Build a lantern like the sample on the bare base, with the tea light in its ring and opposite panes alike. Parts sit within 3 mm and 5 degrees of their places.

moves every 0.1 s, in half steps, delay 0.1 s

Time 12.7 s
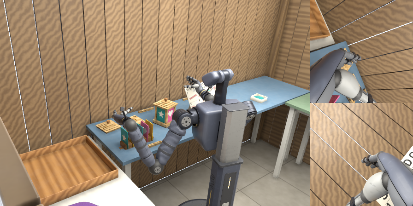C525 R568688757404483521526470592096t515488623i521606624m504606625r487607622l472604602e659766720 L459705662518493598591464481096t515512623i521394624m504394625r487393622l472396602e514770605

hold
R500498500 L500498500
R500492500e500492500 L500492500e500492500
R500482500e500482500 L500482500e500482500
R500474500e500474498 L500474500e502474500
R502468500e500468498 L502468500e502468500
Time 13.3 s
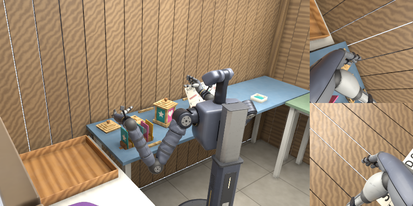C525 R567686758404483521526471592096t515488623i521606624m504606625r487607622l472604602e659764720 L459703662518493598591464481096t515512623i521394624m504394625r487393622l472396602e513768605

R502460500e500462500 L502460500e500462500
R500454498e499456504 L500454500e496456499
R500446498e495452507 L500446500e490452498
R500452500e497454504 L500452498e496454499
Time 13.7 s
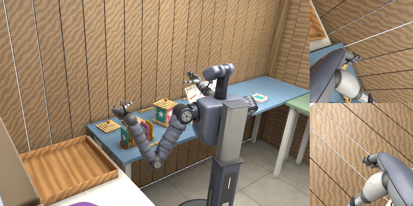C525 R568678757404483521526471592096t515488623i521606624m504606625r487607622l472604602e659755721 L459695662518493598591464481096t515512623i521394624m504394625r487393622l472396602e513760605

R500456500e500456500 L500456500e500456500
R500456500e500456500 L500456500e500456500
R500456500e500456502 L500454500e498456500
R500460500e502460498 L500460500e502460500
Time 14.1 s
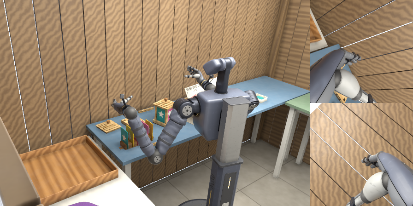C525 R568667757404483521526470592096t515488623i521606624m504606625r487607622l472604602e658745721 L459684662518493598591464481096t515512623i521394624m504394625r487393622l472396602e512750605

R500460500e500460498 L500460500e502460500
R502456500e500458500 L502456500e500458500
R502458500e500458500 L502458500e500458500
R500462500e502460498 L500460500e502460500
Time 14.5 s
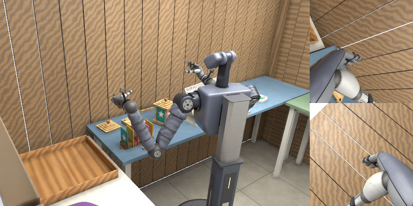C525 R567658757404483521525470592096t515488623i521606624m504606625r487607622l472604602e658736721 L459675662518493598591464481096t515512623i521394624m504394625r487393622l472396602e512741605

R500460500e500458500 L500458500e500458500
R500458500e500458500 L500458500e500458500
R500456500e500458500 L500458500e500458500
R500458500e500458498 L500460500e502458500
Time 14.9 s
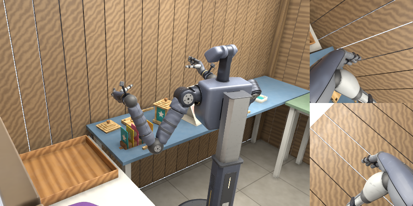C525 R568649757404483521526470592096t515488623i521606624m504606625r487607622l472604602e659727721 L459666662518493598591464481096t515512623i521394624m504394625r487393622l472396602e512732605

R502458500e500458500 L500458500e500458500
R502460500e500460500 L500460500e500460500
R500458500e500460502 L500458500e498460500
R500460500e500460500 L502460500e502460500
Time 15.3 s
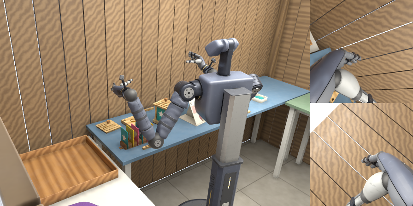C525 R568640758404483521525470592096t515488623i521606624m504606625r487607622l472604602e659718721 L459657662518493598591464481096t515512623i521394624m504394625r487393622l472396602e512723605

R500460500e500460498 L502460498e502460500
R500460498e500460498 L500460498e502460500
R500458498e500458500 L500458500e500458500
R500458500e500458500 L500456500e500458500
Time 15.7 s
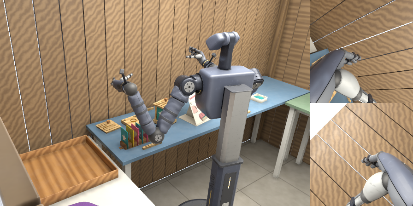C525 R568631757404483521526470592096t515488623i521606624m504606625r487607622l472604602e659709721 L459648662518493598591464481096t515512623i521394624m504394625r487393622l472396602e512714605

R500458500e500458500 L500458500e500458500
R500460500e500460498 L500460500e500460500
R502460500e500460500 L500460500e500460500
R502460500e500460500 L500460500e500460500
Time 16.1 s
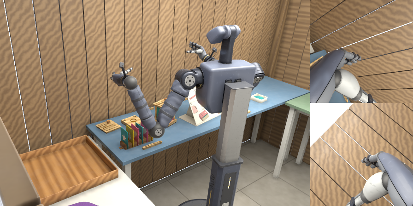C525 R567622757404483521525470592096t515488623i521606624m504606625r487607622l472604602e659700721 L459639662518493598591464481096t515512623i521394624m504394625r487393622l472396602e512705605

R500464500e502462498 L502462500e504462501
R500470500e505466493 L502470500e510466502
R500480500e505474493 L500480500e510474502
R500488500e503486496 L500490500e504486501
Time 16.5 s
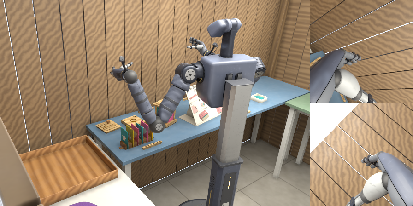C525 R567615757404483521525471592096t515488623i521606624m504606625r487607622l472604602e659692721 L459631662518493598591464481096t515512623i521394624m504394625r487393622l472396602e513697605

L500496500
R500498500
hold
hold
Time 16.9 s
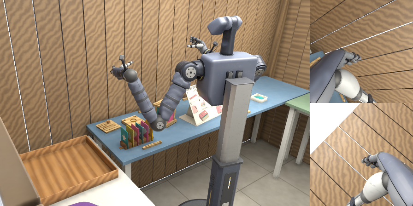C525 R567614757404483521525471592096t515488623i521606624m504606625r487607622l472604602e659691720 L459630662518493598591464481096t515512623i521394624m504394625r487393622l472396602e514695605

hold
B500500498
B500500490
B500500476
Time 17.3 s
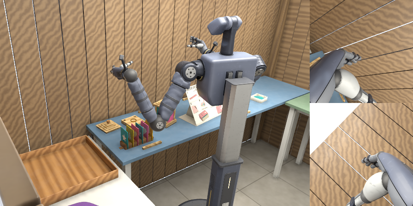C525 R568613757404483521526470592096t515488623i521606624m504606625r487607622l472604602e660691720 L459630663518493598591464480096t515512623i521394624m504394625r487393622l472396602e514695605

R502500502 L502498502 B500500461
R506500503 L503498505 B500500449
B500500440
L504498503 B500500433
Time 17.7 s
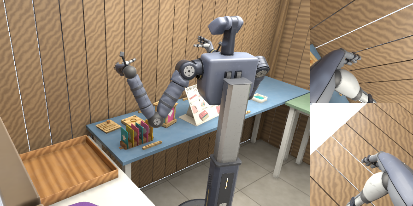C525 R584613762407483533537470588096t515488623i521606624m504606625r487607622l472604602e668691714 L464630682530493595588464469096t515512623i521394624m504394625r487393622l472396602e511695616

B500500428
B500500425
L500500500 B500500426
R502500500 B500500430
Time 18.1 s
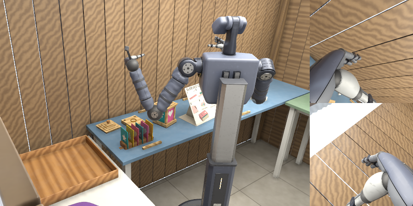C525 R612613764417483552555470578096t515488623i521606624m504606625r487607622l472604602e684691700 L478630712550493586579464451096t515512623i521394624m504394625r487393622l472396602e510695637

B500500436
B500500445
R498498498 B500500456
L496500497 B500500469
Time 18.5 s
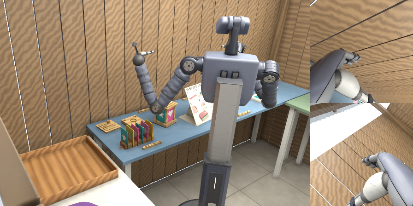C525 R637614762428483567569471567096t515488623i521606624m504606625r487607622l472604602e696691684 L495630735565493576569464437096t515512623i521394624m504394625r487393622l472396602e512695656

R496498499 L496500497 B500500483
L496500497
R496500501 L496500497
L498500498
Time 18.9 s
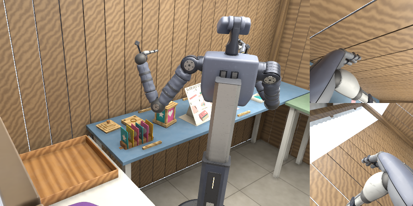C525 R642613761431483570571470563096t515488623i521606624m504606625r487607622l472604602e699690679 L499630740568493573566464434096t515512623i521394624m504394625r487393622l472396602e514695662

hold
hold
hold
Li499500500m500505500r500501500
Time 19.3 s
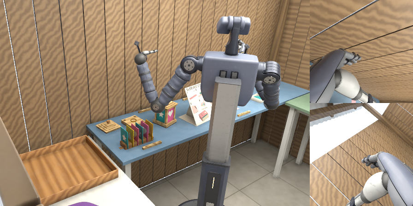C525 R642613761431483570571470564096t515488623i521606624m504606625r487607622l472604602e698691679 L499630740568493573566464434096t515512623i521394624m504394625r487393622l472396602e514695662

Li497500500m500529496r500518501l500505503
Li495500500m501554477r501547490l503533506
Li495500500m502553460r502563461l507560489
Lm502532455r502545449l507558460
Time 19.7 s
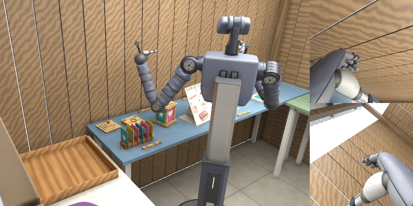C525 R641613761431483570571470564096t515488623i521606624m504606625r487607622l472604602e698691679 L499630740568493573566464434081t515512623i517395624m505436613r488427618l474416609e514695662

Lr501519456l502531454
Lm500501489r501503480l501507471
Lm500501496r501500494l500499489
Lr500500498l501499496
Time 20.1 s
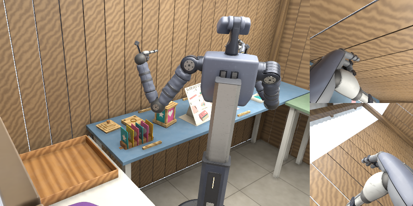C525 R642613761431483570571470564096t515488623i521606624m504606625r487607622l472604602e698691679 L499630740568493573566464434072t515512623i515395624m506456576r490460568l478462564e514695662

hold
Lr500500499
Ll500500499
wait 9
L507510507497500506500t500495502i500511502
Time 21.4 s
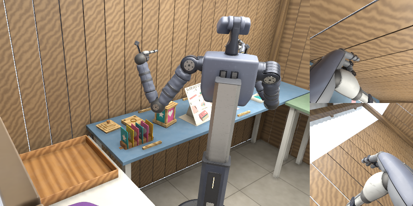C525 R642613761431483570571470564096t515488623i521606624m504606625r487607622l472604602e698691679 L499630740568493573566464434072t515512623i515395624m506457574r490460566l478461560e514695662

L517524519491498515500t500488502i500517502
L528544534483498525500t500489501i500516501
L538560546478498532500t500488500i500511500
L543570555474496540500t500491500i500504500
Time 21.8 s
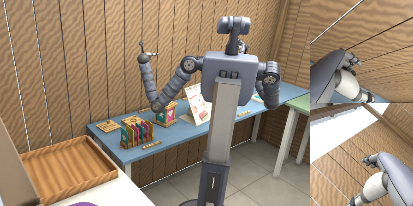C525 R641613761431483570571470564096t515488623i521606624m504606625r487607622l472604602e698691679 L503638745568509573571467438052t515501625i515412626m506457574r490460566l478461560e514695660

L544576559473496544500t500493500i500501500
L544578561473500546500t500489500i501513499m500500499r500500499l501500499
L543578563471502545500t500499500i500502500m500499500r500500499l501500500
L541580565471504545500t499500500i500501500m500500501
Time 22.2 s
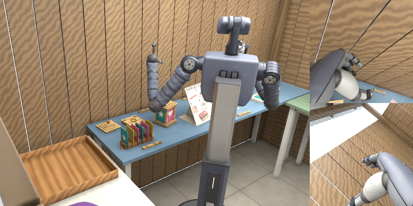C525 R642613761431483570571470563096t515488623i521606624m504606625r487607622l472604602e698691679 L512656758558544569580481444037t515490625i516420625m506457574r490460566l479461559e511693658

L538582566473506548500t499500500i499495500m500500501r500500501
L537582566475508548500t500498500
L537582566475510546500
L536584568475514546500
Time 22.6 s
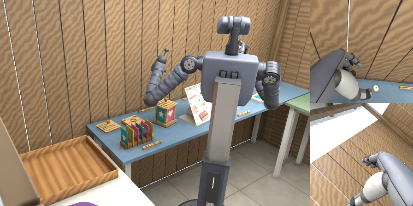C525 R641613761431483570571470563096t515488623i521606624m504606625r487607622l472604602e698691679 L520675771541574554581498442038t515490625i515417625m506457575r490460566l479461560e503686665

L534586567477518545500
L531588565478522543500
L529590562478524541500
L529592562479526539500
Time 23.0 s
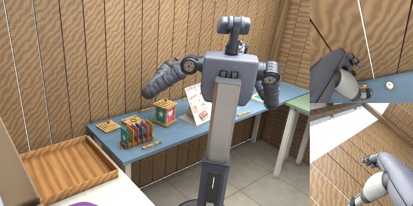C525 R642613761431483570571471563096t515488623i521606624m504606625r487607622l472604602e698691679 L526694785519592535570513430038t515490625i515417625m506457575r490460566l479461560e499680680

L531594561479530537500
L532594559479532535500
L530596558480534531500
L530598556480536529500
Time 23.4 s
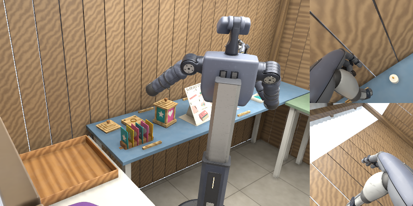C525 R642613761431483570571471563096t515488623i521606624m504606625r487607622l472604602e698691679 L532715797498598518548517414038t515490625i515417625m506457575r490460567l479461560e505680694

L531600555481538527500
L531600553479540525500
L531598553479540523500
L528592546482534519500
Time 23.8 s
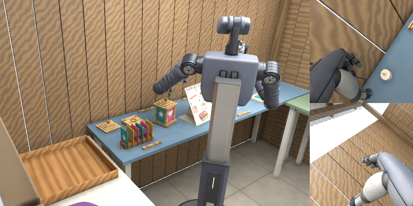C525 R641613761431483570571470563096t515488623i521606624m504606625r487607622l472604602e698691679 L536737808481598505519509402038t515490625i515417625m506457575r490460567l479461560e516682706

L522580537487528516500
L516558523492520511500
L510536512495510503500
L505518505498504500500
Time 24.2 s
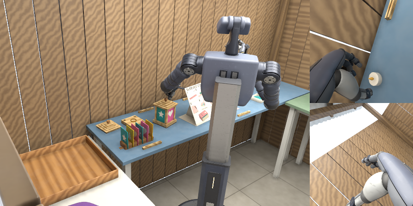C525 R642614761431483570571471564096t515488623i521606624m504606625r487607622l472604602e698691679 L540752815470595500500500400038t515489625i515417625m506457575r490460567l479461560e529682716

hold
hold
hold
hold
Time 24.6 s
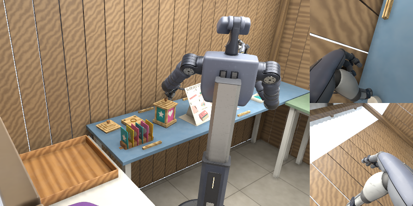C525 R641613761431483570571470564096t515488623i521606624m504606625r487607622l472604602e698691679 L540754815470596500499500400038t515489625i515417625m506457575r490460567l479461560e531682717

hold
L496498489
L490498478e471500482
L482498464
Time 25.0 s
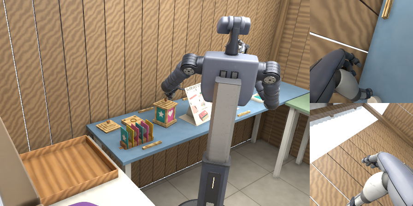C525 R642614761431483570571471564096t515488623i521606624m504606625r487607622l472604602e698691679 L540753814471596500499500400038t515489625i515417625m506457575r490460567l479461560e531682717

L478498455
L478498453
L479496458
L484498466
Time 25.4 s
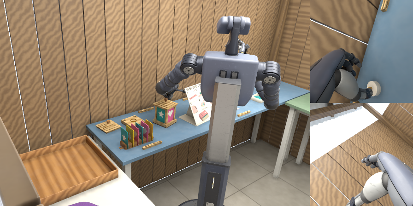C525 R641613761431483570571470564096t515488623i521606624m504606625r487607622l472604602e698691679 L535753804471596501499500400038t515489625i515417625m506457575r490460567l479461560e521683709

L490500478
L494500489
hold
hold
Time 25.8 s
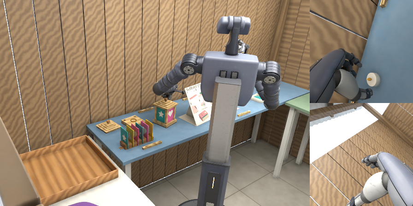C525 R642613761431483570571470564096t515488623i521606624m504606625r487607622l472604602e698691679 L533753800471596501499500400038t515489625i515417625m506457575r490460567l479461560e516683705

hold
Le497494506
Le490482512
Le485474517
Le484474519
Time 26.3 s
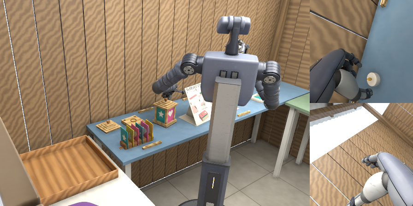C525 R642613761431483570571470564096t515488623i521606624m504606625r487607622l472604602e698690679 L533753800471596500499500400038t515489625i515417625m506457575r490460567l479461560e515681706

Le486474518
L502500498500498500500
Le497490507
hold
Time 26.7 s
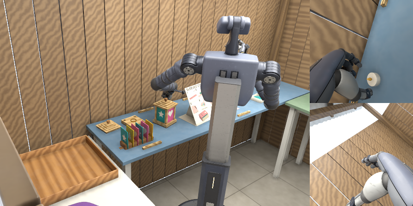C525 R641613761431483570571470564096t515488623i521606624m504606625r487607622l472604602e698690679 L533753800470596500500500400038t515489625i515417625m506457575r490460567l479461560e513676709

hold
L498500500
hold
L498504500t500497500i500505500
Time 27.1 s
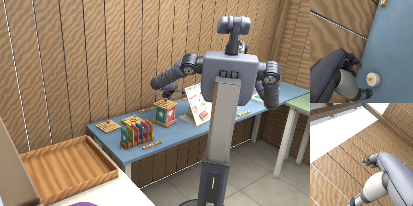C525 R642613761431483570571470564096t515488623i521606624m504606625r487607622l472604602e698691679 L533753800470596500500500400038t515489625i515417625m506457575r490460567l479461560e512676710

L496510497
L494518497500502500500t500496500i500505500
L494526499t500497500i500505500
L494530499t500496500i500505500
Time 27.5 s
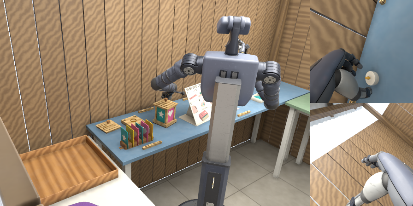C525 R642613761431483570571470564096t515488623i521606624m504606625r487607622l472604602e698691679 L532756800470596500499500400032t515486625i515422625m506457575r490460567l479461560e513676709

L494530499i500505500
L494526499500500502500t500496500i500505500
L498522500t500495500i500505500
L500514500t500495500i500505500
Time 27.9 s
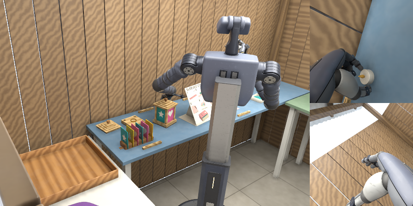C525 R642613761431483570571470564096t515488623i521606624m504606625r487607622l472604602e698691679 L531762800470595500499500400025t515482625i515428625m506457575r490460567l479461560e515679709

Lt500495500i500505500
Lt500499500i500502500
Lt500495499i500504499m500500499r500500499l500500499
Lt501492498i501507498m500500497r500500497l500500497
hold
L500496500t500492499i501508499m500500497r500500497
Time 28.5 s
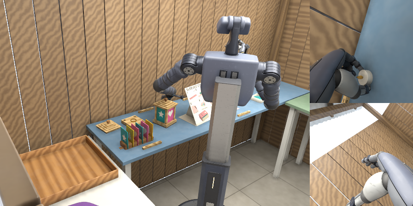C525 R642613761431483570571470564096t515488623i521606624m504606625r487607622l472604602e698691679 L531763800470595500499500400020t515479625i515431625m506457573r490460565l479461559e517679710

L500490500t500492499m500500497r500500497l501500497
L500476500m500500497r500500497
L500456500i501508498m500500497r500500497
L498446500m500500497r500500497l500499498
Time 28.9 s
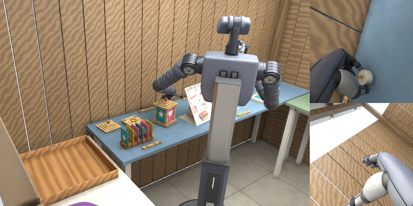C525 R642613761431483570571470564096t515488623i521606624m504606625r487607622l472604602e698691679 L531761800470595500499500400020t515478625i515431626m506456569r490460561l479461555e515679709

L500452498
L500466498m500500497r500499498
L500484500
Lm500499498r499499499l500499499
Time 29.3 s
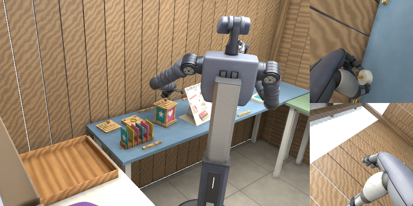C525 R641613761431483570571470564096t515488623i521606624m504606625r487607622l472604602e698691679 L531751800470595500499500400020t515478625i515431625m506456566r491460559l479460553e510675708

hold
hold
L491486496505498493500r500498499
L475470491511496484500
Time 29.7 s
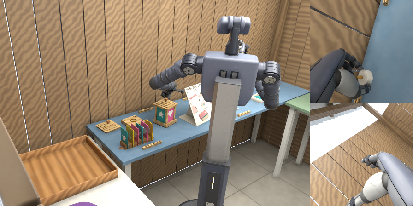C525 R642614761431483570571471564096t515488623i521606624m504606625r487607622l472604602e698691679 L531750800470595500499500400020t515478625i515431625m506456564r490459558l478459552e510675709

L449454480519494475500
L427448468526494470500
L409456454526494470500
L403472443523494476500e428432428
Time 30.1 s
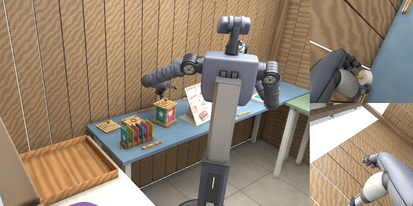C525 R642614761431483570571470564096t515488623i521606624m504606625r487607622l472604602e698691679 L519741795488598515505515401020t515478625i515431625m506456564r490457557l479459552e497668698

L405488433515496485500e444438430
L410502426509496494500e459452435
L417510419504496503500e470460444
L425516413496496511500e475462447
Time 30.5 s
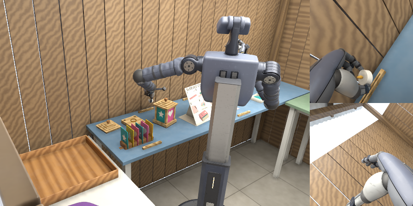C525 R641613761431483570571470564096t515488623i521606624m504606625r487607622l472604602e698691679 L499739781496597525510525404020t515478625i515431625m506456564r490457557l479459552e484655683

L432518406490498519500e479460458
L437518401485498524500
L446520398482498529500
L452524397479500535500
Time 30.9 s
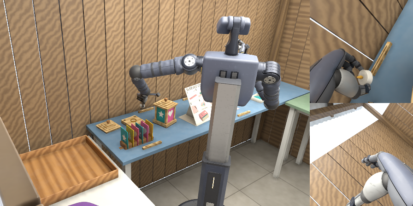C525 R641613761431483570571470564096t515488623i521606624m504606625r487607622l472604602e698691679 L484742761482597517508519402020t515478625i515431625m506456564r490457557l479459552e480645674

L456526396477500536500
L461530401477500536500e497476506
L470532421480500531500
L476532443485500524500
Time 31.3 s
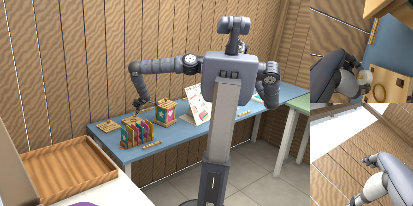C525 R642613761431483570571470564096t515488623i521606624m504606625r487607622l472604602e698691679 L474748739457590503504505400020t515478625i515431625m506456564r490457557l479459552e478638673

L486526467492500513500t502492499
L494518487495500505500
hold
L502502500
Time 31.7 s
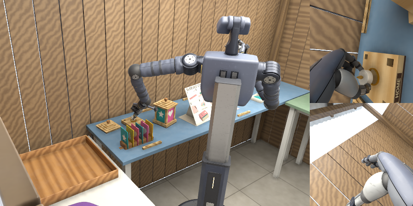C525 R641613761431483570571470564096t515488623i521606624m504606625r487607622l472604602e698691679 L471753733450586498504500400020t516479625i515431625m506456564r490457557l479459552e478642670

hold
hold
L500502500499498496500
L500502500498498491500
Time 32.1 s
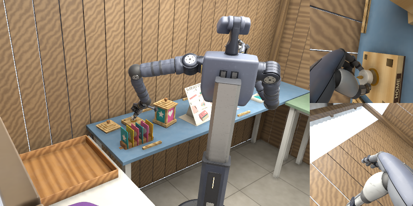C525 R642613761431483570571470564096t515488623i521606624m504606625r487607622l472604602e698691679 L471753733450587498504500400020t516479625i515431625m506456564r490457557l479459552e479643670

L500502500497498493500t499492498
L500504500
L500508500
L500512498498500498500
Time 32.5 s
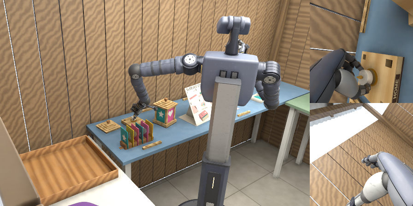C525 R642614761431483570571470564096t515488623i521606624m504606625r487607622l472604602e698691679 L472754733453588496505498400020t515479624i515431625m506456564r490457557l479459552e478642671

L502510500499500494500
L502506502500500488500
L498504502502500480500
L496504501500500476500
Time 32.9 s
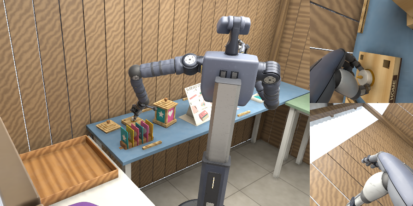C525 R641613761431483570571470564096t515488623i521606624m504606625r487607622l472604602e698691679 L472756733459591495505497400020t514479624i515431625m506456564r490457557l479459552e479643670

L496504497502500480500t502492499
L497502495502500488500
L497500495501500494500
L498500500
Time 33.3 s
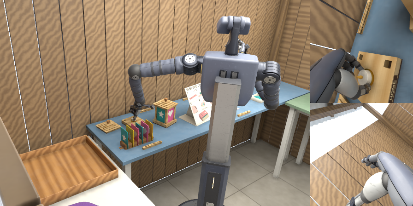C525 R641613761431483570571470564096t515488623i521606624m504606625r487607622l472604602e698691679 L471757733471596496505498400020t515478624i515431625m506456564r490457557l479459552e478642668

hold
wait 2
Lt500496499i500504499
Lt500499500i500500501
Lt500502500i500498500
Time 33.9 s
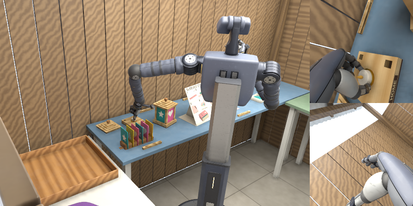C525 R642613761431483570571470564096t515488623i521606624m504606625r487607622l472604602e698691679 L471757733472596496505498400021t516479624i515431625m506456564r490457557l479459552e478642668

Lt500503500i500497500
Lt500504500i500496499
Lt500507500i500492500m500501502r500500502l500500502
Lt500504500m500501506r500502503l500500503
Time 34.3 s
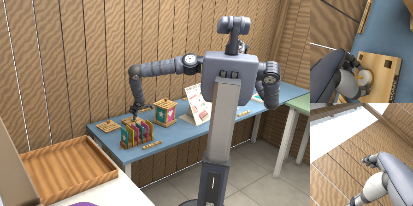C525 R642613761431483570571470564096t515488623i521606624m504606625r487607622l472604602e698691679 L471757733472596496505498400025t515482624i515428625m506456564r490457557l479459552e478642668

Lm500500506r500502504l500501503
Lm500500506r500501502l500500503
Lm500500504r500500502l501502503
Lm500500503r500500502l501502503
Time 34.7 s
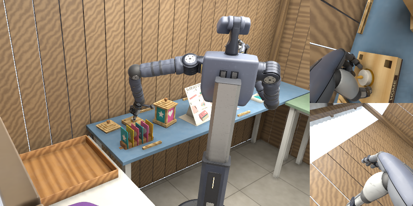C525 R642613761431483570571470564096t515488623i521606624m504606625r487607622l472604602e698691679 L471757733472596496505498400032t515486624i515421625m506456571r490459561l478459556e478642668

Lm500500502l501501503
Lr500500502l500500502
L500496500r500500502
L502486500r500500502
L504474501r500500502
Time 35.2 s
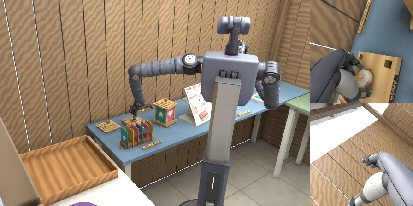C525 R641613761431483570571470564096t515488623i521606624m504606625r487607622l472604602e698691679 L471756733472596496505497400032t515486624i515421625m506456574r490459564l479461559e478642668

L507464507502498498500e496484477
L509458518505494497500e500508445
L508456524509490498500e503518440
L508458542515482495500e508534457
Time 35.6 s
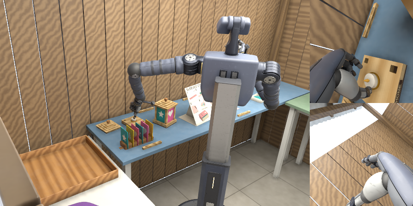C525 R642614761431483570571471564096t515488623i521606624m504606625r487607622l472604602e698691679 L472749735473596497507499400032t515486624i515421625m506456574r490459566l479461560e478640663

L511464569520472492500e515558474
L516478590523466488500
L516498599523464488500
L516516599521464488500
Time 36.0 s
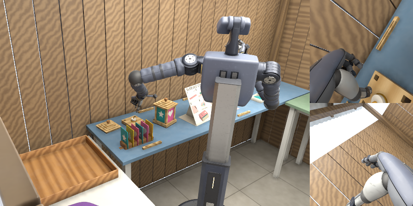C525 R642613760431483570571470563096t515488623i521606624m504606625r487607622l472604602e698691679 L475742749478597506526511404032t515486624i515421625m506456574r490459566l479461560e480650659

L519530595517468487500
L518538589513472486500
L516544576508476487500
L511544559506482491500
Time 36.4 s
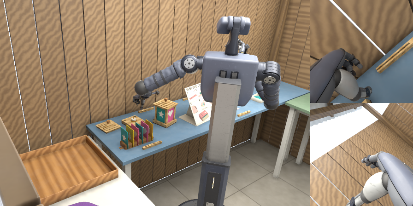C525 R641613761431483570571470564096t515488623i521606624m504606625r487607622l472604602e698691679 L479748769486598513550518415032t515486624i515421625m506456574r490459566l479461560e490670670

L508536536503490494500
L503522517
L499510504
hold
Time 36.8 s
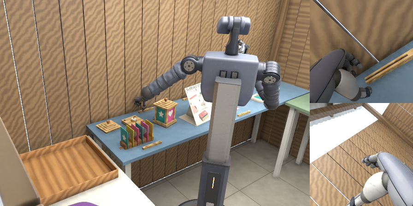C525 R642614761431483570571471564096t515488623i521606624m504606625r487607622l472604602e698691679 L481756778490599514558517420032t515486624i515421625m506456574r490459566l479461560e498680678

hold
hold
L499508504494500497500t500495500i500505500
L497516506491498492500
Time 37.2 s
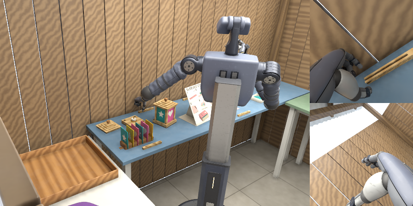C525 R642613761431483570571470564096t515488623i521606624m504606625r487607622l472604602e698691679 L481756778490598514558517420032t515486624i515421625m506456574r490459566l479461560e499680678

L497522506491498492500t500495500i500505500
L497528504493500495500t500496500i500505500
L500524502t500496500i500505500
L500518500t500496500i500505500
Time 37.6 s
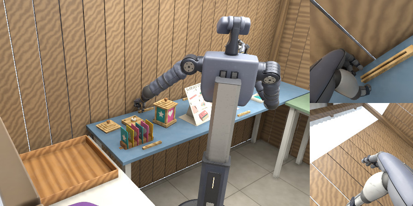C525 R641614761431483570571470564096t515488623i521606624m504606625r487607622l472604602e698691679 L481761779494600508559510420024t516480624i515427625m506456574r490459566l479461560e500680683

L502510498t500496500i500505500
Lt500496500i500505500
L500500500t500496500i500505500
Lt499495500i500506500
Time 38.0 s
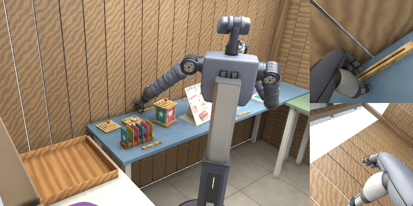C525 R642613761431483570571470564096t515488623i521606624m504606625r487607622l472604602e698691679 L481764779495600507559509420016t516476624i515433626m506456574r490459566l479461560e502682684

Lt499495500i500506500
Lt499495500i500506500
Lt500495500i501506500
Lt500495500i501506500
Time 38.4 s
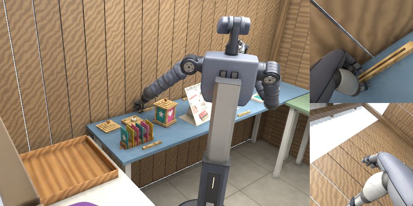C525 R642613761431483570571470564096t515488623i521606624m504606625r487607622l472604602e698691679 L481764779495600507559509420008t515470625i515439626m506456574r490459566l479461560e502682684

Lt500498499i500503499
Lt501496499i501505498m500500498r500500498l500500498
Lm500500497r500500497
Li501503499l501500497
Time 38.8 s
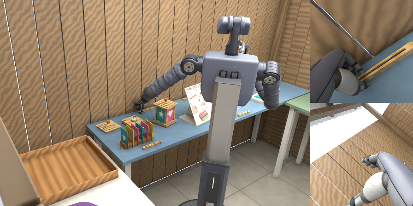C525 R642613761431483570571470564096t515488623i521606624m504606625r487607622l472604602e698691679 L481764779495600507559509420006t515470625i516442626m506456574r490459566l478461559e502682684

Lt500496499i500503499m500500497r500500498
L500498500
L500492500
L500482500500500498500
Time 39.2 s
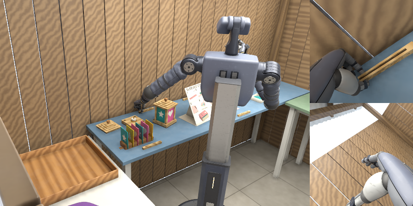C525 R642613761431483570571470564096t515488623i521606624m504606625r487607622l472604602e698691679 L481764779495600507559509420005t515469625i516442626m506456570r490459562l479461557e502682684

L502464500501500496500e475476491
L502448498503500494500e466466486
L506432499506502491500e461458479
L510420500509502485500e456448475
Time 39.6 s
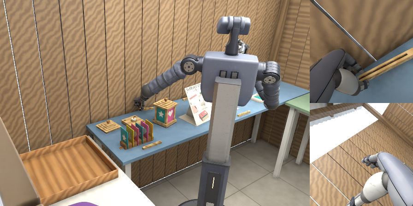C525 R642613761431483570571470564096t515488623i521606624m504606625r487607622l472604602e698691679 L481757779497600509559509420005t515469625i516442626m506456570r490459562l479461556e497677682

L516412501512502480500
L522410500511502476500
L531410498509502473500
L535414496507502473500
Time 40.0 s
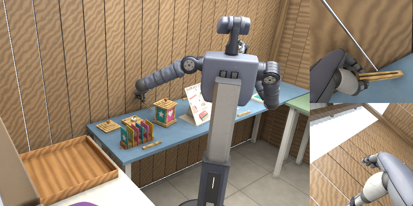C525 R641613761431483570571470564096t515488623i521606624m504606625r487607622l472604602e698691679 L485738780510598516559507420005t515469625i516442626m506456570r490459562l479461556e487665676

L533434496504502476500
L525454497503500484500
L513476498501500492500
hold
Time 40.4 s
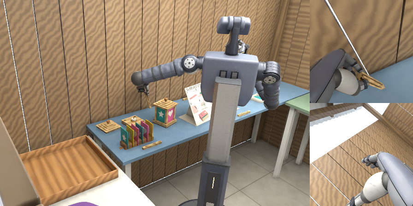C525 R642613761431483570571470564096t515488623i521606624m504606625r487607622l472604602e698691679 L492723779526594520559501420005t515469625i516442626m506456570r490459562l479461556e482654673

hold
hold
L498488489498506502500t501494498i501505498r500499499l500499499
L498474479495514505500t501493498i501506498m500500498r500499498l500499498
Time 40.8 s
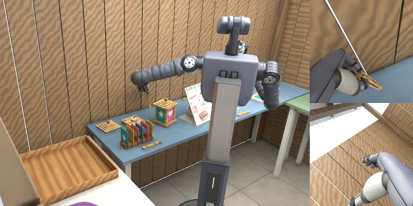C525 R641614761431483570571470564096t515488623i521606624m504606625r487607622l472604602e698691679 L493723779528594520559500419005t515469625i516442626m506456570r490459562l479461556e482654673

L497456463492528511500i501507498m500500497r500500497e487464471
L491440448489538514500t501493498m500500497r499500497l500500498e491482448
L484430434491542517500m500500497l500499498e501512427
L475426426495546517500r500499498e515540419
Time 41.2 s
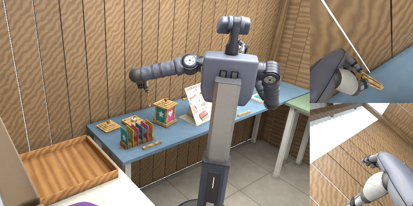C525 R642614761431483570571470564096t515488623i521606624m504606625r487607622l472604602e698691679 L491714771523597510543499410005t515469624i516442625m506456567r490459560l479460554e479647666

L468428419496548520500e527558422
L467436416499548518500e533560431
L465448414503548517500e533548435
L465460414507550518500e535544441
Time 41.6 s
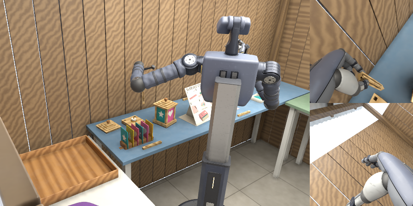C525 R641613761431483570571470564096t515488623i521606624m504606625r487607622l472604602e698691679 L484699754511599502511501401005t515469624i516442626m507456565r490458558l478459553e484658650

L467480416511552516500e534540447
L470496423514552511500
L471518436517550509500
L476538453519550508500
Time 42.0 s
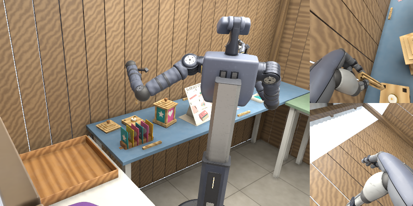C525 R642614761431483570571470564096t515488623i521606624m504606625r487607622l472604602e699691679 L477693737501600508473508404005t515469624i516442626m507456565r490458558l479459553e491665638

L482560476520550504500
L485576495520548500500
L489590514519544497500
L493592529517538497500
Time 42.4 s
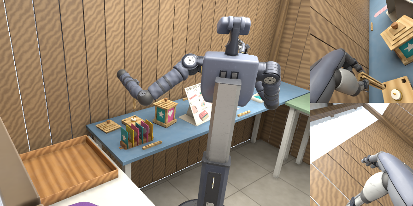C525 R642613760431483570571470564096t515488623i521606624m504606625r487607622l472604602e698691680 L473705731504597522441520422005t515469624i516442626m507456565r490458558l479459553e495672638

L496580532513528498500
L498562524508518500500
L500540512504510501500
L499520504
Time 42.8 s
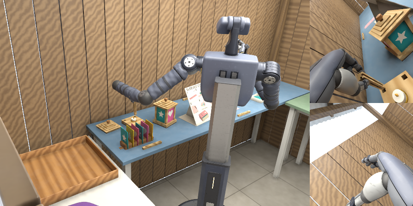C525 R641614761431483570571470564096t515488623i521606624m504606625r487607622l472604602e698691680 L472722737512595530426529439005t515469624i516442626m507456565r490458558l479459553e495677651

L500508498
hold
hold
hold
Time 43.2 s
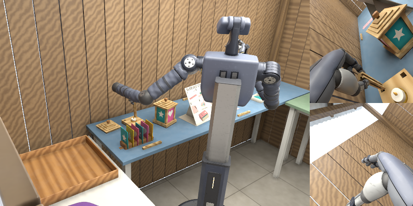C525 R642613761431483570571470564096t515488623i521606624m504606625r487607622l472604602e698691680 L472725737512594531425529441005t515469624i516442626m507456565r490458558l479459553e495677653

L498504500508498501500
L496506497513498505500
L498506498511500504500
L500504498507500503500
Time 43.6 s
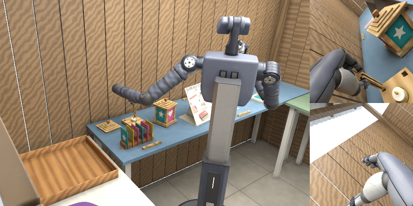C525 R641614761431483570571470564096t515488623i521606624m504606625r487607622l472604602e698691680 L471726738511593535425531441005t515469624i516442626m507456565r490458558l479459553e497679651

L500506500
L500508500
L500508500
L500506500
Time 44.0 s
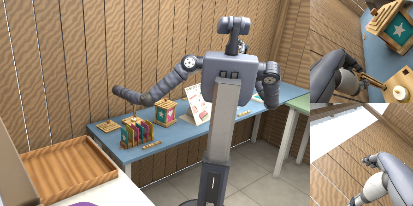C525 R642613761431483570571470564096t515488623i521606624m504606625r487607622l472604602e698691680 L471727738509592538425532442005t515469624i516442626m507456565r490458558l479459553e498680651

L502504498498500500500
L504500499494500499500
L502496509488500500500
L500492520482500501500
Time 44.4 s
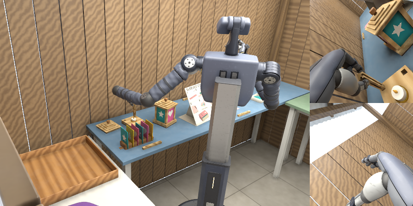C525 R641613761431483570571470564096t515488623i521606624m504606625r487607622l472604602e698691680 L471728737510593537425531442005t515469624i516442626m507456565r490458558l479459553e498680651

L501492527477500502500
L501494527475500501500e473468534
L501496527477500502500e475470536
L501496527480500500500
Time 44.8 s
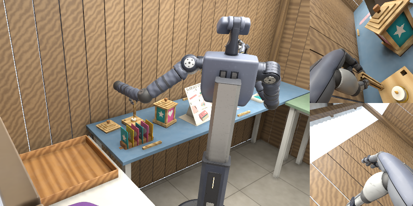C525 R642613761431483570571470564096t515488623i521606624m504606625r487607622l472604602e698691679 L472727742509597521425521438005t515469624i516442626m507456565r490458558l479459553e493675657

L501500525482500501500
L502500523482500501500
L501502518486500501500
L499504514490500500500
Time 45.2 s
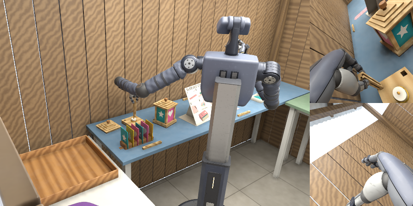C525 R642613761431483570571470564096t515488623i521606624m504606625r487607622l472604602e698691679 L472727746509599507424511435005t515469624i516442626m507456565r490458558l479459553e490670666

L500510508
L499512506500500500500
L499516504
L499516504
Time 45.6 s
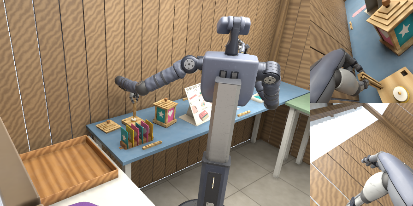C525 R642613761431483570571470564096t515488623i521606624m504606625r487607622l472604602e698691679 L472729749508600502424508435005t515469624i516442626m507456565r490458558l479459553e489670671

L499510504
hold
hold
hold
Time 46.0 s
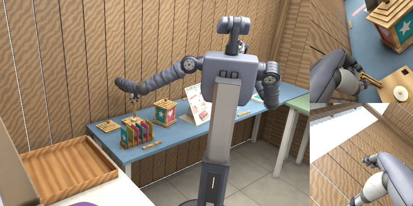C525 R642613761431483570571470564096t515488623i521606624m504606625r487607622l472604602e698691679 L471731749508600502424508435005t515469624i516442626m507456565r490458558l479459553e490670672

Rm500499500
Ri498500500m500485500r500492501l500499501
Ri496500500m500453485r500462496l502480507
Ri495500500m501445465r502437471l505448498
Rm502457453r502446450l507437471
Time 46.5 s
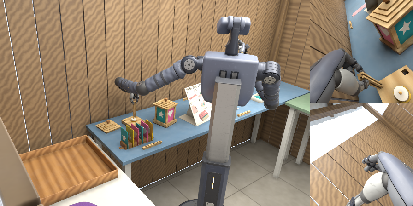C525 R642613761431483570571470564087t515488623i518605624m504574619r487582621l473593607e698691679 L471731750508600502424508435005t515469624i516442626m507456565r490458558l479459553e490670672

Ri498500500m502481464r502472451l505458452
Rr501495472
Rm501499494l500500482
Rm500500498r500501497
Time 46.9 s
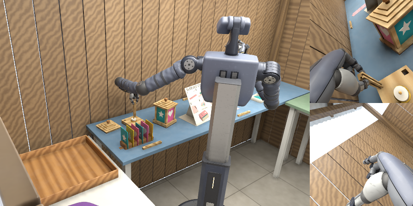C525 R642613761431483570571470564072t515488623i516605624m506543576r490540568l478539563e698691679 L471731749508600502424508435005t515469624i516442626m507456565r490458558l479459553e490670672

R502508500496500497500t500508501i499492501r500500498l501500498 Lt500497499i501504499
R504522501494500491500t500512501i500489501 Lt500501500i500501500
R506544501487502481500t500512501i500488501 Lt500501500i500498500
R509570504477504469500t500512500i500487500e557480480 Lt500502500i499497500
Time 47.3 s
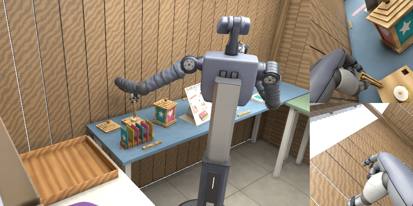C525 R642617761430489571570469564058t515497624i515596625m506544575r490540566l479539560e700690679 L471731750508600502424508435006t515470624i516442626m507456565r490458558l479459553e490670672

R515586505470502462500t500513500i500487500e571468481 L502498498t500503500i499496500
R519596506469502458500t500513500i500487500e571464481 L502494500t500508500i499490500m500500502r500500502l500500501
R521600508468500455500t500513500i500487500e564462483 L500484500t500506500i499490500m500502504r500501504l500500503
R522600510468498455500t500511500i500494500e557458488 L498470500t500503500i500493500m500502504l500502505
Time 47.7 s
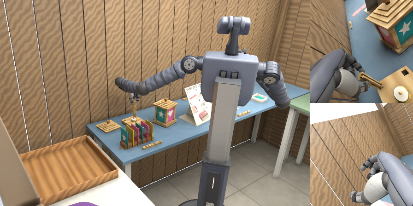C525 R645638762433523571562465570035t515512624i515580625m506544575r490540566l479539560e713685674 L472730750508600502424508435015t515475624i515435626m507456566r490458559l478459553e490670672

R524598511468496453500i500495500e550456493 L498464498m500502504r500500504
R526598511470494454500t500502500i500497500e543458498 L500466500m500500502r499500503
R530598514470492454500t500502500e536460501 L500478500m500500502l500500502
R532600514472490454500t501509498i501490498m500500499r500500499l500500499e530462504 L500490500m500500502r500500502
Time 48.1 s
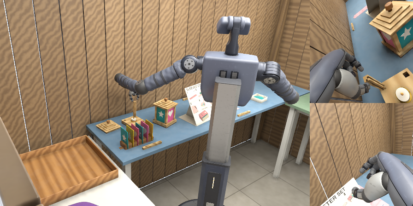C525 R651661764445560559547463580024t515520624i515574625m506543574r490540566l479539560e724676672 L471723749508600503424508435018t515477624i515430626m507458571r490459564l478461558e488668670

R534600516474488452500t500501500i500499500m501500500r500501500e524464504 Lm500500502l501500501
R536600517474484452500t501510498i501490498m500500499r500500499l500500499 Lm500499502
R537600517476482455500t499496501i499504501m500500501r500500501l500500501 Lr500501501
R539600518480480456500
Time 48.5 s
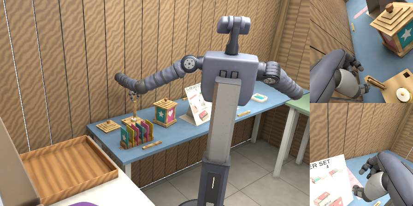C525 R659683767466585540525467591013t516527623i516567624m506543574r490540565l479539559e729669673 L471723749508600502424508435018t515477624i515430626m507458573r490459565l479461559e488667670

R539600520481476458500 Lm500499501
R539602521483474458500e501484518
R537604521487472461500l500500499e496488520
R535604519489470461500e492492521
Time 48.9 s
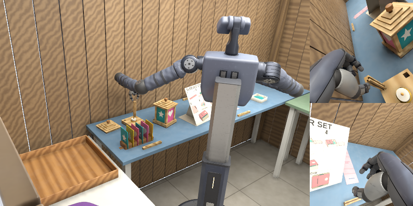C525 R669706771490597524499476597021t515521624i515572625m506543575r490540566l478539560e730665676 L471723749508600502424508435018t515477624i515430626m507457574r490460566l479461559e488667670

R533604518491466464500
R533606518492464464500
R529606518494464466500
R523610517496462469500
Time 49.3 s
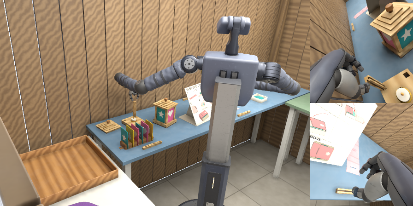C525 R677730774511598517469487594022t515521624i515572625m506543575r490540566l478539559e727665681 L471723749508600502424508435018t515477624i515430626m507457574r490460566l479461559e488667670

R518606514497464473500
R514596511498468477500
R511576508499476482500
R507552505500486490500
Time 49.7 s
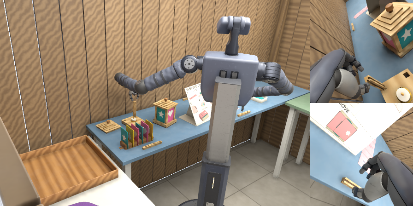C525 R681751777525595519445498584022t515521624i515572625m506543575r490540566l478539559e720668687 L471723749508600502424508435018t515477624i515430626m507457574r490460566l479461559e488667670

R504528503499492496500
R502510500
hold
R500500498
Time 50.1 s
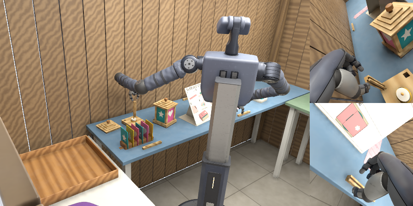C525 R682757778528594520441500580022t515521624i515572625m506543575r490540566l478539559e716669690 L471723749508600502424508435018t515477624i515430626m507457574r490460566l479461559e488667670

hold
R500504500t500506500i500495500
R500514500502502500500
R502524502i500495500
R502528502t500505500i500495500
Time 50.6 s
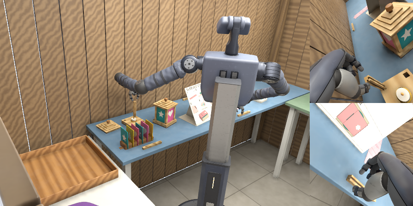C525 R682758778528594520441500581016t515525625i515569625m506543575r490540566l478539559e715670690 L471723749508600502424508435018t515477624i515430626m507457574r490460566l479461559e488667670

R502528502t500504500i500495500
R504524503t500504500i500495500
R502514502t500504500i500495500
R502506500t500505500i500495500
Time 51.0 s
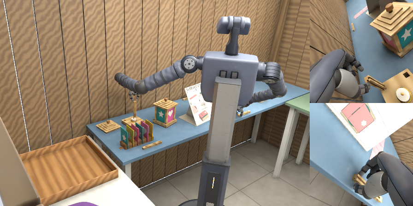C525 R682764779527594520441500581008t515530625i515563626m506543575r490540566l478539559e711673691 L471723749508600502424508435018t515477624i515430626m507457574r490460566l479461559e488667670

Rt500505500i500494500
Rt501503500i501496500
Rt501504498i501495498m500500498r500500499
Rt501504498m500500497r500500497l501501498
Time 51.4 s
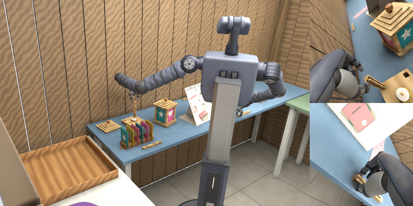C525 R682764779527594521441499581005t514532625i515560626m506543575r490540566l478539559e711673691 L471723749508600503424508435018t515477624i515430626m507457574r490460566l479461559e488667670

hold
Rm500500497r500500497l501501498
R502498498
R502492498e507490503
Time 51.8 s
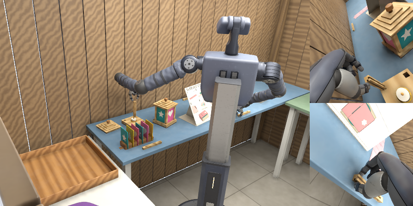C525 R682764779527594521441499581004t515532624i516560625m506544571r490540563l479540557e711673691 L471723749508600502424508435018t515477624i515430626m507457574r490460566l479461559e488667670

R500478498500500498500e516486501
R500460500503500496500
R498444498503500494500
R498430498506500491500m500500499r500501499l500500499
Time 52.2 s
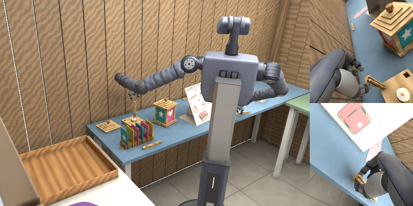C525 R682758779529593522441500581004t515532624i516560625m506544570r490540563l479540557e714671690 L471723749508600502424508435018t515477624i515430626m507457574r490460566l479461559e488668670

R498418498510500488500
R498412500513500484500
R496410499514500480500
R496408497514500478500e521474496
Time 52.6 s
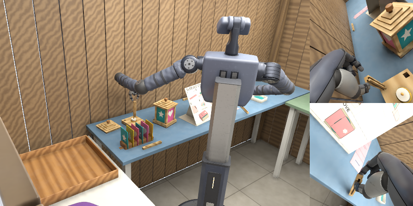C525 R682740779539588529441499581004t515532624i516560625m506544570r490541562l479540556e721667687 L471723749508600502424508435018t515477624i515430626m507457574r490460566l479461559e488667670

R496420497514500480500e518474499
R498440500511500486500
R500466498
R500484500501500496500
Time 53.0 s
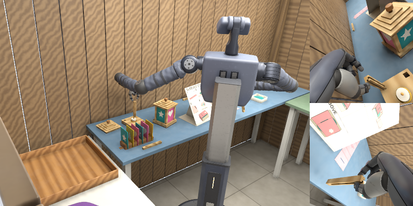C525 R682724779549579536441499581004t515532624i516560625m506544570r490541562l479540556e725662686 L471723749508600502424508435018t515477624i515430626m507457574r490460566l479461559e488668670

R500498500500500498500
hold
hold
R500484498499498504500 L501490496502498502500
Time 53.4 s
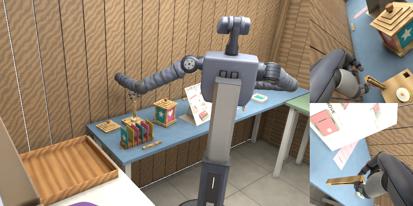C525 R682723779550579537441499581004t515532624i516560625m506544570r490541562l479540556e726661686 L471723749508600502424508435018t515477624i515430626m507457574r490460566l479461559e488668670

R500464498500496510500 L503480494
R500436498499492516500 L503474496502498500500
R500416498498488520500 L500472498
R496400501500486522500 L500474502
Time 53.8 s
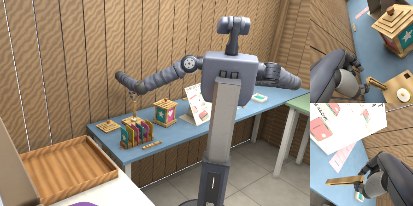C525 R682714778541583538438495578004t515532624i516560625m506544570r490541562l479540556e729657684 L472719749507600504425508434018t515477624i515430626m507457574r490460566l479461559e488667667

R493392505500486522500e530432493 L499480504498502500500
R490388508499488518500 L499490504
R488390508497490514500
R485392505498492510500
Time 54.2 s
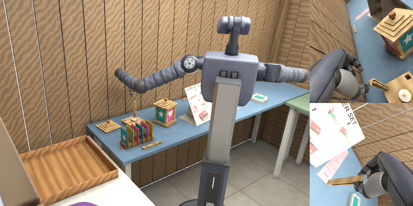C525 R679691780525588541432486572004t515532624i516560625m506544570r490541562l479540556e736644683 L471715749508600503425508435018t515477624i515430626m507457574r490460566l479461559e487665668

R481390505499494506500
R479392502500496500500
R475394501499500494500e490442522
R471394501501502486500
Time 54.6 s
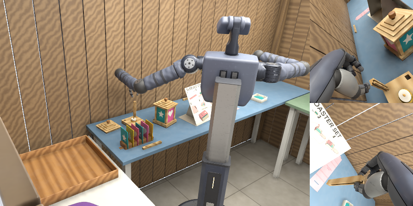C525 R675667780521588542430484569004t515532624i516560625m506544570r490541562l479540556e736633685 L471715749508600503425508435018t515477624i515430626m507457574r490460566l479461559e487665668

R469396502502504480500
R467402504502506476500
R470414507503508474500
R478434508504508478500
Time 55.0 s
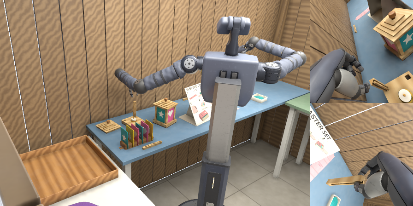C525 R669646781536583542430494572004t515532624i516560625m506544570r490541562l479540556e730620692 L471715749508600503425508435018t515477624i515430626m507457574r490460566l479461559e487666668

R486458508503506484500
R495480503501504492500
hold
hold
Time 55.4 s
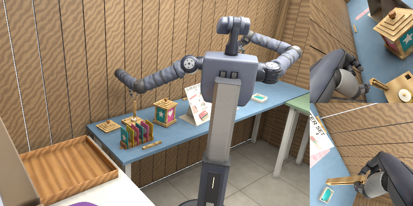C525 R667637782545579541433499574004t515532624i516560625m506544570r490541562l479540556e724613697 L471715749508600503425508435018t515477624i515430626m507457574r490460566l479461559e487666668

hold
R500500500
hold
B500500501
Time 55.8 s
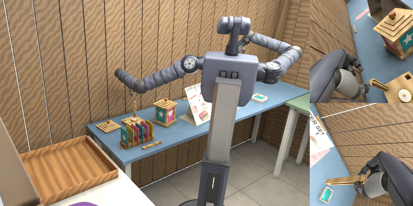C525 R667638782545579542433499574004t515532624i516560625m506544570r490541562l479540556e724613697 L471715749508600503425508435018t515477624i515430626m507457574r490460566l479461559e487666668

B500500507
B500500515
B500500523
R496500499 L496500497 B500500530
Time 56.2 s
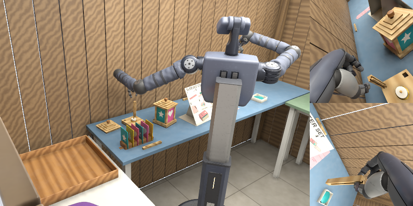C525 R663638784544579543431499572004t515532624i516560625m506544570r490541562l479540556e723613699 L468715745507600503427508432018t515476624i515430626m507457574r490460566l479461559e486666665

B500500537
R496500499 B500500544
R498498500 B500500550
L498500498 B500500556
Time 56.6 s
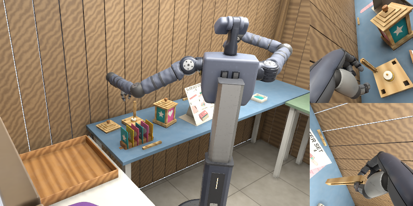C525 R644638789539579548423499564004t515532624i516560625m506544570r490541562l479540556e715613711 L456715728507600504435508424018t515476624i515430626m507457574r490460566l479461559e483666652

R498498500 B500500562
B500500567
B500500571
B500500575
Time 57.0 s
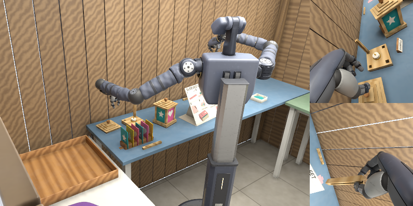C525 R614638793529579554412499548004t515532624i516560625m506544570r490541562l479540556e699612729 L441715697506600505451508413018t515476624i515430626m507457574r490460566l479461559e482665629

L500500498 B500500578
R500500498 B500500581
B500500583
B500500584
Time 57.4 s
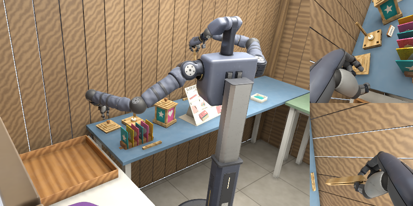C525 R576638789515579559403499526004t515532624i516560625m506544570r490541562l479540556e674612747 L430715655505600507472508404018t515476624i515430626m507457574r490460566l479461559e487665599

B500500584
B500500584
B500500583
B500500582
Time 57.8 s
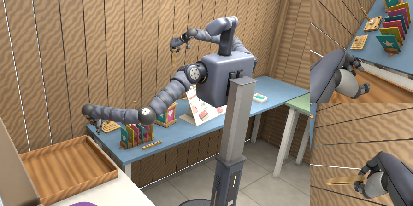C525 R538638776500579561400499501004t515532624i516560625m506544570r490541562l479540556e643613760 L431715609503600508497508400018t515476624i515430626m507457574r490460566l479461559e499666569

B500500579
B500500576
B500500572
B500500568
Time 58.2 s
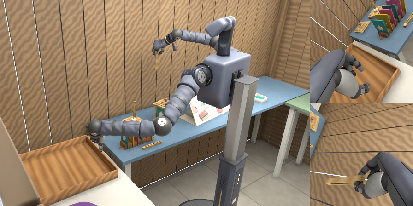C525 R507638755486579560403499477004t515532624i516560625m506544570r490541562l479540556e612613764 L441715568501600508521508402018t515476624i515430626m507457574r490460566l479461559e518666545

B500500563
B500500557
L502498502 B500500551
R502500502 B500500545
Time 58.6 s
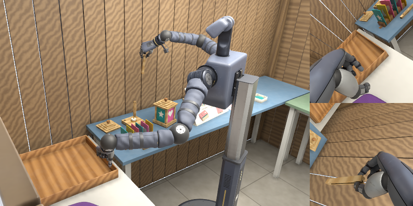C525 R486638734475579556408499460004t515532624i516560625m506544570r490541562l479540556e587612762 L456715538500600508538508408018t515476624i515430626m507457574r490460566l479461559e536666529

L500498502 B500500538
R503500505 L500500502 B500500531
B500500524
L500500502 B500500516
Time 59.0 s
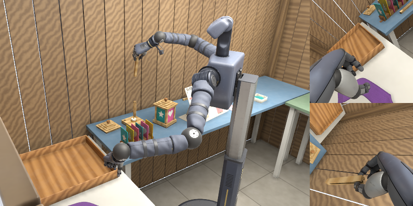C525 R476638720469579553413499450004t515532624i516560625m506544570r490541562l479540556e572613759 L468715522499600508548508413018t515476624i515430626m507457574r490460566l479461559e549666521

R502500502 L497498504 B500500508
hold
hold
hold
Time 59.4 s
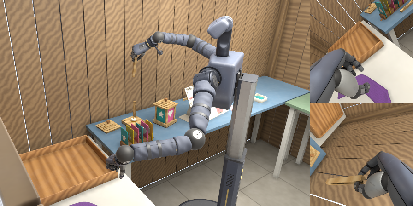C525 R474638718468579552414499448004t515532624i516560625m506544570r490541562l479540556e569613758 L470715519499600508550508414018t515476624i515430626m507457574r490460566l479461559e553666519

L502500500
hold
hold
hold
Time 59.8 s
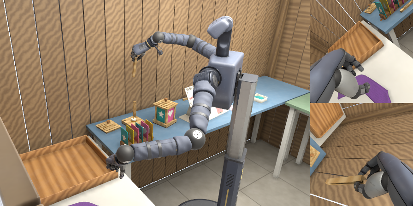C525 R474638718468579552414499448004t515532624i516560625m506544570r490541562l479540556e569613758 L470715519499600508550508414018t515476624i515430626m507457574r490460566l479461559e553666519

hold
R503514507495494503500t500504499i501495499m500500499r500500499
R506532513489486504500l500500499
R508562522479476506500
R510586524472468511500m500500499
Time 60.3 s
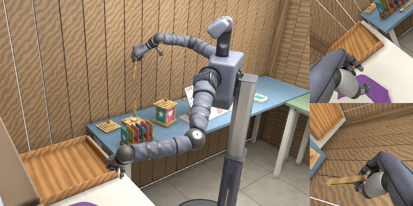C525 R475641718464580548417496444004t515532624i516559625m506544569r490541561l479540556e572616760 L470715519499600508550508414018t515476624i515430626m507457574r490460566l479461559e553666519

R509604518469466513500
R507612507472470511500e551574522
R507618497478478510500t500505499e539564511
R506620491484486509500
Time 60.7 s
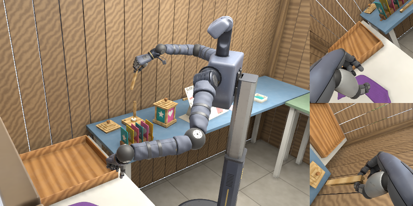C525 R476662721450584520433477429004t515532624i516559626m506544568r490541561l478540555e584632768 L470715520499600508550508414018t515476624i515430626m507457574r490460566l479461559e553666519

R510620488490492508500
R514618488496500509500
R516620491500506508500
R518618489503510507500
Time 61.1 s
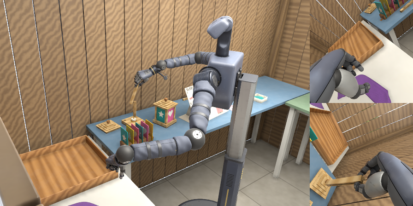C525 R478688718443582511439467428004t515532624i516559626m506544568r490541561l478540555e589647767 L470715519499600508550508414018t515476624i515430626m507457574r490460566l479461559e553666519

R517616485507516507500
R515612483509518506500
R513598486509518504500
R510578490509514504500
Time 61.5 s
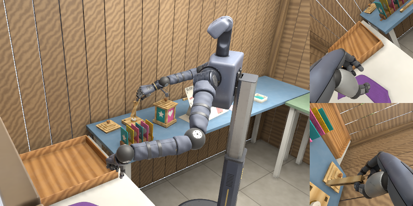C525 R481713716441579519434467433004t515532624i516559626m506544568r490541561l478540555e595671758 L470715520499600508550508414018t515476624i515430626m507457574r490460566l479461559e553666519

R505552495506508503500t501505499
R502526498r500501499
R500510500
R500502500502500500500
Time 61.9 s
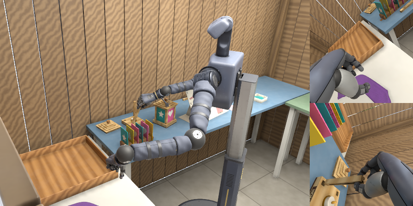C525 R482725714441577526430468436004t515532624i516559626m506544568r490541561l478540555e599682750 L470715519499600508550508414018t515476624i515430626m507457574r490460566l479461559e553666519

hold
hold
R500500500
hold
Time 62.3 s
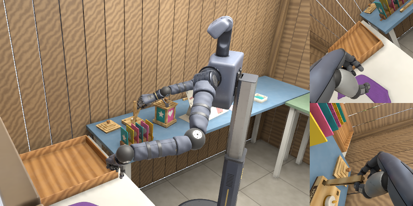C525 R482725714441576527430469436004t515532624i516559626m506544568r490542560l478540555e599683750 L470715519499600508550508414018t515476624i515430626m507457574r490460566l479461559e553666519

R500502502498500500500
R500502502494498499500
R499504504492496499500
R500506502
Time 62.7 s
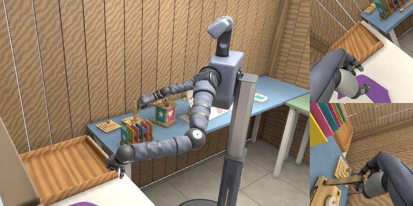C525 R482726715441577525430468436004t515532624i516559626m506544568r490542560l478540555e599682750 L470715520499600508550508414018t515476624i515430626m507457574r490460566l479461559e553666519

R502508502
R502508500
R502506498
R503502496500500498500
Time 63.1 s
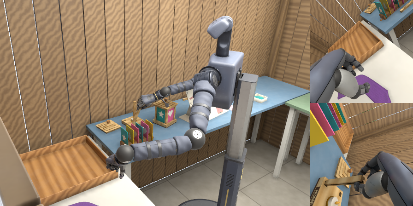C525 R482727715441578523431467436004t515532624i516559626m506544568r490542560l478540555e598681751 L470715520499600508550508414018t515476624i515430626m507457574r490460566l479461559e553666519

R496498497500500492500
R484494499499500484500
R475492501498500477500
R471492503499500475500
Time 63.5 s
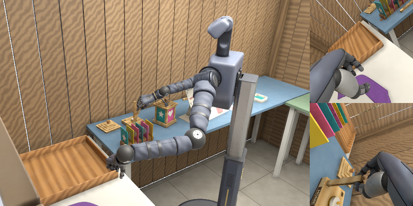C525 R481727714446581522429471436004t515532624i516559626m506544568r490542560l478540555e595678752 L470715520499600508550508414018t515476624i515430626m507457574r490460566l479461559e553666519

R473494501500500478500
R475494501500500480500t502505499
R477496502500500480500i500496499
R476498500498500479500
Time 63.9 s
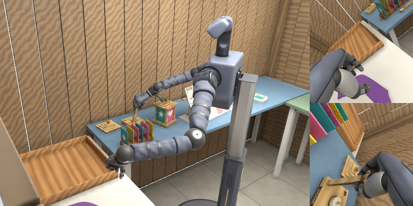C525 R476727715461589522425483436004t515532624i516559626m506544568r490542560l478540555e582669754 L470715519499600508550508414018t515476624i515430626m507457574r490460566l479461559e553666519

R478500500499500484500t500504499
R482502501500500488500
R489508502500500492500
R493512503
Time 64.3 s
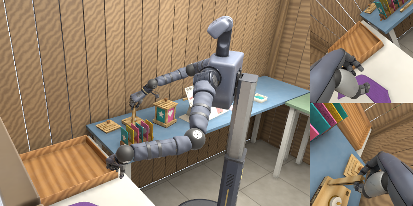C525 R472727715472594522423492436004t516532624i516560626m506544568r490542560l478540555e573663752 L470715519499600508550508414018t515476624i515430626m507457574r490460566l479461559e553666519

R496516501500500502500
R496518501
R498514502
R498506502
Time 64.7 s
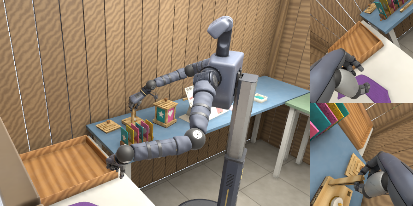C525 R470730715473594521423492436004t515532624i516560626m506544568r490542560l478540555e572664750 L470715520499600508550508414018t515476624i515430626m507457574r490460566l479461559e553666519

hold
R500500500
hold
Rt500502499i500498499
Rt499500500i500499500
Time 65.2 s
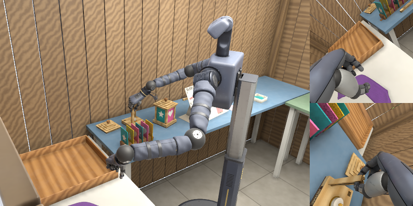C525 R470731715473594521423492436004t515532624i516560626m506544568r490542560l478540555e572664749 L470715519499600508550508414018t515476624i515430626m507457574r490460566l479461559e553666519

Rt500499500i500502500
Rt501497500i500503500
Rt501496500i500504500
Rt500492500i499509500m500500502r500499501l500500501
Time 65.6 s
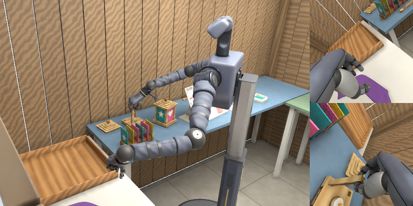C525 R470731715473594521423492436008t515530624i516562626m507544568r490542560l478540555e572664749 L470715519499600508550508414018t515476624i515430626m507457574r490460566l479461559e553666519

Rt499492500i499510500m500499503r500500502l500499502
Rt500494500m500499504r500500503l501499503
Rt500497500r500500503
Rm500500502
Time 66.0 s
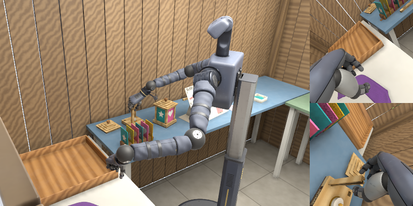C525 R470731715473594521423492436020t515522624i515572626m507543572r490541563l479539557e572664749 L470715519499600508550508414018t515476624i515430626m507457574r490460566l479461559e553666519

Rm500501502r500500502l500500502
Rr500500502
hold
Rr500499501
R500498500
R502496500
R502486500
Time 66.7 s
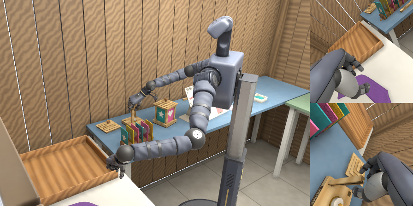C525 R470731715473594521423492436022t515521624i515572626m507544574r490540566l479539560e572664749 L470715519499600508550508414018t515476624i515430626m507457574r490460566l479461559e553666519

R506470499498502500500
R515454495496508499500
R528442493492518499500
R541440487486530497500
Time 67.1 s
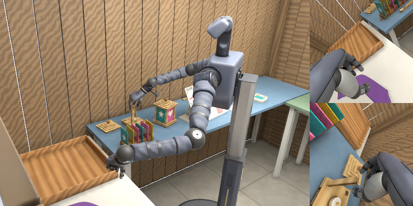C525 R472723714474594521421491440022t515521624i515573626m507544574r490540566l479539560e573663752 L470715520499600508550508414018t515476624i515430626m507457574r490460566l479461559e553666519

R555446480480542496500
R562462471478548496500e541522512
R566480462478550496500
R568496452478550498500
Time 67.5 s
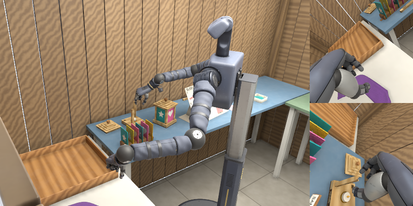C525 R485713709481597514406486469022t515521624i515573626m507544574r490540566l479539560e582665756 L470715520499600508550508414018t515476624i515430626m507457574r490460566l479461559e553666519

R571512444476550498500
R575526439476550498500
R577538439478550498500
R575550437478550500500e537570446
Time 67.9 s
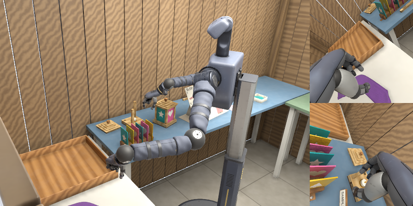C525 R501716697486599503401485508022t515521624i515573626m507544574r490540566l479539560e590678751 L470715519499600508550508414018t515476624i515430626m507457574r490460566l479461559e553666519

R573560436478550500500e540568440
R567568437480548500500e543566431
R560574440479548502500e548564426
R549582442477548504500e547558421
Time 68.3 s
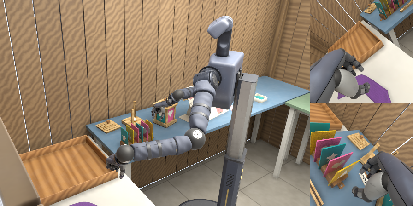C525 R515730683484598492411489545022t515521624i515573626m507544574r490540566l479539560e598692738 L470715520499600508550508414018t515476624i515430626m507457574r490460566l479461559e553665519

R537588444475548503500e544550419
R522586449477544504500e533540421
R508582459481538505500e521528429
R499568471485528503500e510518445
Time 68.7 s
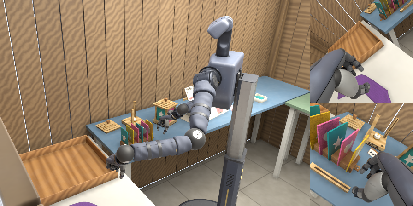C525 R522748671476595482432497573022t515521624i515573626m507544574r490540566l479539560e608703721 L470715519499600508550508414018t515476624i515430626m507457574r490460566l479461559e553666519

R495546483491518502500e502510466
R495524493
R498508498498502502500
hold
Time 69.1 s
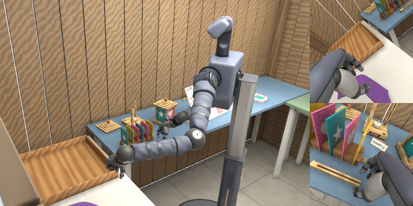C525 R521757667473594479441500581022t515521624i515573626m507544574r490540566l479539560e609706712 L470715519499600508550508414018t515476624i515430626m507457574r490460566l479461559e553666519

hold
hold
R498510500502500498500t500505500i500494500
R498518500
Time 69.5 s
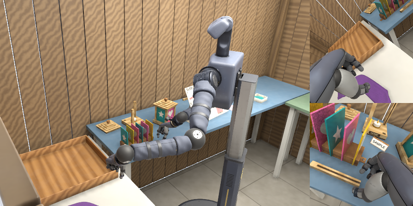C525 R521757667472594479441501581022t515521624i515572626m507544574r490540566l479539560e609706712 L470715519499600508550508414018t515476624i515430626m507457574r490460566l479461559e553666519

R496526499502500500500t500505500i500493500
R496530499t500505500i500493500
R496526497t500504500i501493500
R498518498t500504500i501493500
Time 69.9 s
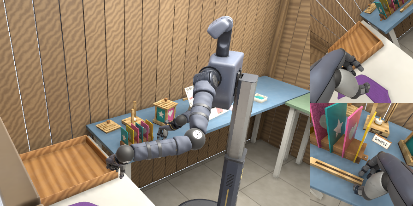C525 R520763667472594480441500581011t515528624i515564626m507544574r490540566l479539560e608706710 L470715519499600508550508414018t515476624i515430626m507457574r490460566l479461559e553666519

R500510500t500504500i501493500
Rt500504500i501493500
Rt500501500i500497499
Rt500504499i501495498m500500499r500500499l500500499
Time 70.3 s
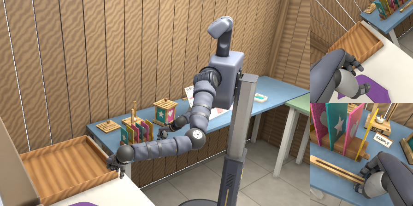C525 R520764667472594480441500581006t515530625i516558627m507544574r490540566l479539560e608706710 L470715519499600508550508414018t515476624i515430626m507457574r490460566l479461559e553666519

Rm500500497r500500497l500500498
R500502500t500504499l501500497
R500496502m500500497
R500486502r500501498l500501498
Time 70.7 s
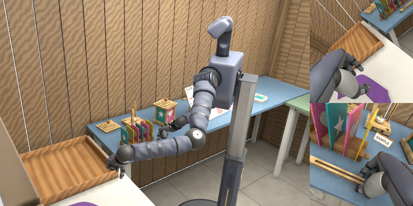C525 R520764667472594480441500581005t515530625i516558626m507544571r490540563l479539557e608706710 L470715519499600508550508414018t515476624i515430626m507457574r490460566l479461559e553666519

R500468502
R500452500e496496511
R500436500e493496513
R500422500e492496511
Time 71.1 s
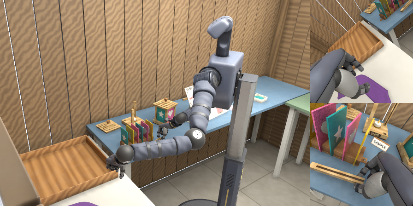C525 R520756667472594480441500581006t515530625i516558626m507544570r490541562l478540556e608706711 L470715519499600508550508414018t515476624i515430626m507457574r490460566l479461559e553666519

R500414500e491498506
R500410500e485498503
R500406500e480498500
R500408500e476496498
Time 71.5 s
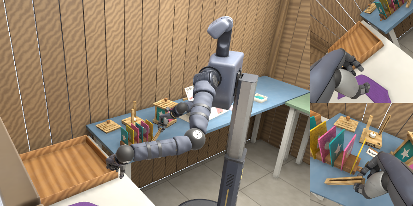C525 R520737667472594480441500581006t515530625i516558626m507544570r490541562l478540556e606706713 L470715519499600508550508414018t515476624i515430626m507457574r490460566l479461559e553666519

R500428500
R500450500
R500474500
hold
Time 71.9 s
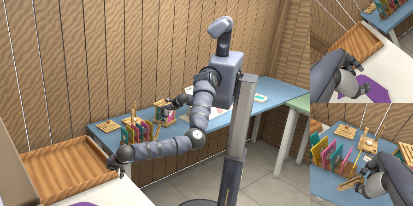C525 R520723667472594480441500581006t515530625i516557626m507544570r490541562l478540556e602705712 L470715519499600508550508414018t515476624i515430626m507457574r490460566l479461559e553666519

hold
hold
R506496511502498500500t501505499m500500499
R513488527504498499500r499500499
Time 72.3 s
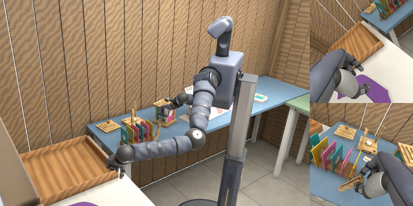C525 R520723667472594480441499581006t515530625i516557626m507544570r490541562l478540556e601705712 L470715519499600508550508414018t515476624i515430626m507457574r490460566l479461559e553666519

R515480550506496499500m500500498l501500499
R512474567508494500500e511482559
R496474585512494500500e505476570
R478476594512494502500e502472567
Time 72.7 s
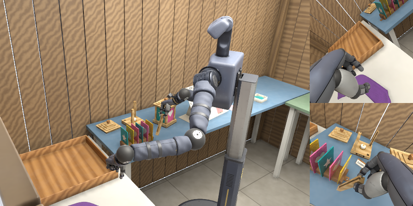C525 R523718679473595485438495578005t515530625i516558626m507544568r490541561l479540555e604703720 L470715519499600508550508414018t515476624i515430626m507457574r490460566l479461559e553666519

R464482595511496504500e503470562
R456486594509500506500e502470557
R454494593507502507500e505470552
R456500595507502507500
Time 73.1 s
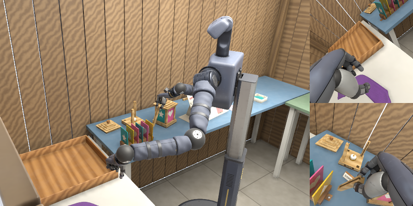C525 R515715700471595492437487577005t515530625i516558626m507544568r490541561l479540555e604697733 L470715519499600508550508414018t515476624i515430626m507457574r490460566l479461559e553666519

R457506598506504509500
R460514596506506509500
R461524588506506511500t501506498
R463530577504506511500t502507498i501495498m500500499r500501499e509486518
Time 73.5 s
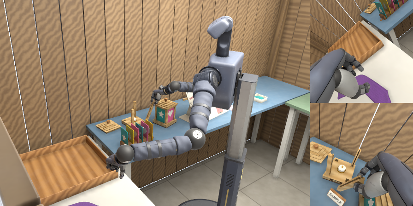C525 R505717721465594497440480578005t515530625i516558626m507544568r490541561l479540555e607691742 L470715520499600508550508414018t515476624i515430626m507457574r490460566l479461559e553666519

R471534558504506509500i501494498r500501498l500501499e504492511
R481534537503504507500t501507498i500492497m500500498l500501498
R490528519m500500498r500501498
R497516506t500505499i500495499r500500499
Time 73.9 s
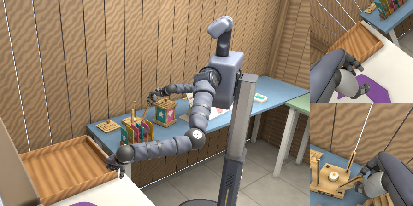C525 R499724732460592500444475579005t516531624i516558625m507544567r490542559l478541554e608690744 L470715520499600508550508414018t515476624i515430626m507457574r490460566l479461559e553666519

R500506500t500504499i500496499m499500500
R500502498m500500501r500499501l501499501
Rm500500502
Rr500500502
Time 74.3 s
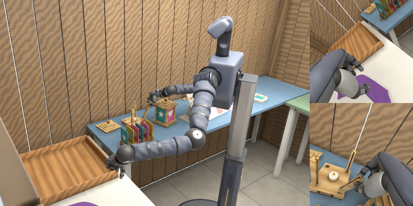C525 R499725732459591500444475579005t516531624i516558626m506544566r490541559l479540553e608690744 L470715519499600508550508414018t515476624i515430626m507457574r490460566l479461559e553666519

R502500500502500500500
R502502498505496505500
R503502496509492508500
R503502496507494505500
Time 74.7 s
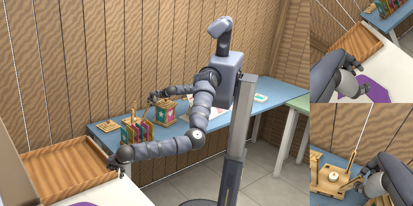C525 R499726732457590502443472577005t516531624i516558626m507544568r490541560l479540554e608690744 L470715519499600508550508414018t515476624i515430626m507457574r490460566l479461559e553666519

R502504498
R500506500500498502500
R500508500
R502508502
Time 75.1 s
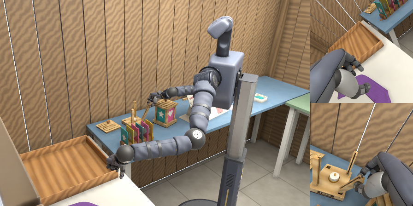C525 R499727732455589503442469575005t516531624i516558626m507544568r490541560l479540554e610690744 L470715519499600508550508414018t515476624i515430626m507457574r490460566l479461559e553666519

R502506500
R502502502500500498500
R500500502501500494500
R491496502500500488500
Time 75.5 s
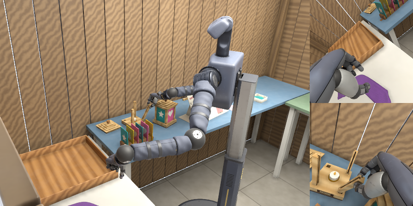C525 R500728732456590503442469575005t516531624i516558626m507544568r490541560l479540554e610691744 L470715519499600508550508414018t515476624i515430626m507457574r490460566l479461559e553666519

R479494502499500482500
R473494501498500477500
R471494501499500475500
R474494499500500478500
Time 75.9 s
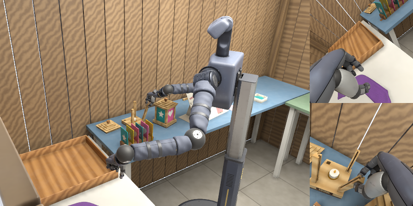C525 R496727732469595502438478575005t516531624i516558626m507544568r490541560l479540554e603689744 L470715520499600508550508414018t515476624i515430626m507457574r490460566l479461559e553666519

R476496500500500480500
R475500501500500480500
R477500502499500482500
R480502500499500486500
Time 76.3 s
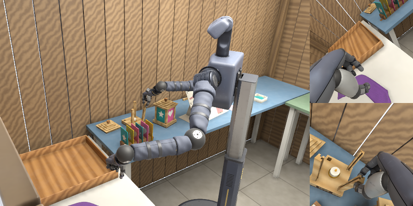C525 R491727733485599502435489575005t516531624i516558626m507544568r490541560l479540554e592687742 L470715519499600508550508414018t515476624i515430626m507457574r490460566l479461559e553666519

R484504499500500490500
R492510500
R496514499
R496516499e498500500
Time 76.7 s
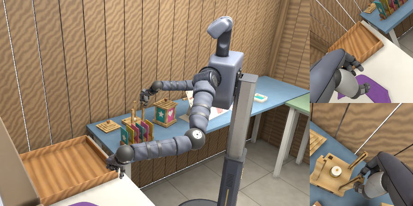C525 R488729732491600502435493575005t516531624i516558626m507544568r490541560l479540554e586686740 L470715519499600508550508414018t515476624i515430626m507457574r490460566l479461559e553666519

R496516501
R496510501
hold
hold
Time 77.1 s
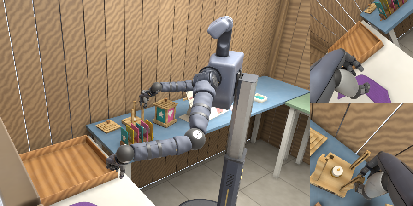C525 R487731732491600502435493575005t516531624i516558626m507544568r490541560l479540554e585686739 L470715520499600508550508414018t515476624i515430626m507457574r490460566l479461559e553666519

hold
Rt499502499i500498499 L501492514498504502500
Rt500499500i500499500 L504484533495508503500
Rt500498500i500501500 L507476560491512506500
Rt501497500i500503500 L509466581488518510500
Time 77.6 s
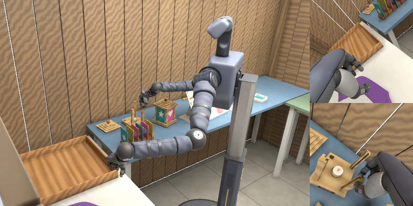C525 R487731732491600502435493575006t515530624i516558626m507544568r490541560l479540554e585686739 L470714523498600506547507412018t515477624i515430626m507457574r490460566l479461559e554666519

R502498500t500496500i499504500 L511460596488524512500
R502492500t500493500i499511500m500500502r500500501l500500501 L511460602490526512500
R502476502500500502500i499510500r500500502l500500503 L511462606489528514500e505496497
R503458505t500498500m500500502 L513464606491530515500e497490495
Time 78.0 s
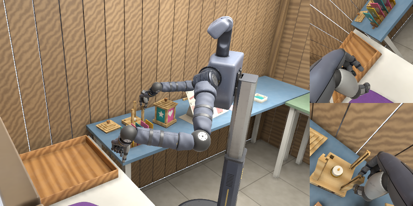C525 R488731732491600502435493575013t515526624i515563626m507544568r490541561l479540554e585686739 L472706542490599498532502405018t515477624i515430626m507457574r490460566l479461559e559667519

R514436513501504504500m500500502r500500502l500500503 L513466604493532513500
R525418521503506507500m500500502r500500502 L513466604496532511500
R537412533504508509500m500500502r500500502 L513466606496532511500
R546412545504510509500m499500502r500500502l500500501e535474543 L513466604498534512500
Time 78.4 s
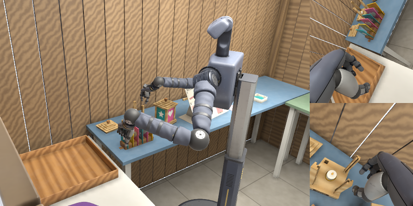C525 R490718735488599503437490577019t515523624i515570626m507544571r490541563l478540558e587684743 L474698564479598495510497401018t515476624i515430626m507457574r490460566l479461559e556665518

R552416557504512509500e542470549 L513468604500534510500
R555418563504512509500m500500502r500499501 L513468606502536509500
R557426564504514509500r500499501l501499501 L513470606505536507500
R557428566506514509500 L511472602505536505500
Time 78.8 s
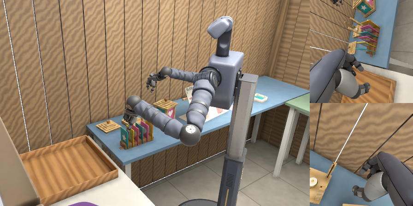C525 R501699746481598508444483581019t515524624i515571626m506544573r490541565l478540559e596678753 L477691588471596501484496401018t515476624i515430626m507457574r490460566l479461559e545659518

R553434563507514507500m500500501 L509476595506534503500e432492528
R550438560505512505500 L508478589506532503500e437542553
R552438561505514505500 L505482591508530501500e438562570
R555434565505516505500 L505486591506530499500e439554576
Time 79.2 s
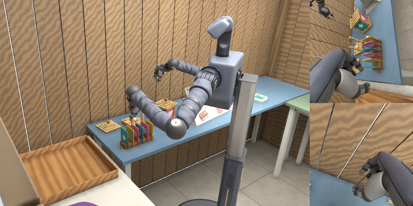C525 R513684760476596514454476585019t515524624i515571626m507544574r490540566l479539560e607672760 L480686609469595511460497408018t515476624i515430626m507457574r490460566l479461559e530658525

R559432568505516505500 L506490578504526499500
R560430568505518505500 L504492556504520501500
R559432566507518503500e544450525 L502496531502512500500
R556438561507518503500
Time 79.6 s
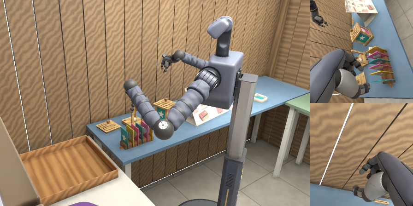C525 R525670775474594521466471589019t515524624i515571626m507544574r490540566l479539560e617663766 L481684626472594520443500418018t515476624i515430626m507457574r490460566l479461559e519667539

R546450549506514501500
R533466533502510500500
R517480519502506500500
hold
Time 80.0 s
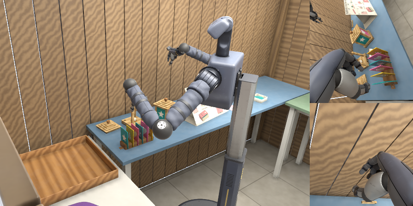C525 R535659786475593527476467591019t515524624i515571626m507544574r490540566l479539560e625654769 L481684627473594520442501419018t515476624i515430626m507457574r490460566l479461559e518667541

R500500502
hold
hold
hold
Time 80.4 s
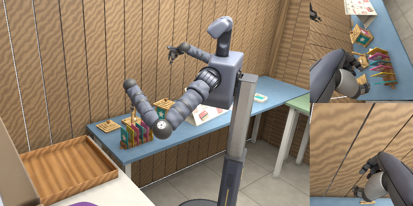C525 R536658787475593528477466591019t515524624i515571626m507544574r490540566l479539560e625654770 L481684627473594520442501419018t515476624i515430626m507457574r490460566l479461559e518667540

B500500501
B500500505
B500500513
B500500524
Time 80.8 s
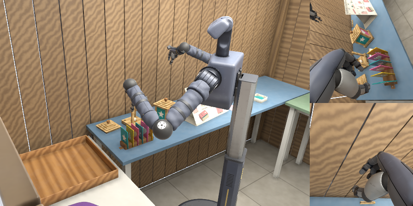C525 R535658787475593528477466591019t515524624i515571626m507544574r490540566l479539560e625654770 L481684626473594520442501419018t515476624i515430626m507457574r490460566l479461559e519667540

B500500533
L501500496 B500500541
R498498498 L501500496 B500500548
R498498498 B500500556
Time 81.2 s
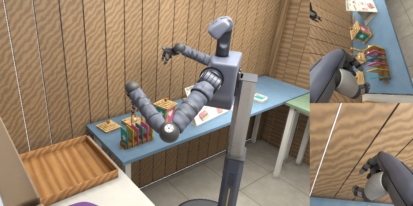C525 R521658779473593526468466589019t515524624i515571626m507544574r490540566l479539560e612654770 L482684615471594518450501414018t515476624i515430626m507457574r490460566l479461559e528667532

R498500498 B500500562
L500500498 B500500568
B500500573
B500500577
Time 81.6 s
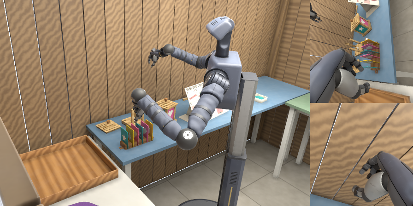C525 R496658760469593520453466581019t515524624i515571626m507544574r490540566l479539560e587654768 L488684592468594512466501406018t515476624i515430626m507457574r490460566l479461559e548667519

R500498498 B500500579
B500500581
R500500500 B500500582
L502500500500498500500 B500500583
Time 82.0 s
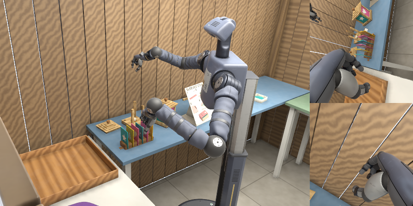C525 R469658730465593512435466568019t515524624i515571626m507544574r490540566l479539560e556654759 L501684564466594504489501401018t515476624i515430626m507457574r490460566l479461559e577667507

B500500582
B500500579
B500500575
B500500571
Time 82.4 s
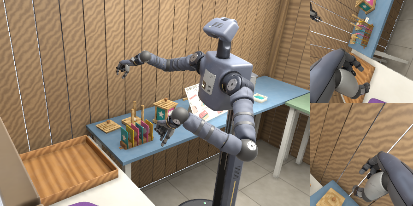C525 R450658692463593503420466550019t515524624i515571626m507544574r490540566l479539560e527654742 L521684539466594496515501401018t515476624i515430626m507457574r490460566l479461559e609667503

B500500566
R502500502 B500500560
B500500554
B500500546
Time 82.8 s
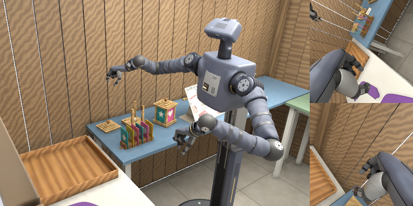C525 R441658659463593496412466533019t515524624i515571626m507544574r490540566l479539560e507654723 L542684524468594489534501406018t515476624i515430626m507457574r490460566l479461559e635667505

R500500502 L498498502 B500500538
R499500504 B500500529
L498500502500502500500 B500500520
B500500511
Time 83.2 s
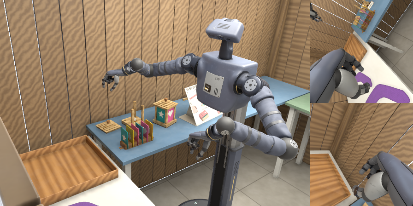C525 R440658639464593492409466522019t515524624i515571626m507544574r490540566l479539560e497654711 L556684516469594485545501411018t515476624i515430626m507457574r490460566l479461559e650667509

R499500504 L498500502 B499500504
B495500500
B489500499
B483500499
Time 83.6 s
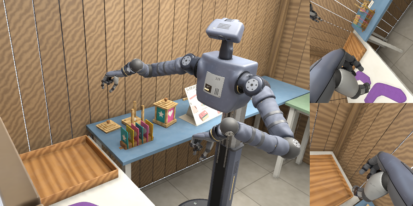C525 R440658636464593491408466520019t515524624i515571626m507544574r490540566l479539560e496654709 L558684515470594485546501411018t515476624i515430626m507457574r490460566l479461559e652667511

B476500500
B470500500
B465500500
B460500500
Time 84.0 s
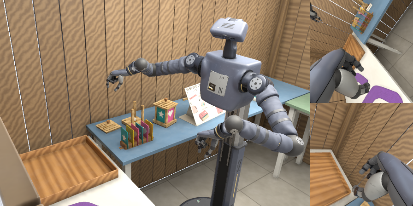C525 R447658643464593491408466520019t515524624i515571626m507544574r490540566l479539560e504654715 L565684522470594485546501411018t515476624i515430626m507457574r490460566l479461559e660667517

L502498502 B454500500
B449500500
B445500500
B442500500
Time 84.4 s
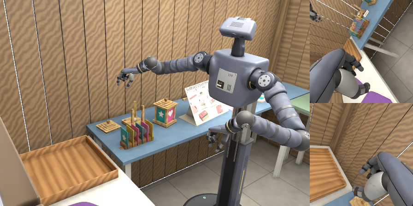C525 R462658655464593491408466520019t515524624i515571626m507544574r490540566l479539560e519654728 L580684534470594485546501411018t515476624i515430626m507457574r490460566l479461559e675667529

B438500500
B434500501
B431500501
B430500500
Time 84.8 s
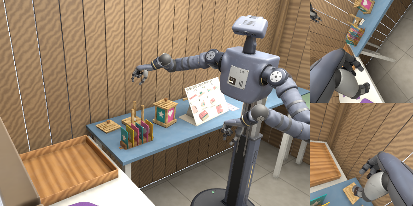C525 R483658672464593491408466520019t515524624i515571626m507544574r490540566l479539560e539654744 L601684551470594485546501411018t515476624i515430626m507457574r490460566l479461559e696667545

B428500500
B427500500
B426500500
B426500500
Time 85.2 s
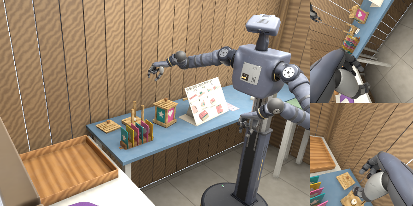C525 R508658691464593491408466520019t515524624i515571626m507544574r490540566l479539560e564654764 L626684570470594485546501411018t515476624i515430626m507457574r490460566l479461559e720667565

B426500501
B428500501
B429500500
B431500500
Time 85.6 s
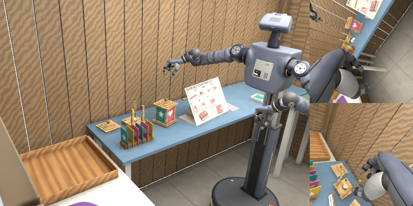C525 R532658711464593491408466520019t515524624i515571626m507544574r490540566l479539560e588654784 L651683591469594485546501411018t515476624i515430626m507457574r490460566l479461559e745667585

B434500500
B437500500
B440500500
B444500500
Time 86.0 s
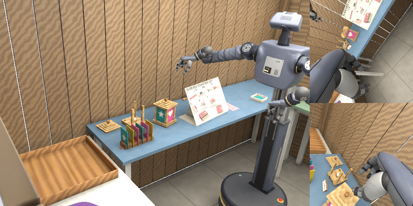C525 R555658730464593490408466520019t515524624i515571626m507544574r490540566l479539560e611654802 L673683609469594485546501411018t515476624i515430626m507457574r490460566l479461559e767667603

B448500500
B453500500
B458500500
B463500500
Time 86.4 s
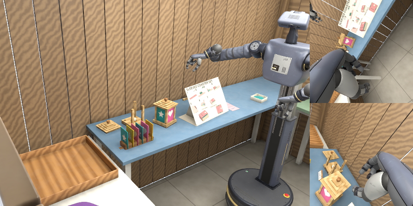C525 R573658744464593490408466520019t515524624i515571626m507544574r490540566l479539560e628654816 L691683623469594485546501411018t515476624i515430626m507457574r490460566l479461559e785667618

B469500500
B475500501
B481500501
B487500500
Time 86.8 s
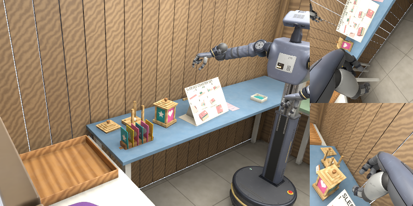C525 R584658753464593490408466520019t515524624i515571626m507544574r490540566l479539560e639654825 L702683632469594485546501411018t515476624i515430626m507457574r490460566l479461559e796667627

B493500500
B498500496
B500500484
B500500467
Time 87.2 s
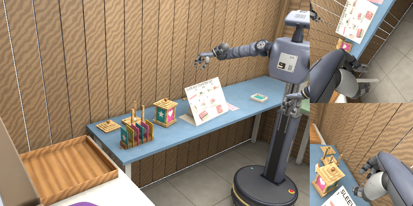C525 R587658755464593491408466520019t515524624i515571626m507544574r490540566l479539560e642654828 L705683634469594485546501411018t515476624i515430626m507457574r490460566l479461559e799667629

R499500504 L497500504 B500500451
R500500508 B500500440
R500500508 L497498506 B500500433
B500500431
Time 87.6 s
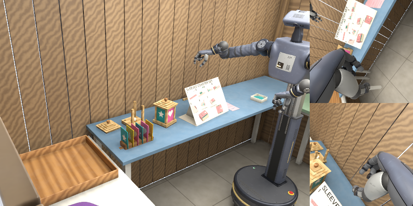C525 R588658777463593496412466532019t515524624i515571626m507544574r490540566l479539560e653654842 L689684642468594489534501406018t515476624i515430626m507457574r490460566l479461559e782667624

R500500500500502500500 B500500433
B500500440
R502498498500500500500 L502500498 B500500451
R502498498 B500500466
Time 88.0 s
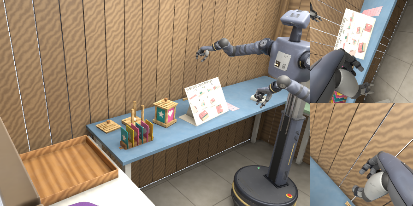C525 R596658811463593503420466550019t515524624i515571626m507544574r490540566l479539560e673654861 L668684658466594496515501401018t515476624i515430626m507457574r490460566l479461559e756668622

B500500482
R499500494 L503500496
hold
hold
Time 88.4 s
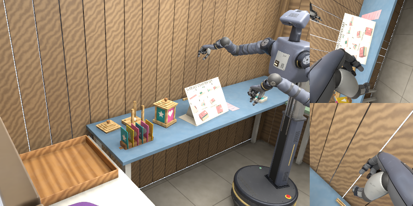C525 R601658822463593505424466555019t515524624i515571626m507544574r490540566l479539560e680654866 L663683664466594498508501400018t515476624i515430626m507457574r490460566l479461559e747667622

hold
hold
hold
R500504500 L500504500
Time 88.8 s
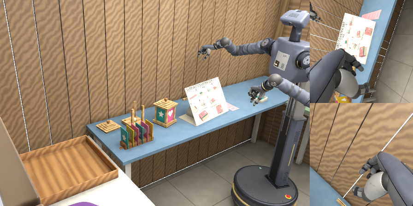C525 R600658821463593506423466555019t515524624i515571626m507544574r490540566l479539560e680654866 L663684664466594498508501400018t515476624i515430626m507457574r490460566l479461559e748667622

R500514498e500516500 L500516498e500516500
R500530498e500532500 L500530498e500532500
R500544500e502542500 L500544500e500542500
R500552502e504544503 L500552502e504544501
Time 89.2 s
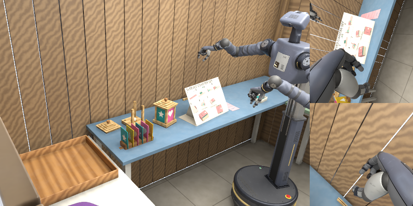C525 R601662821463593505423466555019t515524624i515571626m507544574r490540566l479539560e680657866 L663687663466594498508501400018t515476624i515430626m507457574r490460566l479461559e748671622

R500552502e504544503 L500552502e502546500
R500546500e502544500 L500546500e500546500
R500540498e500544500 L500540500e500544500
R500540498e500542500 L500540498e500542500
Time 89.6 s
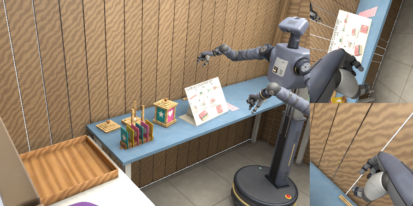C525 R600673821463593505423466555019t515524624i515571626m507544574r490540566l479539560e681667866 L663698664466594498508501400018t515476624i515430626m507457574r490460566l479461559e748681622

R500540500e500542500 L500540500e500540500
R500538500e500540500 L500540500e500540500
R500538500e500540500 L500538500e500540500
R502534500e498538500 L502534500e498538500
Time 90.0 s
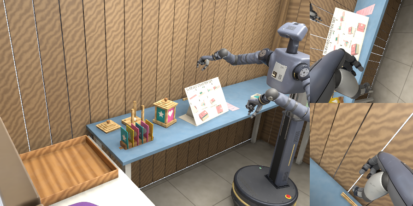C525 R600681821463593505423466555019t515524624i515571626m507544574r490540566l479539560e681676866 L663707664466594498508501400018t515476624i515430626m507457574r490460566l479461559e748690623

R502522500e496532499 L502522500e496532497
hold
hold
R500500500
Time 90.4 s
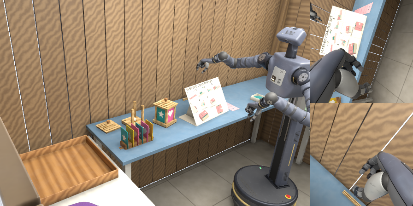C525 R601686821463593505423466555019t515524624i515571626m507544574r490540566l479539560e680682866 L663712664466594498508501400018t515476624i515430626m507457574r490460566l479461559e748696622

hold
hold
R499512508497498495500t499498500i500502499
R496526520493498493500
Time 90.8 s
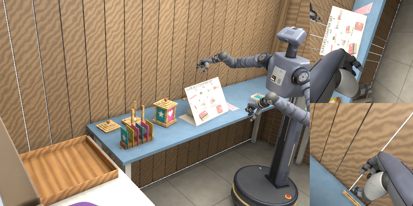C525 R601686821463593505423466555019t515524624i515571626m507544574r490540566l479539560e680682866 L663712664466594498508501400018t515476624i515430626m507457574r490460566l479461559e748696622

R491546535490498490500t500498500i500501500
R488564544486498487500t500499500
R484578552484500489500
R481586556483502495500
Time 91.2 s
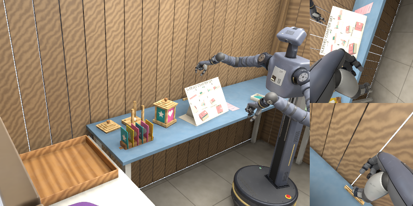C525 R599696827470595498420476556021t515522624i515572625m507544574r490540566l479539560e686680871 L663712664466594498508501400018t515476624i515430626m507457574r490460566l479461559e748696622

R483592556482506499500
R485592556483510503500
R488592555485514505500e531518506 L500500500
R487596550484514507500e527534497
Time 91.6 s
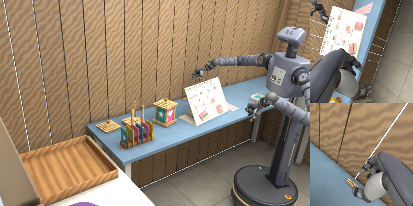C525 R595715838472595487422486561021t515522624i515572626m506544574r490540566l479539560e696679875 L663712664466594498508501400018t515476624i515430626m507457574r490460566l479461559e748696622

R480596543484516511500e521556486
R473598538483518513500
R464596530485518514500
R458592521489518514500
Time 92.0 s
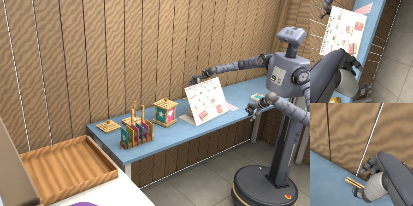C525 R591736848463591479431489571021t515522624i515572626m506544574r490540566l479539560e700690873 L663712664466594498508501400018t515476624i515430626m507457574r490460566l479461559e748696622

R457582510492514513500
R461572503494512511500
R472550499497508507500
R485530495499504504500
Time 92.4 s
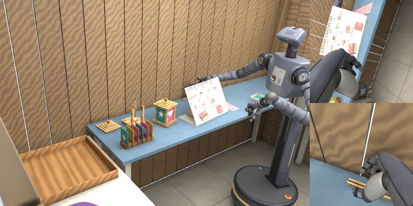C525 R582754852453585477440489579021t515522624i515572626m506544574r490540566l479539560e698706861 L663712664466594498508501400018t515476624i515430626m507457574r490460566l479461559e748696622

R493510497
hold
R498498500
hold
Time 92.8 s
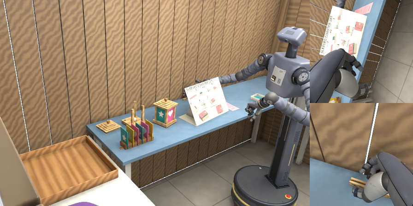C525 R580758851451584477442488580021t515522624i515572626m506544574r490540566l479539560e696709857 L663712664466594498508501400018t515476624i515430626m507457574r490460566l479461559e748696622

R498502500t500504500i500495500
R496506499498500500500t500505500i500494500e492496500
R492512499496500497500i500494500
R490520498496500497500t500504500i500494500
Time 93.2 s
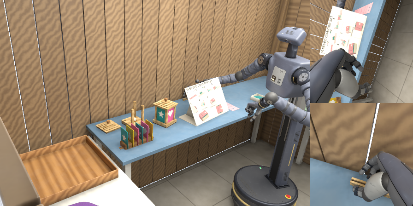C525 R579759851452584476442489580016t515525624i515568626m506544574r490540566l479539560e696709857 L663712664466594498508501400018t515476624i515430626m507457574r490460566l479461559e748696622

R491526496496500497500t500503500i500494500
R493524495t500503500i501494500
R495518495t500504500i501494500
Rt500504500i501494500
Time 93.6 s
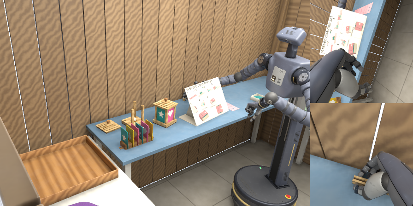C525 R577764850453585475441492581009t515529624i516561626m506544574r490540566l479539560e693710855 L663712664466594498508501400018t515476624i515430626m507457574r490460566l479461559e748696622

Rt500504500i501494500
Rt500501500i501496499
Rt500502499i501495498m500500498r500500498l500500498
Ri500496498m500500497r500500497
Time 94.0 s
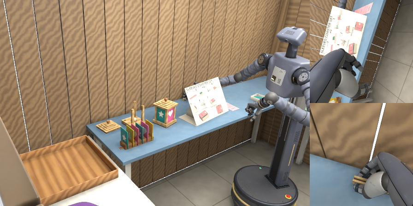C525 R577764850453584475441491581006t516530625i516558626m506544574r490540566l479539560e693710854 L663712664466594498508501400018t515476624i515430626m507457574r490460566l479461559e748696622

Rm500500497l500500498
R502494500m500500497r500501498l500501498
R502480502
R505458507
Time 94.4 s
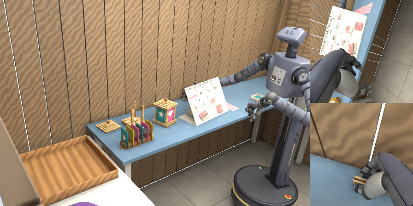C525 R577763850453585475441492581006t516530624i516558626m507544571r490541563l479540557e693710854 L663712664466594498508501400018t515476624i515430626m507457574r490460566l479461559e748696622

R513442508
R523426517
R532416522e530446558
R545416533e538432566
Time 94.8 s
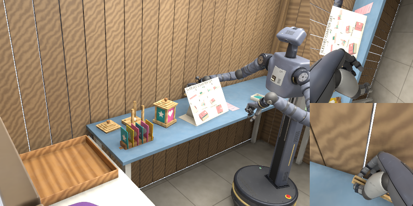C525 R581750853453585475442491581006t516530624i516558626m507544570r490541562l479540556e696705861 L663712664466594498508501400018t515476624i515430626m507457574r490460566l479461559e748696622

R558422539e551424566
R565428543500500498500e556416561
R567432545501500494500e558420551
R571442546507496485500e556438537
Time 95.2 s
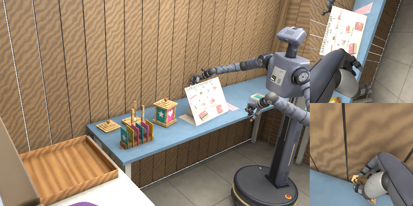C525 R593733861453585475442491581006t516530624i516558626m507544570r490541562l479540556e706689874 L663712664466594498508501400018t515476624i515430626m507457574r490460566l479461559e747696622

R575458547513492476500e557464523
R580474550520490471500e555480512
R582486552524486468500
R575490545531480465500
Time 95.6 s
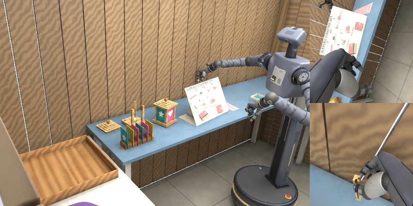C525 R610726871470594483435493576006t516530624i516558626m507544570r490541562l479540556e718680880 L663712664466594498508501400018t515476624i515430626m507457574r490460566l479461559e748696622

R565492533535476466500e529504499
R558496525535472468500e523516494
R555496520535470468500e523516494
R556498519536470468500e521516494
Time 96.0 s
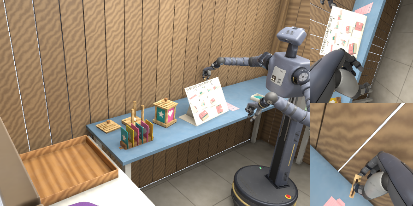C525 R625724879496600504421494561006t516530624i516558626m507544570r490541562l479540556e726681880 L663712664466594498508501400018t515476624i515430626m507457574r490460566l479461559e748696622

R552498516536470470500e522520492
R543498512529476477500e518516493
R531498508520482481500e513506496
R515500505510490490500
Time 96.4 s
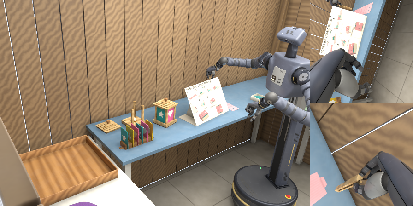C525 R636724882512595528410498543006t516530624i516558626m507544570r490541562l479540556e730685878 L663712664466594498508501400018t515476624i515430626m507457574r490460566l479461559e748696622

hold
hold
R500500500
R498498498t500505499m500500499r500500499l500500499
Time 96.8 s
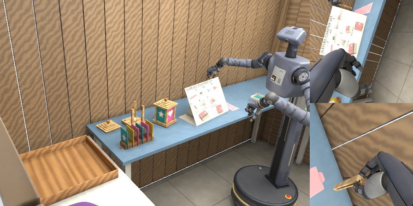C525 R637724883514594531408500540006t516530624i516558626m507544570r490541562l479540556e731685878 L663712664466594498508501400018t515476624i515430626m507457574r490460566l479461559e748696622

R490494488497504504500
R478488476492510511500
R459482458488518520500m500500499r500500499
R442474440482522529500
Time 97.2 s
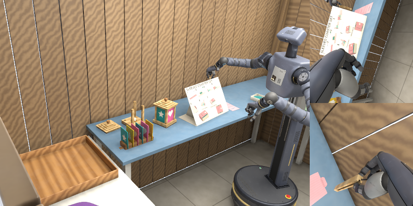C525 R634722879510596526411497545006t515530624i516558626m507544569r490541562l478540555e729685878 L663712664466594498508501400018t515476624i515430626m507457574r490460566l479461559e748696622

R432466430481524537500e445496502
R430460426480524539500
R439452425483518537500
R447440423487512534500
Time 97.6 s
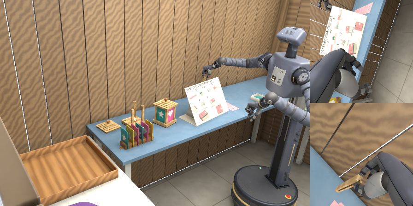C525 R619715864487598514423482561006t515530624i516558626m507544569r490541561l478540555e717684878 L663712664466594498508501400018t515476624i515430626m507457574r490460566l479461559e748696622

R462430422491508529500
R474422422492502523500e446442506
R484420420493498517500
R489418419495494513500
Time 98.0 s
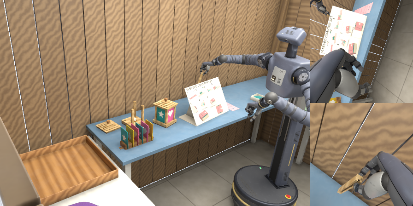C525 R610699847468595508430471566006t515530624i516558626m507544569r490541561l478540555e705676879 L663712664466594498508501400018t515476624i515430626m507457574r490460566l479461559e748696622

R495418420496492511500
R499418420496492509500e459322482
R501420417499490506500t500505499i501495499m500500499r500500499l501500499e462336464
R501422409499488504500t500506498i501494498m500500498
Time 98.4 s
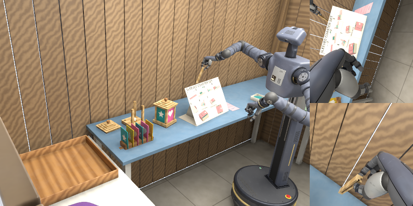C525 R609681830460592504430467563006t515530624i516558626m507544569r490541561l478540555e694645878 L663712664466594498508501400018t515476624i515430626m507457574r490460566l479461559e748696622

R501426407497486504500t500507499i501493498r499501498l500501498
R501430409499484504500t500508498i501492497m500500498
R501436407500482502500i501493498m500500498r500501498
R502442403500480500500t501508498l500500499
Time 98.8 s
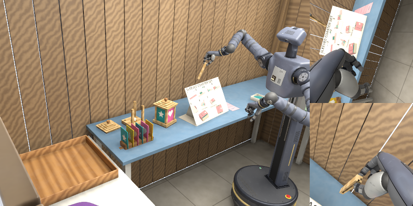C525 R609666809458591500424465555005t515531624i516557625m507544566r490542559l478541553e687620867 L663712664466594498508501400018t515476624i515430626m507457574r490460566l479461559e748696622

R501452396502476500500t501507498
R498468392502474498500
R492490393503470496500
R487512396505468497500
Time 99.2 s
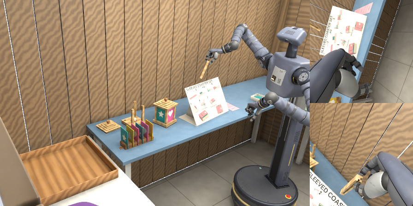C525 R609657786459591494416465540005t515531624i516558626m507544565r490542558l478541553e682606853 L663712664466594498508501400018t515476624i515430626m507457574r490460566l479461559e748696622

R484536410505470497500e448506452
R483552426505472497500e443530465
R485550450502478498500e455530477
R489536472502486498500e469526490
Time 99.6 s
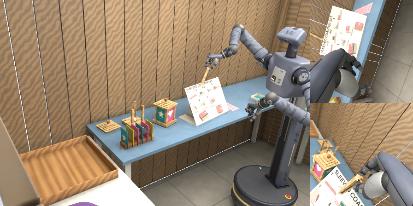C525 R606666767464593490408466520005t515531624i516557626m507544565r490542558l478541553e672605842 L663712663466594498508501400018t515476624i515430626m507457574r490460566l479461559e748696622

R496516489e482518499
R500506498t501505499i501495498e494510501
R500498500m500500501r500500501l501500501e500502502
Ri501496499m500500502e502500502
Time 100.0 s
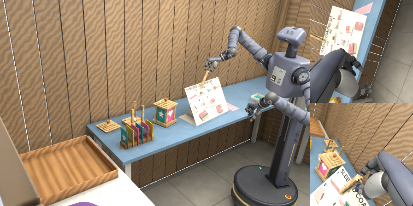C525 R605669765465593489407466516005t515531624i516558626m507544565r490542558l478541553e667609840 L663712664466594498508501400018t515476624i515430626m507457574r490460566l479461559e748696622

Rr500499502l501500502
Rt501505499
B500500501
B500500509
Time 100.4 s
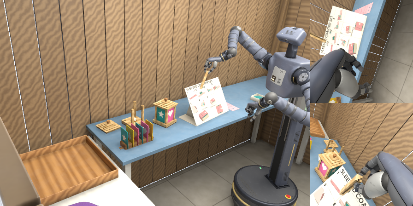C525 R604669765465593489407466516005t515531624i516558626m507544567r490541560l479541554e667609840 L663712664466594498508501400018t515476624i515430626m507457574r490460566l479461559e748696622

B500500524
B500500541
R501500494 L503500494 B500500554
B500500563
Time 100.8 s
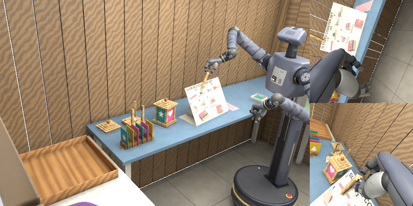C525 R604669752466593486406467508005t515531624i516558626m507544567r490541560l479541555e662609835 L671712656467594495517501401018t515476624i515430626m507457574r490460566l479461559e756696622

B500500568
R502498498 B500500568
B500500562
B500500552
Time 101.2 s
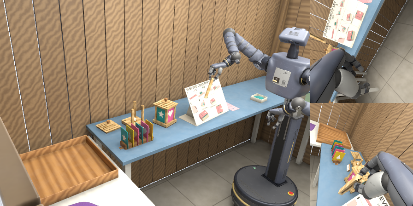C525 R607669721469593479406466489005t515531624i516558626m507544567r490541560l479541555e648609814 L692712640468594489536501407018t515476624i515430626m507457574r490460566l479461559e782696624

B500500539
R497500504 L498500502 B500500523
R497500506 B501500508
R497500507 L495500503 B504500500
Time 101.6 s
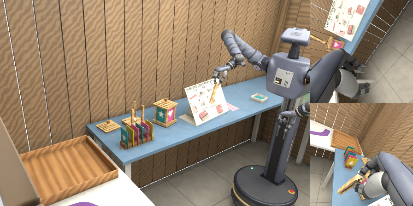C525 R611669706471593477408466479005t515531624i516558626m507544567r490541560l479541555e641609800 L704712634469594486546501411018t515476624i515430626m507457574r490460566l479461559e798696628

B509500498
B515500499
L498502498 B521500500
B526500500
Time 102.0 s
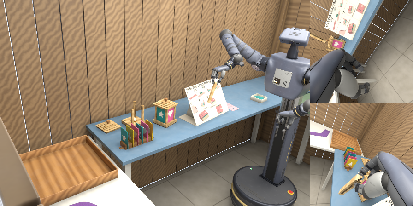C525 R608669704471593476408466480005t515531624i516558626m507544567r490541560l479541555e638609798 L700712632469594485545501411018t515476624i515430626m507457574r490460566l479461559e794696626

B531500500
L498500500 B536500500
B541500500
B545500500
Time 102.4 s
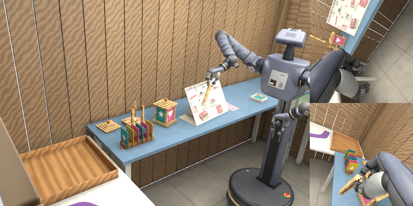C525 R596669695471593476408466480005t515531624i516558626m507544567r490541560l479541555e628609790 L689712623469594485545501411018t515476624i515430626m507457574r490460566l479461559e784696618

B549500500
B553500500
B558500500
B561500500
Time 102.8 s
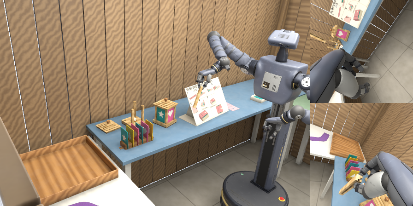C525 R579669682471593476408466480005t515531624i516558626m507544567r490541560l479541555e611609777 L671712610469594485545501411018t515476624i515430626m507457574r490460566l479461559e768696605

B564500500
B567500501
B569500501
B571500500
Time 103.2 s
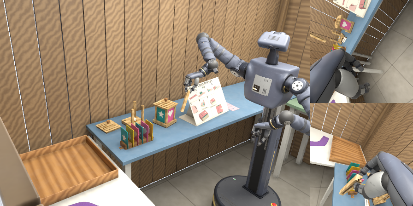C525 R557669664471593476408466480005t515531624i516558626m507544567r490541560l479541555e590609760 L649712592469594485545501411018t515476624i515430626m507457574r490460566l479461559e746696588

B572500500
B574500500
B574500500
B575500500
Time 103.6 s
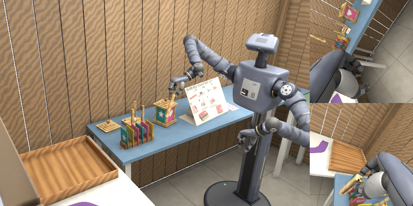C525 R532669644471593476408466480005t515531624i516558626m507544567r490541560l479541555e565609741 L624712572469594485545501411018t515476624i515430626m507457574r490460566l479461559e722696569

B575500500
B574500500
B573500500
B572500501
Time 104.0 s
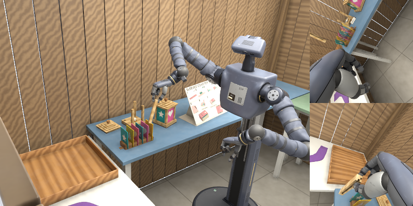C525 R507669624471593476408466480005t515531624i516558626m507544567r490541560l479541555e540609720 L599712552469594485545501411018t515476624i515430626m507457574r490460566l479461559e696696548

B570500501
Rt502504499i500495498m500499501l500499500 B568500500
B566500500
B563500500
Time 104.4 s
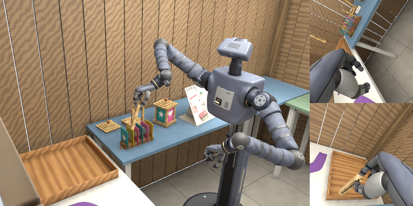C525 R483669605471593476408466480005t516531624i516558626m507544568r490541560l479540555e516609701 L575712533469594485545501411018t515476624i515430626m507457574r490460566l479461559e672696530

B559500500
B556500500
B552500500
B548500500
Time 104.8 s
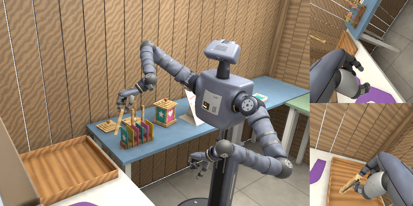C525 R463669589471593476408467479005t517530624i516558625m507543568r490541560l479540555e495609685 L556712518469594485546501411018t515476624i515430626m507457574r490460566l479461559e652696513

B543500500
Rt499505499 B539500500
B534500500
B529500500
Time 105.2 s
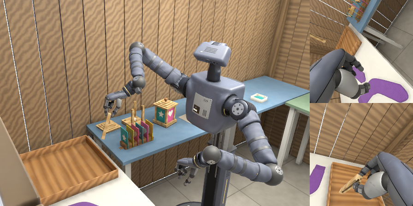C525 R449669578471593476408467479005t516530624i516558625m507543568r490541560l479540555e480609673 L541712506469594485545501411018t515476624i515430626m507457574r490460566l479461559e637696501

B524500500
B518500500
B513500500
B507500500
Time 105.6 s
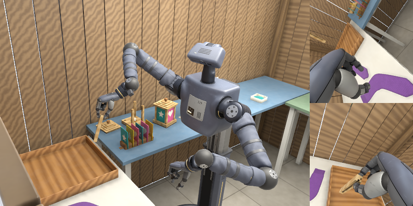C525 R441669572472593476408467479005t516530624i516558625m507543568r490541560l479540555e472609666 L534712500470594486545501411018t515476624i515430626m507457574r490460566l479461559e629696495

B502500499
B500500495
B500500487
R500500500 B500500479
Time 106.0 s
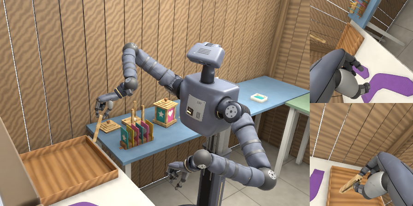C525 R441669573471593477408466480005t516530624i516558625m507543568r490541560l479540555e471609666 L532712500469594486545501411018t515476624i515430626m507457574r490460566l479461559e627696493

B500500471
R497502504 L496500501 B500500464
R499500504 B500500457
B500500451
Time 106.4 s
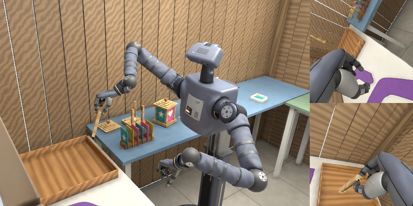C525 R437669586469593480406466489005t516530624i516558625m507543568r490541560l479540555e475609675 L521712506468594489536501407018t515476624i515430626m507457574r490460566l479461559e616696490

B500500445
R500498502 B500500440
B500500435
L500500502 B500500430
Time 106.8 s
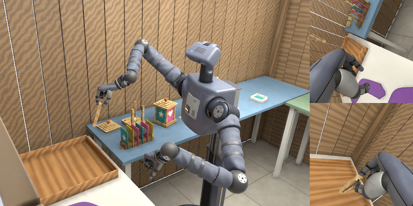C525 R434669612466593485406466505005t516530624i516558625m507543568r490541560l479540555e486609692 L503712518467594494520501402018t515476624i515430626m507457574r490460566l479461559e595696487

R502500502 B500500425
R502500502 B500500422
L500498502 B500500420
B500500418
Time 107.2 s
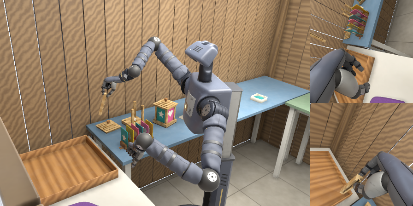C525 R437669647464593493409466526005t516530624i516558625m507543568r490541560l479540555e505609713 L483712540466594502497501400018t515476624i515430626m507457574r490460566l479461559e566696489

B500500416
B500500415
B500500416
B500500417
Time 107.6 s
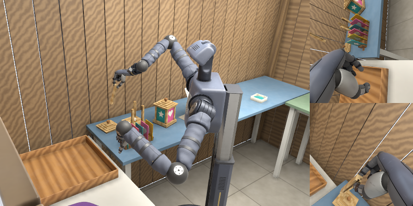C525 R449669684463593502419466548005t516530624i516558625m507543568r490541560l479540555e531609730 L467712568468594510472501404018t515476624i515430626m507457574r490460566l479461559e535696498

B500500418
B500500420
B500500423
B500500427
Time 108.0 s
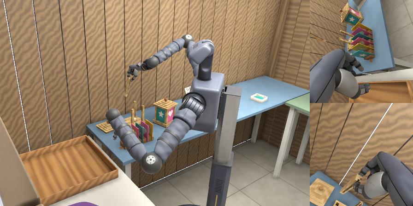C525 R469669715465593511433466566005t516530624i516558625m507543568r490541560l479540555e561609740 L458712599471594518450501413018t515476624i515430626m507457574r490460566l479461559e507696514

B500500431
B500500436
L500500498 B500500441
B500500447
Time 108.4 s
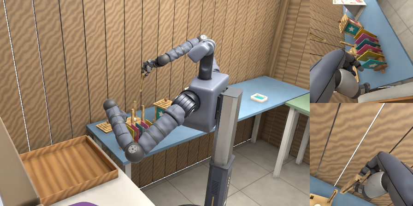C525 R491669737468593518448466578005t516530624i516558625m507543568r490541560l479540555e587609743 L457712625475594523433501425018t515476624i515430626m507457574r490460566l479461559e487696533

L500500498 B500500453
R498500498 L500500498 B500500460
B500500467
B500500474
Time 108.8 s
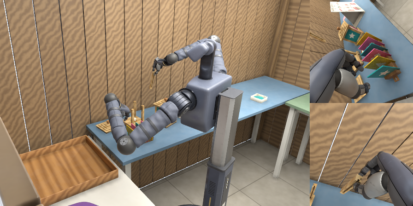C525 R508669749470593522459466585005t516530624i516558625m507543568r490541560l479540555e605609742 L460712642479594526424501435018t515476624i515430626m507457574r490460566l479461559e476696548

B500500481
R498498498 L500500498 B500500489
L499500496
hold
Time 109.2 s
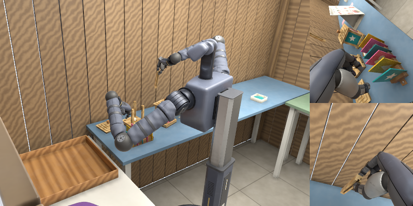C525 R515669752471593524463466587005t516530624i516558625m507543568r490541560l479540555e612609740 L461712648480594527421501439018t515476624i515430626m507457574r490460566l479461559e472696555

hold
hold
hold
R517502507502498502500
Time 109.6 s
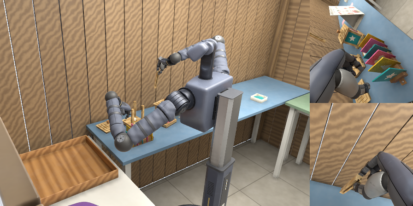C525 R514669752471593524463466587005t516530624i516558625m507543568r490541560l479540555e612609740 L461712648480594527421501439018t515476624i515430626m507457574r490460566l479461559e472696554

R536504517503494505500
R562508528505490507500
R584512540506488509500
R597516545508484514500
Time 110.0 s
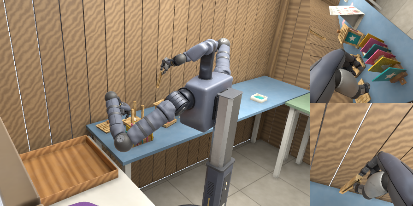C525 R523670756467591525460462583005t516530624i516558625m507543568r490541560l479540555e623614742 L460712648480594528421501439018t515476624i515430626m507457574r490460566l479461559e472696554

R602518543507482516500e661636485
R582520532505482515500e635642472
R554518516505482515500t499506499i501495499e593654469
R539518509506484513500t499507498i501494498m500501499r499501499l500501499e562680465
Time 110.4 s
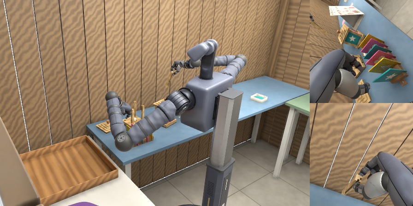C525 R542674764453585524454454576005t516530624i516558625m507543568r490541560l479540555e654640740 L461712648480594527421501439018t515476624i515430626m507457574r490460566l479461559e472696554

R533520508504484513500i501494499m500501498
R525528499505478519500t501504499i501495499m500500499
R507532485505470525500l501500500
R472526466504470523500m500500501r500500501
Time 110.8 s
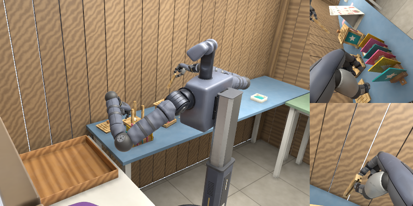C525 R547678764439577518450445566005t515531624i516558626m507544567r490542559l478541554e664677730 L461712648480594527421501439018t515476624i515430626m507457574r490460566l479461559e472696554

R436516451501476518500l501499501
R418510448498484510500
R419508454495490505500e435528541
R420506461495492503500t501506499i501493498e411566528
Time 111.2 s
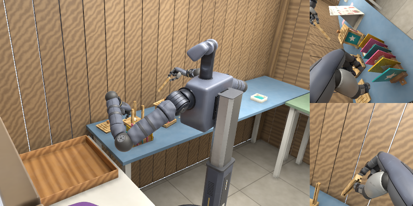C525 R533682754429570508446439558005t515531624i516558626m507544568r490542560l479540555e660684730 L461712648480594527421501439018t515476624i515430626m507457574r490460566l479461559e472696554

R412506457494494499500t501508498i501492497m500500499r500500499l500501499e384588521
R401506455493496497500i501491497m500500498r500500498
R394514458493498493500t501509498l500501498
R393524462494500491500t501508498i501492498m500500498r500501498
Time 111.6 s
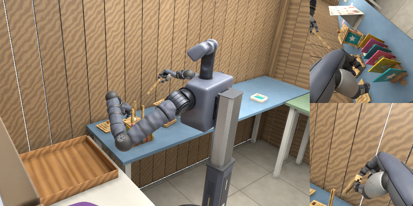C525 R514683745429571502443442559005t515531624i516557626m507544566r490542559l478541554e637700735 L461712648480594527421501439018t515476624i515430626m507457574r490460566l479461559e472696554

R398534467492504488500
R403546474490506486500
R410558479490506486500
R416568482492508486500
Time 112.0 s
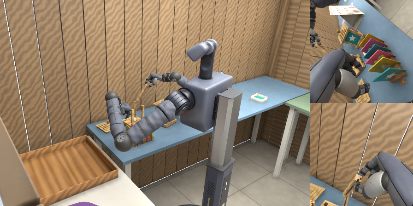C525 R491692738437578499440452563005t515531624i516558626m507544565r490542558l478541553e608709734 L461712648480594527421501439018t515476624i515430626m507457574r490460566l479461559e472696554

R421576487493510484500
R425582488491510484500e433514469
R432586491490508486500
R444584494492508488500
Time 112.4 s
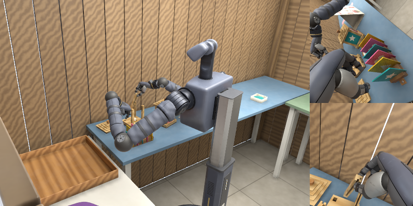C525 R475709735446584497439463570005t515531624i516558626m507544565r490542558l478541553e591713727 L461712648480594527421501439018t515476624i515430626m507457574r490460566l479461559e472696554

R460570497495506493500
R474554497497504495500
R488534500t501507498i501493497
R498518500t501505499i501495498
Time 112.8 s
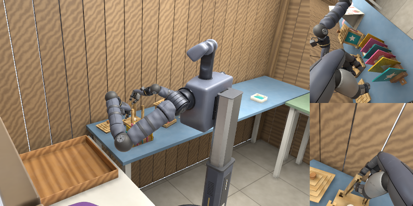C525 R466723734451587496439469573005t515531624i516558626m507544565r490542558l478541553e583715721 L461712648480594527421501439018t515476624i515430626m507457574r490460566l479461559e472696554

Rm500500502r500499501l501499501
Rr500499502
Rl500499502
hold
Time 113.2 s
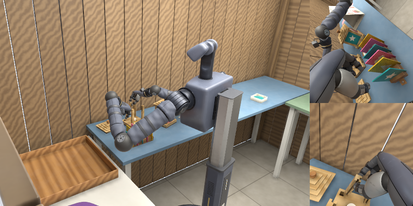C525 R467725734451587496440469573005t515531624i516558626m507544567r490541559l479540554e583716720 L461712648480594527421501439018t515476624i515430626m507457574r490460566l479461559e472696554

R502502500497500504500
R504504503490502512500
R503504505485502515500
R501504504490500512500m500500501r500500501l501500500
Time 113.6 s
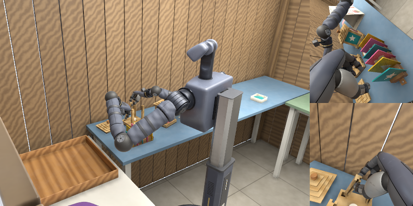C525 R467725734446584492442470575005t515531624i516558626m507544567r490541560l478540555e584717719 L461712648480594527421501439018t515476624i515430626m507457574r490460566l479461559e472696554

R502506502495500507500
R500506500
R500508498
R500508498
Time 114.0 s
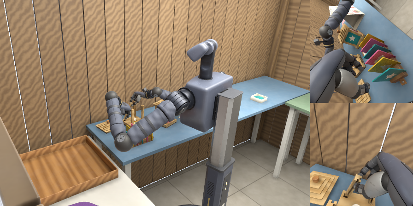C525 R467726735442581489443470577005t515531624i516558626m507544568r490541561l479540555e586719718 L461712648480594527421501439018t515476624i515430626m507457574r490460566l479461559e472696554

R502506500
R502502502500500498500
R497498504500500492500
R487494502499500484500
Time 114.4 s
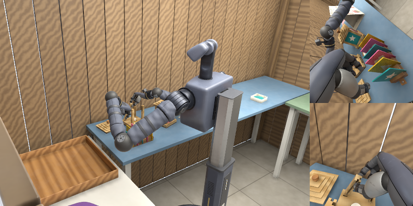C525 R467728735443582489443471577005t515531624i516558626m507544568r490541561l479540555e587719718 L461712648480594527421501439018t515476624i515430626m507457574r490460566l479461559e472696554

R478492500500500480500
R471492501500500478500
R471494501500500478500e447460510
R475494501498500477500e450460509
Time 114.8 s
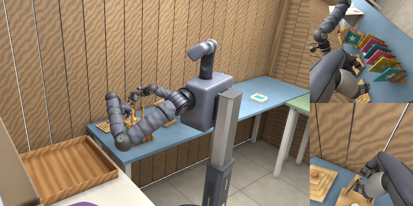C525 R462727735456589489439480577005t515531624i516558626m507544568r490541561l479540555e578714720 L461712648480594527421501439018t515476624i515430626m507457574r490460566l479461559e472696554

R477494502498500477500
R475498501500500480500
R476500500501500484500
R482504499500500488500
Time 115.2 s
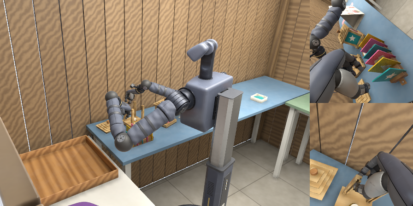C525 R458726735471595488437490577005t515531624i516558626m507544568r490541561l479540555e567705720 L461712648480594527421501439018t515476624i515430626m507457574r490460566l479461559e472696554

R488506500500500492500
R494510501
R496514499
R496518497
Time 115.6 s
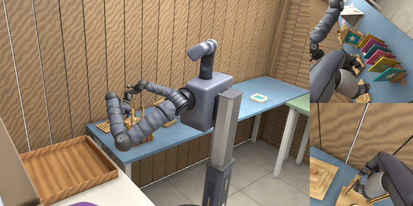C525 R455728735476596488436494577005t515531624i516558626m507544568r490541561l479540555e562702719 L461712648480594527421501439018t515476624i515430626m507457574r490460566l479461559e472696554

R494516499
hold
hold
hold
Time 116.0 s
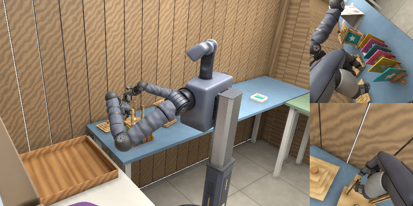C525 R454730735475596488436494577005t515531624i516558626m507544568r490541561l479540555e561703718 L461712648480594527421501439018t515476624i515430626m507457574r490460566l479461559e472696554

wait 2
Lt500503501i500496501m499500503
Lt500512502i500485502m499500516
Lt500524501i503475500m498482538
Lt500530498i506475498m498449546
Lt500525497i506480497m500444534
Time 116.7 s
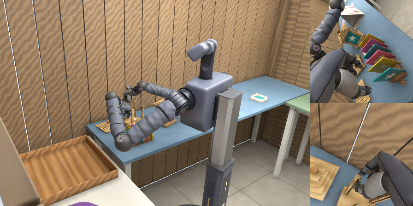C525 R454730735475596488436494577005t515531624i516558626m507544568r490541561l479540555e561703718 L461712648480594527421501439037t515488626i516415628m505456592r490460566l479461559e472696554

Li506487498m502458514
Lm502478501
hold
hold
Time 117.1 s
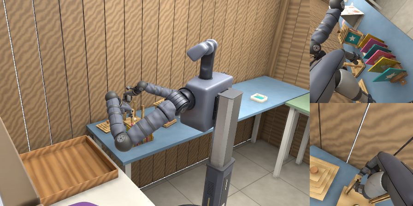C525 R454730735475596488436494577005t515531624i516558626m507544568r490541561l479540555e562703718 L461712648480594527421501439096t515512623i523395624m506399626r490460566l479461559e472696554

hold
hold
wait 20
Rt501505499i500496499 L503506519494500501500t500492502i500503501m500503500
Rt500502500i500498500 L506514536490500500500t500484502i500512501m500512500
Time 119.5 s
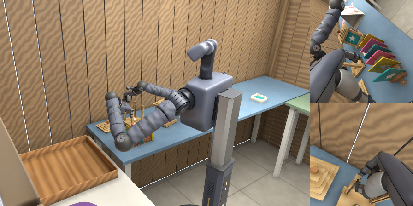C525 R454730735475596488436494577005t515531624i516558626m507544568r490541561l479540555e562703718 L461712648480594527421501439096t515512623i524396625m506394625r490460566l479461559e472696554

Rt500499500i500501500 L505528548488502500500t500484501m500512500
Rt500498500i500502500 L506542544490502500500t500489500i500509499m500512500
R500498500t500496500i500503500 L503550515500504500500t500491499i500508499m500512500
R502492498t500496500i500504500 L499552482512506500500t500488500i500510500m500512500
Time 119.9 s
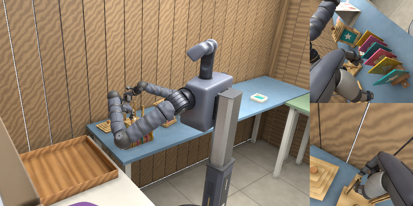C525 R454731735476596488436494577008t515529625i516559626m507544568r490541561l479540555e562703718 L462719657480596520420496440072t515495625i524409626m506408625r490460566l479461559e470699565

R505474497t500492500i499511500m500500502r500500502l500500502 L498540467514506501500t500486500i500512500m500512500
R509460496502500500500t500496500r500499503 L499524473t500488500i500512500m500512500
R526446493504500503500r500498503l500500503 L498510489504500501500t500491500i500511500m500512500
R547442490506502503500m499500502r500499503 L500504500t500491500i500512500m500512500
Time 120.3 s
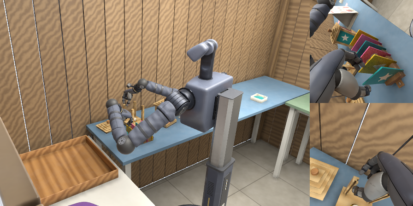C525 R456724734475596489436493577019t515523625i515570626m507544569r490541563l478540557e562702719 L462726652481594528418500442042t515481624i524423626m506423625r490460566l479461559e474701557

R572448487508504501500m499500502l500500502 Lt500501500i500501500m500501500
R591460480508506501500r500500502e560522527 Lt501495499i500504499m500503499r500500499l500500499
R606478477504506501500m500500502r500500501 Lt500496500i500504500m500504500r500500501l500500501
R611492482500506498500m500500502l501499501 Lt500496500m500505500
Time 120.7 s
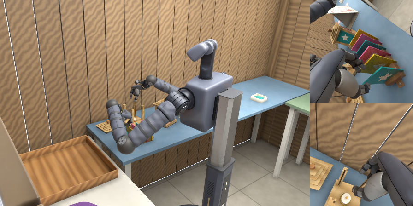C525 R472714731473596495439487579020t515523625i515571626m506544571r490540566l478540559e571705724 L462727652481594528418501442031t515476624i524430625m506430625r490460565l479461559e475701557

R608502488494506497500 Lt500500501i500501500m500501500r500500501l500500501
R599506492491504496500i500499499m500500502 Lt500496499i500502499m500502499r500500499l500500499
R576508496491502496500 Lt500500499i500501500m501500500r500500499l500500499
R549506499493502497500 Lt500496499i500503500m500502500r500500499
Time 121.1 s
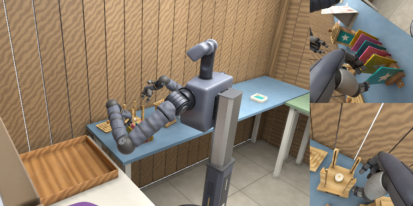C525 R494715728473596492442491581020t515523625i515571626m506544574r490540566l479539560e588712727 L462727652481594528418501442023t515472624i524434625m506434625r490460566l479461559e475701556

R524502500 Lt501495499i500504500m500503500r500500497l501500497
Lm500503499
Lt500502501i500498500m500499500r500500501l500500501
Lr500500502l500500502
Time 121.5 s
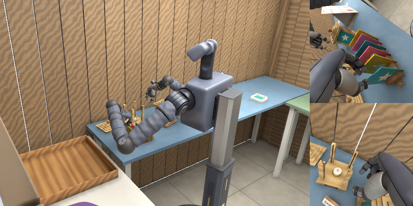C525 R499715728474596490443493582019t515523625i515570625m506544574r490540566l479539560e593713727 L462727652481594528418501442015t516467623i524438625m506437624r490460563l479461557e475701556

L502502500t499500501i500503500m500503501r500500503l500500503
L502510500500500498500t500496500i500504500l500500501
L500520498502498498500t500495500i500504500
L500528498t500495500i500504500m500505500
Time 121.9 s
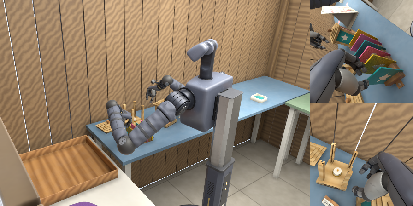C525 R499715728475596490443493582019t515523625i515570625m506544574r490540566l479539560e593713727 L462728652481594528418501442014t515468624i524439625m506439625r490460566l479461560e475701556

L500532498500498498500t500496500i500504500m500505500
L502530500t500496500i500505500m500505500
L502522500t500496500i500505500m500506500
L500512500t500496500i500505500m500506500
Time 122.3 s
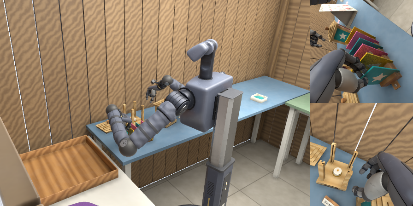C525 R499715728475596490443493582019t515523625i515570625m506544574r490540566l479539560e593713727 L462735652482594529419503441004t515463624i524444625m506444626r490460566l479461560e477703555

Lt500499500i500505500m500502500
Lt500496498i499501499m500502498r500500499
Lt501491496i499502498m499503497r500500498l500500498
Lt501487495i499503498m499505497r500500497l501500497
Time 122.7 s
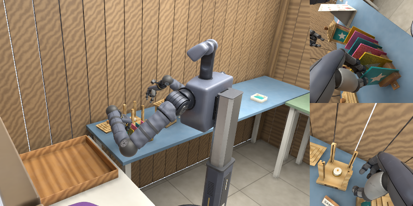C525 R499715728475596490443493582019t515523625i515570625m506544574r490540566l479539560e593713727 L462735652482594529419502441001t515463624i524447626m507447625r490460566l479461560e478704555

L500498500r500500497
L500488500t501490497r500500497l501499497
L500474500i499505498r500500497
L500460500r500500497l500500498
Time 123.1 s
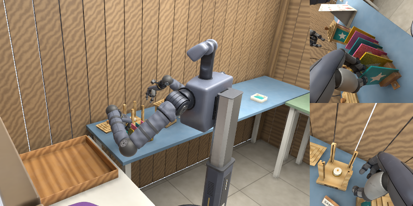C525 R499715728475596490443494582019t515523625i515570625m506544574r490540566l479539560e593713727 L462734652482594529419502441000t515461624i524446625m506446625r490460562l479460556e477704555

L500448498r500500497l500500498
L500430500
L500416500r500499497l500499498
L502402500
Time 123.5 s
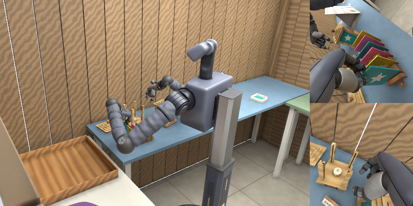C525 R499715728475596490443493582019t515523625i515570625m506544574r490540566l479539560e593713727 L462721652482594529419502441000t515461624i524446625m506446625r491460559l479460554e474700556

L502398500
L500414502r499499499l500499498
L500438502
L500468500
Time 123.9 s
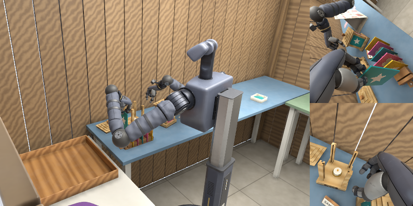C525 R499715728475596490443493582019t515523625i515570625m506544574r490540566l479539560e593713727 L462702652482594529419502441000t515461624i524446625m506446625r490459557l478459552e468694560

L500490500r500499499
hold
hold
L499496514500498502500
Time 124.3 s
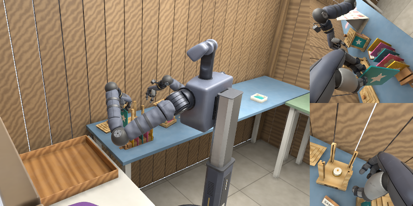C525 R499715728475596490443493582019t515523625i515570625m506544574r490540566l479539560e593713727 L462699652482594529419502441000t515461624i524446625m506446625r490458556l478458551e467692562

L498490534500496502500
L493482560500492502500
L491480582500490500500
L488482597502490498500
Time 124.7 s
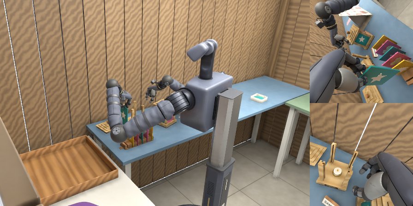C525 R499715728475596490443493582019t515523625i515570625m506544574r490540566l479539560e593713727 L461697661480594527422501438000t515461624i524446625m506446625r490458556l478458551e465692569

L486484605507490495500
L486486605512492492500
L486490605514496490500
L486494605519498487500
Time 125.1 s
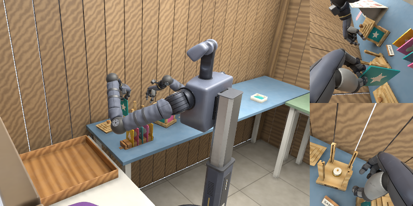C525 R499715728475596490443493582019t515523625i515570625m506544574r490540566l479539560e593713727 L458693684483594531426509433000t515461624i524446625m506446625r490458556l478458551e462692589

L486498605521500484500
L487506601526500482500
L489514592528502483500
L491522570523502484500
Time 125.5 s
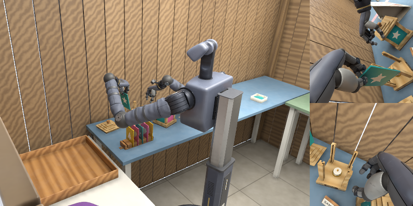C525 R499715728475596490443493582019t515523625i515570625m506544574r490540566l479539560e593713727 L456694706494589545428528436000t515461624i524446625m506446625r490458556l478458551e465692606

R500500498 L493526548519502487500
L496524524511502494500
L499516508
L500508500502500500500
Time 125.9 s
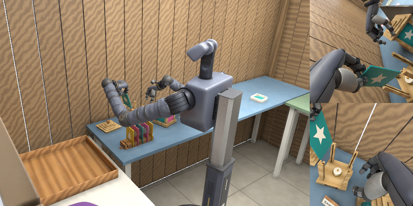C525 R499715728475596490443494582019t515523625i515570625m506544574r490540566l479539560e593713727 L455699716502584554429540441000t515461624i524446625m506446625r490458556l478458551e470695614

hold
hold
hold
L500498500505500497500
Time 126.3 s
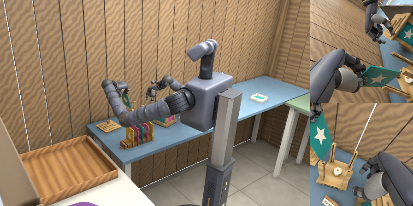C525 R499715728475596490443494582019t515523625i515570625m506544574r490540566l479539560e593713727 L455699716502584555429540442000t515461624i524446625m506446625r490458556l478458551e470696614

L500496498507502493500
L500498498505502495500
L500502500503502496500
L500506500
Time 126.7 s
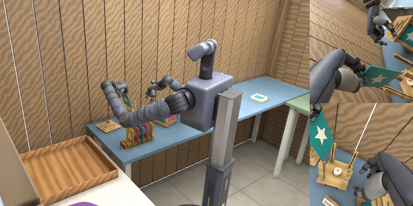C525 R499715728475596490443494582019t515523625i515570625m506544574r490540566l479539560e593713727 L455699716505581558430544444000t515461624i524446625m506446625r490458556l478458551e471697614

L500506500
L500506498
L500506498
hold
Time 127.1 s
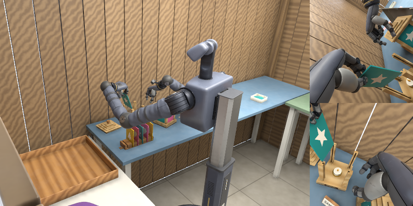C525 R499715728475596490443494582019t515523625i515570625m506544574r490540566l479539560e593713727 L455700716506581558430545444000t515461624i524446625m506446625r490458556l478458551e471697614

L500502500496500497500
L498502502495500495500
L497502506494500497500
L502498509491498502500
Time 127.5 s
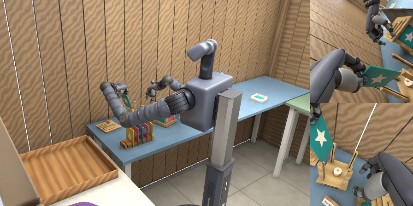C525 R499715728475596490443493582019t515523625i515570625m506544574r490540566l479539560e593713727 L455701716508583556431545443000t515461624i524446625m506446625r490458556l478458551e471697614

L510494514488500510500
L519492520483500517500
L526492525478500522500
L528494526477500526500
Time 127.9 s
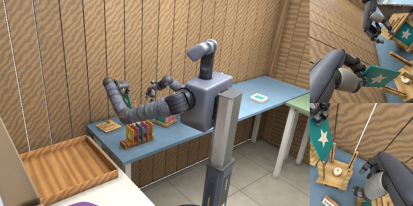C525 R499715728475596490443493582019t515523625i515570625m506544574r490540566l479539560e593713727 L457700719500589546428532439000t515461624i524446625m506446625r490458556l478458551e470693618

L528496526477500526500
L521500520482500519500
L514502513490500512500
L507504505495500507500
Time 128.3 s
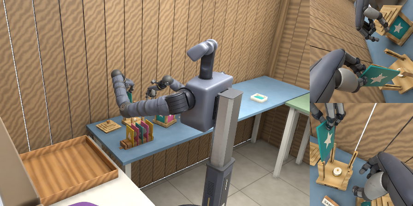C525 R499715728475596490443494582019t515523625i515570625m506544574r490540566l479539560e593713727 L461700723485593533424511435000t515461624i524446625m506446625r490458556l478458551e470686624

hold
hold
hold
L502510500
L502524500498500500500
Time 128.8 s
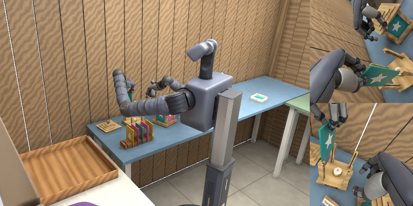C525 R499715728475596490443493582019t515523625i515570625m506544574r490540566l479539560e593713727 L462701724483593532424508435000t515461624i524446625m506446625r490458556l478458551e470685626

L504540501
L502550502498500502500
L502562502
L502568500
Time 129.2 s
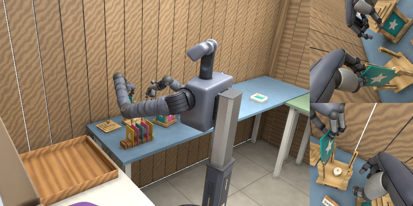C525 R499715728475596490443494582019t515523625i515570625m506544574r490540566l479539560e593713727 L462709724483594530424507435000t515461624i524446625m506446625r490458556l478458551e472688625

L502570498
L500568498
L500558500
L500544500
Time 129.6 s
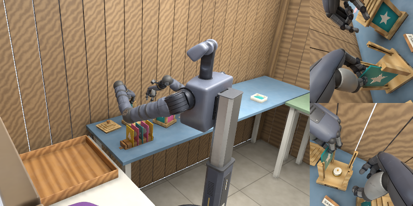C525 R499715728475596490443494582019t515523625i515570625m506544574r490540566l479539560e593713727 L462724724483594530424507435000t515461624i524446625m506446625r490458556l478458551e474695624

L500528500
L500518500
hold
L500502498
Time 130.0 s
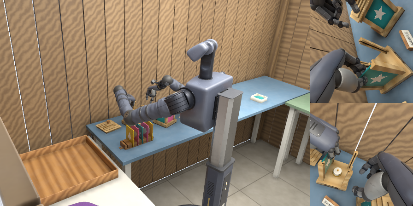C525 R499715728475596490443494582019t515523625i515570625m506544574r490540566l479539560e593713727 L462731724483594530424507435000t515461624i524446625m506446625r490458556l478458551e476697623

hold
hold
R507496493 Lt501493498m500504498r500499500
R519492483 Lt500498499i500501499m500501499
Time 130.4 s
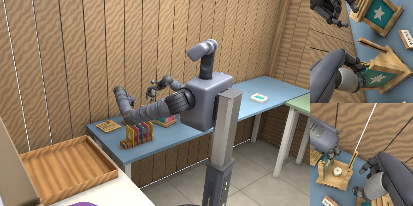C525 R499715728475596490443494582019t515523625i515570625m506544574r490540566l479539560e593713727 L462731724483594530424507435000t515461624i524446625m506446625r490458556l478458551e476698623

R537492476502498498500e521500506 Lt500501500i500499500m500499500r500501500
R550496471 Lt500502500i500498500m500498500r500501500
R558502470 Lt500503500i500497500m500497500
R560504475 L502494500t500504500i500495500m500495500
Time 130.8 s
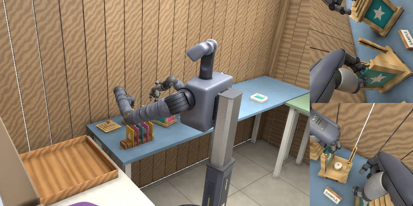C525 R507714723475596491442493581019t515523625i515570625m506544574r490540566l479539560e597714728 L462731724483594530424507435004t515463624i524445625m506445625r490458556l478458551e476698623

R548506483498502500500 L502482498t500508500i500491500m500490500r500500503l500501503
R533504488498502502500 L503468493m500492500r500501504
R515504495 L508456479r500501507l501502506
L513448462l500501503
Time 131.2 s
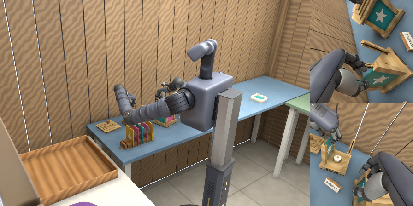C525 R517715719474596490443493582019t515523625i515570625m506544574r490540566l479539560e606716727 L463726723482594530424507435020t515470624i524436625m506436625r490459559l478460553e475697623

L524454437498502500500r500500504e476504445
L532466418496504499500l500500502
R500498498 L538482405r500500502
L543494400498504500500
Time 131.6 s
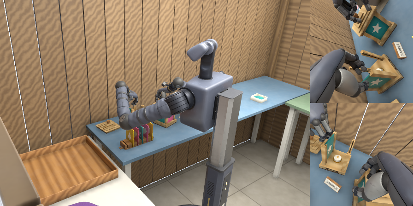C525 R516715719474596490443493582019t515523625i515570625m506544574r490540566l479539560e607716727 L469717709482594529423505436021t515471624i524435625m506435625r490459564l478461557e471698611

L541504398498506502500l500500502
R500500500 L539510398r500500501
L539514399498504500500
L541520402498506500500l501500501
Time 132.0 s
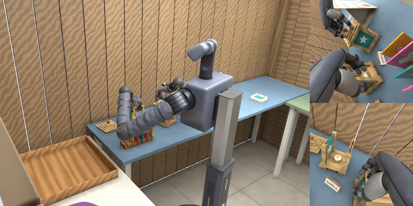C525 R517715719474596490443493582019t515523625i515570625m506544574r490540566l479539560e607716727 L477718687482594529422504438021t515471624i524435625m506435625r490460566l478461559e470703591

L536526415498504502500
L529530434498504502500
L518528461
L510522481500502500500
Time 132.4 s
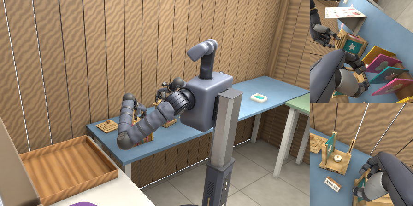C525 R517715719474596490443493582019t515523625i515570625m506544574r490540566l479539560e607716727 L484724670482594529420502441021t515471624i524435625m506435625r490460566l479461560e472705572

L503514493
hold
hold
hold
L500510500t500496500i500503500m500505500
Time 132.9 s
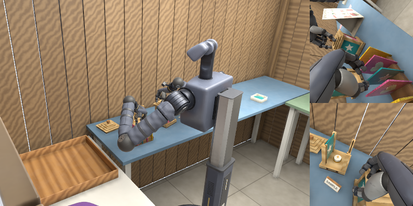C525 R517715719474596490443493582019t515523625i515570625m506544574r490540566l479539560e607716727 L485726668482594529419502441021t515471624i524435625m506435625r490460566l479461560e474705568

L500522502
L500532502i500503500m500505500
L500534500500498502500t500497500i500504500m500505500
L500530500t500497500m500505500
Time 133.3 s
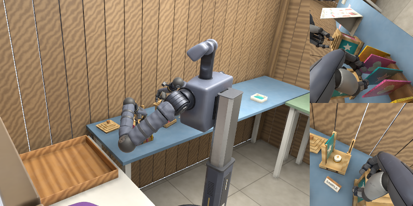C525 R517715719474596490443493582019t515523625i515570625m506544574r490540566l479539560e606716727 L485730669482594529419502441014t515468624i524438625m506440625r490460566l479461560e475707568

L502522500t500497500i500504500m500505500
L502512500t500497500i500504500m500505500
Lt500497500i500504500m500505500
Lt500497501i500504501m500504500
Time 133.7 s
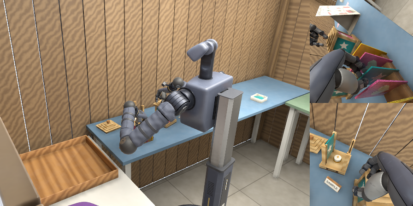C525 R517715719474596490443493582019t515523625i515570625m506544574r490540566l479539560e606716727 L485735669481594529420502440006t515465624i524442625m506445625r490460566l479461560e476708567

Lt500501500i500504500m500500499
Li500505500m500500499
L498498500t500495498i499501499m500503498r500500499l500500499
L498488500t501490497i499502498m500506498r500500497l500500498
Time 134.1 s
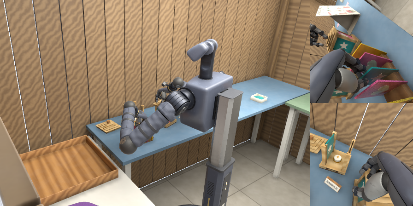C525 R517715719474596490443493582019t515523625i515570625m506544574r490540566l479539560e606716727 L485735669481594529420502440003t515465625i524447626m506447625r490460566l479461560e476708567

L500476500t501486496i498503498m500507498l500500497
L500460500t501488496i499504498r500500497
L500446498t501489497m499507497r500500497l501499497
L498430498r500500497
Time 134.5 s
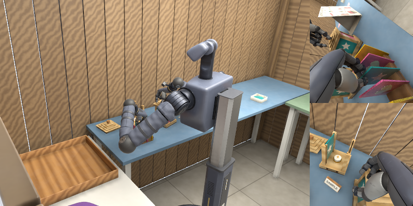C525 R517715719474596490443493582019t515523625i515570625m506544574r490540566l479539560e606716727 L485730669481594529420502441000t515462624i523447625m507448626r490460563l479461557e475707568

L500416500r500500497l501499498
L500404502r500500497l500500498
L500398500
L500414500r500499497l500500498
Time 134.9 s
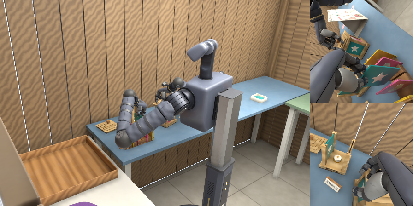C525 R517715719474596490443493582019t515523625i515570625m506544574r490540566l479539560e606716727 L485713668481594529420502440000t516462624i524447625m506448626r490460560l479460554e469701572

L500438500
L500468500
L500490500t500490497m499507496r499499499l500499499
hold
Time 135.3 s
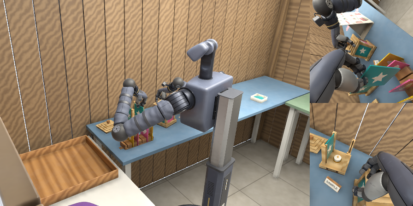C525 R517715719474596490443493582019t515523625i515570625m506544574r490540566l479539560e606716727 L485699668481594529420502441000t515462624i524447625m506448626r491459557l479460552e465695577

L500500500
L500498502r500499499l500499499
L497494514
L494488531
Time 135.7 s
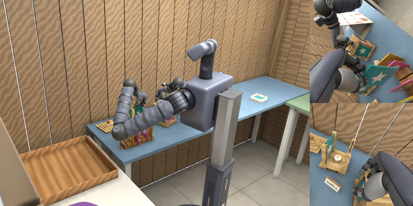C525 R517715719474596490443493582019t515523625i515570625m506544574r490540566l479539560e606716727 L485699669481594529420502440000t515462624i524447625m506449625r490458556l478458551e465695577

L489478559502498498500
L485472581505496497500
L482472596507498495500
L479474602509498496500
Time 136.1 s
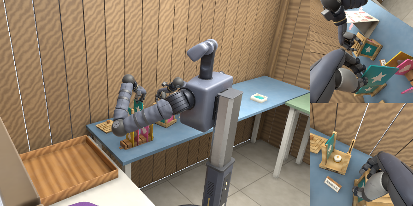C525 R517715719474596490443493582019t515523625i515570625m506544574r490540566l479539560e606716727 L482695680482594530421504439000t515462624i524447625m506449625r490457556l478458551e464694589

L479476604513498494500
L478482606516498491500t499490496i499503499
L478490606520500490500
L478500606522502490500
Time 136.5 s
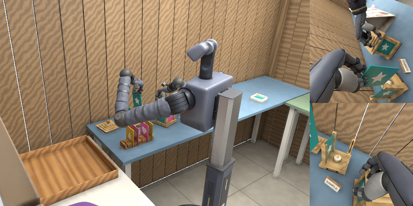C525 R517715719474596490443493582019t515523625i515570625m506544574r490540566l479539560e606716727 L478690703487592537422513439000t515462624i524447625m506449625r490457556l478458551e465691608

L479512602525502488500
L481522592525502486500
L485532570520500490500
L487536546516500493500
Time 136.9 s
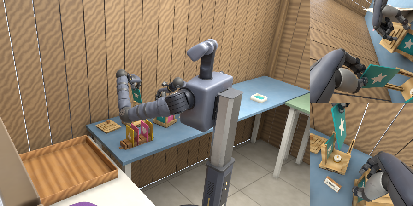C525 R517715719474596490443493582019t515523625i515570625m506544574r490540566l479539560e606716727 L474692725496586551423530444000t515462624i523446625m506449625r490457556l478458551e471692621

L492528523511500496500
L497518507
hold
hold
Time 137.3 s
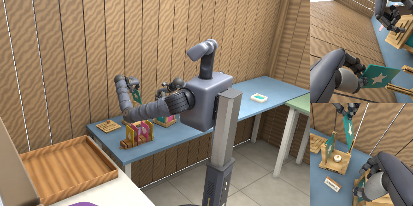C525 R516715719474596490443493582019t515523625i515570625m506544574r490540566l479539560e606716727 L473698732499582558424537447000t515462624i523446625m506449625r490457556l478458551e475694625

hold
L500502498501506496500
L499504496503512493500
L499504496505510495500m499508496
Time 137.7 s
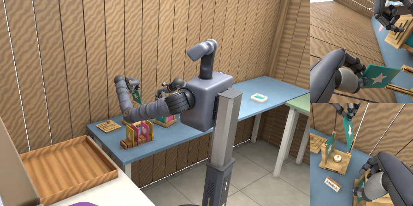C525 R517715719474596490443493582019t515523625i515570625m506544574r490540566l479539560e606716727 L473698732501582558423537448000t515462624i523446625m506449625r490457556l478458551e475694625

L500504498502506498500
L502504498
L502504500
L500506498
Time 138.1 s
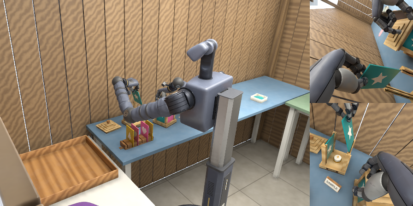C525 R516715719474596490443493582019t515523625i515570625m506544574r490540566l479539560e606716727 L473699732506580559422540453000t515462624i523446625m505449625r490457556l478458551e475695625

L498506498
L498504498498500498500
L500502500497500495500t498491497
L500500502497500495500
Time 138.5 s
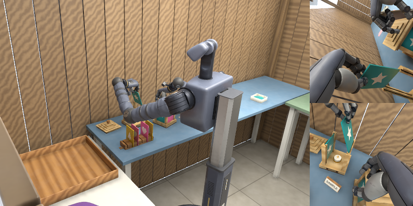C525 R517715719474596490443493582019t515523625i515570625m506544574r490540566l479539560e606716727 L473700731506581559422541453000t515462624i523446625m505449625r490457556l478458551e476695625

L497500506494500497500
L500498508491500502500
L508496514486500510500
L519494520482500519500
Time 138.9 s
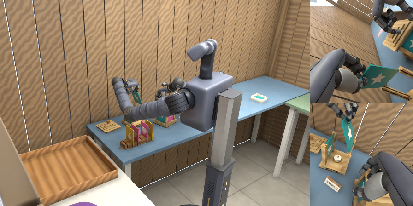C525 R517715719474596490443493582019t515523625i515570625m506544574r490540566l479539560e606716727 L473701732508583555422540451000t514463624i523446625m505449625r490457556l478458551e476693627

L526492525477500524500
L529494528477500526500
L528496526477500524500
L523502521482500519500
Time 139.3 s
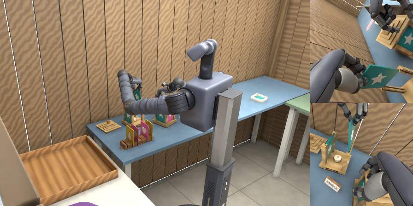C525 R517715719474596490443493582019t515523625i515570625m506544574r490540566l479539560e606716727 L477700737493591542418519447000t514463624i523446625m505449625r490457556l478458551e476684635

L514504513490500512500
L507502505495500505500
hold
hold
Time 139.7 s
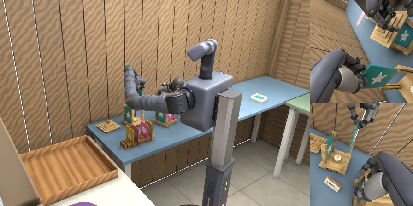C525 R517715719474596490443493582019t515523625i515570625m506544574r490540566l479539560e606716727 L480700740484593533416505445000t514463624i523446625m505449625r490457556l478458551e478679640

hold
L502512500500500502500
L504526503497500504500
L504540503
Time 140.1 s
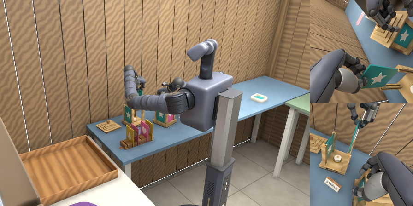C525 R517715719474596490443493582019t515523625i515570625m506544574r490540566l479539560e606716727 L480701740484593533416505445000t514463624i523446625m505449625r490457556l478458551e479680640

L504548503498500502500
L502560500
L502568500
L500572500
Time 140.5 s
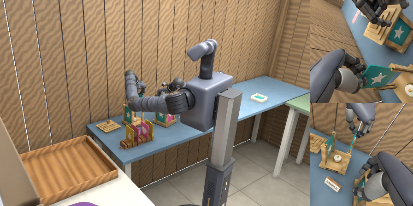C525 R517715719474596490443493582019t515523625i515570625m506544574r490540566l479539560e606716727 L481712740482593531416502445000t514463624i523446625m505449625r490457556l478458551e481684640

L500570500
L500558498
L500544498
L500528500
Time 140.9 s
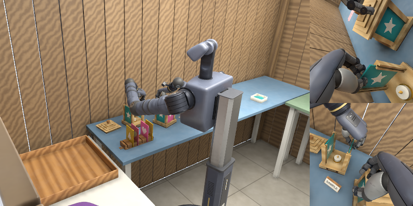C525 R517715719474596490443493582019t515523625i515570625m506544574r490540566l479539560e606716727 L481727740483594531416502445000t514463624i523446625m505449625r490457556l478458551e483690639

L500518500
L502508500
hold
L500502498
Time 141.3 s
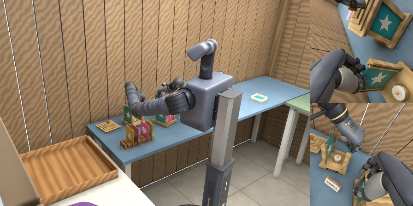C525 R517715719474596490443493582019t515523625i515570625m506544574r490540566l479539560e606716727 L481731740482593531416502445000t514463624i523446625m505449625r490457556l478458551e484692639

hold
R500498500 Lt499493498i500502499m500506496
R501486504498498500500 Lt500498500i500501500m500502499
R500468510 Lt500501500i500499500m500499500
R500446524496498497500 Lt500502500i500498500m500498500
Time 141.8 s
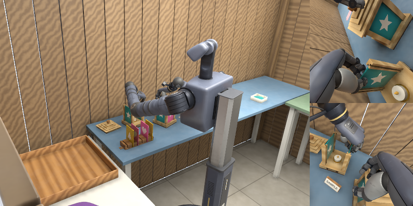C525 R517714719474596489442494581019t515523625i515570625m506544574r490540566l479539560e606715727 L481731740482593531416502445000t514463624i524446625m505449625r490457556l478458551e484692639

R499428536497496495500 Lt500503500i500496500m500496500
R496420554497498495500e468448543 L500498500t500504500i500495500m500495500
R494420566496504497500e483426558 L500490500t501507500i500491500m500488500r500500503l501502502
R494424576498512500500e502408567 L501476496t501505500m501489500r500501504l500501503
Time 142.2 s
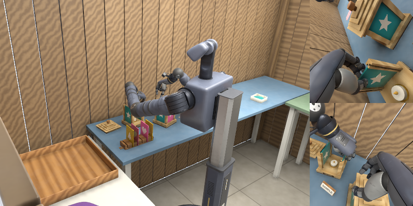C525 R516700727477596487441497581019t515523625i515570625m506544574r490540566l479539560e600708734 L481731740482593531416502445008t514466624i524443625m505445625r490457556l478458551e484692639

R495428580502518500500e509406561 L502460488r500502507l501502506
R494434574504522503500e510414547 L506448469500502498500r500501504l500501503
R494440566503524505500e502432531 L508444447499502496500r500500504l501502503
R495456548504522503500e495458515 L511456421497502493500i500499500r500500502l500501503e459514435
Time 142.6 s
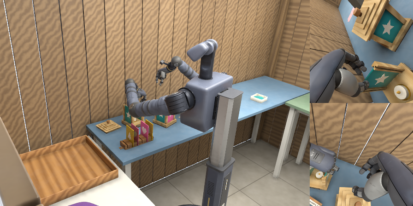C525 R515685744475596490451497587019t515523625i515570625m506544574r490540566l479539560e600688746 L481723737483593531416503446021t515471624i524435625m506435625r490459562l479460556e481691636

R498472530504518503500 L514470403495502493500r500500502
R499486514504510501500 L520488392491500492500r500500502
L525500391487500492500l500500501
L526506391485500491500r500501501
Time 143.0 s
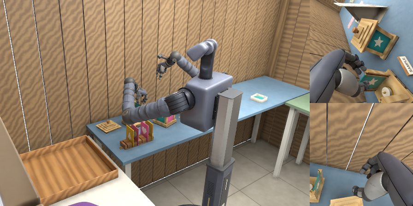C525 R514678752473596495462494592019t515523625i515570625m506544574r490540566l479539560e599682748 L484716718487595528416505446022t515472624i524435625m506434625r490459565l478461559e473696620

R500502500 L525510391481498490500r500501501
L525516391478496490500
L524522395475496491500
L519528408475496491500
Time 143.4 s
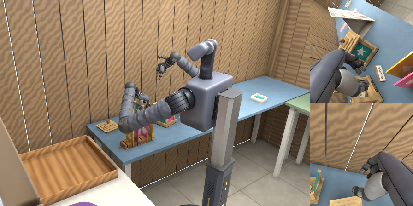C525 R514678752473596496462494592019t515523625i515570625m506544574r490540566l479539560e599682748 L490718694493598516417503444022t515472624i524434625m506434625r490460566l478461559e470701603

L514532425477494492500
L509528451483496495500
L505522474489498496500
hold
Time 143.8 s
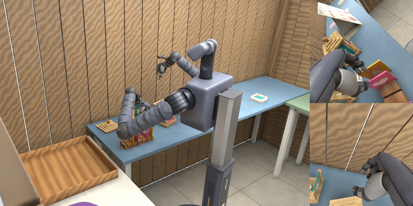C525 R514678752473596496462494592019t515523625i515570625m506544574r490540566l479539560e599682748 L493724677497600501419498441022t515472624i524434625m506434625r490460566l478461559e469703592

L500506498498500500500
hold
hold
L500510500t500496500i500503500m500504500
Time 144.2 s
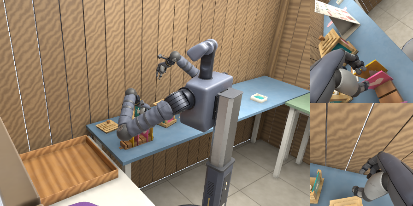C525 R514678752473596496462494592019t515523625i515570625m506544574r490540566l479539560e599682748 L494726675498600498419498441022t515472624i524434625m506434625r490460566l478461559e470703591

L500522500t500495500i500504500
L498530500m500504500
L498534500t500496500i500504500m500505500
L500530500t500496500i500504500
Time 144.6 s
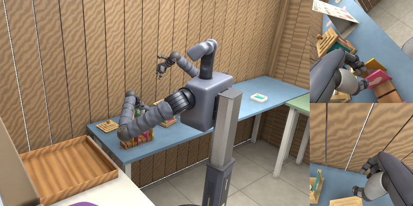C525 R514678752473596496462494592019t515523625i515570625m506544574r490540566l479539560e599682748 L494730675498600498419497441014t515467624i524438625m506438625r490460566l478461559e471705590

L500522500500500502500t500496500i500504500m500505500
L500512500t500496500i500504500m500505500
Lt500496500i500504500m500505500
Lt500496500i500504500m500505500
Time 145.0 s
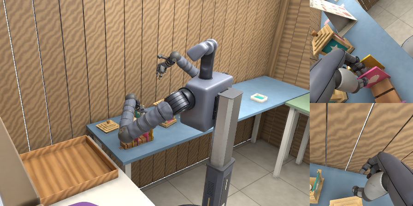C525 R514678752473596496462494592019t515523625i515570625m506544574r490540566l479539560e599682748 L493735675497600498419497441005t515463624i524442625m506444625r490460566l478461559e472706589

Lt500501500i500505500m501500500
Lt500500499i500505500
Lt501494498i500501499m500503498
L500490500t501488497i499501499m499505498r500499498l501499499
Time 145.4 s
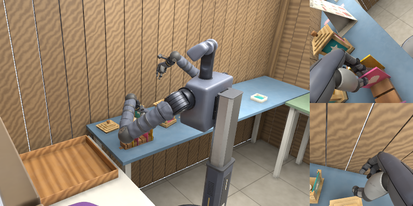C525 R514678752473596496462494592019t515523625i515570625m506544574r490540566l479539560e599682748 L493735675497600498419497441003t515464625i524447626m507446626r490460566l478461559e472706589

L500476500t502484495i499503498m499507497r500500497l501499497
L500460500t501486496
L502446500t501488496i499506498r500500497
L502430500r500500497l500500498
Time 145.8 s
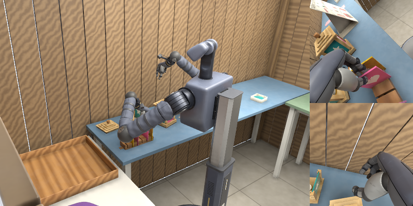C525 R514678752473596496462494592019t515523625i515570625m506544574r490540566l479539560e599682748 L494731675497600498419497441000t515460624i524446625m506446625r490460564l479460557e471705590

L502416500l500500498
L500402502r500500497l500500498
L500398502l500499498
L500414500
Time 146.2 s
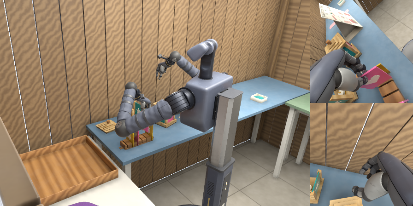C525 R514678752473596496462494592019t515523625i515570625m506544574r490540566l479539560e599682748 L494713676497600498419497441000t515460624i524446626m506446625r490460560l479460555e467698595

L500438500r500499497l500499498
L500468500
hold
Lr499499499l500499499
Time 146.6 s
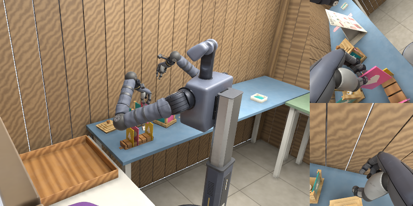C525 R514678752473596496462494592019t515523625i515570625m506544574r490540566l479539560e599682748 L494699676497600498419497441000t515460624i524446626m506446625r490459557l478459552e464692599

L500500500
L500498500502498500500
L500494502504492499500r500498499
L499492506505486497500
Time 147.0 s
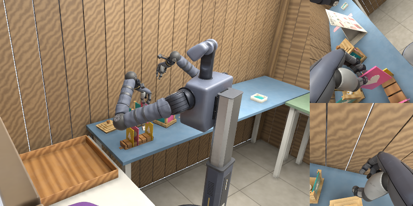C525 R514678752473596496462494592019t515523625i515570625m506544574r490540566l479539560e599682748 L494699676497600499419497441000t515460624i524446626m506446625r490458557l478458551e464692599

L497486514509474498500
L496482522513462498500
L494478529517454497500
L496478534517450497500
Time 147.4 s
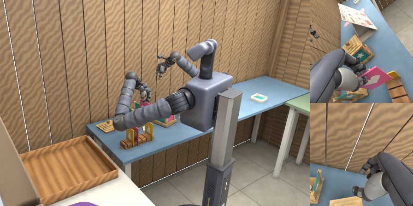C525 R514678752473596496462494592019t515523625i515570625m506544574r490540566l479539560e599682748 L493696679499600504432502427000t515460624i524446626m506446625r490457556l478458551e464693597

L495482540516450499500
L496484544516450499500
L495488548516448501500
L495490550514448501500
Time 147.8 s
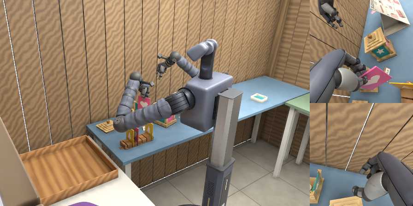C525 R514678752473596496462494592019t515523625i515570625m506544574r490540566l479539560e599682748 L492692688497599516463514408000t515460624i524446626m506446625r490457556l478458551e465694598

L494492552514448501500
L494496552514448503500
L494500552514448503500
L494502552514448503500
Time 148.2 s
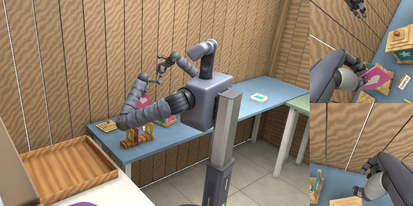C525 R514678752473596496462494592019t515523625i515570625m506544574r490540566l479539560e599682748 L490690699488597523501523403000t515460624i524446626m506446625r490457556l478458551e468696606

L495506550514448503500
L495510548511448504500
L496514542511450504500
L495518536511454504500t500489496i498506497
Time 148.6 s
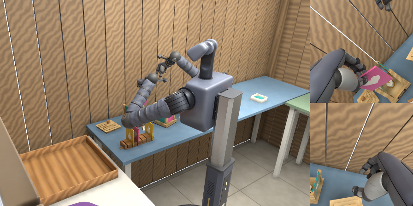C525 R514678752473596496462494592019t515523625i515570625m506544574r490540566l479539560e599682748 L488692710478594526536532413000t515460624i524446626m506446625r490457556l478458551e474699618

L497524526509464504500
L497524516506474503500
L499520506504486503500
L500514502502494500500
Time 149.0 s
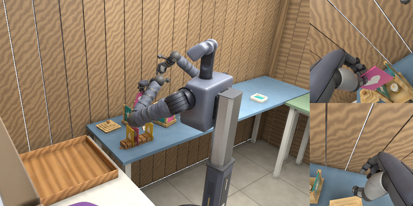C525 R514678752473596496462494592019t515523625i515570625m506544574r490540566l479539560e599682748 L488696716469592524558539428000t515461624i524446625m506446625r490457556l478458551e481702626

L498508500
hold
hold
hold
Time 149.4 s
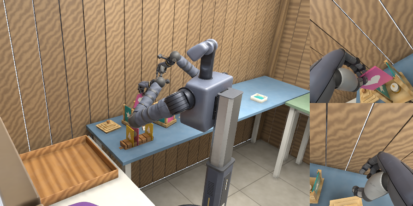C525 R514678752473596496462494592019t515523625i515570625m506544574r490540566l479539560e599682748 L487698717468592524560540430000t515461624i523446625m506446625r490457556l478458551e482703626

L502500500501500504500
L504502501502500509500
L504504501
L502504498499500504500
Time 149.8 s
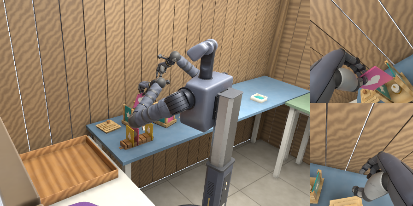C525 R514678752473596496462494592019t515523625i515570625m506544574r490540566l479539560e599682748 L487698717465590525559542431000t515461624i523446625m506446625r490457556l478458551e482703626

L500504498500500502500
L500506500
L500506500
L502506498
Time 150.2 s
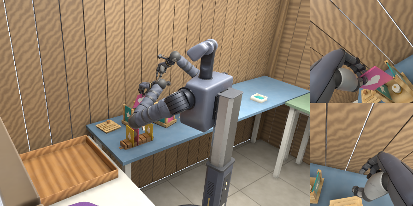C525 R514678752473596496462494592019t515523625i515570625m506544574r490540566l479539560e599682748 L488700717464590525558543431000t515461624i523446625m506446625r490457556l478458551e482703625

L502504498502500498500
L500502500
L498502498503500496500
L494502497503500494500
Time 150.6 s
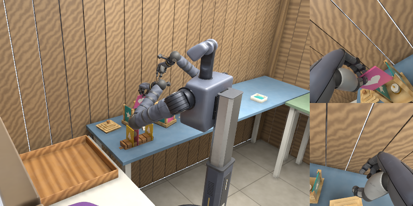C525 R514678752473596496462494592019t515523625i515570625m506544574r490540566l479539560e599682748 L488701717464590526558543431000t515461624i523446625m506446625r490457556l478458551e482704625

L492498500500500490500
L486494508492500486500
L481494517483500483500
L475492524475500479500
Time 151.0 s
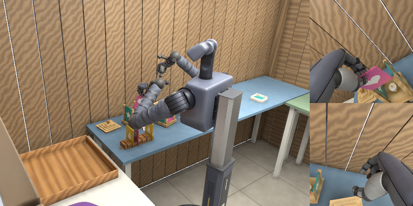C525 R514678752473596496462494592019t515523625i515570625m506544574r490540566l479539560e599682748 L486701717471592525561538430000t515461624i523446625m506446625r490457556l478458551e482704625

L472494529474500477500e496456544
L472496527476500477500e491450539
L478500520481500482500e489456526
L486502512488500488500m500508496e491468515
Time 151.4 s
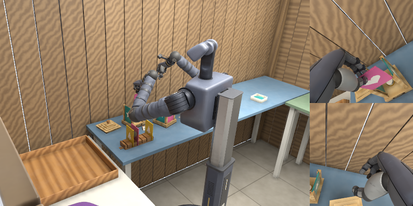C525 R514678752473596496462494592019t515523625i515570625m506544574r490540566l479539560e599682748 L481700722487599507565514426000t515461624i523446625m506446625r490457556l478458551e482695633

L493502505
hold
hold
hold
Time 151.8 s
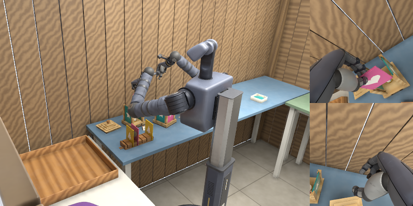C525 R514678752473596496462494592019t515523625i515570625m506544574r490540566l479539560e599682748 L479700724492600501566506425000t515461624i523446625m507447625r490457556l478458551e481691635

L500512500498500500500
L500526502498500498500
L499540504498500498500
L497550504498500498500
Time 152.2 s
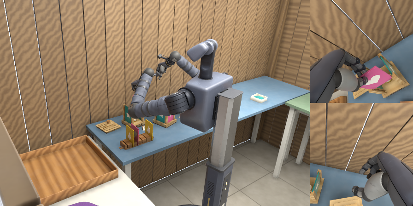C525 R514678752473596496462494592019t515523625i515570625m506544574r490540566l479539560e599682748 L479703724493600500566505425000t515461624i523446625m508447625r490457556l478458551e481692635

L498560500
L498568500
L500572498
L500568498
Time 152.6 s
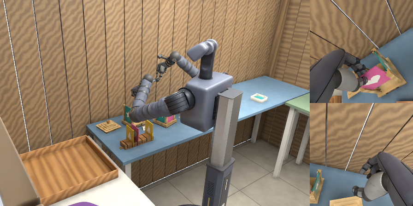C525 R514678752473596496462494592019t515523625i515570625m506544574r490540566l479539560e599682748 L479716724494600500566504425000t515461624i523446625m508447625r490457556l478458551e483698632

L500556500e505518487
L500544500
L500530500
L500518498
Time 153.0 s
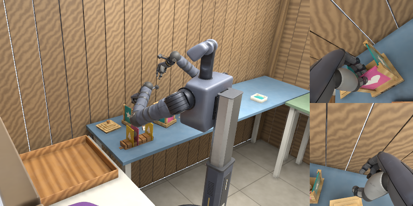C525 R514678752473596496462494592019t515523625i515570625m506544574r490540566l479539560e599682748 L479729724494600500566504425000t515461624i523446625m508447625r490457556l478458551e484703629

L500506500
L502502500
hold
hold
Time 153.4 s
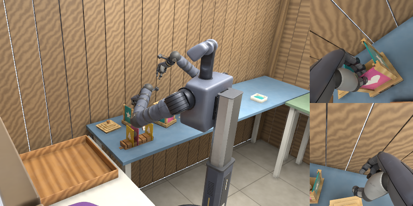C525 R514678752473596496462494592019t515523625i515570625m506544574r490540566l479539560e599682748 L479731724494600500566504425000t515461624i523446625m508447625r490457556l478458551e485704628

R498486498500498500500e503482507 L500502500t501492498i499503499m499506497
R499470494500496500500e504462513 Lt500497499i500501500m499502499
R500444492500496500500e503440519 Lt500501500i500499500m500499500
R499426494498494500500e497426518 Lt500502500i500498500m500498500
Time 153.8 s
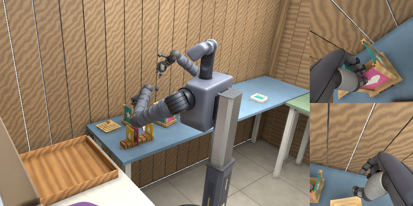C525 R514673751473596495461494592019t515523625i515570625m506544574r490540566l479539560e599678750 L479731724494600500566504425001t515462625i523446625m507446625r490457556l478458551e485704628

R500416500498498500500e499418516 L500498500t500503500i500496500m501496500
R499420506500502500500e496418509 L500494500t500504500i500495500m501496500
R500436508502506502500e503436507 L500480500t500509500i500491500m500490500r500502503l501502503
R503458507e506452503 L499468496500502500500t500507500m499492500r500501503l500501503e491488502
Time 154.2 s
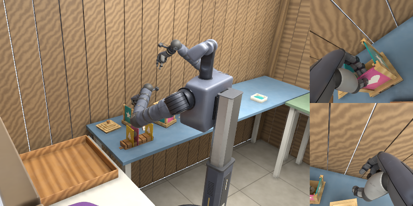C525 R514656751473596495460494592019t515523625i515570625m506544574r490540566l479539560e598661753 L479730724494600500566504425009t515465625i523441625m508442625r490457556l478458551e485704628

R503480505500504500500e504474503 L498460487500512502500r500502506l501502505
L494452479501524504500m499498500r500501503l500501503
L489464459503536507500
R498500498 L483468448505546507500r500500502l500500502
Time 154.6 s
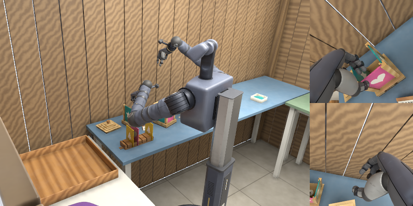C525 R515653752473596496463494593019t515523625i515570625m506544574r490540566l479539560e599655753 L479721721492600501556506417021t515471625i523435625m507435625r490459561l478460556e481702626

L485478438503550507500
L488482433503552505500r500500502
L493486429501554504500r500500502l500500502
L495486428501554504500r500500502
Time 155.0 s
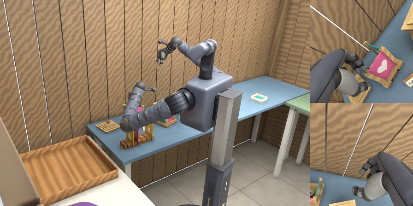C525 R514653752473596496463494593019t515523625i515570625m506544574r490540566l479539560e599655753 L475717708488599508521510403022t515472625i523435625m507435625r490459563l478460558e472701610

L500490425499554504500r500500502
L502494423500554502500l501500501
L508498422498554502500r500501501
L510502423495554503500
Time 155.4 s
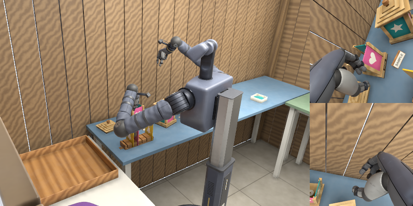C525 R514653752473596496463494593019t515523625i515570625m506544574r490540566l479539560e599655753 L475715692489599513481511402022t515472625i523435625m507435625r490459565l479461560e466698591

L514508425495554505500
L514514427495554505500
L511520431493552505500
L508528436491552506500
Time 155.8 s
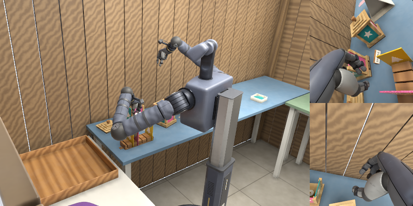C525 R514653752473596496463494593019t515523625i515570625m506544574r490540566l479539560e599655753 L478716676490598514444506417022t515472625i523435625m507435625r490460566l479461560e464694577

L504536448493546507500
L499540459493536507500
L499534475495524505500
L498524487497512504500
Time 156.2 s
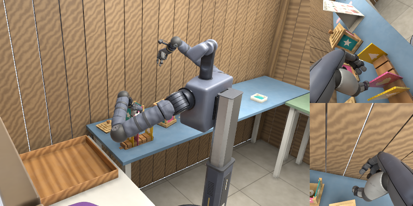C525 R514653752473596496463493593019t515523625i515570625m506544574r490540566l479539560e599655753 L479724665488598513421499438022t515472625i523435625m507435625r490460566l479461560e465693570

L499512494
L500504498
hold
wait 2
L500510500t500495500i500503500m500504500
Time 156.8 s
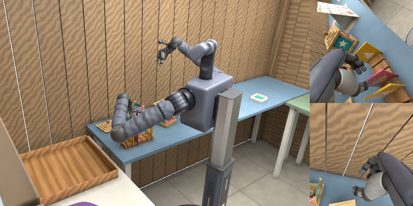C525 R514653752473596496463493593019t515523625i515570625m506544574r490540566l479539560e599655753 L479726664488598513420498441022t515472625i523435625m507435625r490460566l479461560e465693570

L498522500t500494500m500505500
L498532500500502500500i500504500m500505500
L498534502t500494500i500504501m500505500
L500530500t500495500i500504500m500505500
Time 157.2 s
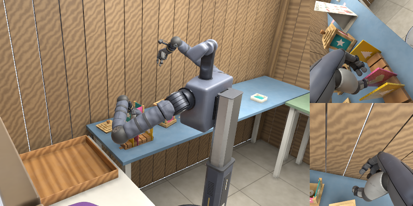C525 R514653752473596496463493593019t515523625i515570625m506544574r490540566l479539560e599655753 L478731664488599512419498441012t515466625i523438625m507440625r490460566l479461560e466695569

L500522500t500495500i500505500m500505500
L500512500t500494500i500506500m500505500
Lt500495500m500505500
Lt500499500i500506500m499500500
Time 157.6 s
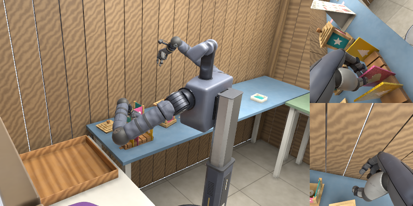C525 R514653752473596496463493593019t515523625i515570625m506544574r490540566l479539560e599655753 L478735664488598513419498441002t515461625i524444626m507445626r490460566l479461560e467696569

Lt501494498i500502499m499502499
Lt501489496i499503498m499504497r500500498l500500498
Lt502485494i499504497m500506497r500500497
L500490500t501486495i498506498l501500497
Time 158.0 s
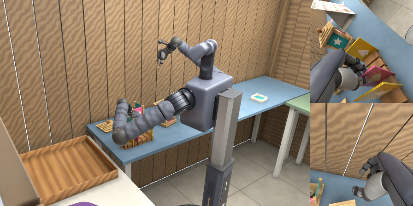C525 R514653752473596496463493593019t515523625i515570625m506544574r490540566l479539560e599655753 L478735664488598513419498441000t515460625i524445626m506445626r490460565l479460559e467696569

L500476500m500507497r500500497
L500458500t501488496r500500497l501500498
L502446500l500500498e487476504
L502430500m499506497r500500497l500500498
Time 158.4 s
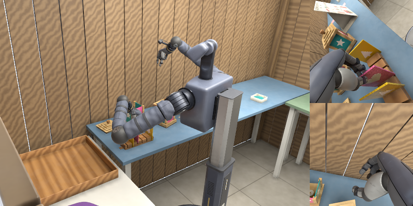C525 R514653752473596496463493593019t515523625i515570625m506544574r490540566l479539560e599655753 L478729664488598513419498441000t515460625i523445626m507446625r490460562l479460556e466695569

L500416500
L500402500r500499497l500499498
L502398500
L502414500
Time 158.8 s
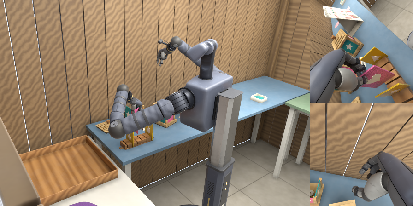C525 R514653752473596496463493593019t515523625i515570625m506544574r490540566l479539560e599655753 L478710664488598513419498441000t515460625i523445626m506446625r490460559l479460554e462688572

L500438500i499506497r499499498l500499498
L500468500
L500490500
Lr500498499
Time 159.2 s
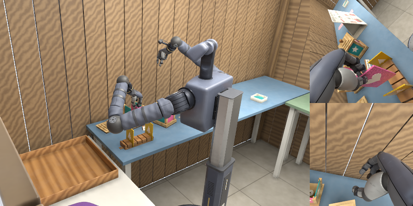C525 R514653752473596496463493593019t515523625i515570625m506544574r490540566l479539560e599655753 L479699664488598513419498441000t515460625i523445625m506446625r490459556l478459552e459683575

hold
L500498502500498500500
L499492508502492498500
L499482516502484498500
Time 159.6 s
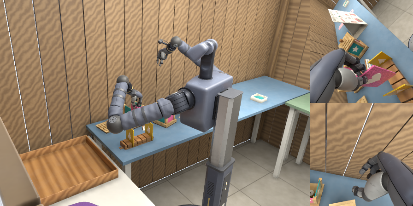C525 R514653752473596496463493593019t515523625i515570625m506544574r490540566l479539560e599655753 L478699665488598513420498440000t515460625i523445625m506446625r490457556l478459551e459683576

L498468530505472497500
L495460546507462493500
L493458558509454494500
L494458566511448494500
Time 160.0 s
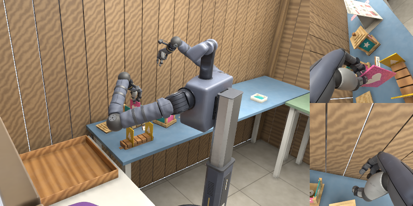C525 R514653752473596496463493593019t515523625i515570625m506544574r490540566l479539560e599655753 L477692672489598514436503424000t515460625i523445625m506446625r490457556l478459551e459682579

L494464574513448496500
L494470578513448496500
L493478582513448498500
L492482586514448501500
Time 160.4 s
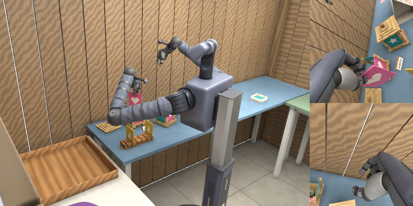C525 R514653752473596496463493593019t515523625i515570625m506544574r490540566l479539560e599655753 L476684689486598517470512406000t515460625i523445625m506446625r490457556l478459551e458680590

L492490588514448503500
L494498588514448503500
L494506586513448505500
L494512584513448507500
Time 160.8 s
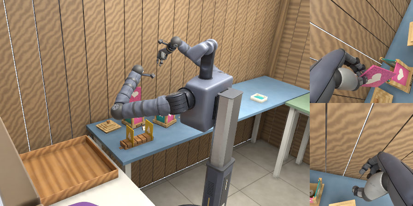C525 R514653752473596496463493593019t515523625i515570625m506544574r490540566l479539560e599655753 L474683708478596520507522403000t515460625i523445625m506446625r490457556l478459551e460679606

L495522582513448508500t500487495
L494530578512448510500
L495540572510450512500
L495546562508454512500e550508572
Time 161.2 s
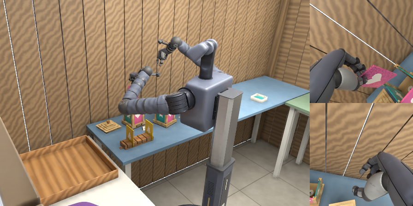C525 R514653752473596496463493593019t515523625i515570625m506544574r490540566l479539560e599655753 L472687725466592517541531414000t514460624i523445625m506445625r490457556l478459551e468681624

L495548546506462509500e543508555
L496542530505474507500
L497532514503486505500
L499520504
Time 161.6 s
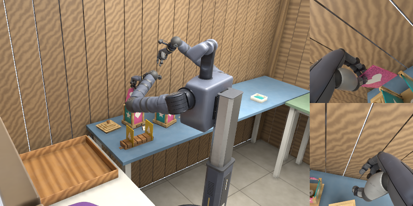C525 R514653752473596496463494593019t515523625i515570625m506544574r490540566l479539560e599655753 L471697734457590512558537428000t514460624i523445625m506445625r490457556l478459551e477683637

hold
hold
L500500500
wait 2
L502502498503498505500
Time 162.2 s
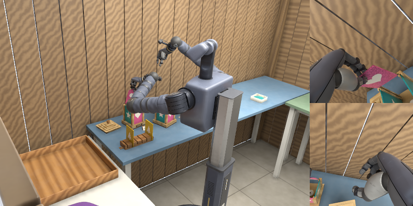C525 R514653752473596496463493593019t515523625i515570625m506544574r490540566l479539560e599655753 L471698734457589512559538429000t514460624i523445625m506445625r490457556l478459551e478684637

L502504498507498507500
L502506498507500505500
L502506500504500503500
L500506500
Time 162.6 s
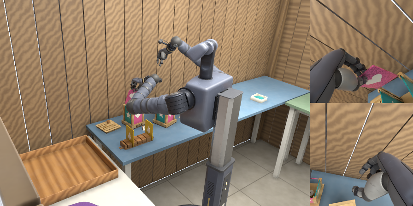C525 R514653752473596496463493593019t515523625i515570625m506544574r490540566l479539560e599655753 L471699734453587515558543431000t514460624i523445625m506445625r490457556l478459551e478686636

L500506500
L500506498
L502504498
L502502498
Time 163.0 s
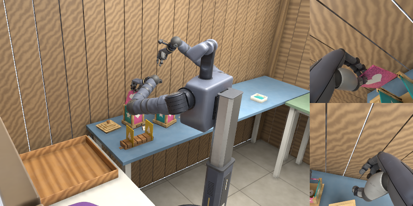C525 R514653752473596496463493593019t515523625i515570625m506544574r490540566l479539560e599655753 L471701734453587515558543431000t514460624i523445625m506445625r490457556l478459551e479687636

L502502500502500498500
L498502498505500495500
L494502497505500493500
L490498500498500491500
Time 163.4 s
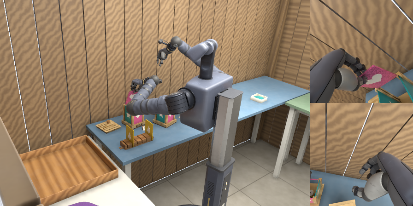C525 R514653752473596496463493593019t515523625i515570625m506544574r490540566l479539560e599655753 L471701734455588517559543432000t514460624i523445625m506445625r490457556l478459551e479687636

L486496508490500488500
L481492517483500483500
L477492524478500478500
L474494528474500477500e516448544
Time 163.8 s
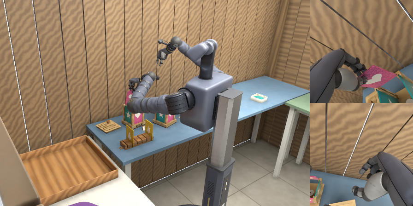C525 R514653752473596496463493593019t515523625i515570625m506544574r490540566l479539560e599655753 L468701736465593509563530429000t514460624i523445625m506445625r490457556l478459551e479685638

L474496528476500477500e518440544
L480498521483500483500e514448533
L488502512488500488500e512464523
L493502505e506482511
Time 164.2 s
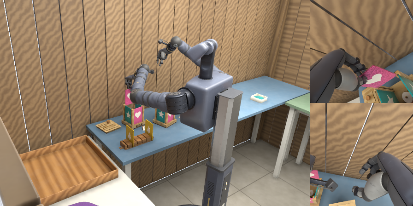C525 R514653752473596496463493593019t515523625i515570625m506544574r490540566l479539560e599655753 L464701741479598493566509425000t514460624i523445625m506445625r490457556l478459551e483673646

hold
hold
hold
L500512500
L498526502e498504498
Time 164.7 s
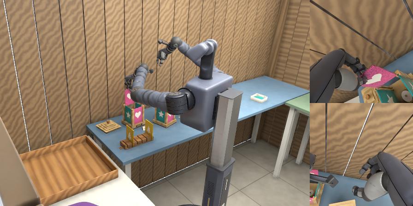C525 R514653752473596496463493593019t515523625i515570625m506544574r490540566l479539560e599655753 L463701741481598492566506425000t514460624i523445625m506445625r490457556l478459551e483671648

L498540502t500488496m500507496e495502495
L498550502e495502495
L498560500e495504495
L498566498e495504495
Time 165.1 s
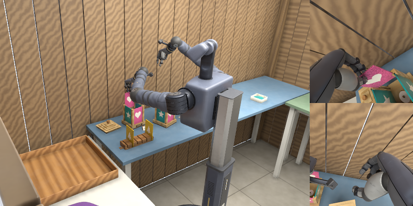C525 R514653752473596496463493593019t515523625i515570625m506544574r490540566l479539560e599655753 L463709742481598492566507425000t514460624i523445625m507445625r490457556l478459551e483672647

L500570498e498504500
L500568500e504510501
L500556500e506514501
L502544500e508518501
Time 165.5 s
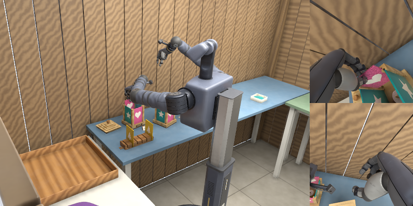C525 R514653752473596496463493593019t515523625i515570625m506544574r490540566l479539560e599655753 L463724742481598491566507425000t514460625i523445625m507445625r490457556l478459551e483673646

L500528498
L500516498
L500508498
hold
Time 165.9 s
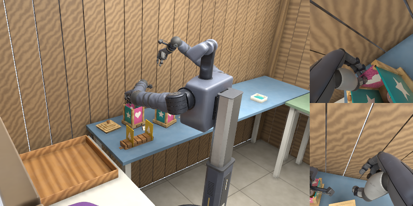C525 R514653752473596496463494593019t515523625i515570625m506544574r490540566l479539560e599655753 L463731742481598492566507425000t514460625i523445625m507445625r490457556l478459551e484676646

hold
hold
L500502500498500500500t501491497i499504499m499505498
Lt500497499i500501499m500502499
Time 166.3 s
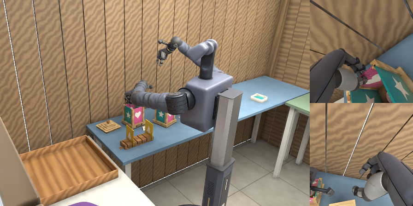C525 R514653752473596496463493593019t515523625i515570625m506544574r490540566l479539560e599655753 L463731742481598492566507425000t514460624i523445625m507446625r490457556l478459551e484677646

Lt500501500i500499500m500499500
Lt500502500i500498500m500498500
Lt500503500i500497500m500497500
Lt500504500i500496500m500496500
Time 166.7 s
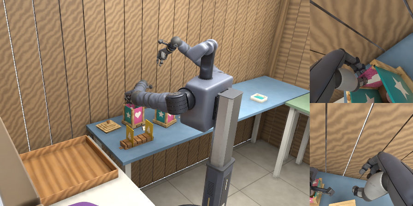C525 R514653752473596496463493593019t515523625i515570625m506544574r490540566l479539560e599655753 L463731742481598491566506425003t514462625i523444625m507444625r490457556l478459551e484676647

L500498500t500512500i500488500m500489500r500502504l500501502
L500498500t501519500i500481500m500481500r500501504l501502506
Li500485500m499484500r500502507
Ll500501502
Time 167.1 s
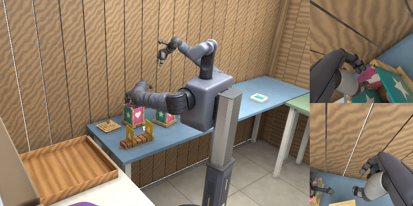C525 R514653752473596496463493593019t515523625i515570625m506544574r490540566l479539560e599655753 L463731742481598491566506425032t515476625i523429625m507429625r490459560l479460555e484676647

Lr500500503l500500502
Lr500500502l500500502
Lr500500502
Lr500500502
Lr500500502l500500501
hold
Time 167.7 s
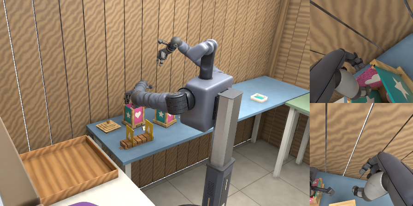C525 R514653752473596496463493593019t515523625i515570625m506544574r490540566l479539560e599655753 L463731742481598491566506425044t515482625i523424625m506423625r490459566l478461559e484676647

hold
L500496500
L500492500l501500500
L498478500502502500500
L494462499502506500500
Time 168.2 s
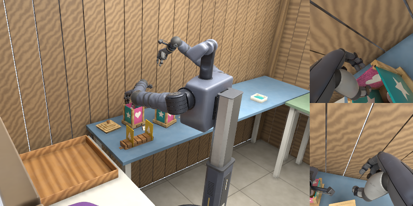C525 R514653752473596496463493593019t515523625i515570625m506544574r490540566l479539560e599655753 L463730742481598491566506425044t515482625i523424625m506423625r490459566l479461559e484676647

L480448496504516501500
L463446491506526501500
L444460475506538501500
L434476463506550501500
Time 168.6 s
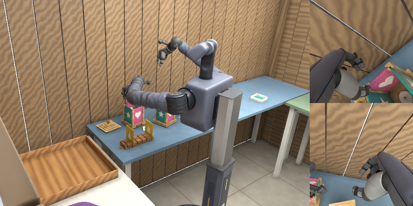C525 R515653752473596496463493593019t515523625i515570625m506544574r490540566l479539560e599655753 L458720741479598497554509416044t515482625i523424625m506423625r490459566l479461559e478673642

L433498447506554503500e437504411
L436518437503554505500e448508409
L444542430499554508500
L452558430496554511500
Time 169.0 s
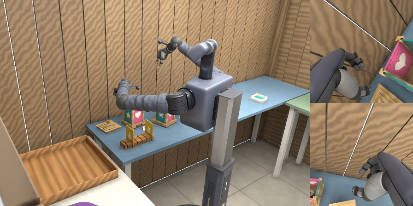C525 R514653752473596496463493593019t515523625i515570625m506544574r490540566l479539560e599655753 L443720730477597508517513402044t515482625i523424625m506423625r490459566l479461559e465673624

L455572435493552517500
L456576443490550521500
L459576456490542521500
L465568471492534521500
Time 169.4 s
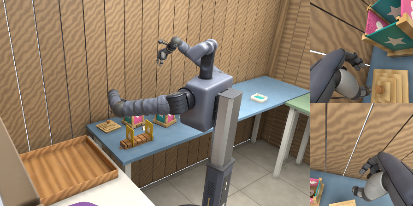C525 R514653752473596496463493593019t515523625i515570625m506544574r490540566l479539560e599655753 L433736717469594513479506402044t515482625i523424625m506423625r490459566l479461559e462679612

L477550483493522515500
L487532493496512509500
L494514497
hold
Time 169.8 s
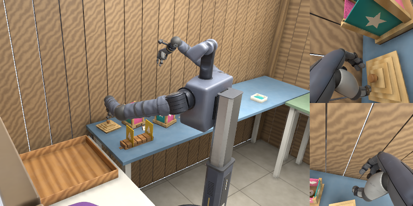C525 R514653752473596496463493593019t515523625i515570625m506544574r490540566l479539560e599655753 L428745714462591514465500406044t515482625i523424625m506423625r490459566l479461559e464684613

hold
L500500500
Lt500495500i500504500m500504500
L498510502t500494500m500505500
L495520503i500504500m500505500
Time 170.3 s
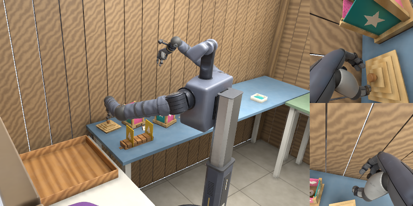C525 R514653752473596496463493593019t515523625i515570625m506544574r490540566l479539560e599655753 L428746713462591514465500406040t515480625i523426625m506425625r490459566l479461559e464684613

L495528505498502502500t500495500i500504500m500505500
L495530505t500495500i500504500m500505500
L495528503500500500500t500495500i500504500m500505500
L496522501t500495500i500504500m500505500
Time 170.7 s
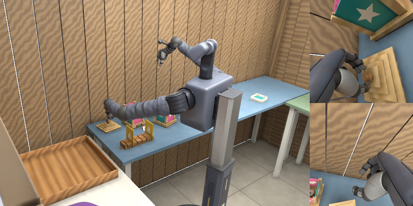C525 R514653752473596496463493593019t515523625i515570625m506544574r490540566l479539560e599655753 L427752714462591514465499406028t515474625i523431625m506432625r490459566l479461559e466687616

L498512500t500495500i500504500m500505500
Lt500495500i500504500m500505500
Lt500500499i500504500m500505500
L500500500i500504500m500500499
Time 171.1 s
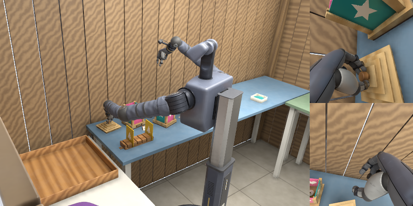C525 R514653752473596496463493593019t515523625i515570625m506544574r490540566l479539560e599655753 L426754714462591514465500406019t515470625i523435625m506436626r490459566l479461559e468688618

Lt500494499i500501500m500502499
L500498500t501486497i500502499m500504498r500500498l500500498
L500492500t501481495i499504498m500507498r500500497
L500482500t501486496l501500497
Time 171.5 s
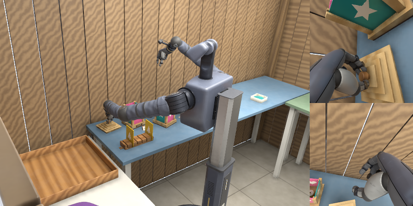C525 R514653752473596496463493593019t515523625i515570625m506544574r490540566l479539560e599655753 L426754714462591514465500406018t515469624i524436625m506437625r490459565l479461558e468688618

L500462500r500500497
L500446500t500489497r500500497l501500498e479468484
L500446498t500488497i499506499r500500497l500500498
L500458498t501486496i499507498m499509496r500500497l500500498
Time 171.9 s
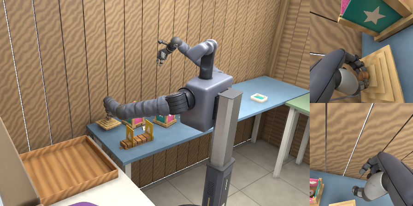C525 R514653752473596496463494593019t515523625i515570625m506544574r490540566l479539560e599655753 L426745715461591514465500406017t516468624i523436625m506437626r490460562l479461556e465685616

L498478500t501484495r500500497l500500498
L500492500t501483495i499507498m500510496l500499498
Lt501483494i499507498m500509496r500499497l500499498
hold
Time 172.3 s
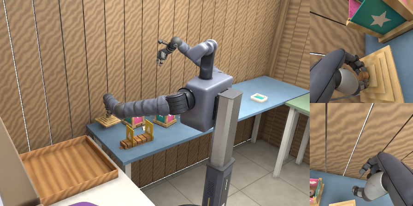C525 R514653752473596496463493593019t515523625i515570625m506544574r490540566l479539560e599655753 L426741714462591514465500406016t516468625i524437625m506437625r490460559l479460553e463682614

L500496500
L501482496502502498500r499499499l500499499
L503460493503504496500
L508430489505506495500
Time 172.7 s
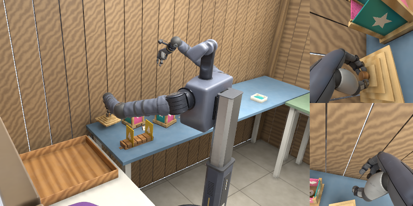C525 R514653752473596496463494593019t515523625i515570625m506544574r490540566l479539560e599655753 L426739714463592515464501407016t516468624i524436625m506437625r490458557l478459552e463681614

L518406489508510491500r500499499
L532396492510512490500
L547400501508512491500e484462477
L566414518505510493500
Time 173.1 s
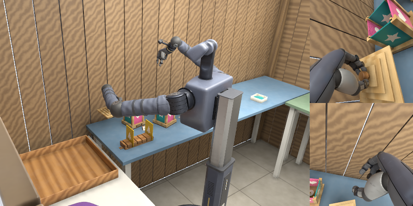C525 R514653752473596496463493593019t515523625i515570625m506544574r490540566l479539560e599655753 L432719713469592523458508410016t516468624i524436625m506437625r490458556l478459551e459676607

L583432536503508493500
L595456548499504496500
L599474557494500501500
L601494560491496504500e517474564
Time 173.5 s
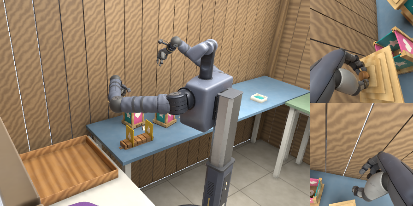C525 R514653752473596496463493593019t515523625i515570625m506544574r490540566l479539560e599655753 L450707721474593525454511412016t516468624i524436625m506437625r490458556l478459551e458670609

L597508557489492506500
L579522545491492506500
L555530531491494506500
L528528515495496505500
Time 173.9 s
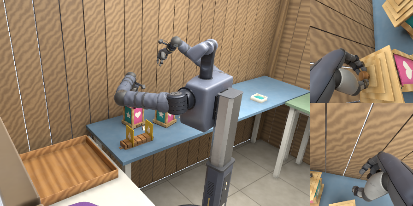C525 R515653752473596496463493593019t515523625i515570625m506544574r490540566l479539560e599655753 L469710731468593516458502409016t516468624i524436625m506437625r490458556l478459551e463666622

L509516504498498502500
L502508498t500484495m500510496
hold
hold
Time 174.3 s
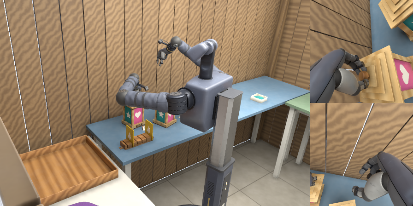C525 R514653752473596496463493593019t515523625i515570625m506544574r490540566l479539560e599655753 L471713733467593514459499409016t516468624i524437625m506437625r490458556l478459551e465667626

hold
hold
L498504498502498498500
L498508498
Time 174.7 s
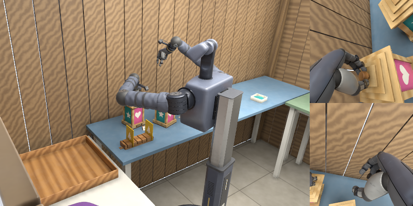C525 R514653752473596496463494593019t515523625i515570625m506544574r490540566l479539560e599655753 L471713733467593514459499409016t515468624i524437625m506437625r490458556l478459551e465667626

L500510498502498498500
L500510500
L500512500
L500512498
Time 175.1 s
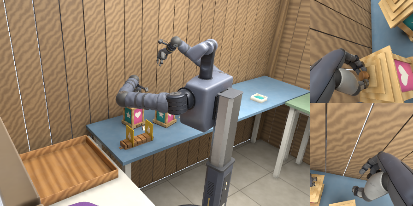C525 R514653752473596496463493593019t515523625i515570625m506544574r490540566l479539560e599655753 L471715733468594515461501408016t515468624i524437625m506437625r490458556l478459551e465669625

L500512498
L500510500
hold
hold
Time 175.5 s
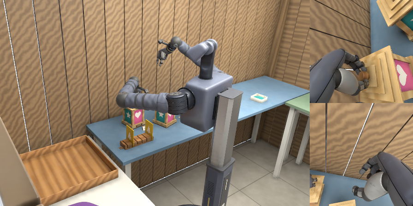C525 R514653752473596496463493593019t515523625i515570625m506544574r490540566l479539560e599655753 L471718733468593515461501408016t515468624i524437625m506437625r490458556l478459551e465670625

L500502498
hold
Lt500488497i499506499m500508497
L500502500t500496499i500502500m500503499
Lt500501500i500499500m500499500
Lt500502500i500497500m500498500
Lt500503500i500496500m500497500
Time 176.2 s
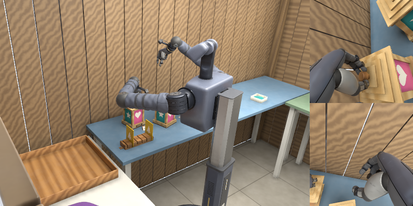C525 R514653752473596496463493593019t515523625i515570625m506544574r490540566l479539560e599655753 L471718732468593515461501408019t515470625i524436625m506436625r490458556l478459551e465670625

Lt500504500i500495500m500496500
Lt500512500i500488500m500488500r500500503l500501502
Lt500519500i500482500m500482500r500501504l500502505
Lt500516500i500486500r500502507l500501504
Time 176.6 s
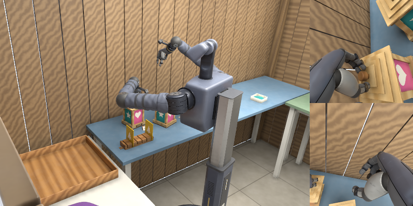C525 R514653752473596496463493593019t515523625i515570625m506544574r490540566l479539560e599655753 L471718732468594515461501408036t515478625i524427625m506428625r490458557l478459552e465670625

Lr500501504
Lr500500504l501500502
Lm500499500r500500502
Lr500500502l500500502
Lr500500502l500500502
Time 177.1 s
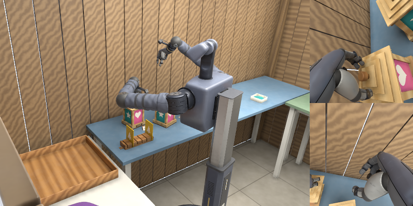C525 R514653752473596496463493593019t515523625i515570625m506544574r490540566l479539560e599655753 L471718732468594515461501408060t515491625i524416625m506416625r490459564l478460557e465670625

Lr500500502
L500496500
L500488498r500501501l500500501
L505472495
L509454485
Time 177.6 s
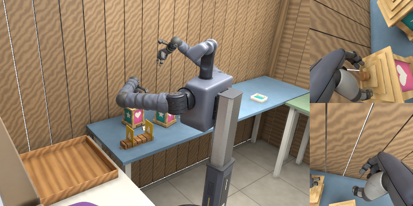C525 R514653752473596496463493593019t515523625i515570625m506544574r490540566l479539560e599655753 L471716732468594515460501408060t515491625i524416625m506416625r490460566l478460559e465670625

L518436469l501501501e482460478
L526426450
L528424436
L529430430
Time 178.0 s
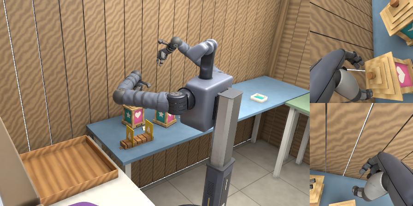C525 R514653752473596496463494593019t515523625i515570625m506544574r490540566l479539560e599655753 L475702724468593515461501408060t515491625i524416625m506416625r490460567l479461560e461663620

L525446444
L517466464
L509486483
L503496496
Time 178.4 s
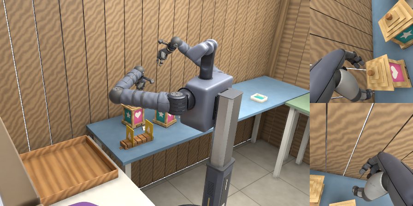C525 R514653752473596496463493593019t515523625i515570625m506544574r490540566l479539560e599655753 L480692714468593515460501408060t515491625i524416625m506416625r490460567l479461560e458658611

hold
hold
hold
hold
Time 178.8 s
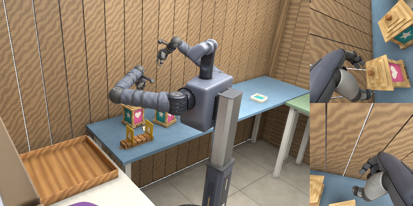C525 R514653752473596496463493593019t515523625i515570625m506544574r490540566l479539560e599655753 L480692714468594515461501408060t515491625i524416625m506416625r490460567l479461560e457657611

hold
hold
hold
hold
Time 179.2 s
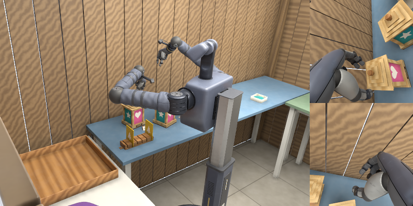C525 R514653752473596496463493593019t515523625i515570625m506544574r490540566l479539560e599655753 L480692714468594515461501408060t515491625i524416625m506416625r490460567l479461560e457657611

hold
hold
hold
hold
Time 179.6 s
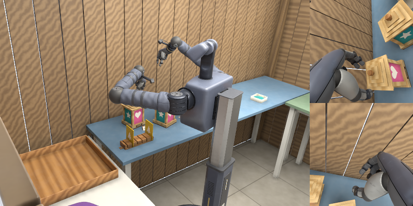C525 R514653752473596496463493593019t515523625i515570625m506544574r490540566l479539560e599655753 L480692714468594515461501408060t515491625i524416625m506416625r490460567l479461560e457657611

done
